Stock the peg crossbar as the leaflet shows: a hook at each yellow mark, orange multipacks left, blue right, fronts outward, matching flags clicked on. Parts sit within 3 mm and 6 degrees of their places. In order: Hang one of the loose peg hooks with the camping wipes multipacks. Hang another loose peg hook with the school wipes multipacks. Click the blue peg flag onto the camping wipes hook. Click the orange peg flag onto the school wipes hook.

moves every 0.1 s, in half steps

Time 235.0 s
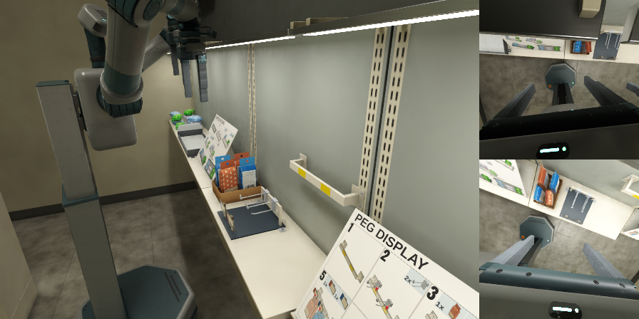C520 R463534500500600500551500414128e449466416 L439519573500600500551500414128e415475650

R496498500 L496498500
B499498499
B497493498
R497498499 B493486497
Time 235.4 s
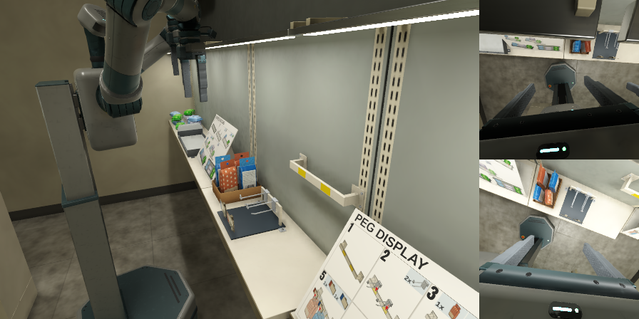C520 R463534498500600500550500414128e448467415 L439519571500600500550500414128e416475649

B490479495
L498498492 B486473492
B483466490
B480460489
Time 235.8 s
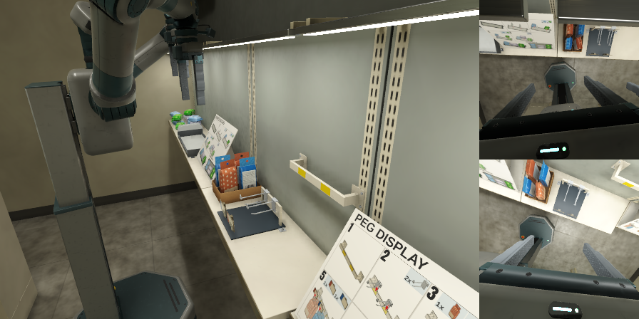C520 R463534481500600500548500412128e447467400 L441519554500600500548500412128e419475635

B478455488
B475451486
B473446485
B471442484
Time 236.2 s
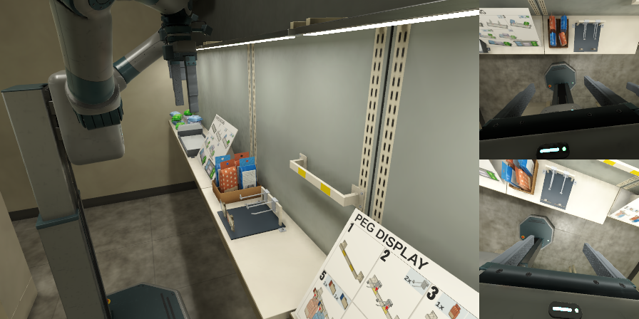C520 R462534452500600500544500410128e443467373 L443519526500600500544500410128e424475609

B469439484
B468438483
B468436482
B468436482
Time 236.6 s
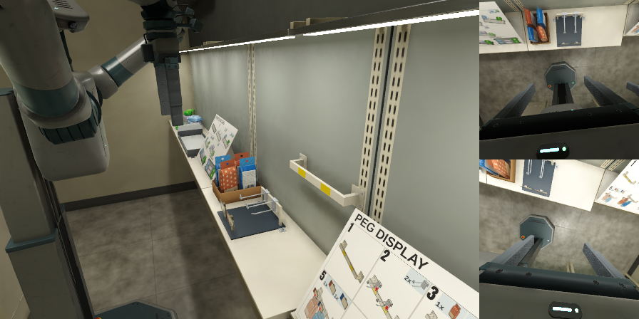C520 R460534416500600500540500408128e436467339 L444519491500600500540500408128e430475575

B467436482
B468437482
B469438483
B470440484
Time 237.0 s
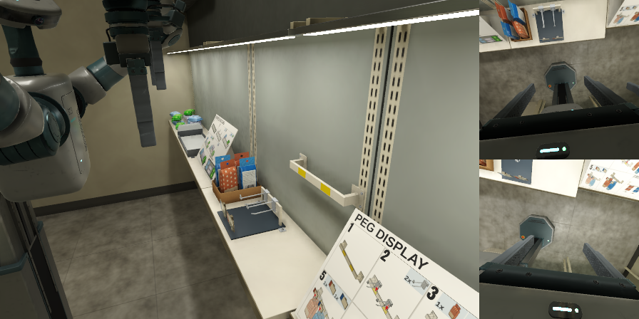C520 R455534380500600500535500406128e427466305 L444519456500600500535500406128e433475541

B471443484
B473448485
B476452487
B479457488
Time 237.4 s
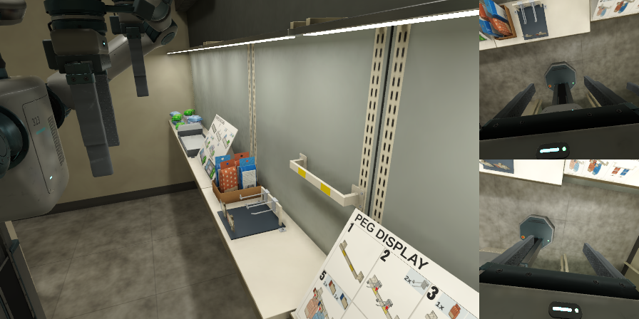C520 R450534354500600500531500405128e419466277 L442519430500600500531500405128e435475512

B482463490
B484469491
B487475493
B491481495
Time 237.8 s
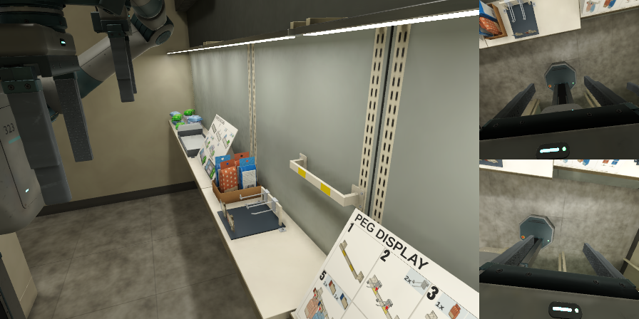C520 R446534335500600500528500404128e413466260 L440519411500600500529500404128e435475495

B495488497
hold
hold
hold
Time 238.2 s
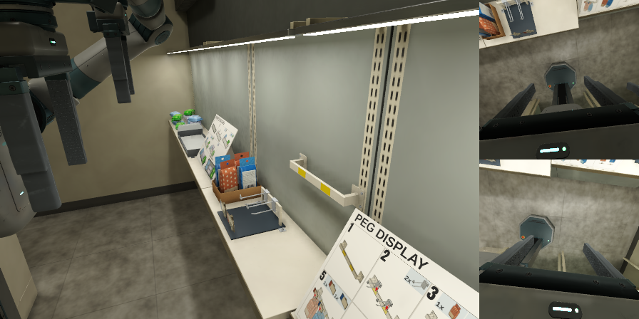C520 R446534333500600500528500404128e412466256 L440519410500600500528500404128e435475491

hold
hold
hold
hold
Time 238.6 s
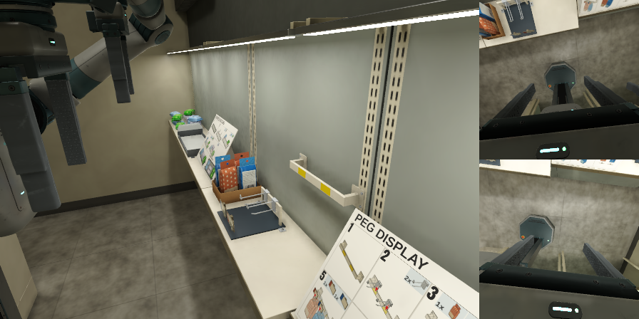C520 R446534333500600500528500404128e411467255 L440519409500600500528500404128e436475490

hold
hold
hold
hold
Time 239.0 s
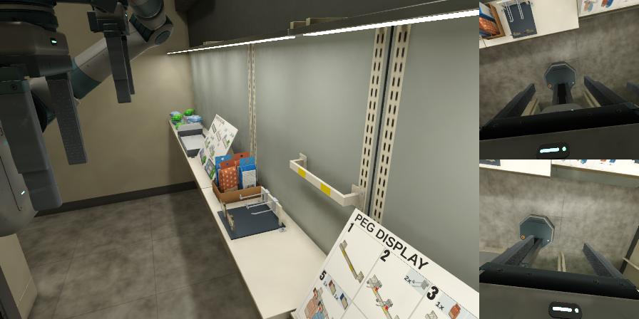C520 R446534333500600500528500404128e411466256 L440519410500600500528500404128e436475491

hold
hold
hold
L503522521e486496524
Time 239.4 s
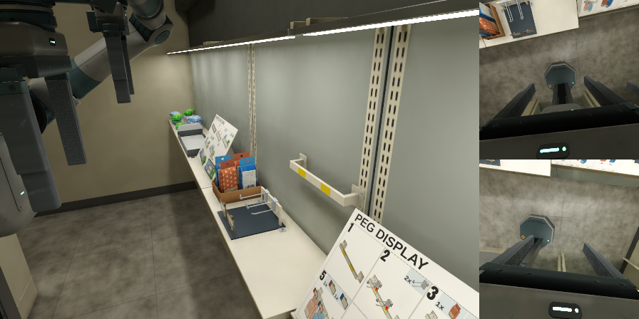C520 R446534333500600500528500404128e411466256 L440519409500600500528500404128e436475491

L512546541501500497500e482506545
L525576560500500496500
L536594572502500495500
L543604577502498495500
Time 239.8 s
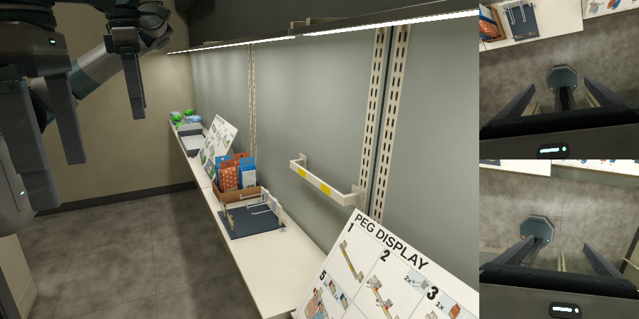C520 R446534333500600500528500404128e411466256 L444531418502600501528500404128e434479499

L547608579502498495500
L547610579502498495500
L546612582502500495500
L546610582502500495500
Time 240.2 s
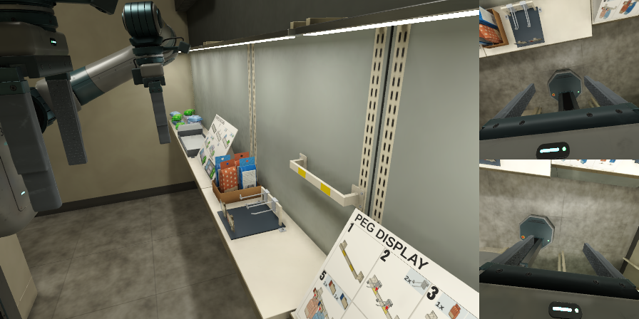C520 R446534333500600500528500404128e411467255 L452546429504600501529500404128e434492511

L547610584502500495496
L552608583502498495500
L553606585503498494493
L556602586503498494500
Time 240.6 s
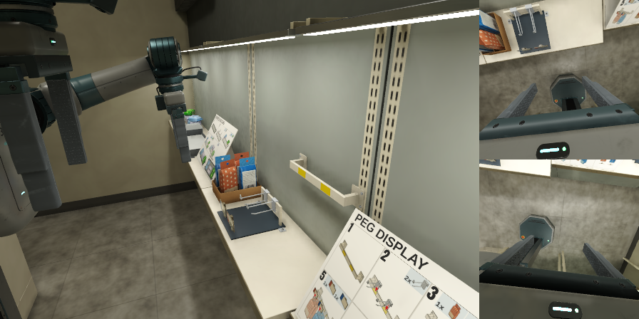C520 R446534333500600500528500404128e411467255 L461566443507600502530500404118e431506521

L558600587502500492492
L562596589
L566594592502500492489e465566548
L569588594e467556539
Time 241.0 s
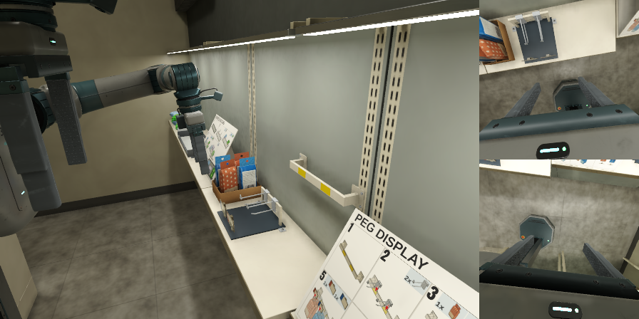C520 R446534333500600500528500404128e411467255 L471581457510599503530500404099e426518530

L570586596503498494487
L575582596503498494500
L576578597502498492485
L579574598502498492500
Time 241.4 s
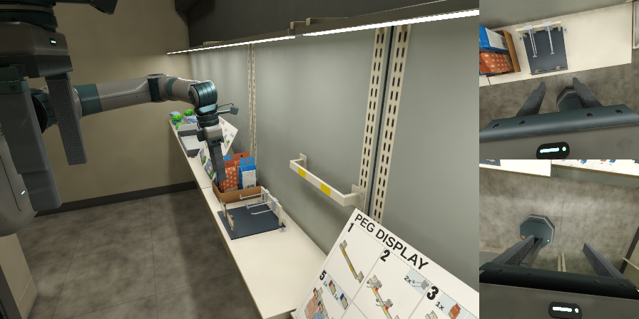C520 R446534333500600500528500404128e411467255 L483595472512599504530500405071e421526535

L581572599502498492484
L584570600502500492500
L584568600502500492485e497534502
L584566600502500492500
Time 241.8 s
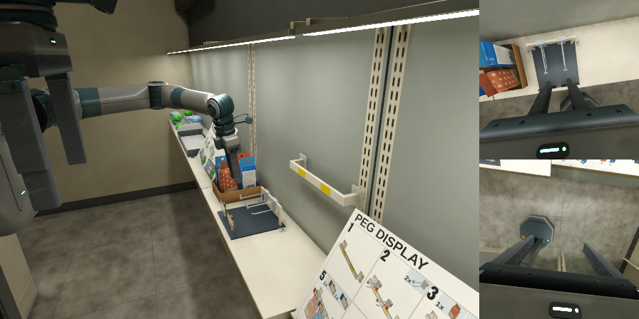C520 R446534333500600500528500404128e411467255 L497606488515599505531500405040e419533536

L583564598502498492490
L574558587
L562548573503498494500
L541530548
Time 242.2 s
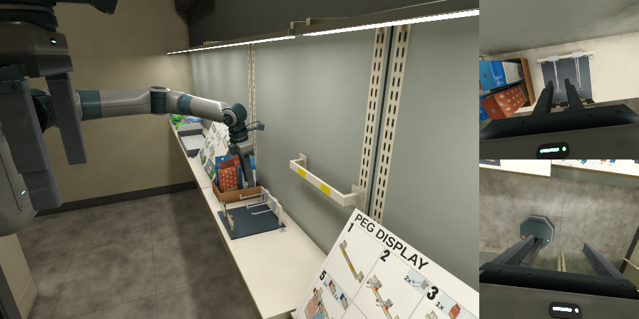C520 R446534333500600500528500404128e411467255 L508616501517598506531500405030e420538535

L523514524
hold
hold
hold
hold
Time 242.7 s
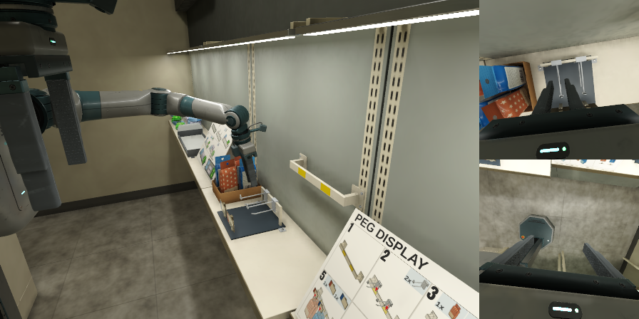C520 R446534333500600500528500404128e411467255 L510617503519598506532500405030e420540535

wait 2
L497496499
hold
L496494500
hold
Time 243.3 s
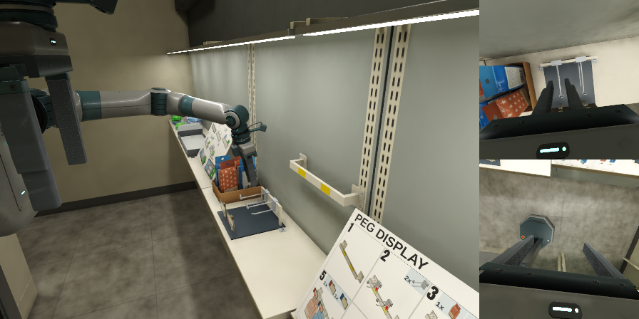C520 R446534333500600500528500404128e411467255 L510617503519598506532500405030e420540535

hold
L498498501
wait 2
L501520502500500500497
L505540504
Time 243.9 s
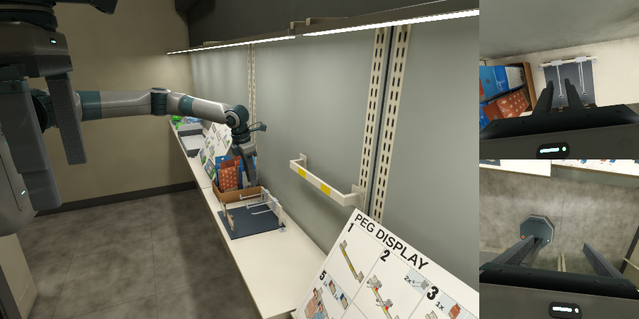C520 R446534333500600500528500404128e411467255 L510617503519598506532500405027e420540535

L507562505
L510568506498500501500e515532482
L510566506
L509554504
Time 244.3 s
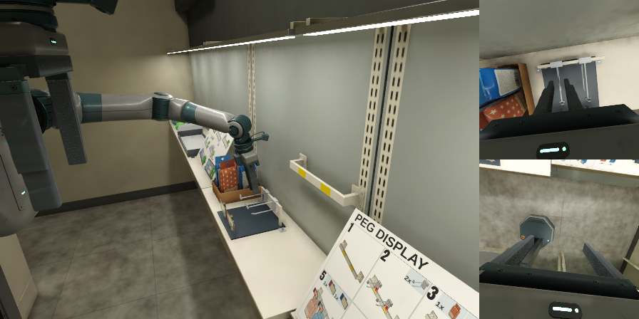C520 R446534333500600500528500404128e411467255 L512627504518598506532500405027e422545532

L504536502
hold
hold
L498500501502500499473
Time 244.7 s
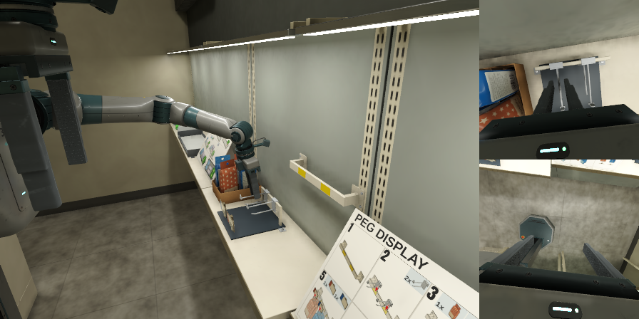C520 R446534333500600500528500404128e411467255 L513632505518598506532500405027e423547531

hold
hold
hold
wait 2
L497472499
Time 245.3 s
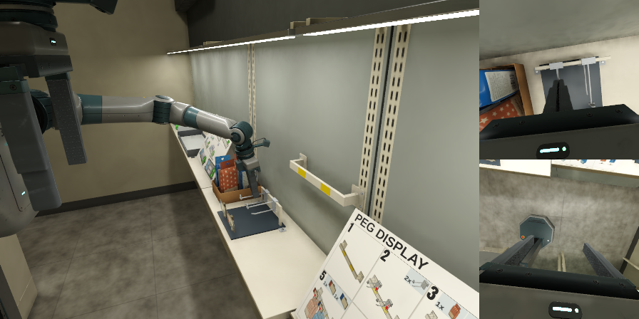C520 R446534333500600500528500404128e411467255 L513632505518598506532500405003e423547531

L496442500
L489404501499504498500
L481380506500508496500
L472370520501524493500e457436543
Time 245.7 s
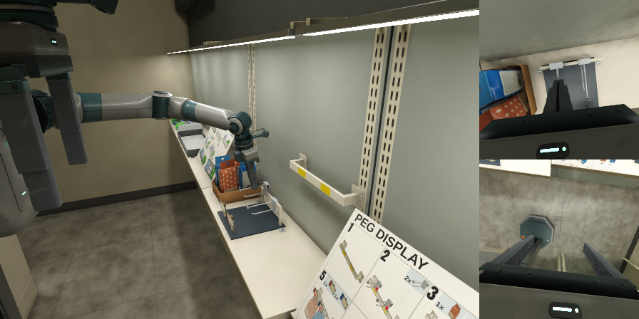C520 R446534333500600500528500404128e411467255 L512621505519598506530500405003e421542534

L467368539502538487500e433438556
Re506496503 L463374556503554480500e411444566
L458384568501564477500
L452402578499574473500
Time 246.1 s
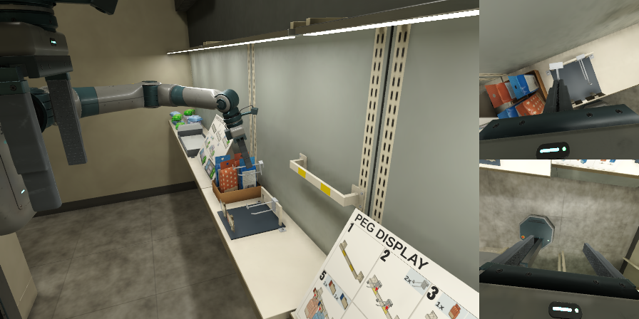C520 R446534333500600500528500404128e412467255 L506601512529596501505500400003e408532544

L446418583497582470500
L444444584494584469500
L443466583489582469500
L446480579486580471500
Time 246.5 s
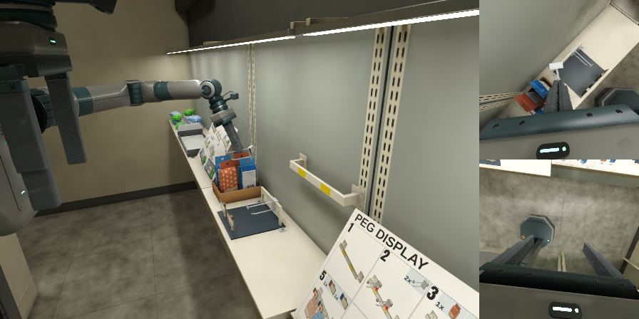C520 R445534333500600500528500404128e411467255 L498591525540590482461499408003e388533554

L445488577484580472500e435544519
L443490578482582473500e465558506
L443492574482578476500e495564496
L443494567482570480500e519552489
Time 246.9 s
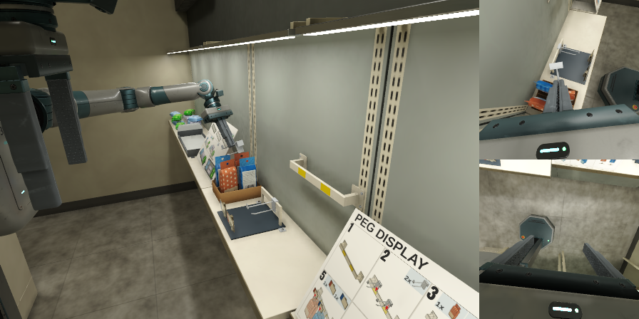C520 R446534333500600500528500404128e412467255 L490589538538582456426499433003e380540556

L454494549483556487500
L470496528490536490500
hold
L493496499499508498500
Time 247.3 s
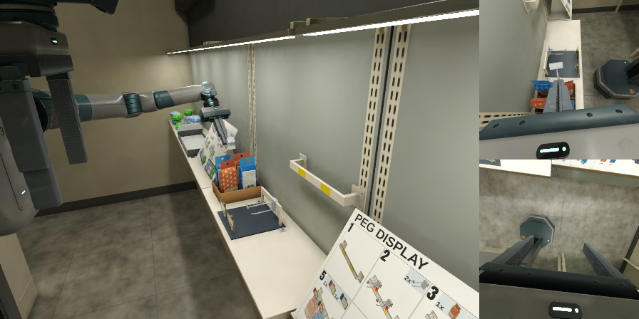C520 R446534334500600500528500404128e411467255 L484589544531575442412500453003e383545555

hold
hold
hold
L498512497
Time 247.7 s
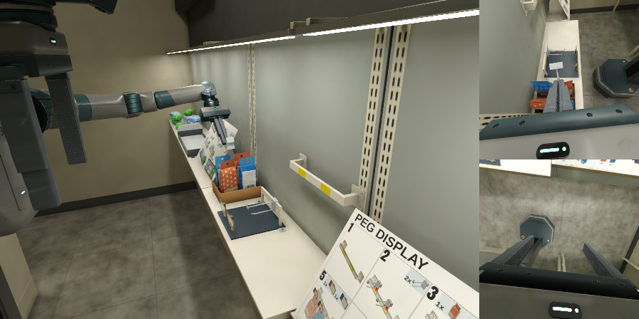C520 R446534334500600500528500404128e411467255 L484589544530575442411500454003e383545554

L496526493500498500500
L495538491
L494540494
L495532498
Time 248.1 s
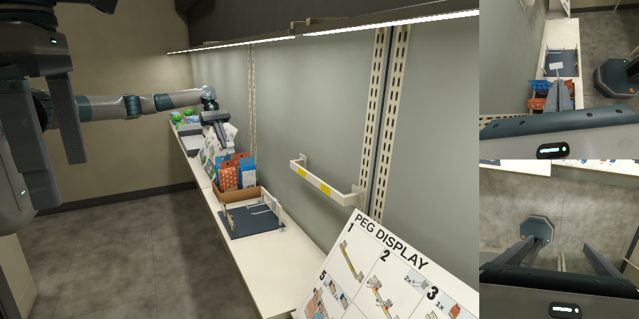C520 R446534334500600500528500404128e411467255 L483594543530575442412500453003e382547554

L495522503
L492510509
L488506519
L483504526
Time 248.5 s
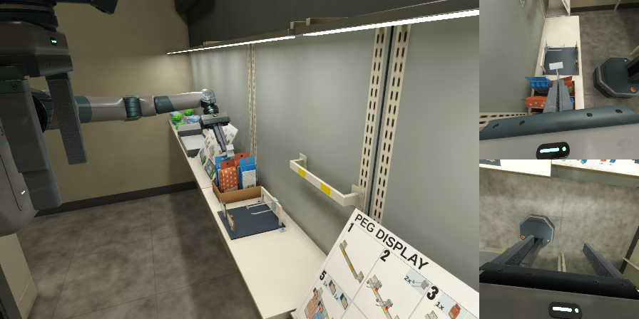C520 R446534334500600500528500404128e411467255 L483597545531575442412500453003e382548554

L481504531
L479508532
L483510530
L486500520504500502500
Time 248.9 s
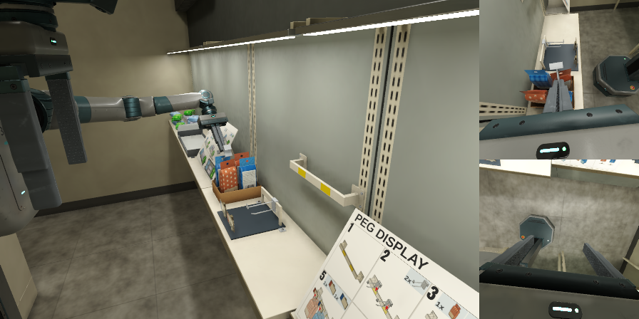C520 R446534334500600500528500404128e411467255 L480599550531575442412500453003e381549554

L492484509509500504500
L497462499519500510500
L501444493528500514500
L504428486541500520500e528440500
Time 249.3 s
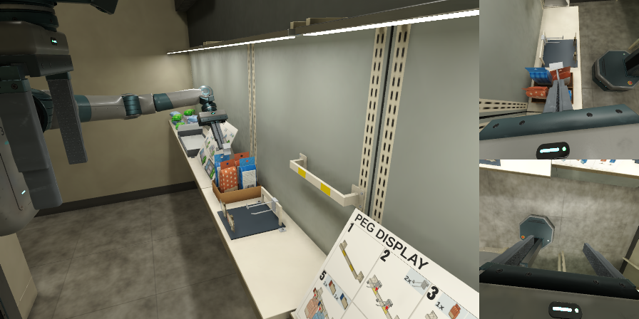C520 R446534334500600500528500404128e411467255 L479595551527581448412500453003e381545555

L506422483552500526500e543430494
L506422483555500528500
L505428484552500526500
L503442489540500521500
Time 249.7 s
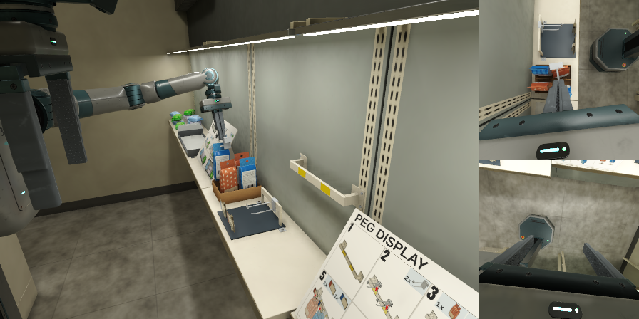C520 R446534333500600500528500404128e411467255 L480584549514595473412500453003e388535554

L502456492528500514500
L500472496
hold
hold
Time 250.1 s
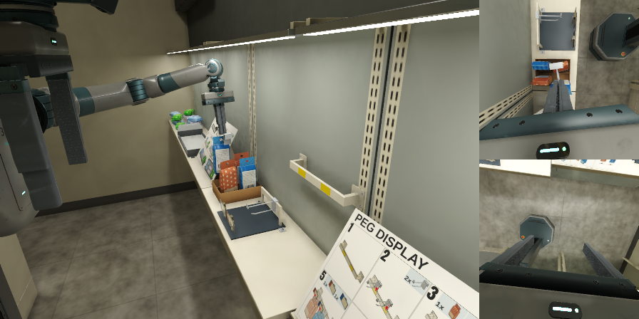C520 R446534333500600500528500404128e411467255 L481579548508598484412500453003e392531552

hold
hold
hold
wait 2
L498496497
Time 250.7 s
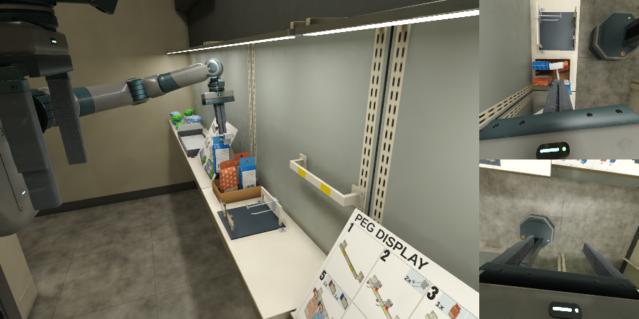C520 R446534334500600500528500404128e411467255 L481579548508598485412500453003e392531552

hold
hold
L489496493
L478496485501500502500
L459496473
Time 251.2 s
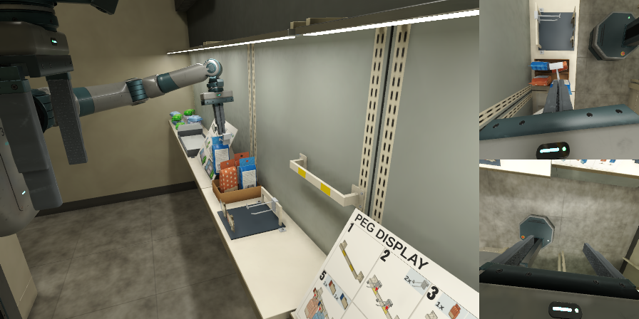C520 R446534334500600500528500404128e411467255 L479579546508599485412500453003e391531553

L442496459
L425496441
L419496422501500502500
L425490400520500511500e483486507
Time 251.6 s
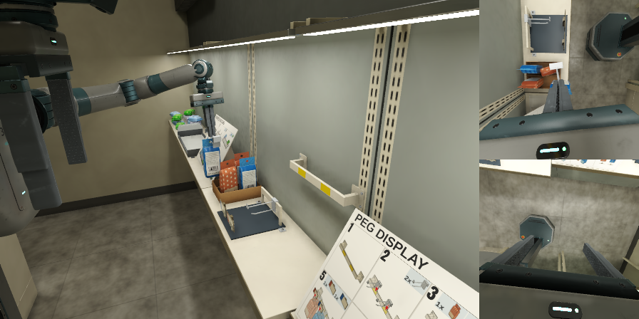C520 R446534334500600500528500404128e411467255 L469579537508599486412501453003e382532556

L437484381541500523500e548472484
L460480364557502532500e608436459
L477480354564500535500e651406433
L495482358550500527500e645388423
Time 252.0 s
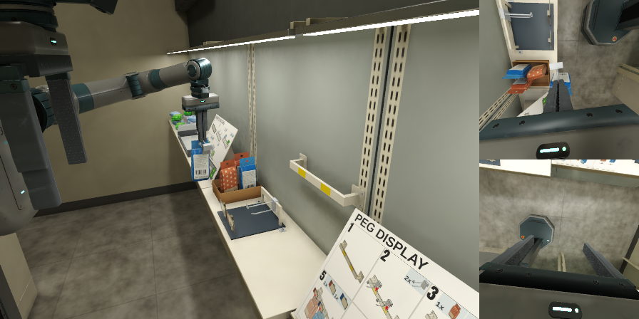C520 R446534334500600500528500404128e412466256 L463577516492599514411500454003e393525552

L505484366529498515500e620388423
L511490374513484506500e597406427
L518492377504466502500e590438428
L527496377500440500500e591464425
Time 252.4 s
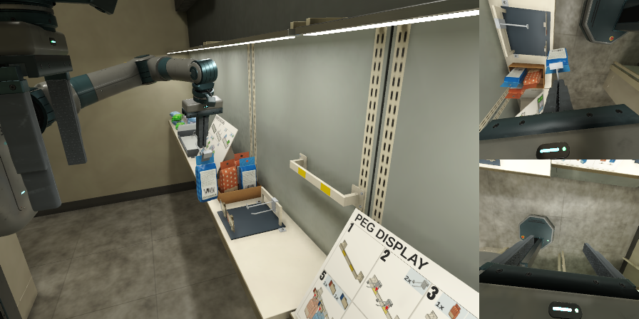C520 R446534333500600500528500404128e411467255 L465576496485596522417500445003e410509540

L535494375500418500500e594480419
L543494372500404500500e588488420
L550494373500398500500e583490419
L556494376499396498500e576494420
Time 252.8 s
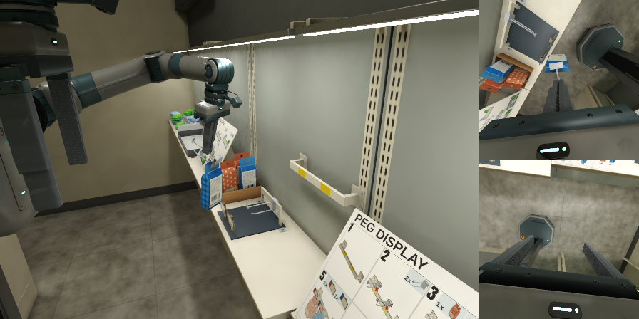C520 R446534333500600500528500404128e411467255 L472575476476596513454500411003e425506528

L563494379499396498500e569496422
L574496387501396497500e564502422
L583500395499400498500e561504422
L586516412499414498500
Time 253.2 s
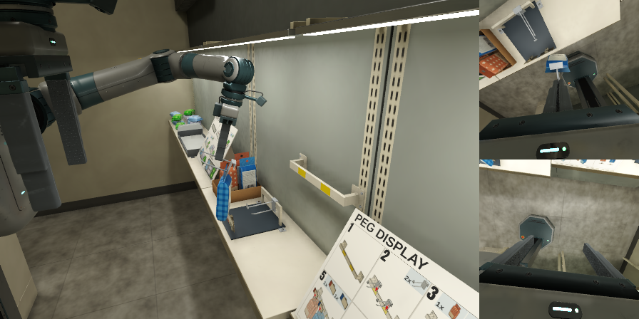C520 R446534333500600500528500404128e411467255 L484575458473596498508501400003e436506515

L584532429499434498500
L573558450501458497500
L559578466502480495500
L537596479509492474500
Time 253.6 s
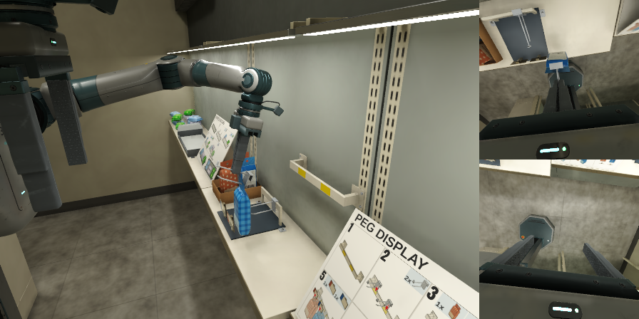C520 R446534333500600500528500404128e411466255 L496585449475597493531501405003e443511505

L514602488516498452500
L495594491520500434500
L483576494521502431500
L482550492513504446500
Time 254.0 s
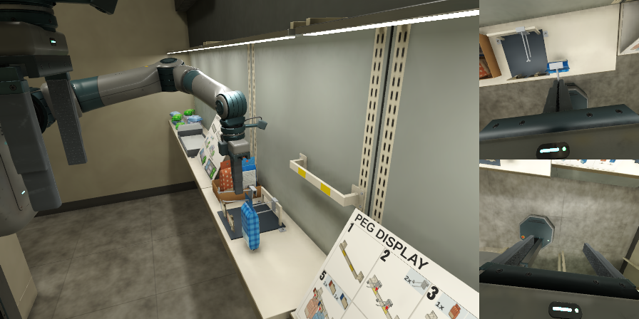C520 R446534333500600500528500404128e411466255 L497600448507600504533502405003e441513510

L487528494
L494514497
hold
hold
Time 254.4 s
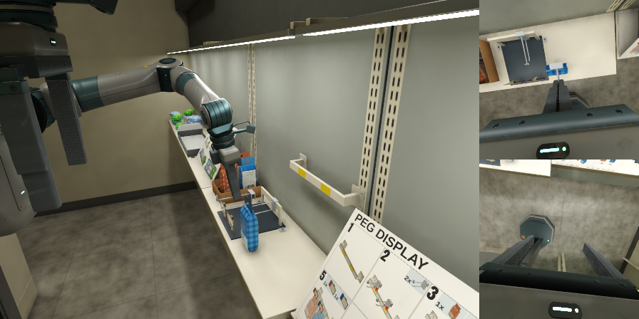C520 R446534333500600500528500404128e411467255 L496603447516599506532500405003e439514512

hold
hold
hold
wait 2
L498498504
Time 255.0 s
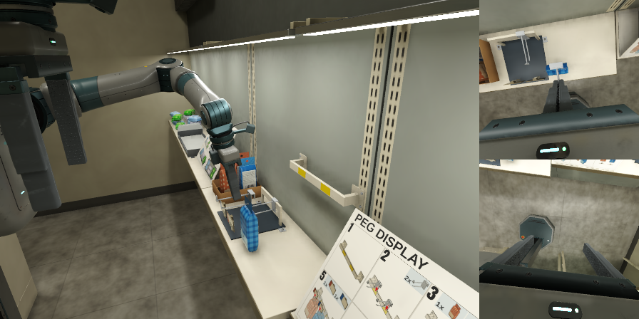C520 R446534333500600500528500404128e411467255 L496603447516599506531500405003e439514512

hold
L497498506
hold
hold
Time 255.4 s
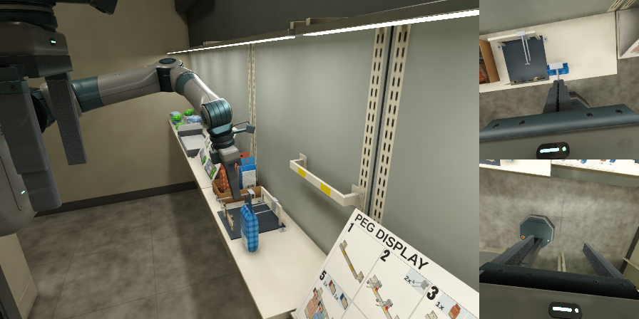C520 R446534333500600500528500404128e411467255 L496603448516599506531500405003e439514513

hold
hold
L513498506
L529496511
L552496519
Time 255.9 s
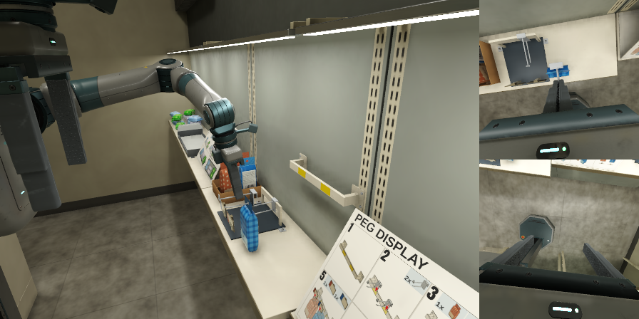C520 R446534333500600500528500404128e411467255 L498603449516599506531500405003e439514512

L569498525499498498500
L578498527
L576498528
L567500524
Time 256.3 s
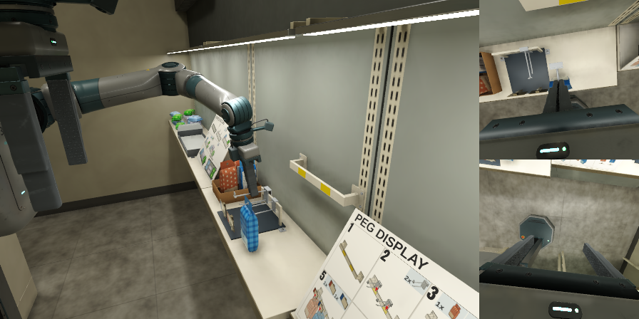C520 R446534333500600500528500404128e411467255 L510603453516599505532500405003e442517510

L553506521
L548512519
L544510517501500497500
L530486513504500491500
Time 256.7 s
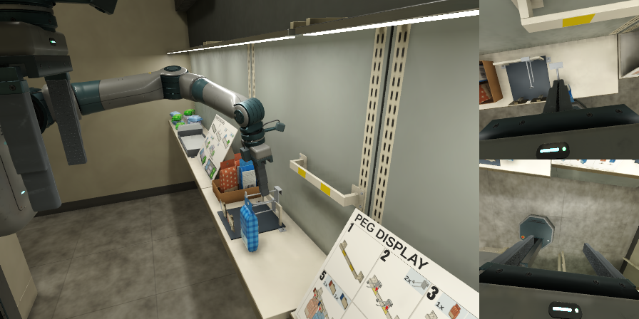C520 R446534333500600500528500404128e411467255 L518605456516599505532500405003e444520507

L516458507506500483500e495472503
L502438503508500477500e486454512
L497434502506500478500e485452513
L494452501505502484500
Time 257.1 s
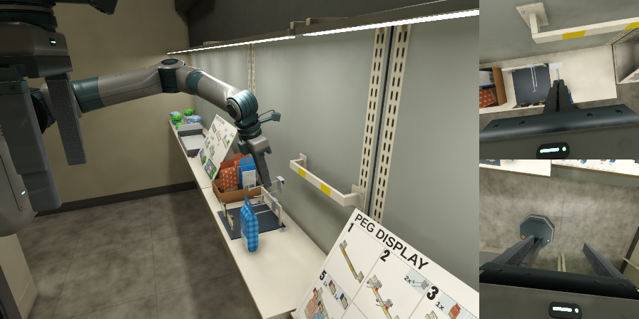C520 R446534333500600500528500404128e411467255 L520596456527596509532500405003e442514508

L496472500
L498488501501500497500
L498496501
hold
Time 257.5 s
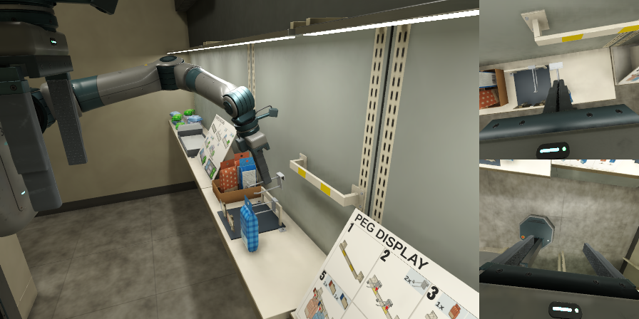C520 R446534333500600500528500404128e411467255 L520594456529595510532500405003e441512509

hold
hold
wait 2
L497496502
hold
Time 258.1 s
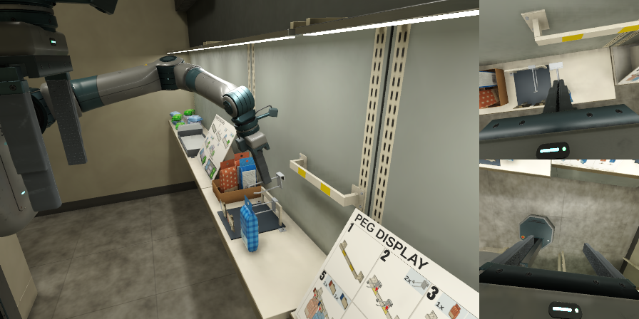C520 R446534333500600500528500404128e411467255 L520594456529595510532500405003e441512509

hold
L493496529502516499500
L491498558502534499500
L488498592503552498500
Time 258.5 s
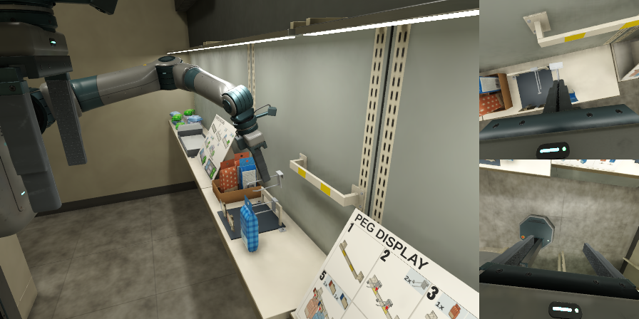C520 R446534333500600500528500404128e411467255 L519594461530595508522501403003e439512512

L485498612503564498500e434512590
L483496624503572498500
L483496629505576497500
L483496629505578497500
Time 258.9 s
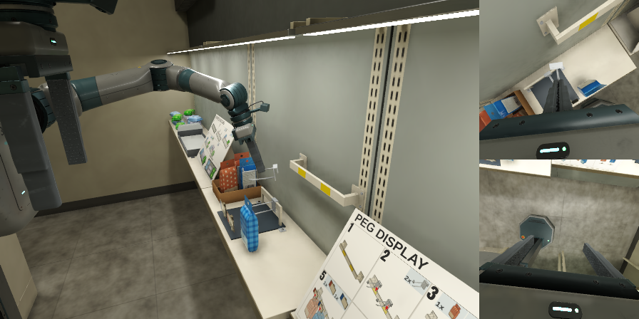C520 R446534333500600500528500404128e411467255 L517594480532595497484503401003e427514527

L483496629507578496500
L482496630506578494500
L482496630504578495500e440532552
L480496631503578494500e448530543
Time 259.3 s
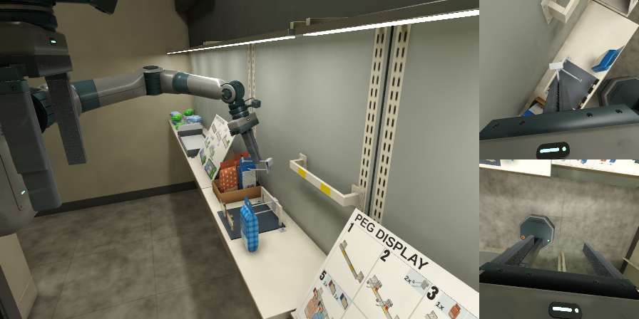C520 R446534333500600500528500404128e411467255 L515594498530594488449505414003e416520538

L480494631503578494500e460530532
L479496629503578494500e477532520
L481494625503576494500e489528509
L482496611503568494500
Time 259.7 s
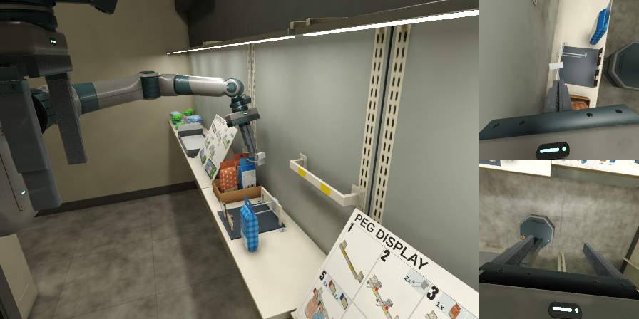C520 R446534333500600500528500404128e411467255 L512593518525594477418508443003e410524543

L485496591502556495500
L490498559502536495500
L492498530501520497500
hold
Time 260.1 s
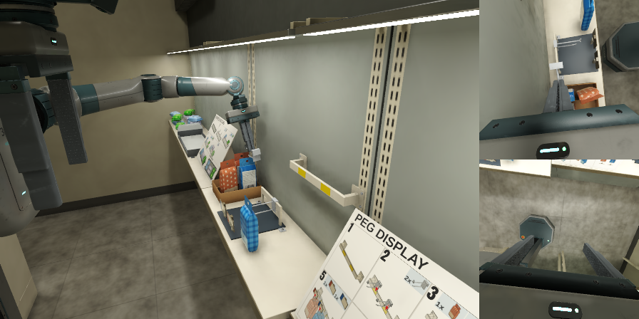C520 R446534333500600500528500404128e411467255 L510593530521593471407510465003e411527542

hold
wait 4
L499498498
L500498496
hold
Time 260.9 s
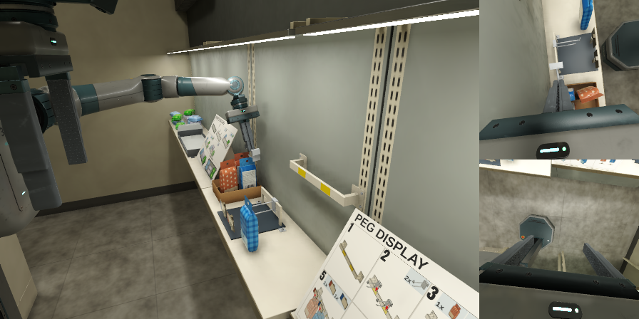C520 R446534333500600500528500404128e411467255 L510593531521593471407510466003e411527542

hold
hold
hold
L495512498498502501500
L494526497
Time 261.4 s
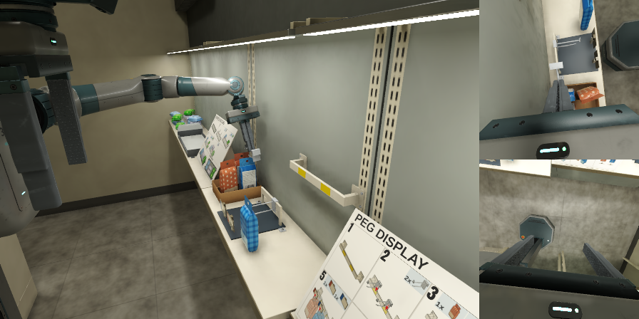C520 R446534333500600500528500404128e411467255 L510594530521593471407510466003e411527542

L493538495
L494540497
L493530499499500498500
L493518504
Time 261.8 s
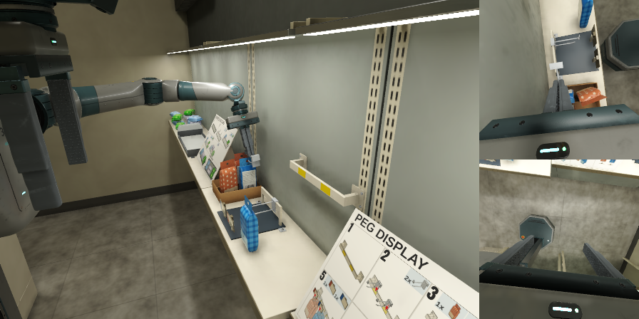C520 R446534333500600500528500404128e411467255 L510600530520593470406510467003e411530542

L493506511
L490496519
L486492528e499492503
L485490534e497494502
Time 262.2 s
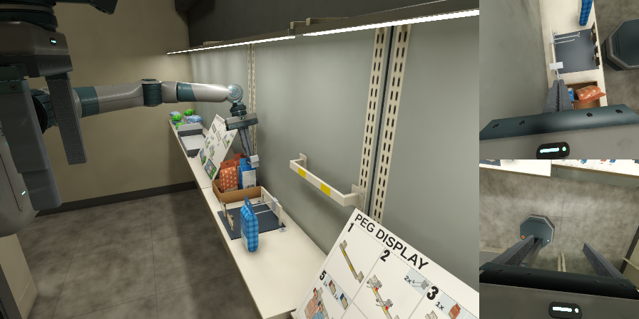C520 R446534333500600500528500404128e411467255 L509601532521593470406510467003e410531543

L484494537e495496503
L484498537
L488492527503500501500
L492478518
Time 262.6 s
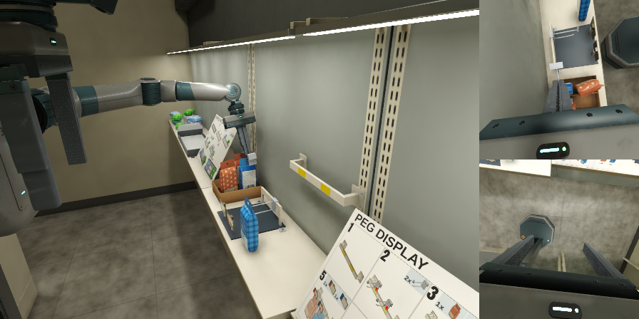C520 R446534333500600500528500404128e411467255 L507600538521593470406510466003e408530544

L495458507506500503500
L497440499511500503500
L499424494515500506500
L498418492517500506500
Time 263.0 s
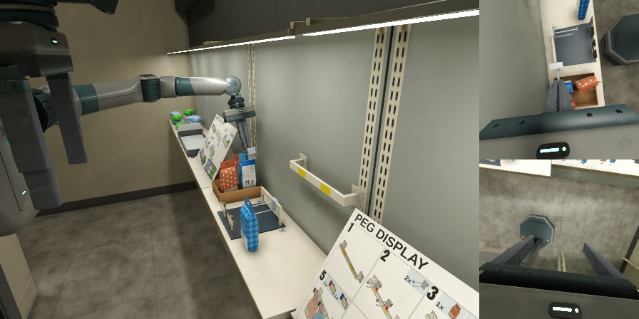C520 R446534334500600500528500404128e411467255 L506593539519595475406510467003e409526544

L499420494519500505500
L499428494519500505500e516448484
L500440496514500504500
L498454497509500504500
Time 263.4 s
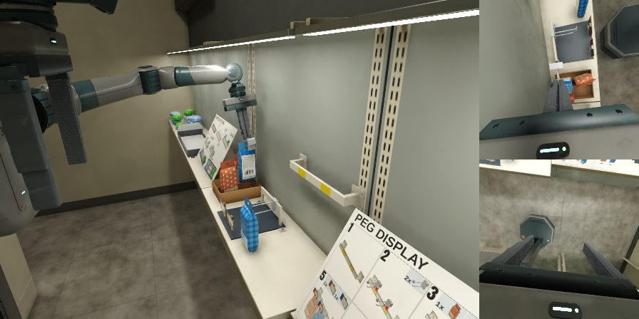C520 R446534333500600500528500404128e411467255 L507582538516597484406510468003e410518542

L497472499
L497484499503500501500
hold
hold
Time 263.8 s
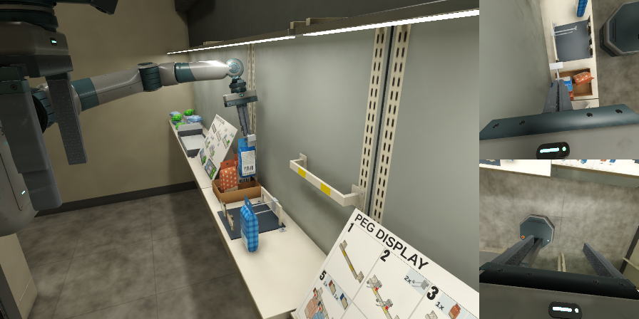C520 R446534333500600500528500404128e411467255 L507579538515598486406510468003e411516541

hold
L504496495
L512494489504500500500
L521490465523500508500
L526484440546500516500
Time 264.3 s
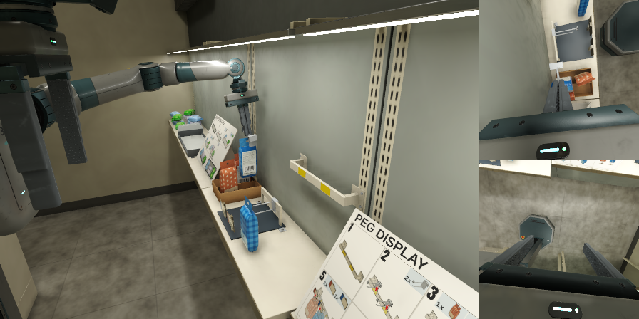C520 R446534334500600500528500404128e411467255 L508578537515598487406510468003e413515540

L527478409564500524500e595440405
L525476389569498528500e611444380
L519476383551498524500e601456383
L512480387529494518500e579472400
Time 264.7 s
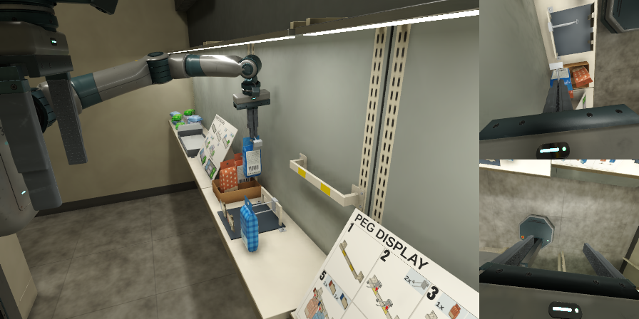C520 R446534333500600500528500404128e411467255 L513576521501598521405507471003e428507524

L503486395510482513500
L496488396500466509500
L491490395497442506500
L491492390495422507500
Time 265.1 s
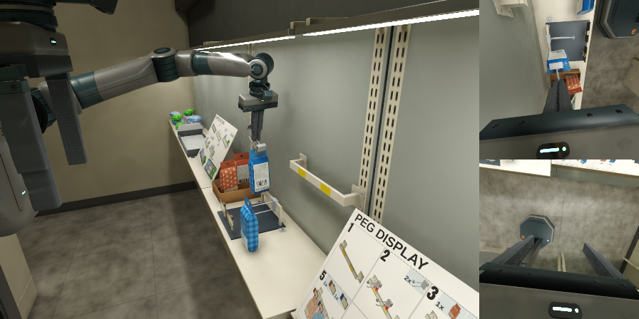C520 R446534333500600500528500404128e411467255 L513574504491597524410503456003e437505512

L490496389496410505500e553512419
L490496386498406504500e546512423
L492498385498406501500e538508430
L491496383500406500500
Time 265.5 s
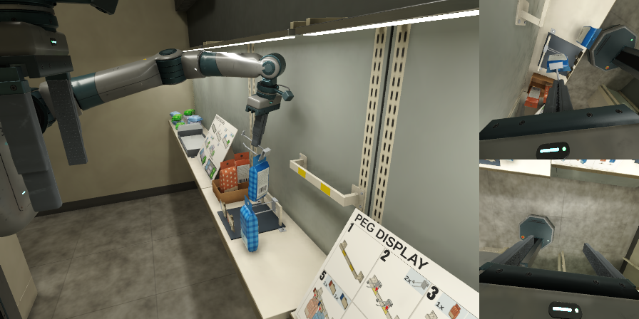C520 R446534333500600500528500404128e411467255 L513574486479597515442500419003e444506501

L494496384500404500500
L497496385500404500500
L500498390500404500500
L500502399497408499500e515506469
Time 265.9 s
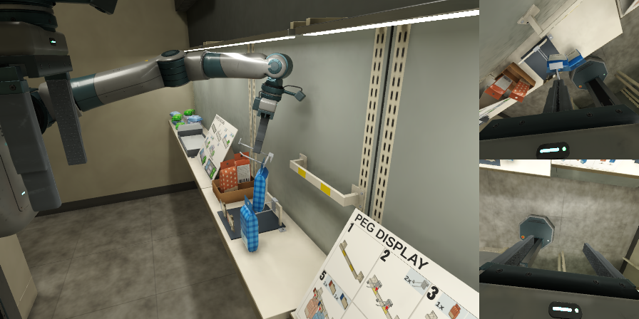C520 R446534333500600500528500404128e411467255 L513574468475597503490501401003e448508493

L501502417497422499500
L499502434497440499500
L499500454500462500500
L497500470
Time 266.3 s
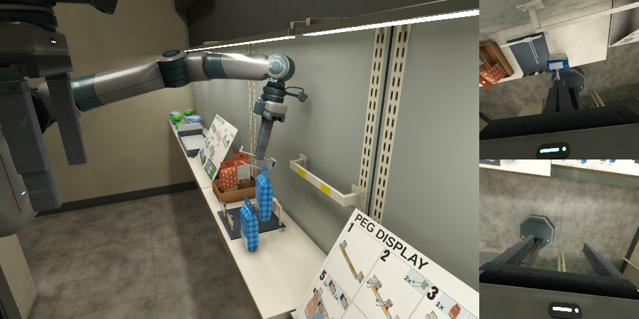C520 R446534333500600500528500404128e411467255 L513575456475597493527500404003e449508490

L498498485500492500500
L499500494500498496500
L501516502505500481500
L506534506512500461500
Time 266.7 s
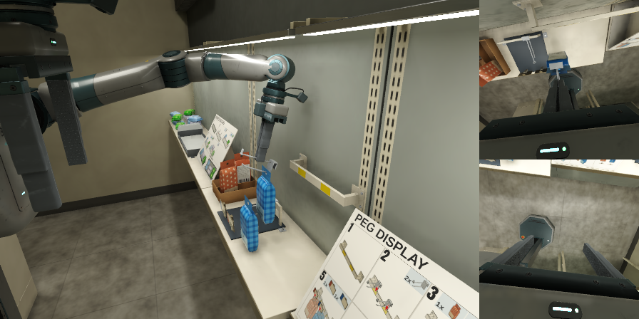C520 R446534333500600500528500404128e411467255 L514576454478597493530500405003e449508491

L512558509517500444500
L518574508517500437500e463484572
L517580506517500433500
L514576504517500433500
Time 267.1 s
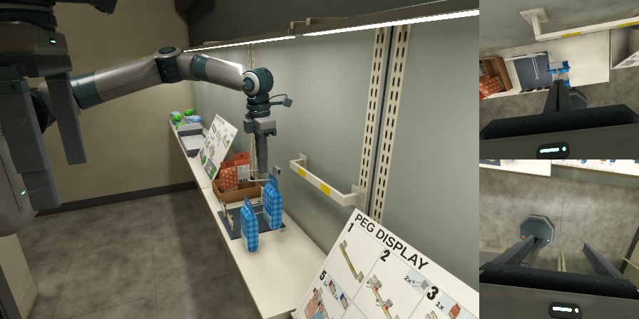C520 R446534333500600500528500404128e411467255 L517587456509599504531501405003e443505503

L504556500512502447500
hold
L496510498
hold
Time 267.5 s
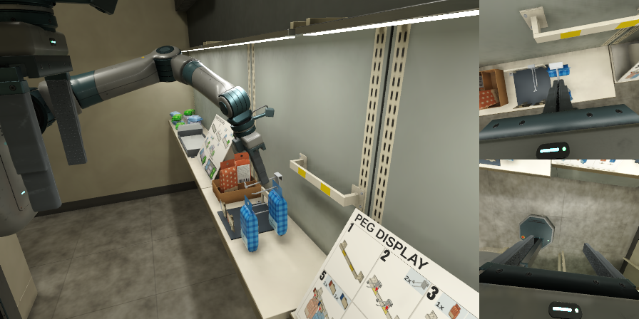C520 R446534333500600500528500404128e411467255 L518594455531595509530500405003e440504508

L497498499501500497500
hold
hold
hold
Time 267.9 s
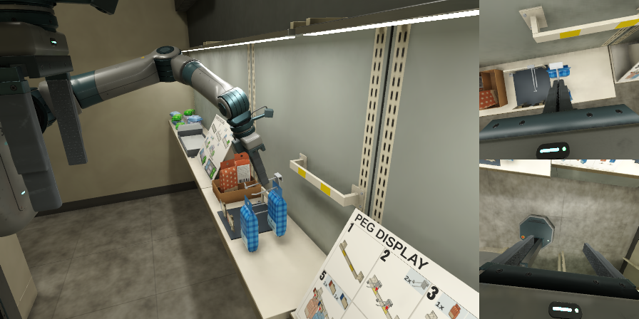C520 R446534333500600500528500404128e411467255 L518594455531594509530500405003e440504507

L497496502
hold
hold
L496496505
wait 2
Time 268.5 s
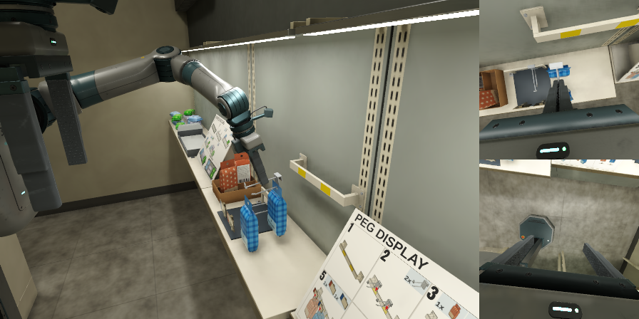C520 R446534333500600500528500404128e411467255 L518594455531594509530500405003e440504508

hold
hold
L498510501
L498526501
L498538501
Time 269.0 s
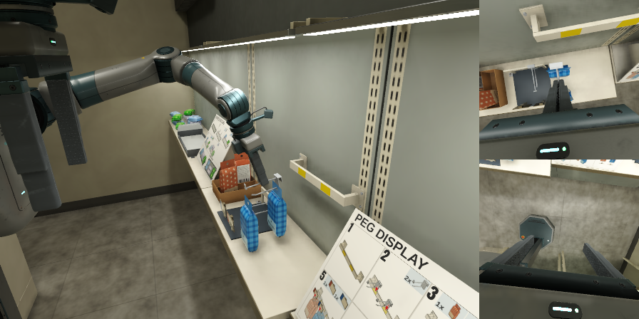C520 R446534333500600500528500404128e411467255 L518596456531594509530500405003e440505508

L497540502
L496530500502500499500
L490518499
L484504495e503496494
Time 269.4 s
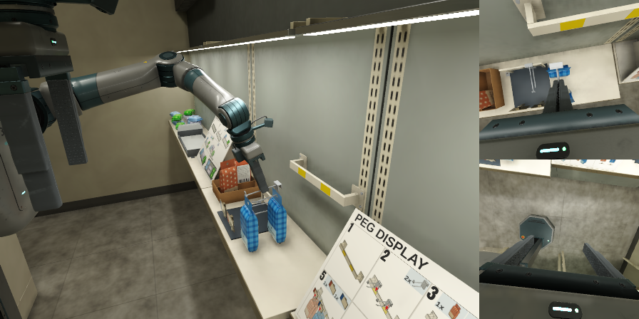C520 R446534333500600500528500404128e411467255 L517602455531594510530500405003e441509507

L474496494
L466490492
L460490490
L456494488
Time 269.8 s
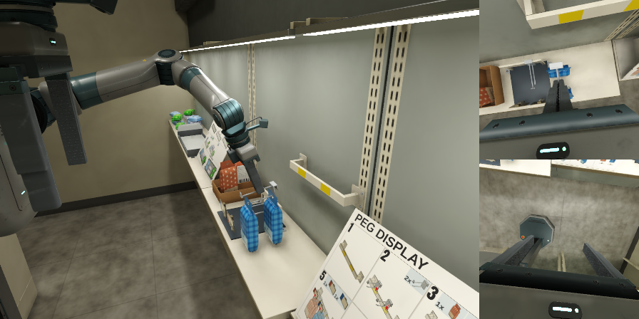C520 R446534333500600500528500404128e411467255 L513601454532594510530500405003e441507508

L455500489
L459502489499500503500
L466502492
L474500494498500505500
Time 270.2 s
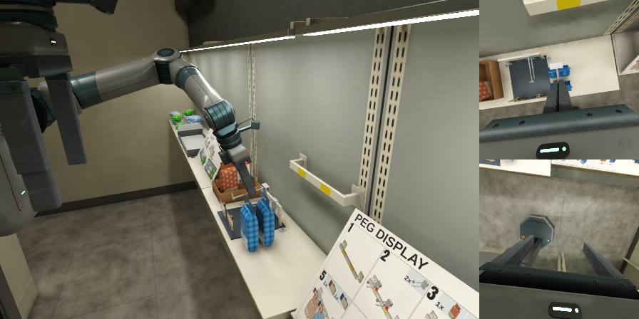C520 R446534333500600500528500404128e411467255 L507602452531595510530500405003e440506509

L482500496496500509500
L491500500494500517500
L499498503492498523500
L506498503493500520500
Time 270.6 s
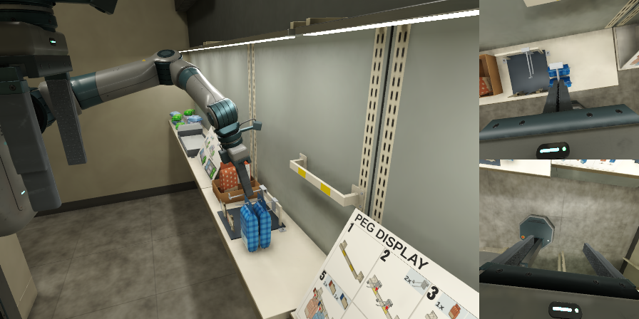C520 R446534333500600500528500404128e411467255 L505602452523597507530500405003e440507509

L514498504496500514500e512510484
L516498505e507506489
L516498507e507504489
L510498506e505504493
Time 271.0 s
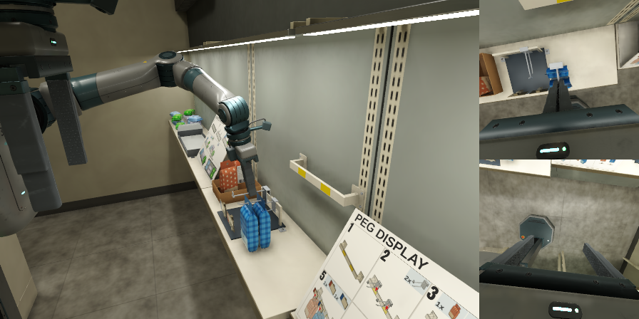C520 R446534333500600500528500404128e411467255 L508602452517598506530500405003e441508508

L505498504
hold
hold
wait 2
L498492501498500501500
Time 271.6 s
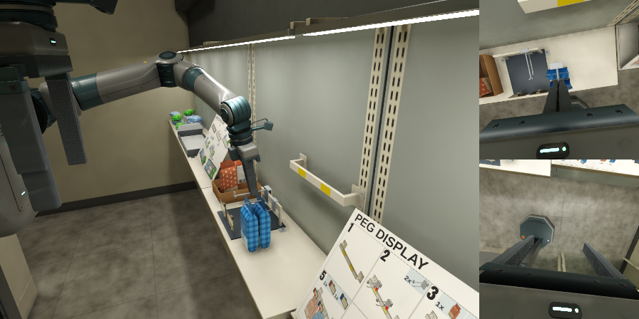C520 R446534333500600500528500404128e411467255 L509602453517598506530501405003e442509507

L503472494
L509448483
L523424464
L535408444
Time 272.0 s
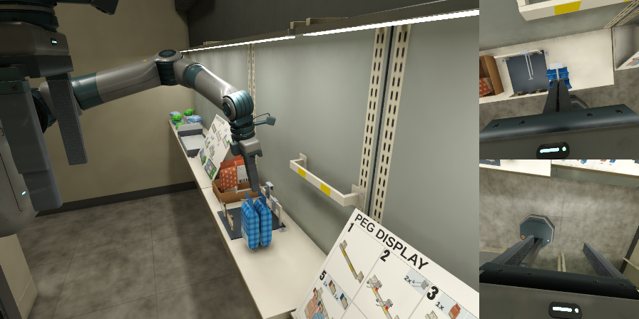C520 R446534333500600500528500404128e411467255 L511597451516599505530500405003e442506505

L552408425e533466417
L564420413e541478398
L576436407e546490382
L583452407e547506372
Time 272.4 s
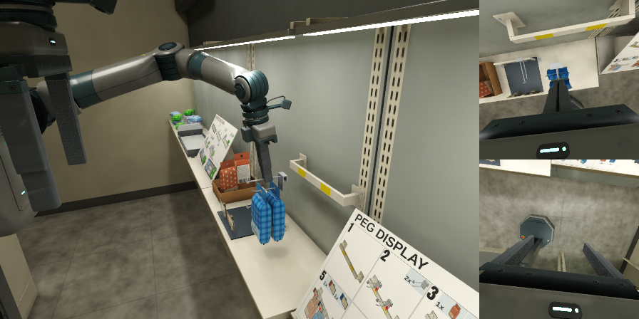C520 R446534333500600500528500404128e411467255 L520584438515599505530500405003e448502491

L591460409e546518361
L595468416500498496500e543532354
L593476429e535540354
L582484446502498495500e524542364
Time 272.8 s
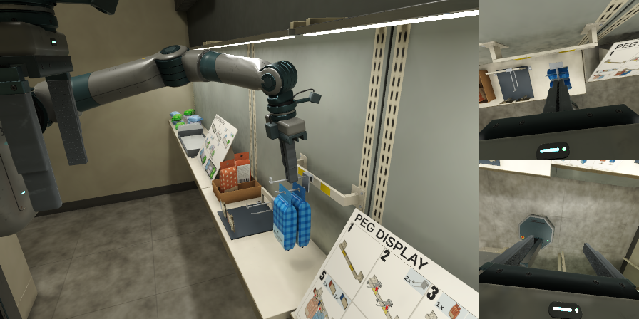C520 R446534333500600500528500404128e411466256 L536579424515599505531500405003e455506469

L556490468502498495500e515532402
Le508520445
L509494500
hold
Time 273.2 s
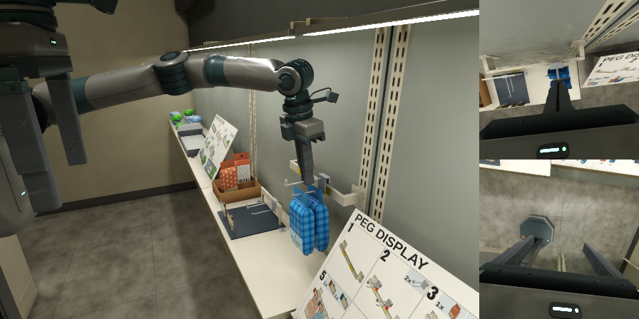C520 R446534333500600500528500404128e411466256 L543579420517598506532500405003e457509458

hold
hold
hold
hold
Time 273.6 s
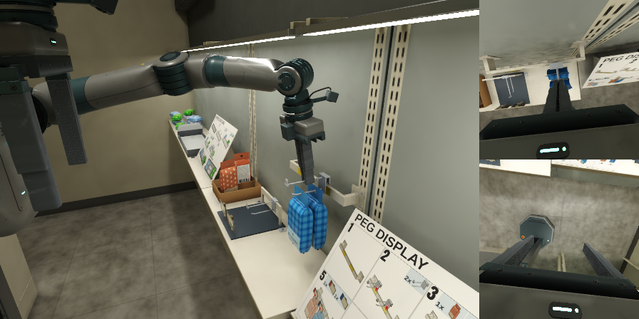C520 R446534333500600500528500404128e411466256 L543579420517598506532500405003e457509458

hold
hold
hold
hold
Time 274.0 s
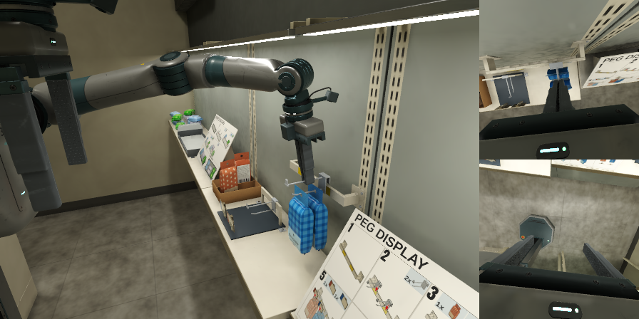C520 R446534333500600500528500404128e411466256 L543579420517598506532500405003e457509458

hold
hold
L505502504500500500500
L511510507
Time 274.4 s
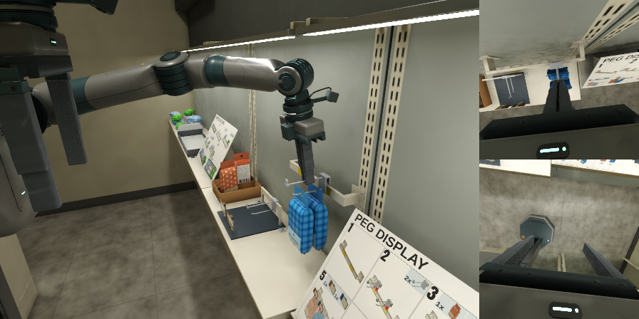C520 R446534333500600500528500404128e411466256 L544579420517598506532500405003e457510457

L511518507501500502500
L506524506
L499528503
L497526502
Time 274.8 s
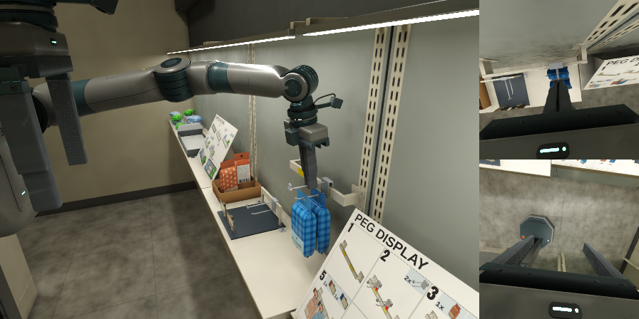C520 R446534333500600500528500404128e411466256 L546583421516599506532501405003e457514454

L497518502
L495508503
hold
hold
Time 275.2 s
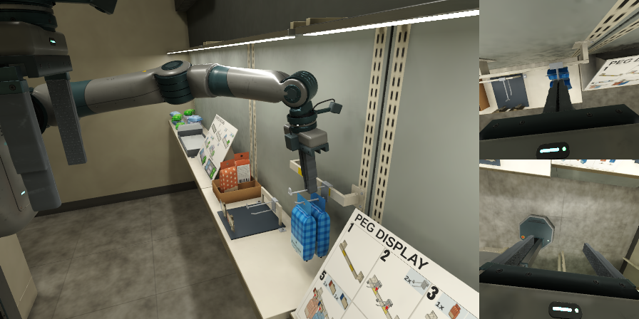C520 R446534333500600500528500404128e411466256 L546585421517598506532501405003e458515455

hold
L497500502498500501525
hold
hold
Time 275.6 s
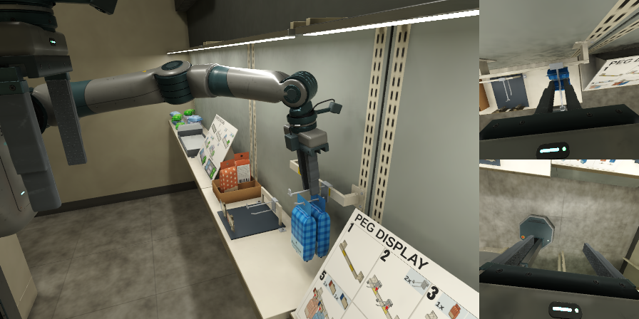C520 R446534333500600500528500404128e411466256 L546586421517598506532500405028e458515455

hold
L491488500
L487468498
L483452498
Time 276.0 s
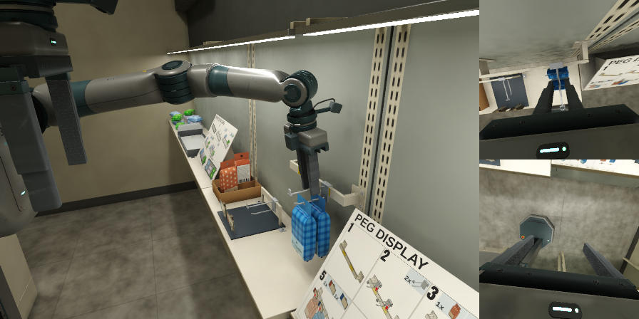C520 R446534333500600500528500404128e411466256 L545584421516599506531500405028e458515455

L480442497500500500503e495464498
L483450498
hold
hold
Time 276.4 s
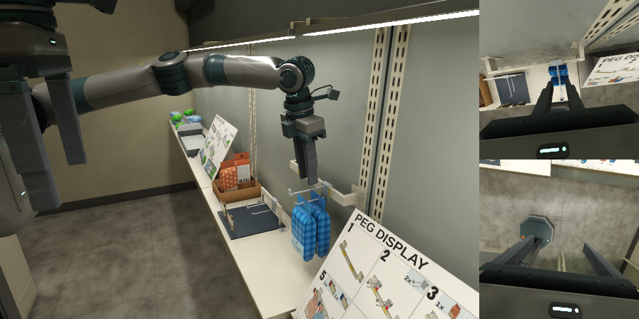C520 R446534333500600500528500404128e411467256 L543577420516598506532500405031e456509456

hold
hold
hold
hold
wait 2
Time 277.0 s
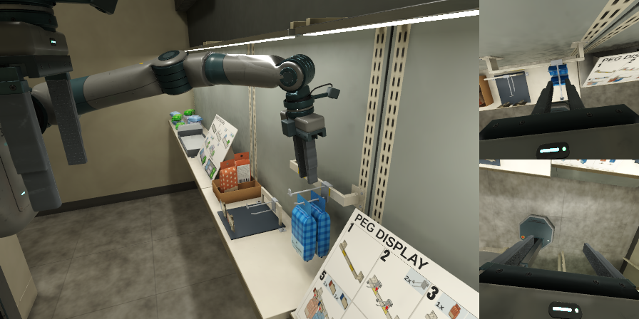C520 R446534333500600500528500404128e411466256 L543576420516599506531500405031e456509456

L485502529
L472510560
L460526592499500498500
L453544607e480498631
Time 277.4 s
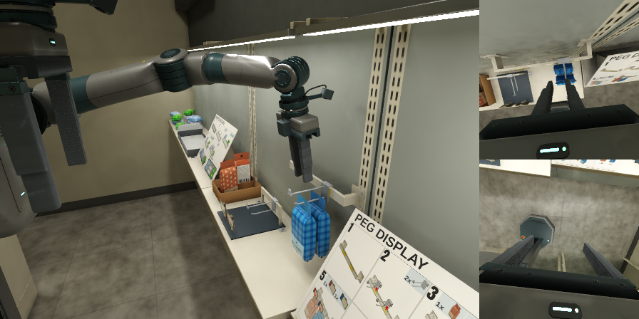C520 R446534333500600500528500404128e411466256 L541578427517598506531501405031e455507466

L449560614499500498500e476506628
L448568612e471512620
L448572610
L449572609500500500500
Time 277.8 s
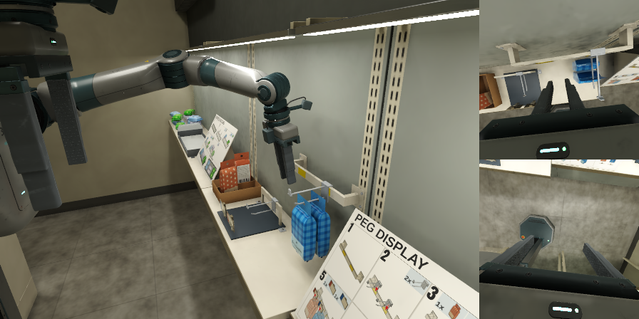C520 R446534333500600500528500404128e411467255 L533588444518598506531500405031e451508487

L448574612
L449574614e459532599
L449574614500500500500e456532594
L451574613e455532587
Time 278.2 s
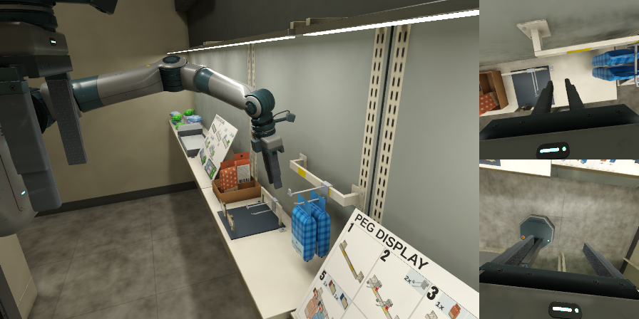C520 R446534333500600500528500404128e411467255 L526600462518598506531500405031e444513504

L450574611e453536584
L452572610502500499500e454534577
L457564598e459532565
L463552581
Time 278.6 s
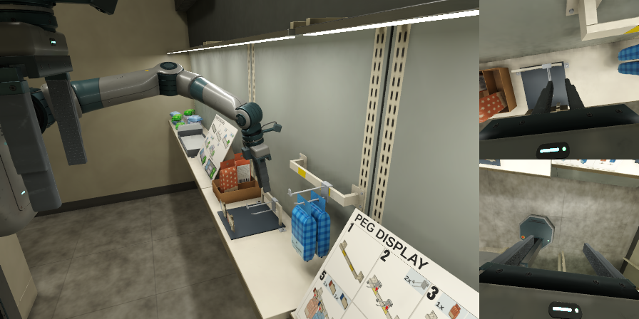C520 R446534333500600500528500404128e411467255 L519612479519598506531500405031e437518516

L475532553499500498500
L486516528
hold
hold
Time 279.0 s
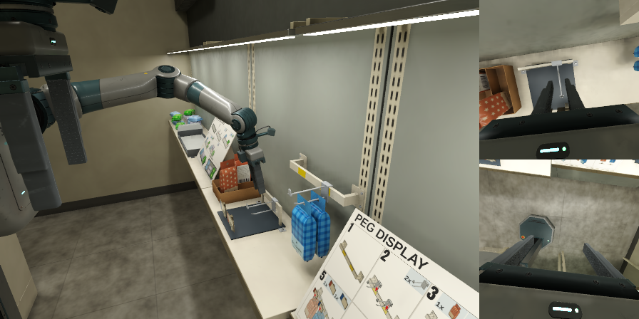C520 R446534333500600500528500404128e411467255 L516616486519598506531500405031e433520521

hold
hold
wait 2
L501518502500500500497
L504540502501500502495
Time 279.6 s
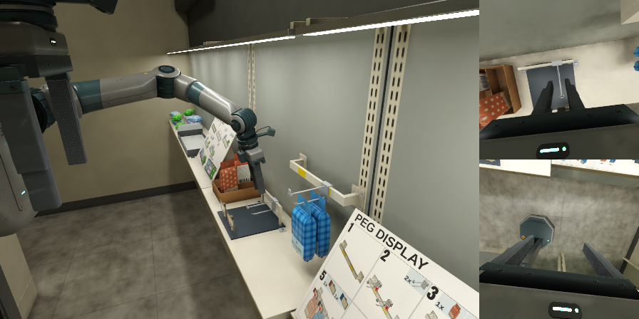C520 R446534333500600500528500404128e411467255 L516617486519598506531500405028e434520521

L507562505
L510568506
L510566506e517546481
L507554505e513536483
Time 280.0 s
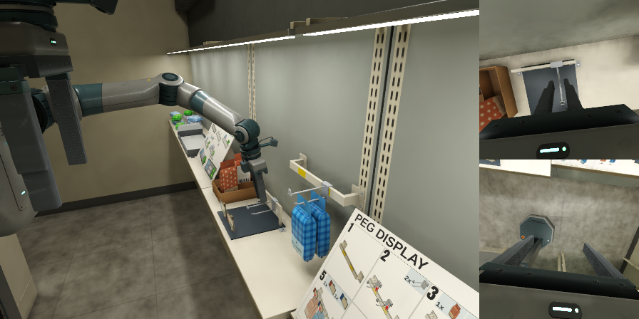C520 R446534333500600500528500404128e411467255 L518627486518598506531500405026e436527519

L504536502e511522487
hold
hold
L498500501500500500474
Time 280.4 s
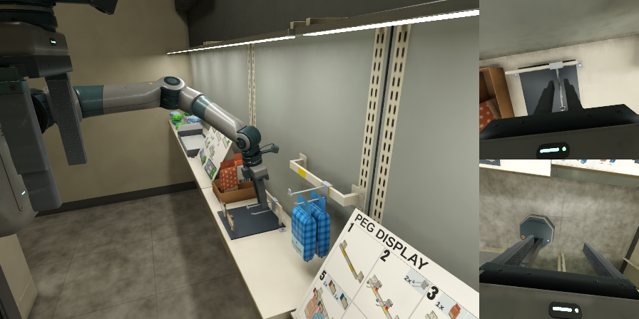C520 R446534333500600500528500404128e411467255 L518632486518598506531500405026e437530518

hold
hold
hold
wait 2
L497474502
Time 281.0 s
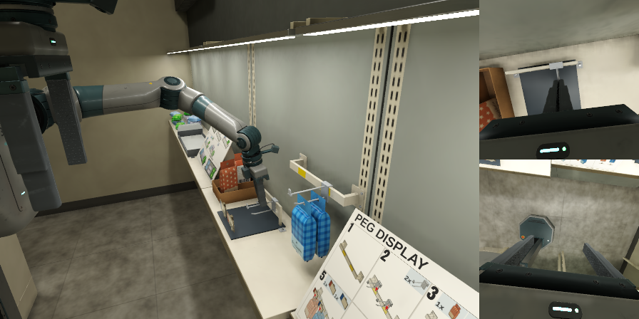C520 R446534333500600500528500404128e411467255 L518632487518598507531501405003e437530517

L497444502
L489408504499496498500
L477388513499488498500e477434524
L461392541501466497500e462430538
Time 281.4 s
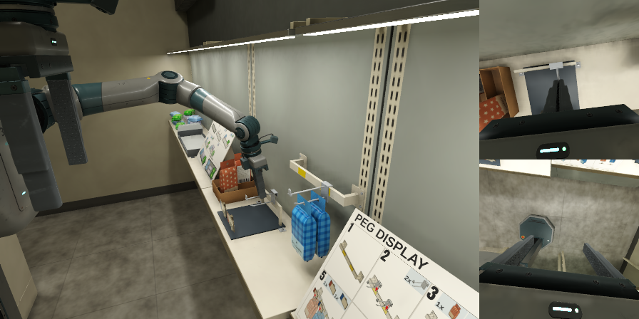C520 R446534333500600500528500404128e411467255 L517621487519598507533500406003e435523520

L446406572502442496500e450434546
L436422598504424495500e445442549
L433432614504414495500e443450549
L431436617506410494500e444452543
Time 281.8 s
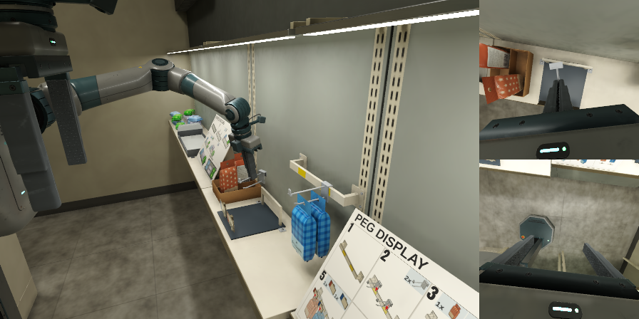C520 R446534333500600500528500404128e411467255 L509608500517597515564500423003e426513528

L429438618506408494500e447458539
L427440619507408496500e449464536
L427440619508408498500e452464529
L425444619508408498500
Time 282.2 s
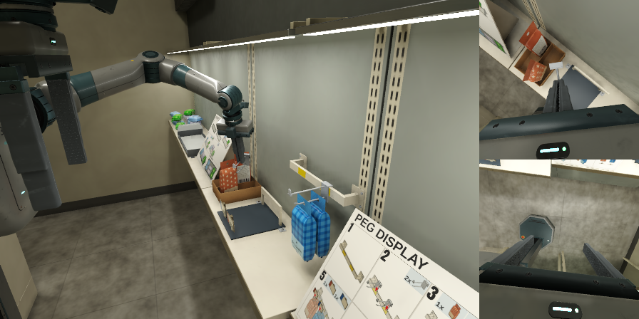C520 R446534333500600500528500404128e411467255 L498598519510596525593500464003e417506535

L423448620509406500500
L421462621509404500500
L421478621510404501500e469516527
L426496609508412502500e477528524
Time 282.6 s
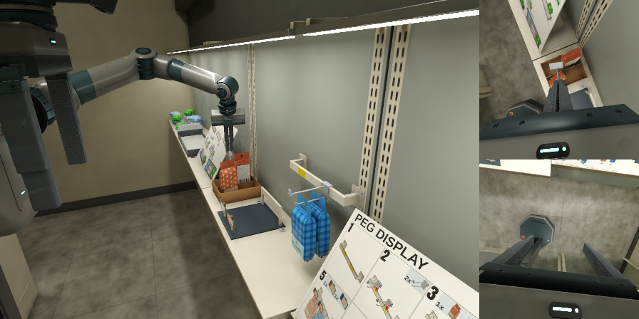C520 R446534333500600500528500404128e411467255 L486592538496595530599500515003e410504539

L438506590508426502500
L457510561505452502500
L477504532504474502500
L488500511503490501500
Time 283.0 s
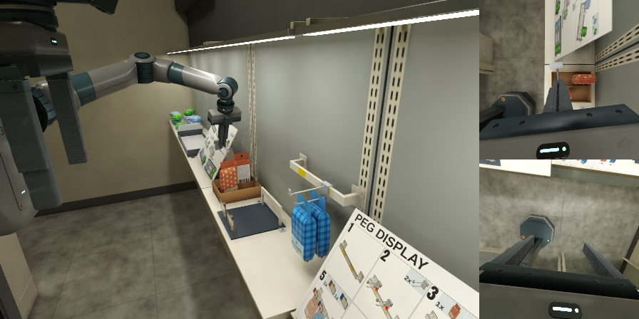C520 R446534334500600500528500404128e411467255 L478593550485594530589500546003e407508542

hold
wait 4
L499498498
hold
hold
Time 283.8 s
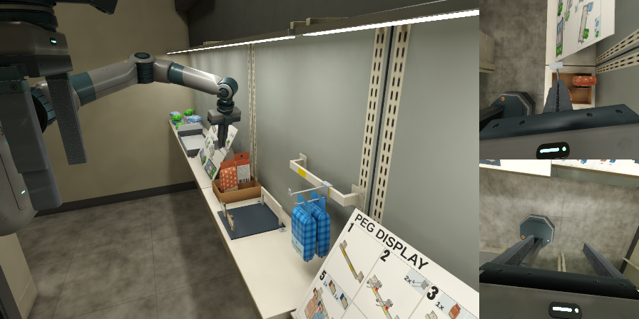C520 R446534333500600500528500404128e411467255 L478593550484594530588500547003e407508542

L498512497
L498528497
L496540498
L497542499
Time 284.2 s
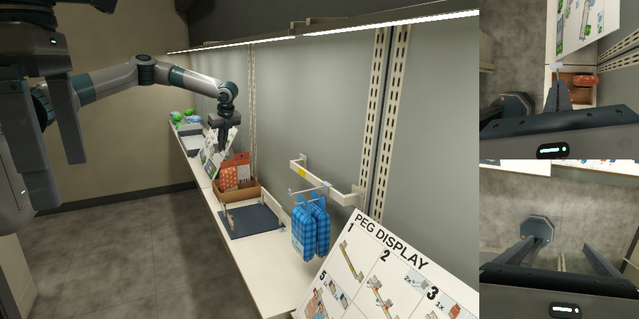C520 R446534333500600500528500404128e411467255 L478598549484594530588500547003e408510542

L498532497
L499520494
L504504486
L509496479
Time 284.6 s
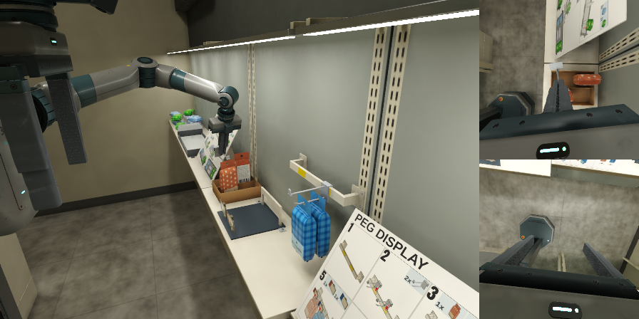C520 R446534333500600500528500404128e411467255 L478601548484594530588500547003e409512542

L513492470
L517492465e528494480
L518494462e531496478
L517496465e529498479
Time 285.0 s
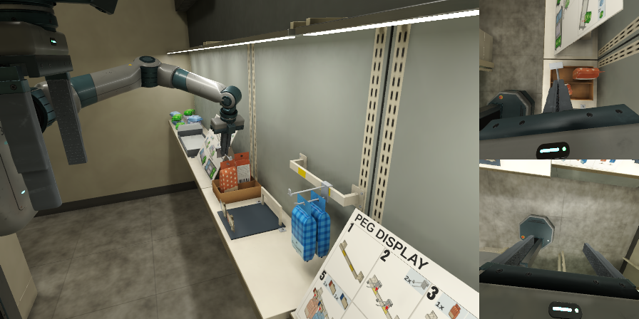C520 R446534333500600500528500404128e411467255 L481600543484594530588500547003e412511540

L512490473497500499500e519494485
L506478483e511494491
L501458493494500497500e494484501
L497440499490500494500e482476508
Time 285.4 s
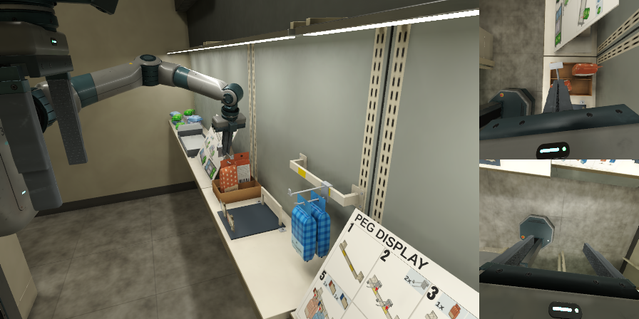C520 R446534333500600500528500404128e411467255 L483597540485595528588500547003e413510538

L495424503486500492500
L495418503483500491500
L495418503483500491500
L495426503483500491500
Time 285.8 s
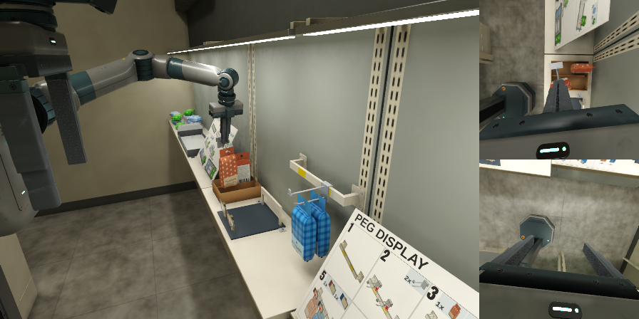C520 R446534333500600500528500404128e411467255 L482585541489597520588500547003e407505541

L498440504487500494500
L497456502491500496500
L498472501
L497484499
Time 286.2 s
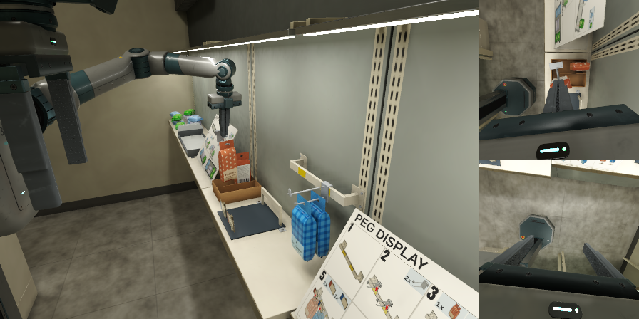C520 R446534333500600500528500404128e411467255 L482579542492598515588500547003e404503543

hold
hold
hold
L496490500479500487500
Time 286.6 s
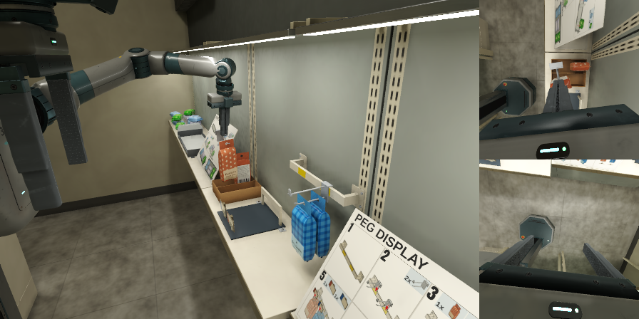C520 R446534333500600500528500404128e411467255 L482578541492599515588500547003e404503543

L495484498457500476500
L495478491440498467500e418538551
L498478480435500466500e420542545
L506482462450500473500
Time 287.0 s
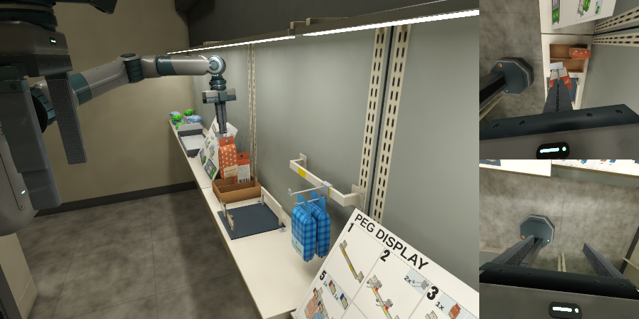C520 R445534334500600500528500404128e411467255 L482576540508599485588500547003e393508550

L514488444471502485500
L519492427489514493500
L518494418496530498500
L514494416500552500500
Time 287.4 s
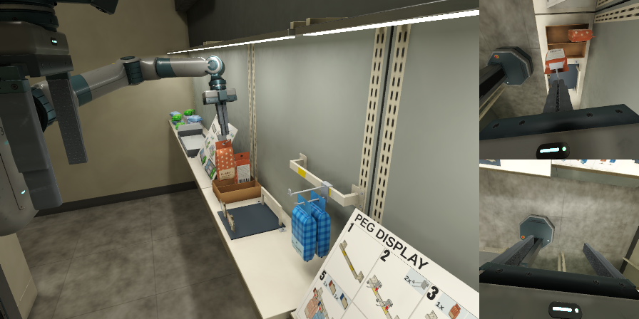C520 R446534333500600500528500404128e411467255 L485575529510597476592500538003e392510551

L510496416500570500500
L506496421500582500500e570496465
L507496423500588500500e574498460
L505496424500590500500e575498458
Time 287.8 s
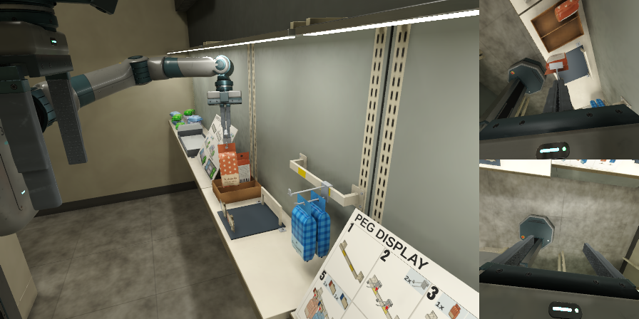C520 R446534334500600500528500404128e411467255 L487575517499597474600500495003e401510546

L505496424500592500500e576502455
L504496426500592500500e572498452
L506496430500592500500e576500448
L507496432500590500500e572498445
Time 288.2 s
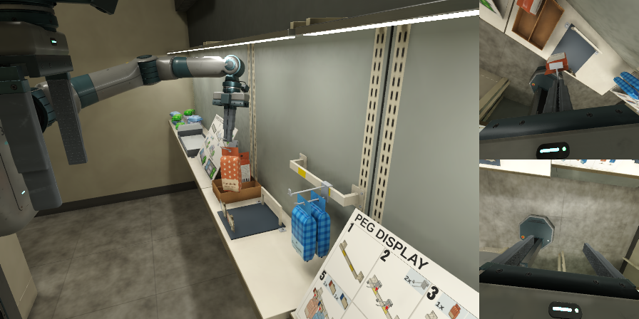C520 R446534333500600500528500404128e411467255 L488575505486597478585500448003e412510539

L510496432500590500500e573502442
L511498434500590500500e568498441
L512498436500588500500
L512510440500576500500
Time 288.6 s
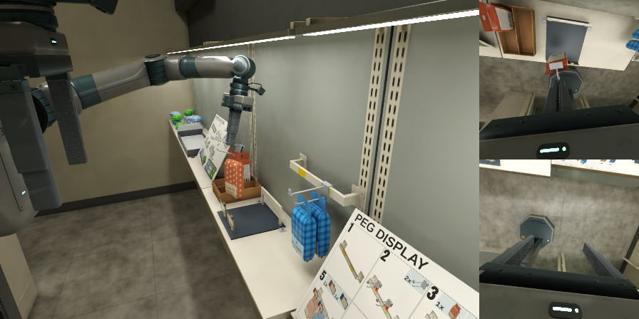C520 R446534333500600500528500404128e411467255 L490575496478596486555500417003e423509531

L511526446500558500500
L504550454500536500500
L498572460502518495500
L487586473508506477500
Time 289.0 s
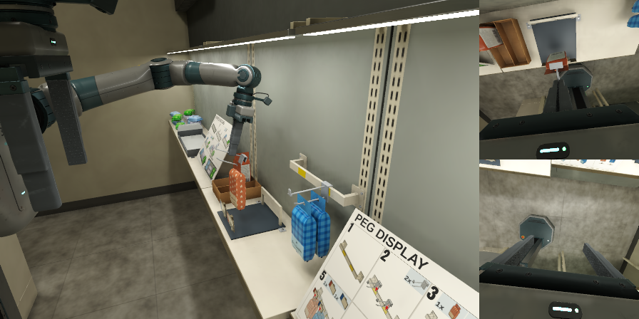C520 R446534333500600500528500404128e411467255 L491584487476597493532501405003e429513525

L477590481514502460500e452524553
L473584488518500442500e429516570
L471574489520500434500e426510567
L475554489514500444500
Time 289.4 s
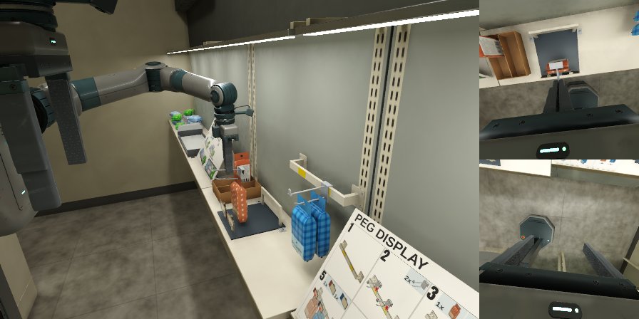C520 R446534333500600500528500404128e411467255 L488598486506600504532502405003e420516534

L485534490
L492516493
hold
L497502499501500497500
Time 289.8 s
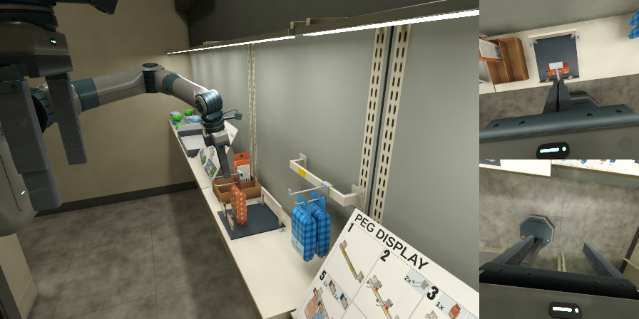C520 R446534333500600500528500404128e411467255 L487601485516599505532500405003e415517538

hold
hold
hold
L512498505
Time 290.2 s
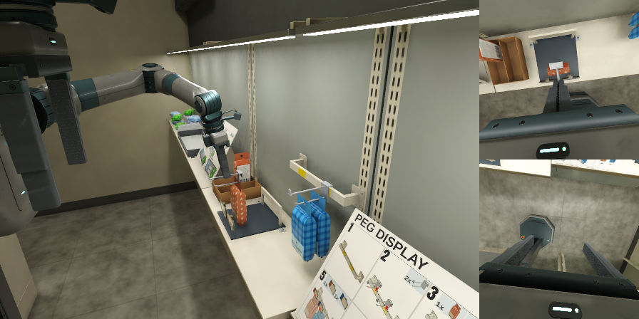C520 R446534333500600500528500404128e411467255 L487601485517598506532500405003e415517538

L529500511500502500500
L551500517
L568500523
L577498526500500500500
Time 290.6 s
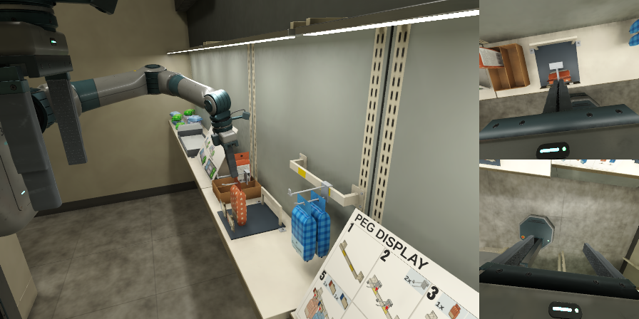C520 R446534333500600500528500404128e411467255 L495601487516599505531500405003e418518536

L577496526e539502467
L566500523
L555506520
L548510516
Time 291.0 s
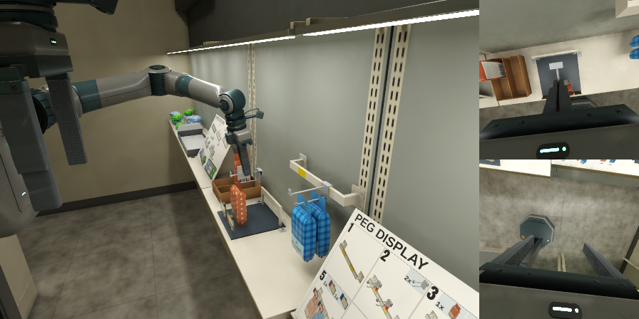C520 R446534333500600500528500404128e411467255 L506602491515599505531500405003e423519532

L544510517501500497500
L531486510504500491500
L515460506506500483500
L503440501508500477500
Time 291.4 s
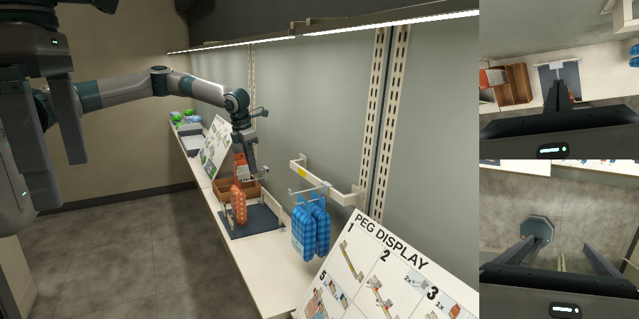C520 R446534333500600500528500404128e411467255 L511600492521598508532501405003e425520530

L496436500506500478500
L496452500505500484500
L497472502
hold
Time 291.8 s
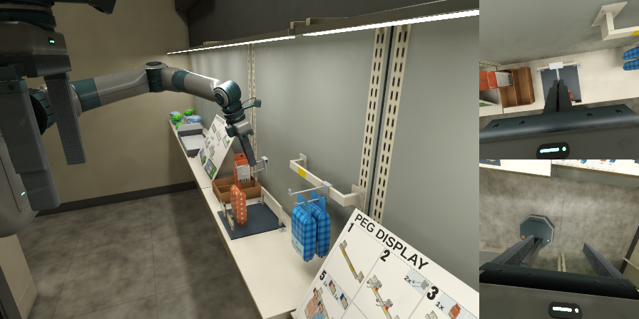C520 R445534333500600500528500404128e411467255 L510593492529595510531500405003e421516533

hold
hold
hold
hold
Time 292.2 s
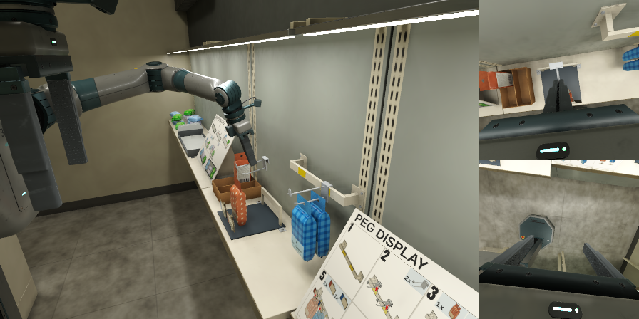C520 R446534333500600500528500404128e411467255 L511593492529595510532500405003e421516533

hold
L496498525500520500500e486498512
L495498551502542499500
L492498583503566498500
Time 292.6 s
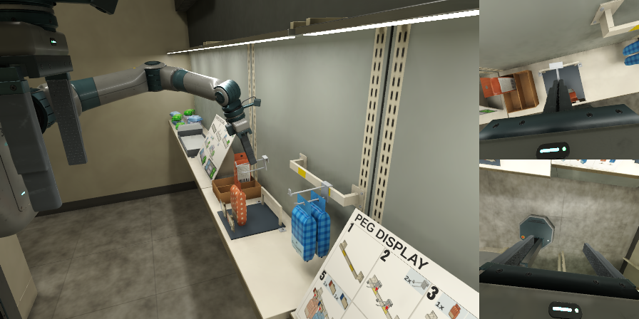C520 R446534333500600500528500404128e411467255 L510593497530595507519501402003e419516535

L486500602505580497500
L485500612505588497500
L486498614507590496500
L488498613506590494500
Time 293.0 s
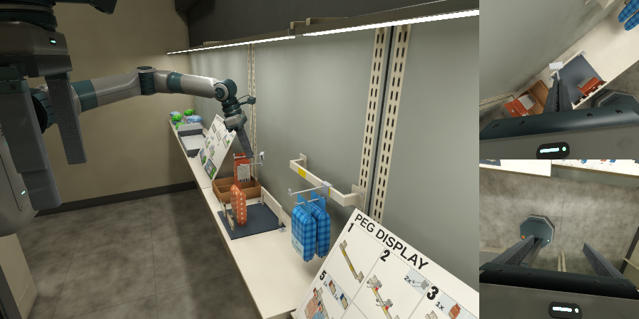C520 R446534333500600500528500404128e411467255 L509593514531595494472503404003e408520544

L487498611506590494500e464528525
L486498609505588493500e478532517
L486498609505588493500e489546509
Re502502503 L484498610504590491500e506558499
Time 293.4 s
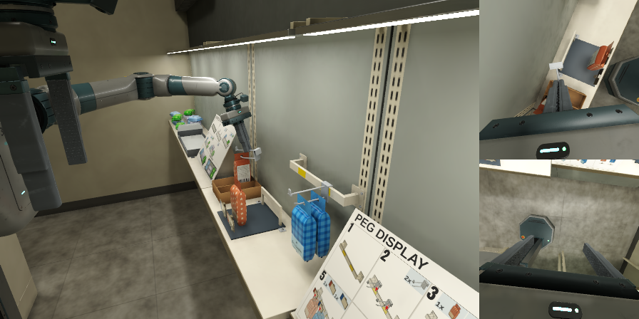C520 R446534333500600500528500404128e411467255 L507593531528594482431507428003e403525547

L484498606504586491500
L483500595502578492500
L486500572502562495500
L490498543
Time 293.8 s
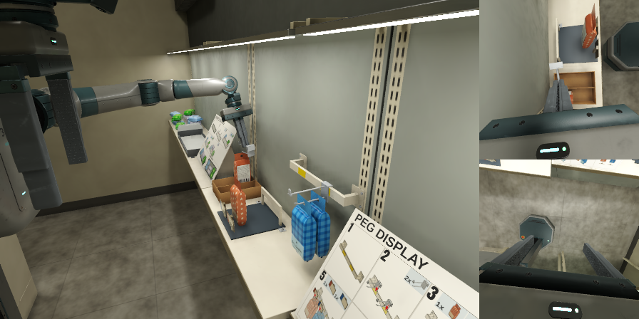C520 R446534334500600500528500404128e411467255 L505593546522593472408510461003e406531546

hold
L496498505502508499500
hold
hold
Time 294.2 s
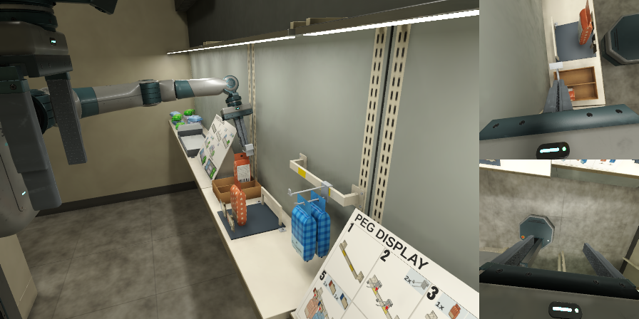C520 R446534333500600500528500404128e411467255 L504593547521593471407511466003e408532544

hold
hold
L495510496
L494524494
L494536494
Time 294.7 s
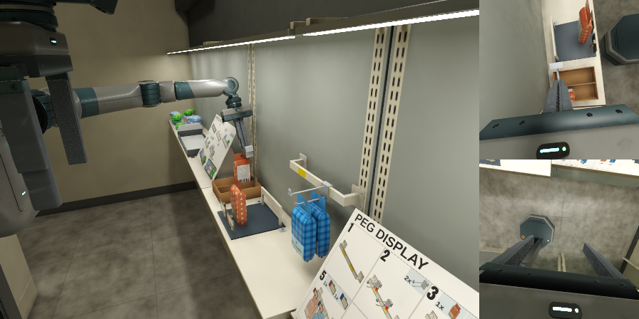C520 R446534333500600500528500404128e411467255 L504596547521593471406510466003e407533545

L495540496
L496530498
L495518503
L493504511
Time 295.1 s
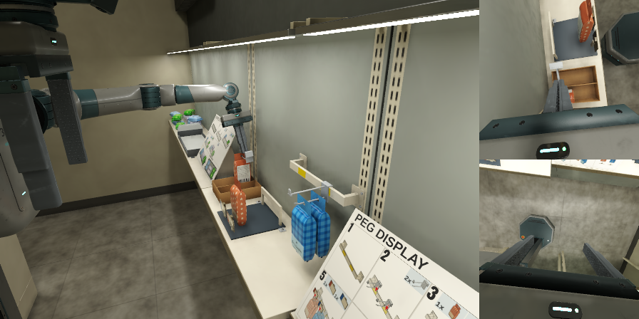C520 R446534333500600500528500404128e411467255 L504601547521593471406510466003e407535545

L489496520
L486492528
L485492534
L484494537
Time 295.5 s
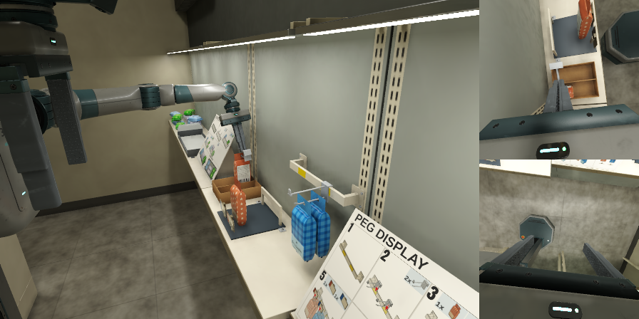C520 R446534333500600500528500404128e411467255 L502600552521593471406511466003e406536545

L486496536
L488490527
L491478517503500501500
L496458505506500503500e509470495
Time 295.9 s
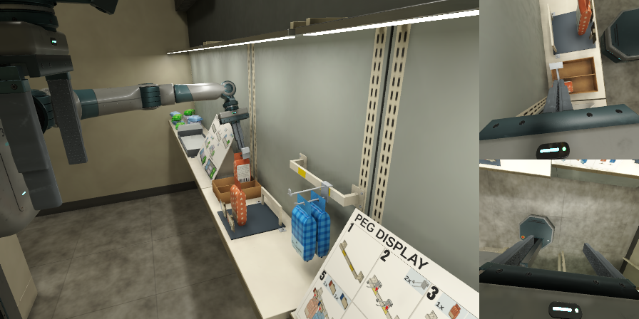C520 R446534334500600500528500404128e411467255 L500600556521593471406510466003e406535545

L497438499511500503500
L499424494516500505500
L499418494519500505500
L499418494517500506500
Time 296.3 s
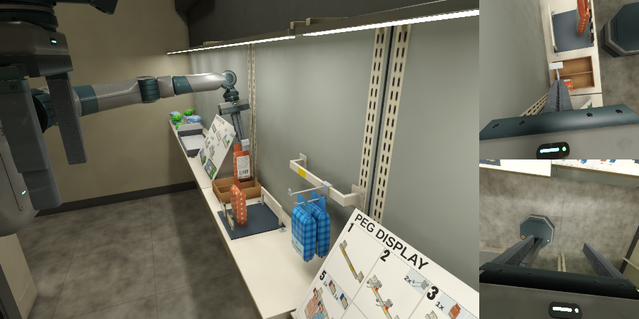C520 R446534334500600500528500404128e411467255 L501590556519596478406511467003e406528545

L499426494517500506500
L499440494
L500454496509500504500
L496470498505500502500
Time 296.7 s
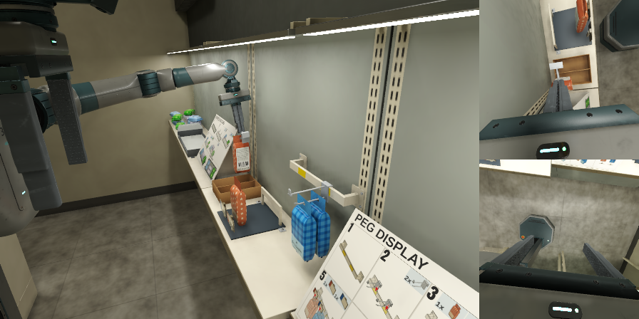C520 R446534333500600500528500404128e411467255 L501579555516598486406510468003e408523544

hold
hold
hold
hold
hold
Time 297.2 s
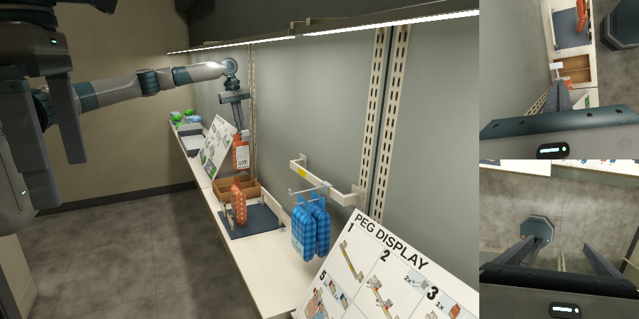C520 R446534333500600500528500404128e411467255 L501578555516598487406511468003e407522544

hold
hold
L498496497
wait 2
L490490490523500508500
L480484481546500516500e507462492
L464478470564500524500
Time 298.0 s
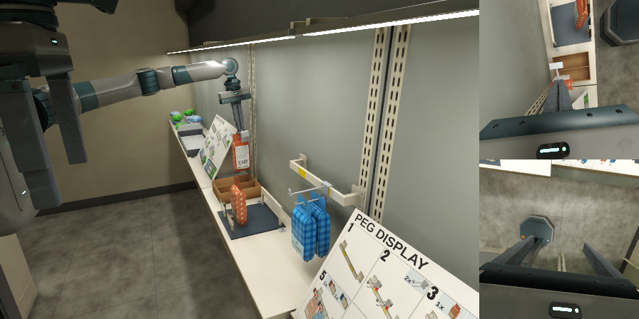C520 R446534334500600500528500404128e411467255 L500578554512599496406510469003e407520544

L448474461569500528500
L430480450551498524500
L421486441527494519500
L433494426508482514500
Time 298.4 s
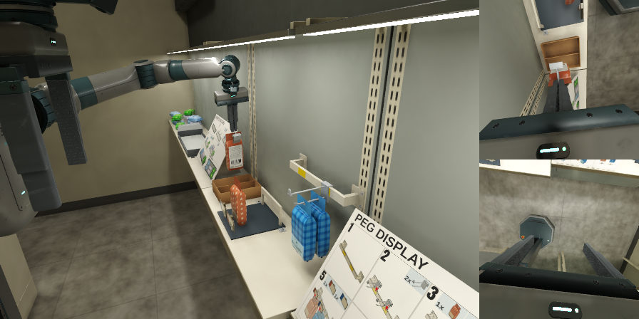C520 R446534333500600500528500404128e411467255 L491575547499597526405507471003e407514544

L450496409499464510500e523492484
L481498394496440509500e556494461
L506496384495420507500e580496443
L533496392494408506500e597498427
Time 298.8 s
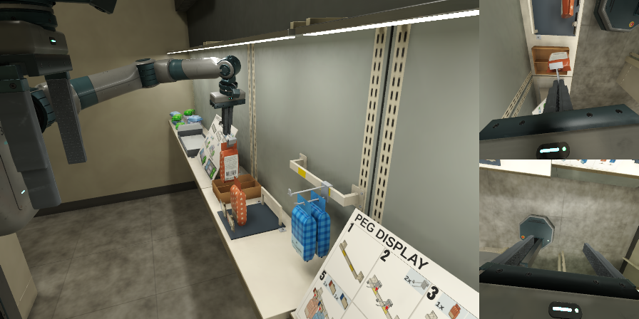C520 R445534334500600500528500404128e411467255 L486575532488596523415503447003e412513540

L554496405497404502500e601502418
L567496419498402501500e598504410
L570496421500402500500e595506405
L559496409500402500500
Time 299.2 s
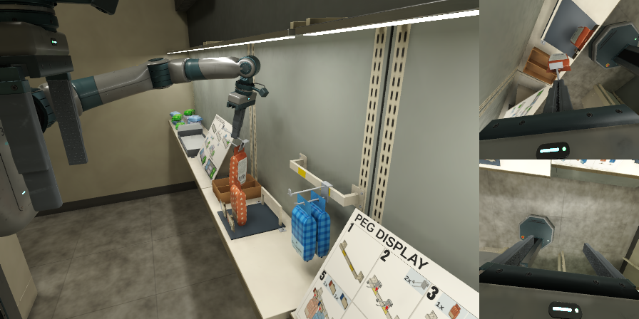C520 R446534333500600500528500404128e411467255 L496575518477596512454500411003e427513527

L546496394502402499500
L531496388501402497500
L522496393499406498500
L515498409499420498500
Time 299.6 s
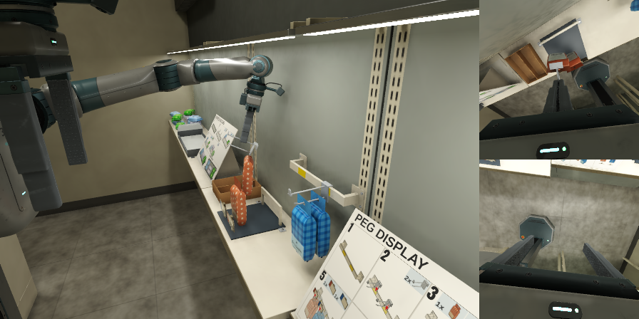C520 R446534333500600500528500404128e411467255 L503575501474597500506501400003e436514518

L511498427498438501500
L505498449500462500500e513502483
L502496467e511500487
L499496482e504494491
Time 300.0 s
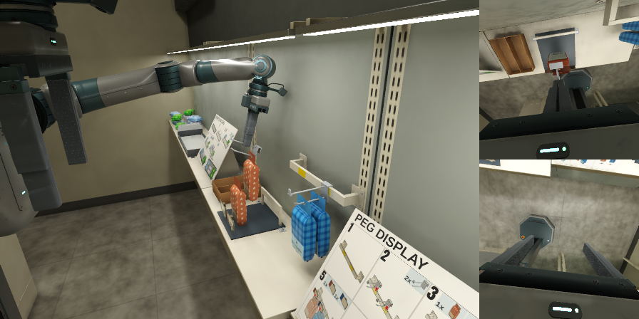C520 R446534333500600500528500404128e411467255 L504575491475597492532501405003e438515515

L498500492500498496500
L503514501506498478500
L508534507514498460500
L515558510519500444500
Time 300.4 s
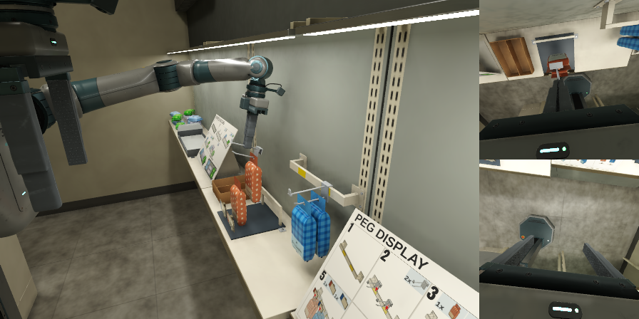C520 R446534333500600500528500404128e411467255 L505577491484599496534501406003e434515519

L519572510521500435500
L517578506522502433500
L513570502521502435500
L505548497514502451500
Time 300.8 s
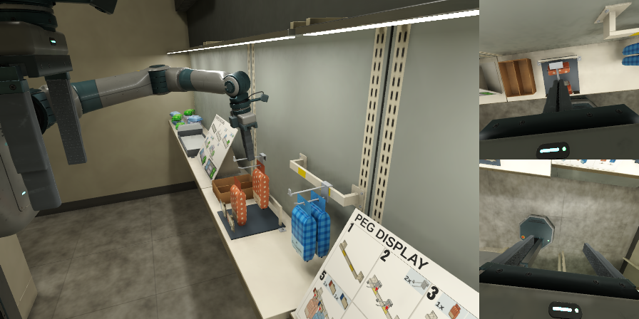C520 R446534333500600500528500404128e411467255 L509590492519598509534502406003e424519532

Le476510523
hold
hold
hold
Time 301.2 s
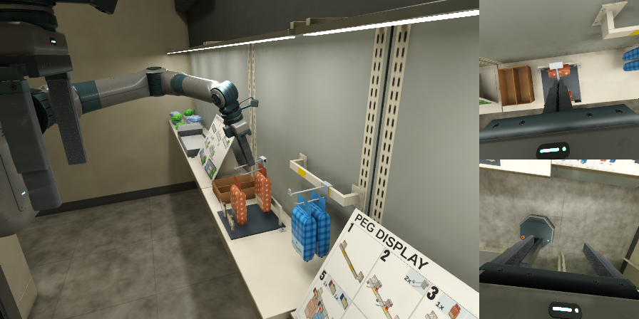C520 R446534333500600500528500404128e411467255 L509593492530595511534500406003e420520535

hold
hold
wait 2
L497496502
hold
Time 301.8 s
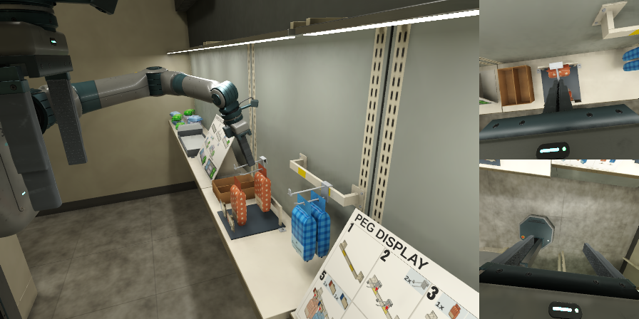C520 R446534333500600500528500404128e411467255 L509593492530595511534500406003e420520535

hold
hold
L496512500501500497500
L497526499
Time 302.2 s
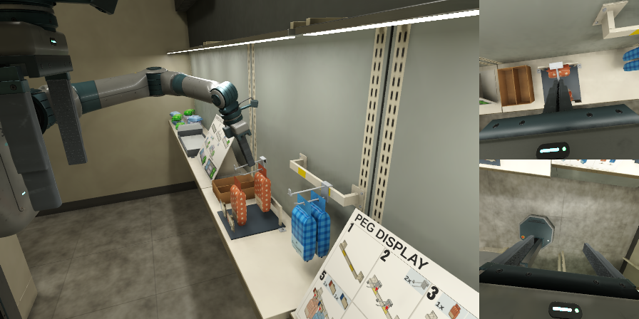C520 R446534333500600500528500404128e411467255 L509594492530595511534500406003e420520535

L497538499
L498538501
L496530500
L493518499
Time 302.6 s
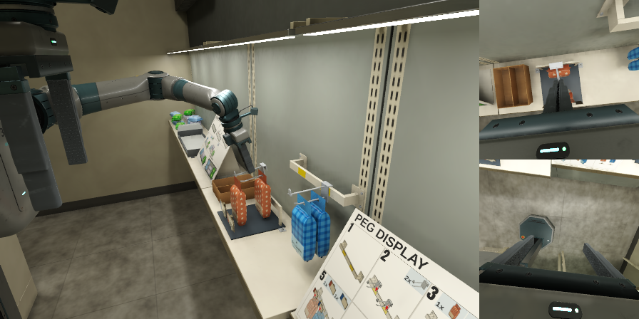C520 R446534333500600500528500404128e411467255 L509600492531595511534500406003e420524535

L484504495
L475496493
L466492489
L461490488
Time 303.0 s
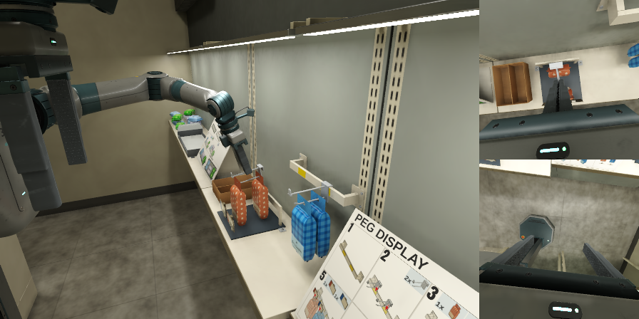C520 R446534333500600500528500404128e411467255 L505600491531594511534500406003e419524536

L457494485
L455498486
L460500486501500502500
L466502489
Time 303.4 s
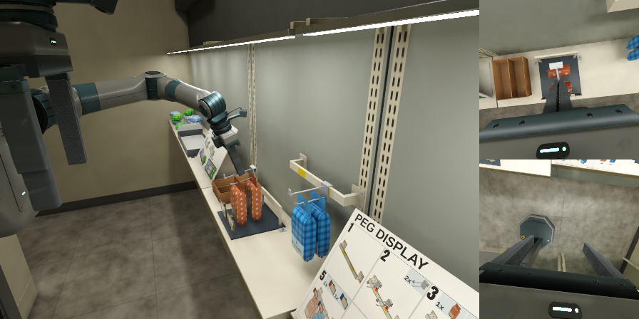C520 R446534333500600500528500404128e411467255 L499600489531594512534501406003e416524538

L475500493498500505500
L484500495496500509500
L492500498494500517500
L498500501492500523500e522494483
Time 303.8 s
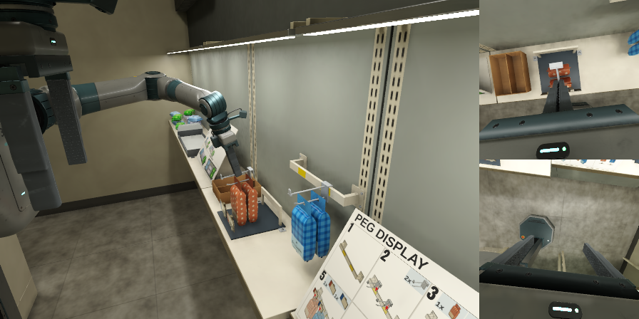C520 R446534333500600500528500404128e411467255 L497601488524597509534501406003e417525538

L506498503493500520500
L514496504
L517498506497500506500
L516498507
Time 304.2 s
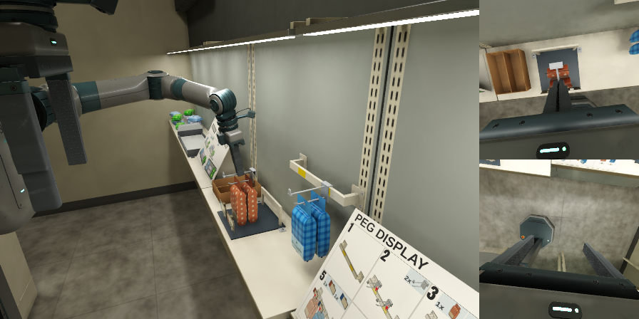C520 R446534333500600500528500404128e412466255 L499601489517598507534500406003e420524536

L510500506
hold
L501500502
hold
hold
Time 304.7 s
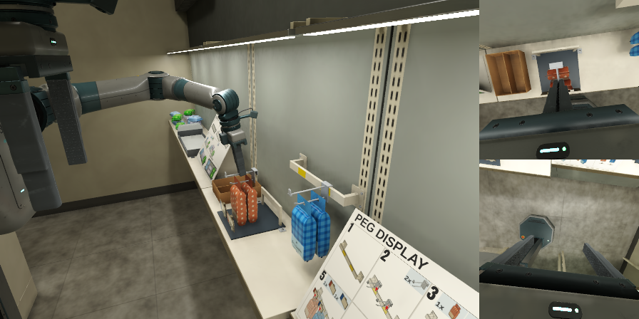C520 R446534333500600500528500404128e412466255 L500601489517598506534500406003e421524535

hold
L497496502502500499500
L498496504502500496500
L495494503505500488500
L494492501507500480500
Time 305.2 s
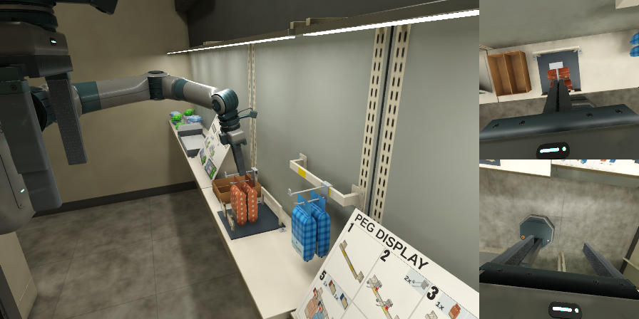C520 R446534333500600500528500404128e412466255 L500601490518598508534501406003e420524535

L492492498507500480500
L493492495
L495488496502500496500
L500482496499500503500
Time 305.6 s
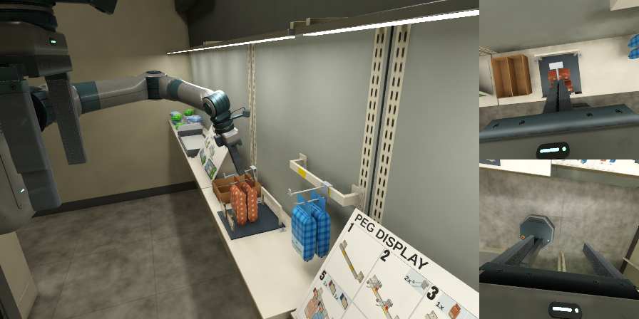C520 R446534333500600500528500404128e412466255 L499600489526596511534501406003e418524537

L506464485
L513444474
L527422450498500501500
L537414428e557452442
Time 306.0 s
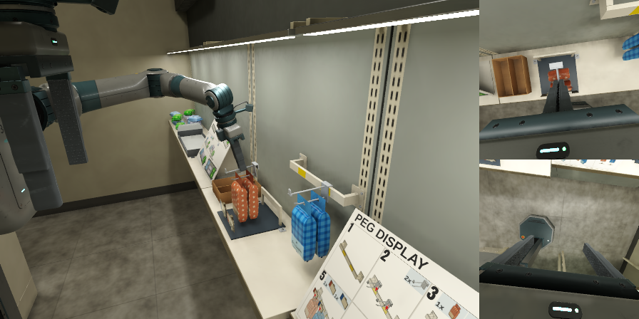C520 R446534333500600500528500404128e412466255 L502594486524597510534501406003e421521535

L553418408500500500500
L566432398
L577446392
L583458391
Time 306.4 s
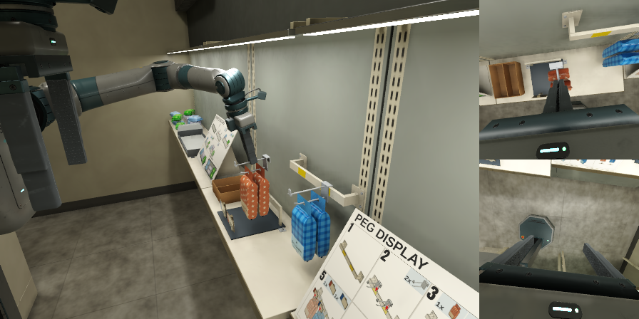C520 R446534333500600500528500404128e412466255 L512583471523597510534501406003e433515522

L587466393498502501500e582486380
L590472399498502504500e576492374
L585478415497504506500e572498372
L576486432496504509500e559508381
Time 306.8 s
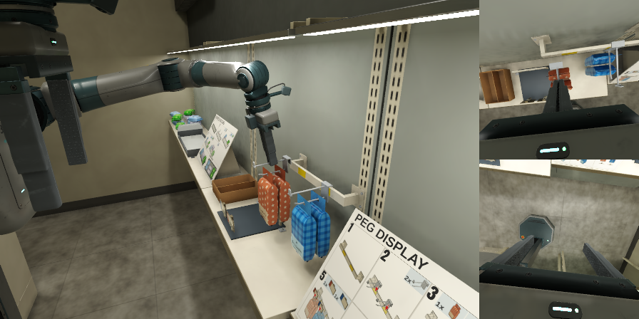C520 R446534333500600500528500404128e412466255 L526579455521598508533501406003e445513502

L552492457e540508416
hold
hold
hold
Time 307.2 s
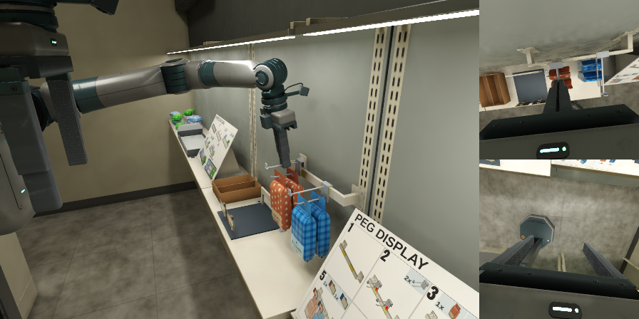C520 R446534333500600500528500404128e412466255 L533578449518598507532501405003e450514492

hold
hold
hold
hold
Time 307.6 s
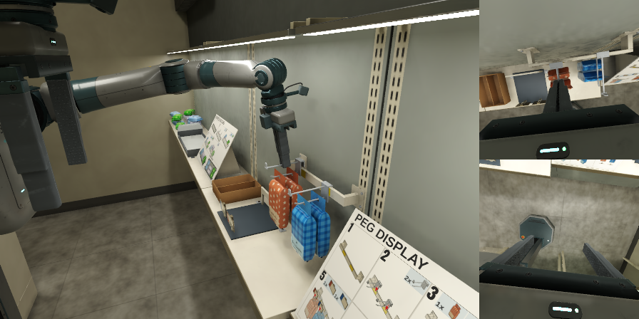C520 R446534333500600500528500404128e412466255 L533578449518598507532501405003e450514492

L498496501
hold
hold
hold
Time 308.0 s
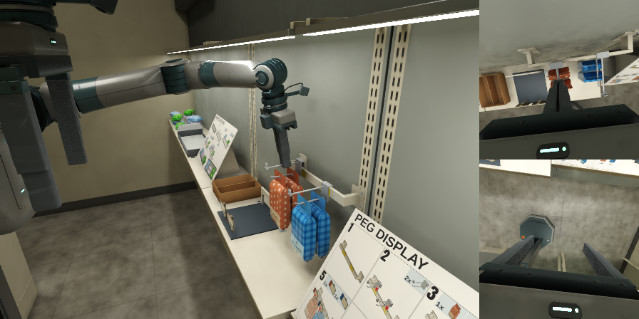C520 R446534333500600500528500404128e412466255 L533579449518598507532501405003e450514492

hold
L507502505499500503500
L515508510
L515518510
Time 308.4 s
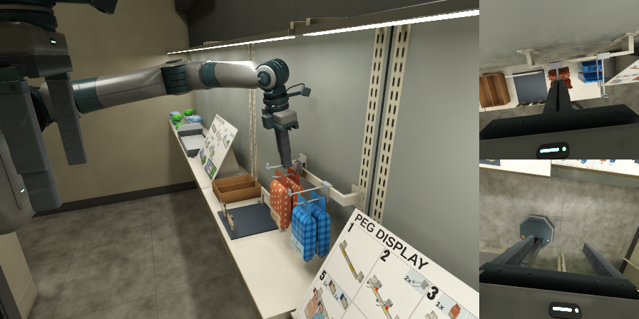C520 R446534333500600500528500404128e412466255 L534579449516598507532501405003e451514491

L508524507
L503528505
L498528504
L497518502
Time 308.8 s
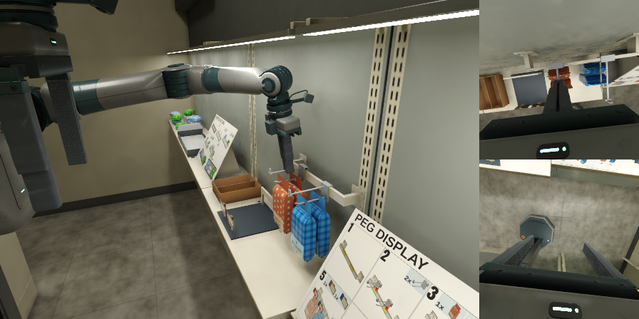C520 R446534333500600500528500404128e412466255 L536584450516598507532501405003e451518490

L497510502
hold
hold
L498502501498500501525
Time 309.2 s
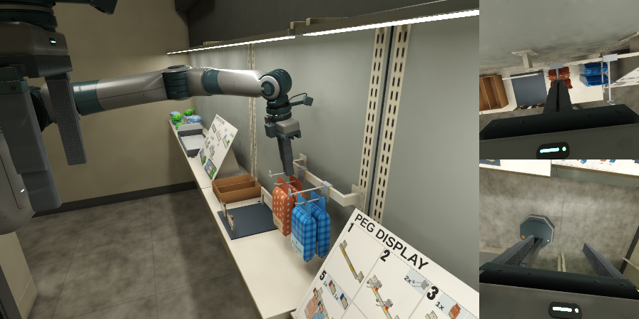C520 R446534333500600500528500404128e412466255 L536585450517598507532501405003e451518490

hold
hold
L497500502500500500500
L494486501
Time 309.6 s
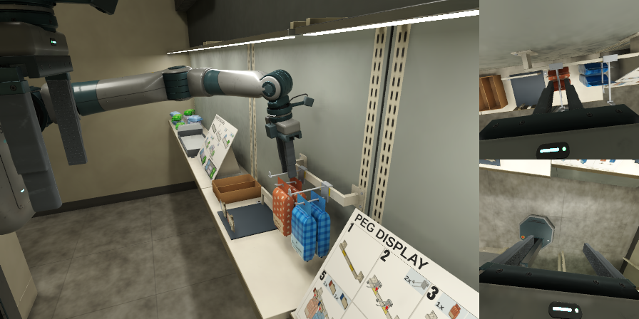C520 R446534333500600500528500404128e412466255 L536586450516599506532501405028e452519490

L488468500
L485450497
L482444496500500500503
L485450497e496470498
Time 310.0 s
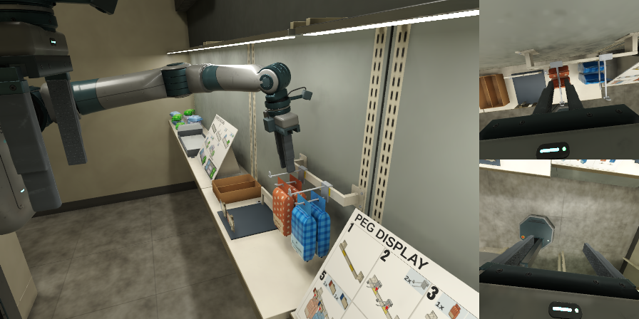C520 R446534333500600500528500404128e412466255 L535580450516598506532501405028e451516491

hold
hold
hold
L497496502
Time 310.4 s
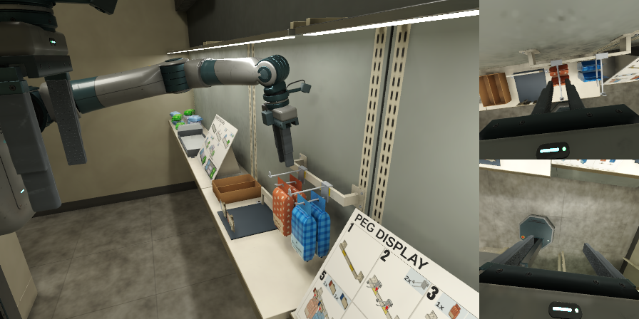C520 R446534333500600500528500404128e412466255 L534577449516598506532501405031e450513491

hold
hold
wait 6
L465498511501500497500
L432498522502500495500
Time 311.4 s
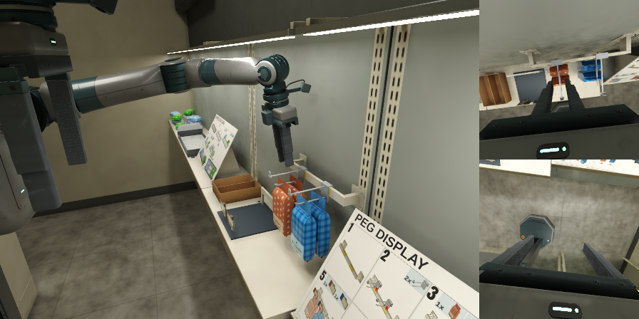C520 R446534333500600500528500404128e412466255 L533576450516598507532501405031e450513492

L397498538502500492500
L377502547502500492504e433490621
L368514554501500490500e427498622
L369530561502500492509e422508618
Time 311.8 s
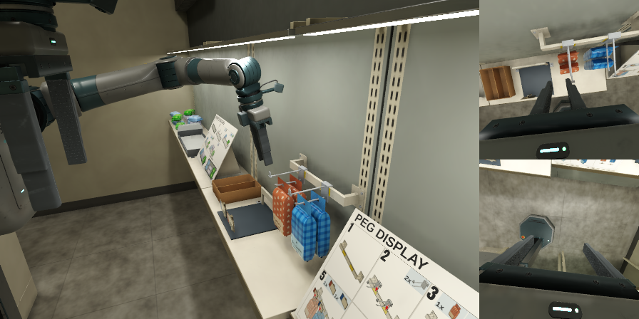C520 R446534333500600500528500404128e412466255 L516577456522597508532501405035e441511510

L379552566502500492500e423520608
L394572572502500492510
L407590576504500491500
L420600578503500489511
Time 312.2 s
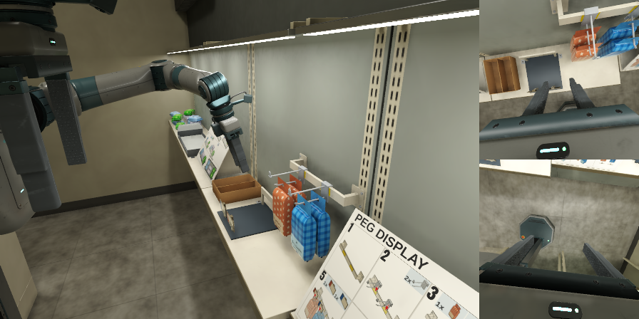C520 R446534333500600500528500404128e412466255 L499587466527596510532501405054e428515527

L427606578503500489500
L431606578501500490510
L431608578501500490500
L433608577503500489511e421562559
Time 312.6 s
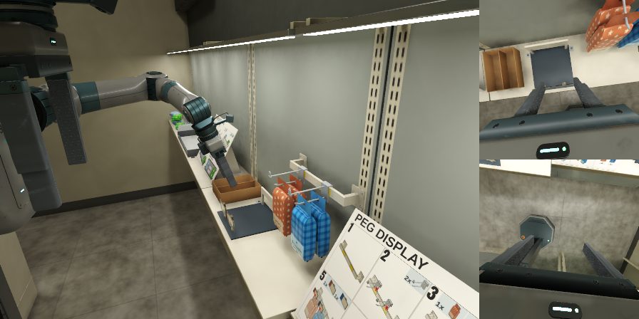C520 R446534333500600500528500404128e412466255 L488604479533594511532500405075e416526539

L433610577503500489500
L435606576503500489506
L440596568502500492500
L449578556503500494500
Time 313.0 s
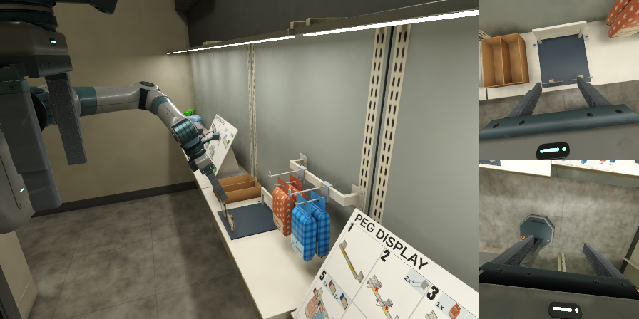C520 R446534333500600500528500404128e412466255 L479621491538592513532500405092e403536547

L466550538
hold
L492510507
hold
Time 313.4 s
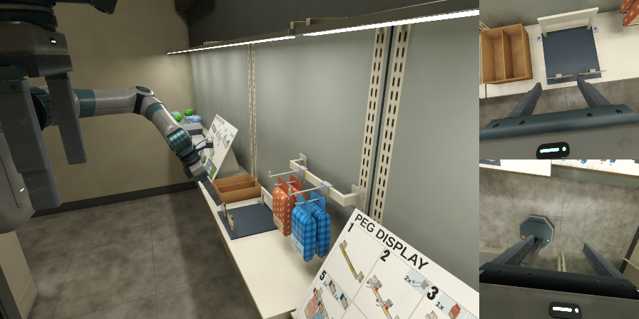C520 R446534333500600500528500404128e412466255 L475628495540591513532500405092e397540549

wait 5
L499498498
hold
hold
hold
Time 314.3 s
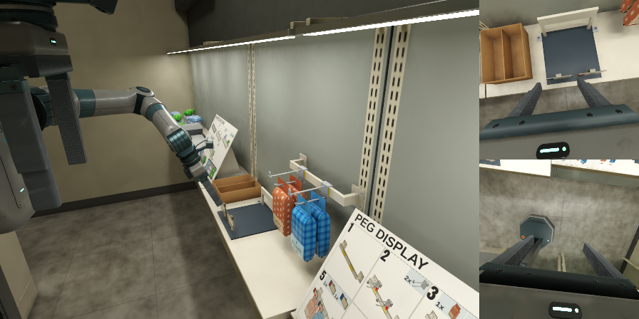C520 R446534333500600500528500404128e412466255 L475628495540591514532500405092e398540549

L508518502499502498500
L516540505499502498497e513520490
L526560509e520526486
L530568508
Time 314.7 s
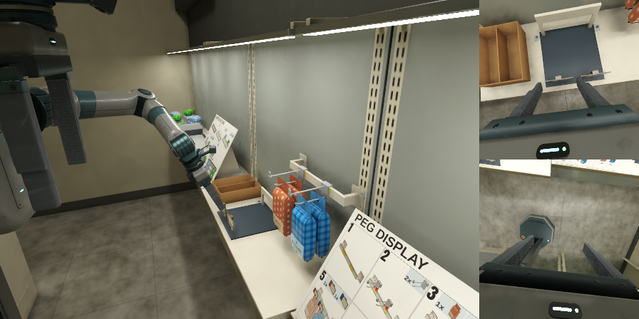C520 R446534333500600500528500404128e412466255 L478634496540591513531500405089e399542548

L528564509
L523556508
L515536506
hold
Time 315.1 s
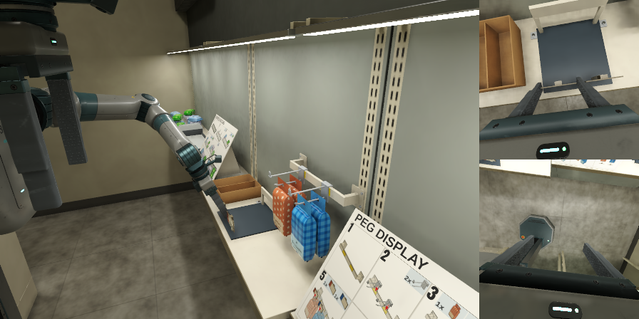C520 R446534333500600500528500404128e412466255 L481643497540591513531500405089e402547546

hold
L500500500500500500481
L498500501
hold
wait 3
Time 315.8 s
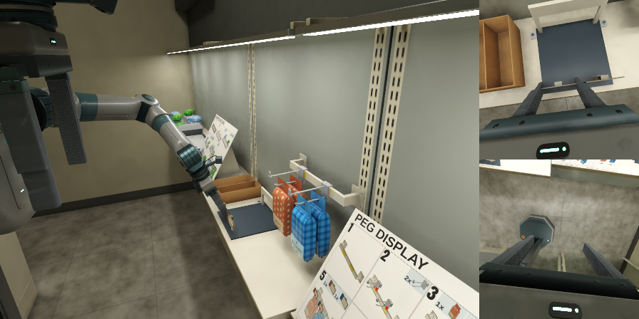C520 R446534333500600500528500404128e412466255 L482643497540591513531500405079e402548546

L498474501
L499446498
L501410490e503454505
L505390476e511440503
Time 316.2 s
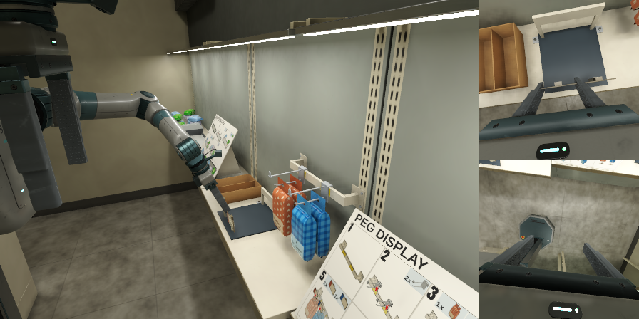C520 R446534333500600500528500404128e412466255 L482635497540591513531500405079e401544547

L515390450e538444486
L525402422e561452470
L531416397e584466450
L534424386e595468437
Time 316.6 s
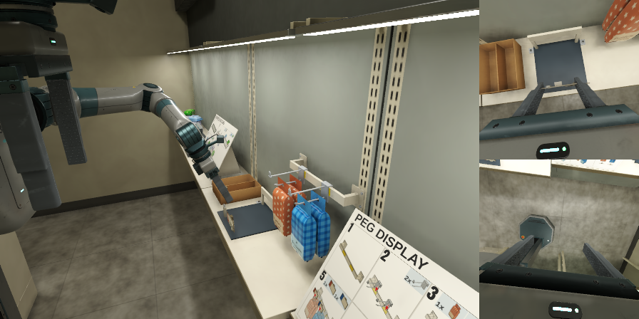C520 R446534333500600500528500404128e412466255 L486620485540591513531500405079e409536543

L534428382e598470429
L536430381e594470426
L536430381e593466420
L536430381e590468415
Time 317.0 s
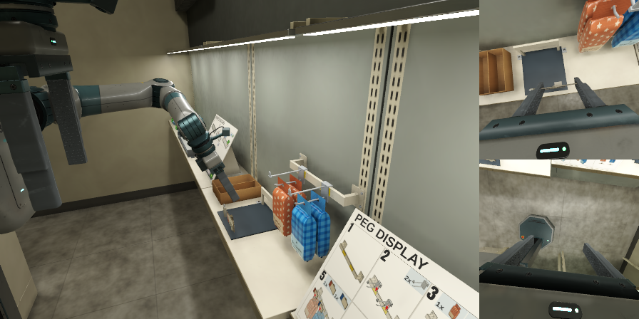C520 R446534333500600500528500404128e412466255 L492609466540591513531500405079e424531532

L536432381e585462411
L539430382
L542432384
L549432387499500498500
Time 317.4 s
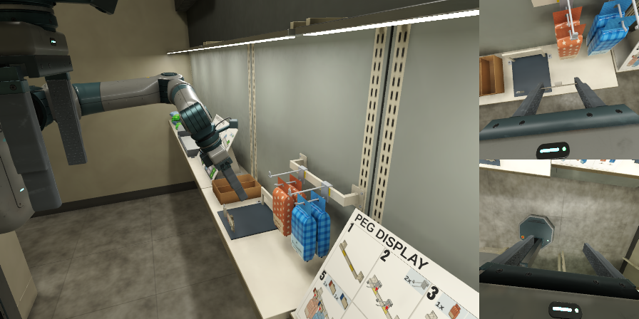C520 R446534333500600500528500404128e412465255 L499598447540591513531500405079e437525518

L558432391
L568432397e559462393
L577434404
L586438408
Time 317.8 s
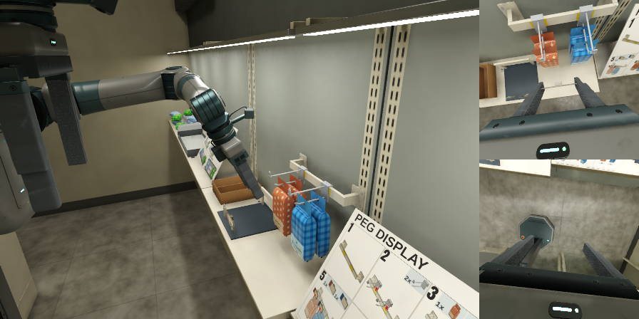C520 R446534333500600500528500404128e412466255 L510588431540591513531500405079e447520501

L595440416
L597444424
L590450435
L576458448
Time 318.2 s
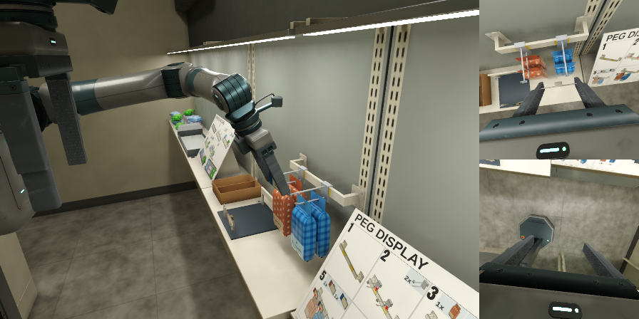C520 R446534333500600500528500404128e412466255 L524580420539591513531500405079e453516484

L550472467
hold
L510492497
L501496502501500497500
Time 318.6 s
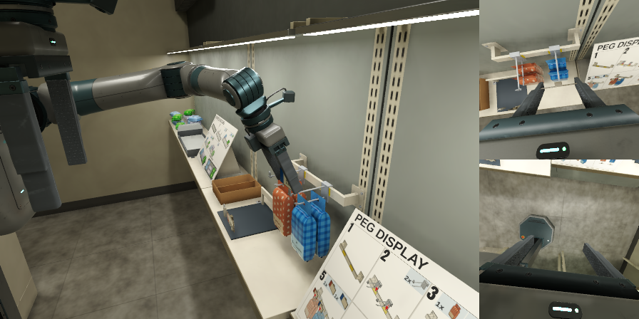C520 R446534333500600500528500404128e412466256 L530577416540591513531500405079e455515478

hold
hold
L498518501e503508494
L498538501501500502500e503518494
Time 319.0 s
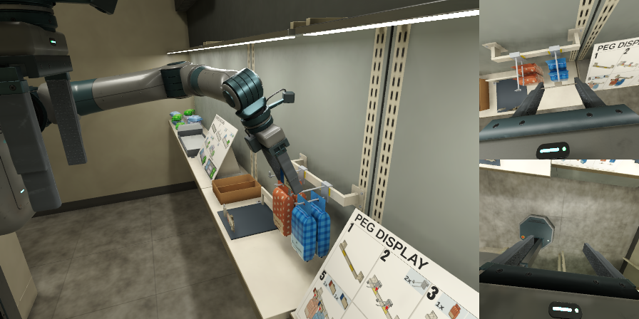C520 R446534333500600500528500404128e412466255 L531578416541590513531500405079e455515477

L497548502
L498546504
L498538504
L497534502
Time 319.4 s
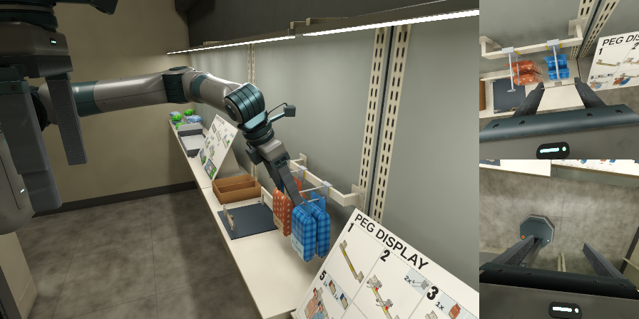C520 R446534333500600500528500404128e412465255 L531586416540591514531501405079e455519477

L498532501
L497530502
L497526502
hold
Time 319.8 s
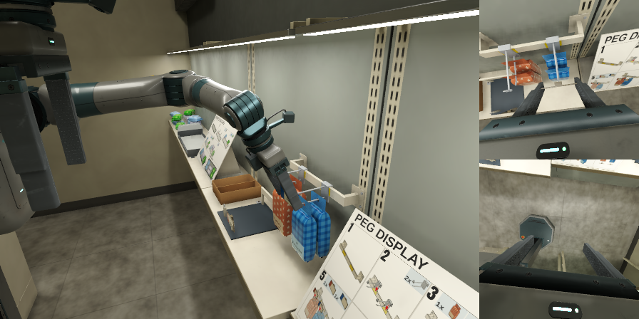C520 R445534333500600500528500404128e412465255 L531589416541590514531500405079e456522477

L497516502501502502500
hold
hold
hold
L496500500
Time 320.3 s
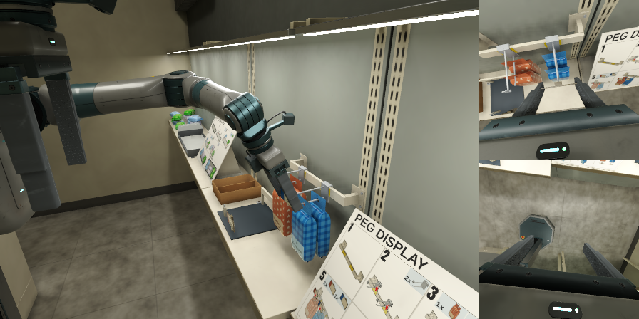C520 R446534333500600500528500404128e412466255 L531590416541590514531501405079e456522477

L496492500499500503512
hold
hold
L497492502
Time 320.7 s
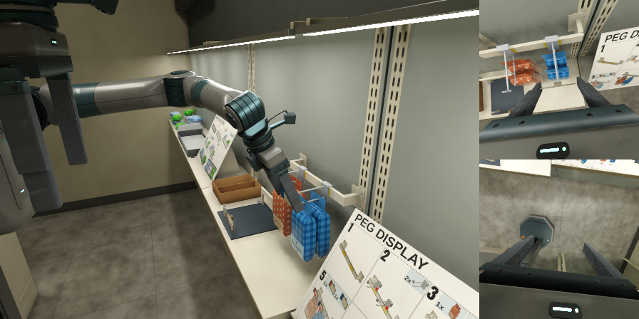C520 R446534333500600500528500404128e412466255 L531589416540591514531501405091e456522477

L492492502
L472484495
L451476486e497480506
L436468481e497474506
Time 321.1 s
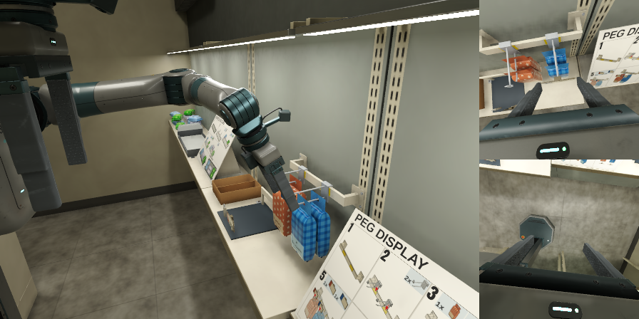C520 R446534333500600500528500404128e412466255 L527587414540591514531501405091e455521478

L434466480e495470507
L449474487e498482504
hold
L487494498
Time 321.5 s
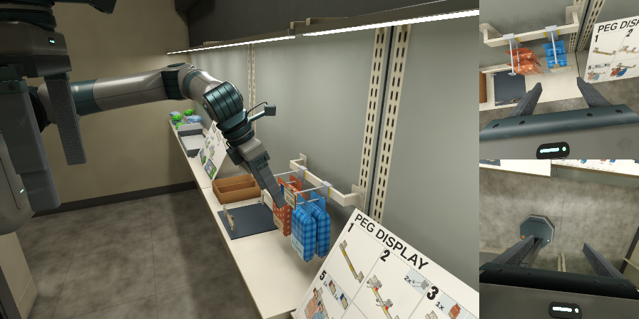C520 R446534333500600500528500404128e412466255 L520583412540590514530501405091e455517479

hold
hold
hold
hold
hold
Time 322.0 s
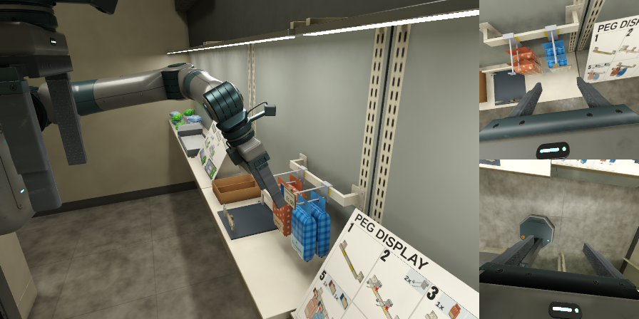C520 R446534333500600500528500404128e412466255 L519583412540591514531501405091e455517479

hold
L497498502
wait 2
L483512523
L469530547
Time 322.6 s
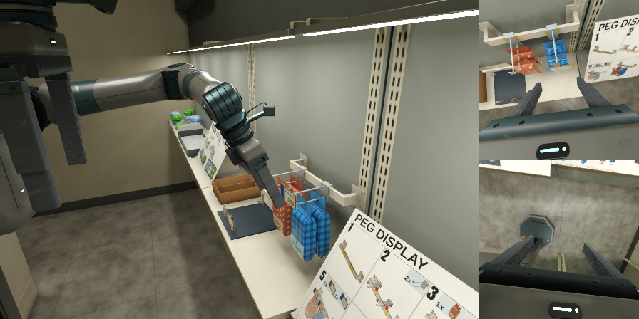C520 R446534333500600500528500404128e412466255 L518584413540591514530501405091e455517480

L453550575
L442564593
L435572601500498500500e466538598
L434574602e459540602
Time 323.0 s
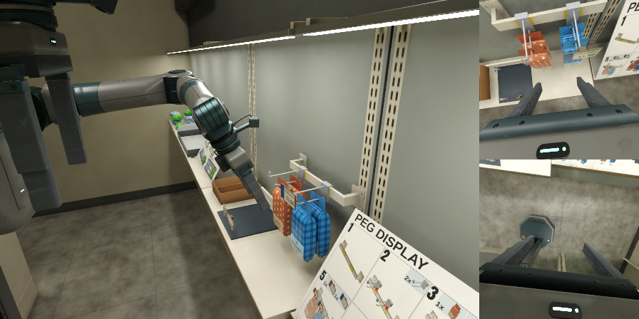C520 R446534333500600500528500404128e412465255 L510594427541590514531501405091e450522494

L434576602e452538603
L432576603e450540598
L433576605
L433576605
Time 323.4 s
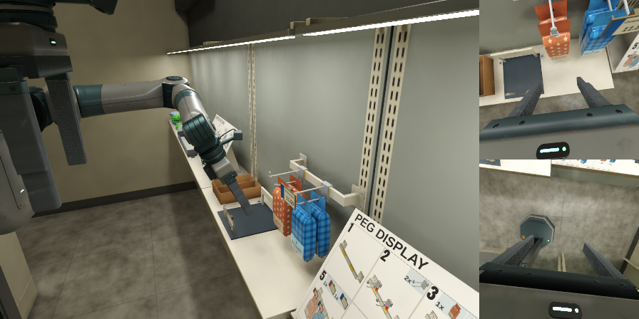C520 R446534333500600500528500404128e412466255 L501605441541590514531501405091e443528509

L433576605
L431576606e428544589
L432574603e425538586
L434574602498498501500e420540582
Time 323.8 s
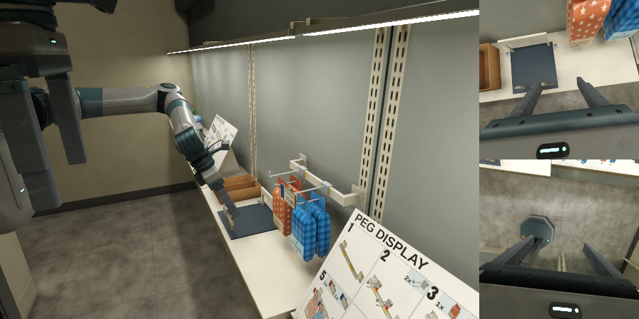C520 R446534333500600500528500404128e412466255 L490619460540590514531501405091e431535524

L441566591e424534573
L451554576
L466534549500500500500
hold
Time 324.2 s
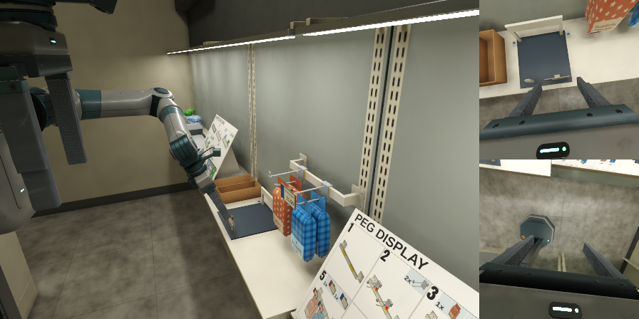C520 R446534333500600500528500404128e412466255 L483627471540591513532500405091e421540534

hold
hold
hold
hold
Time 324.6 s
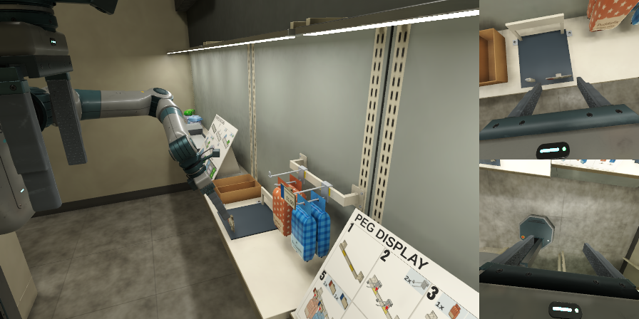C520 R446534333500600500528500404128e412466255 L482628471540591514532500405091e420541535

L507520505
L518542508500500500497
L527562510
L529568511e508538486
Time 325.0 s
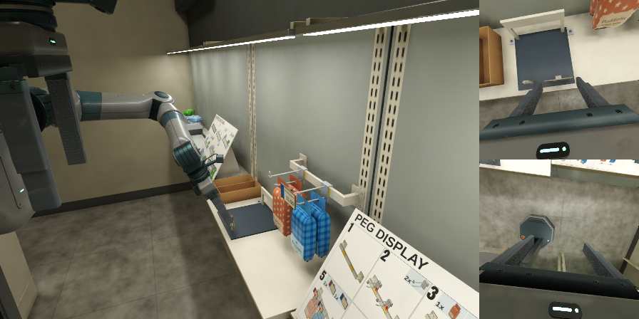C520 R446534333500600500528500404128e412466255 L485634472540591514532500405088e420544534

L527564512e508534486
L524556510e506532487
L515536506e504522491
L506520503e503512494
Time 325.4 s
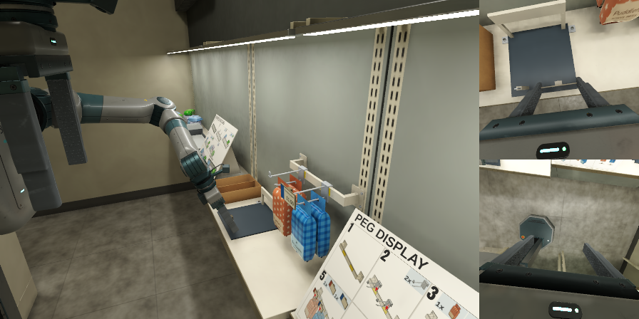C520 R446534333500600500528500404128e412466255 L489643474540591514532500405088e421549532

hold
L499500503499500498482
L498500501
hold
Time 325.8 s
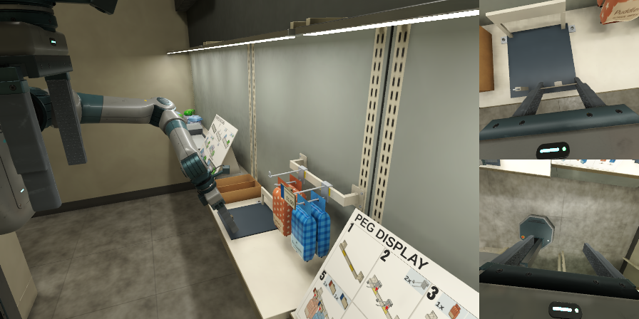C520 R446534333500600500528500404128e412466255 L489643474540591513532500405079e421549532

hold
L498498501
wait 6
L500472500
L500444500
L502406492e507444505
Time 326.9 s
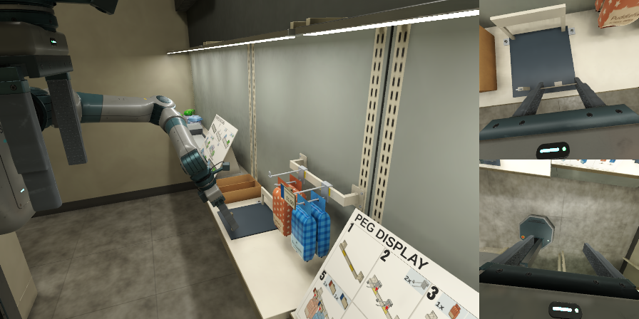C520 R446534333500600500528500404128e412466255 L489639474540591513532500405079e421548532

L506382483e513430502
L512370461e529422486
L516370443e542422469
L520372429
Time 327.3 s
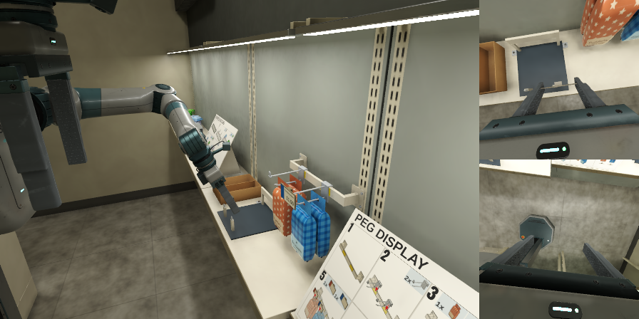C520 R446534333500600500528500404128e412466255 L492619468541590513532499405079e424537531

L523374423
L532378422
L540380424
L556384432e550432435
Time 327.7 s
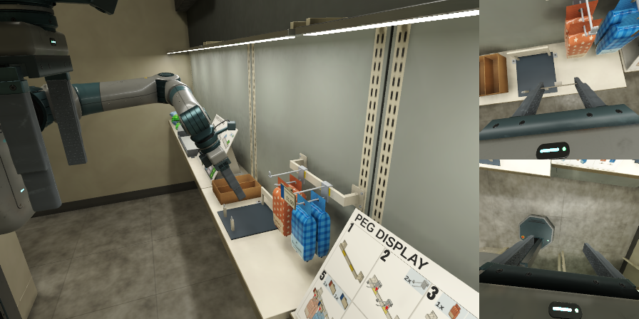C520 R446534333500600500528500404128e412466255 L497600455540591513532500405079e433526523

L569388440e547432432
L586394449
L598404458
L596418471
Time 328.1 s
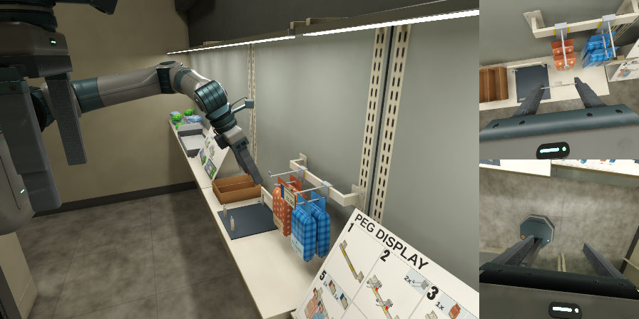C520 R446534333500600500528500404128e412466255 L511584447540591513532500405079e440516512

L586436481501500497500
L559458490
L530476497
hold
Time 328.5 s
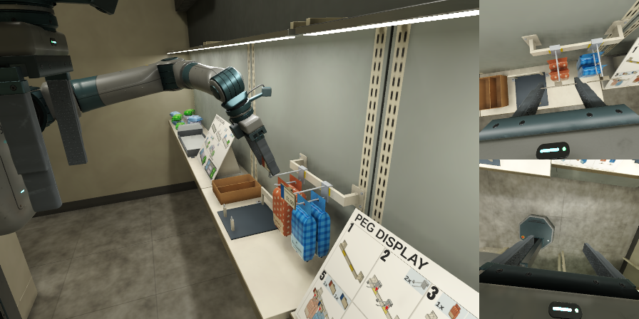C520 R446534333500600500528500404128e412466255 L521578445540590514532500405079e444512505

hold
hold
hold
L498520501
L498540501498502501500e504524500
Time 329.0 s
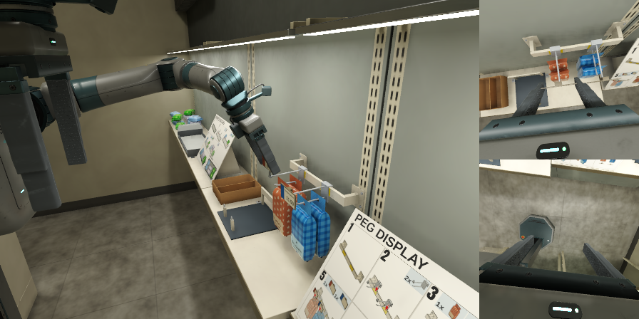C520 R446534333500600500528500404128e412466255 L521578445541590514532500405079e444513505

L497550502e504526500
L497546502
L497538502
L497534502
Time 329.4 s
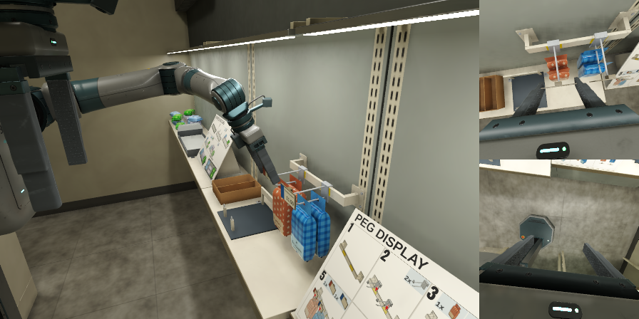C520 R446534333500600500528500404128e412466255 L521586445540591513531500405079e444516506

L498532501
L499532503
L499528503
hold
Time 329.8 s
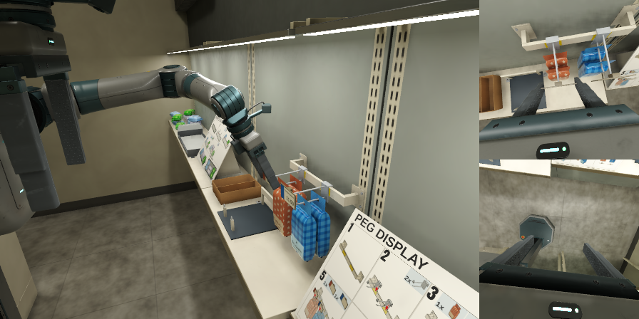C520 R445534333500600500528500404128e412466255 L521589445541590513531499405079e444519506

hold
hold
hold
L499502503
L498494504499500503512
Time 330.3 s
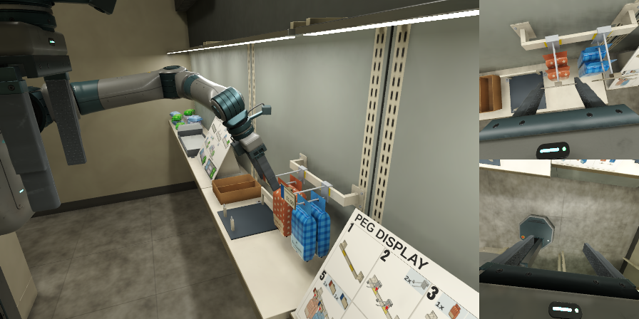C520 R446534333500600500528500404128e412466255 L521590445541590513531499405079e444519506

hold
hold
L496494500500500500500
L492492498
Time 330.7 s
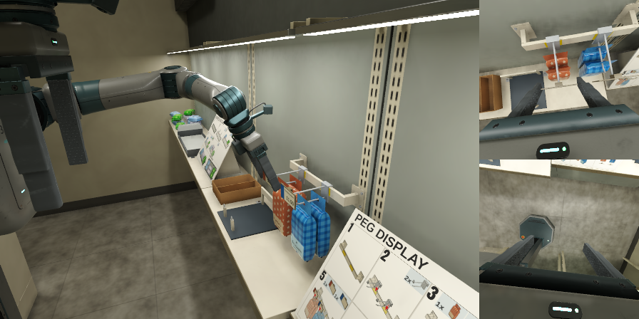C520 R446534333500600500528500404128e412466255 L521590446540591513531500405091e444519506

L472484491
L447474484500500500507
L417466476e489472513
L395466470500500500514e487468514
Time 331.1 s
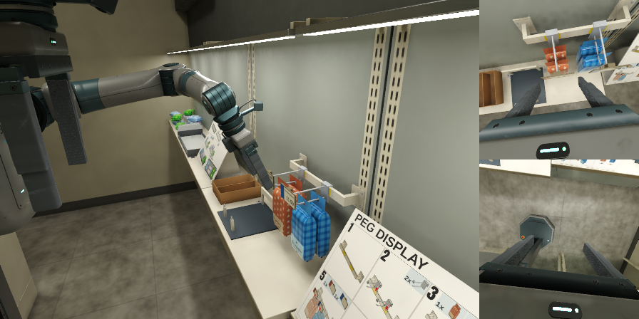C520 R446534333500600500528500404128e412466255 L513586443540591513531500405111e443517507

L381472464e490472510
L375484463500500500508e492478507
L386490466e497486502
L405494474
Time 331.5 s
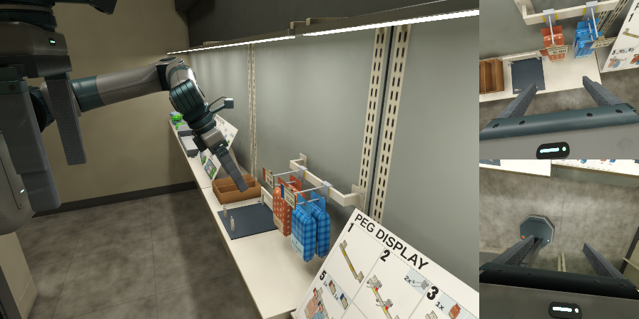C520 R446534333500600500528500404128e412466255 L495583437541590513531499405120e442513509

L436496484
hold
hold
hold
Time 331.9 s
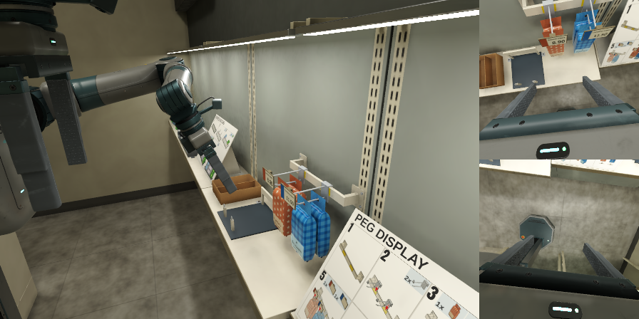C520 R446534333500600500528500404128e412466255 L489583435541590513531500405120e442512508

hold
hold
hold
hold
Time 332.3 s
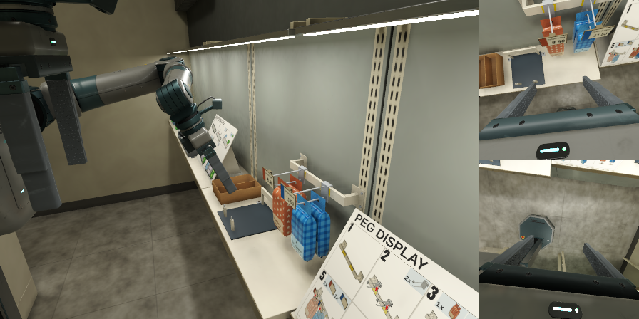C520 R446534333500600500528500404128e412466255 L489583435541591513531500405120e442512508

hold
hold
hold
hold
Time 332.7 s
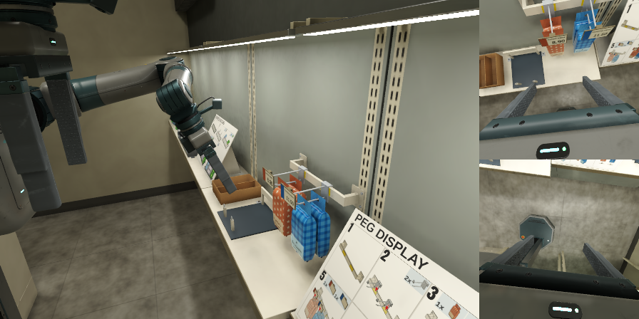C520 R446534333500600500528500404128e412466255 L489583435541591513531500405120e442512508

done
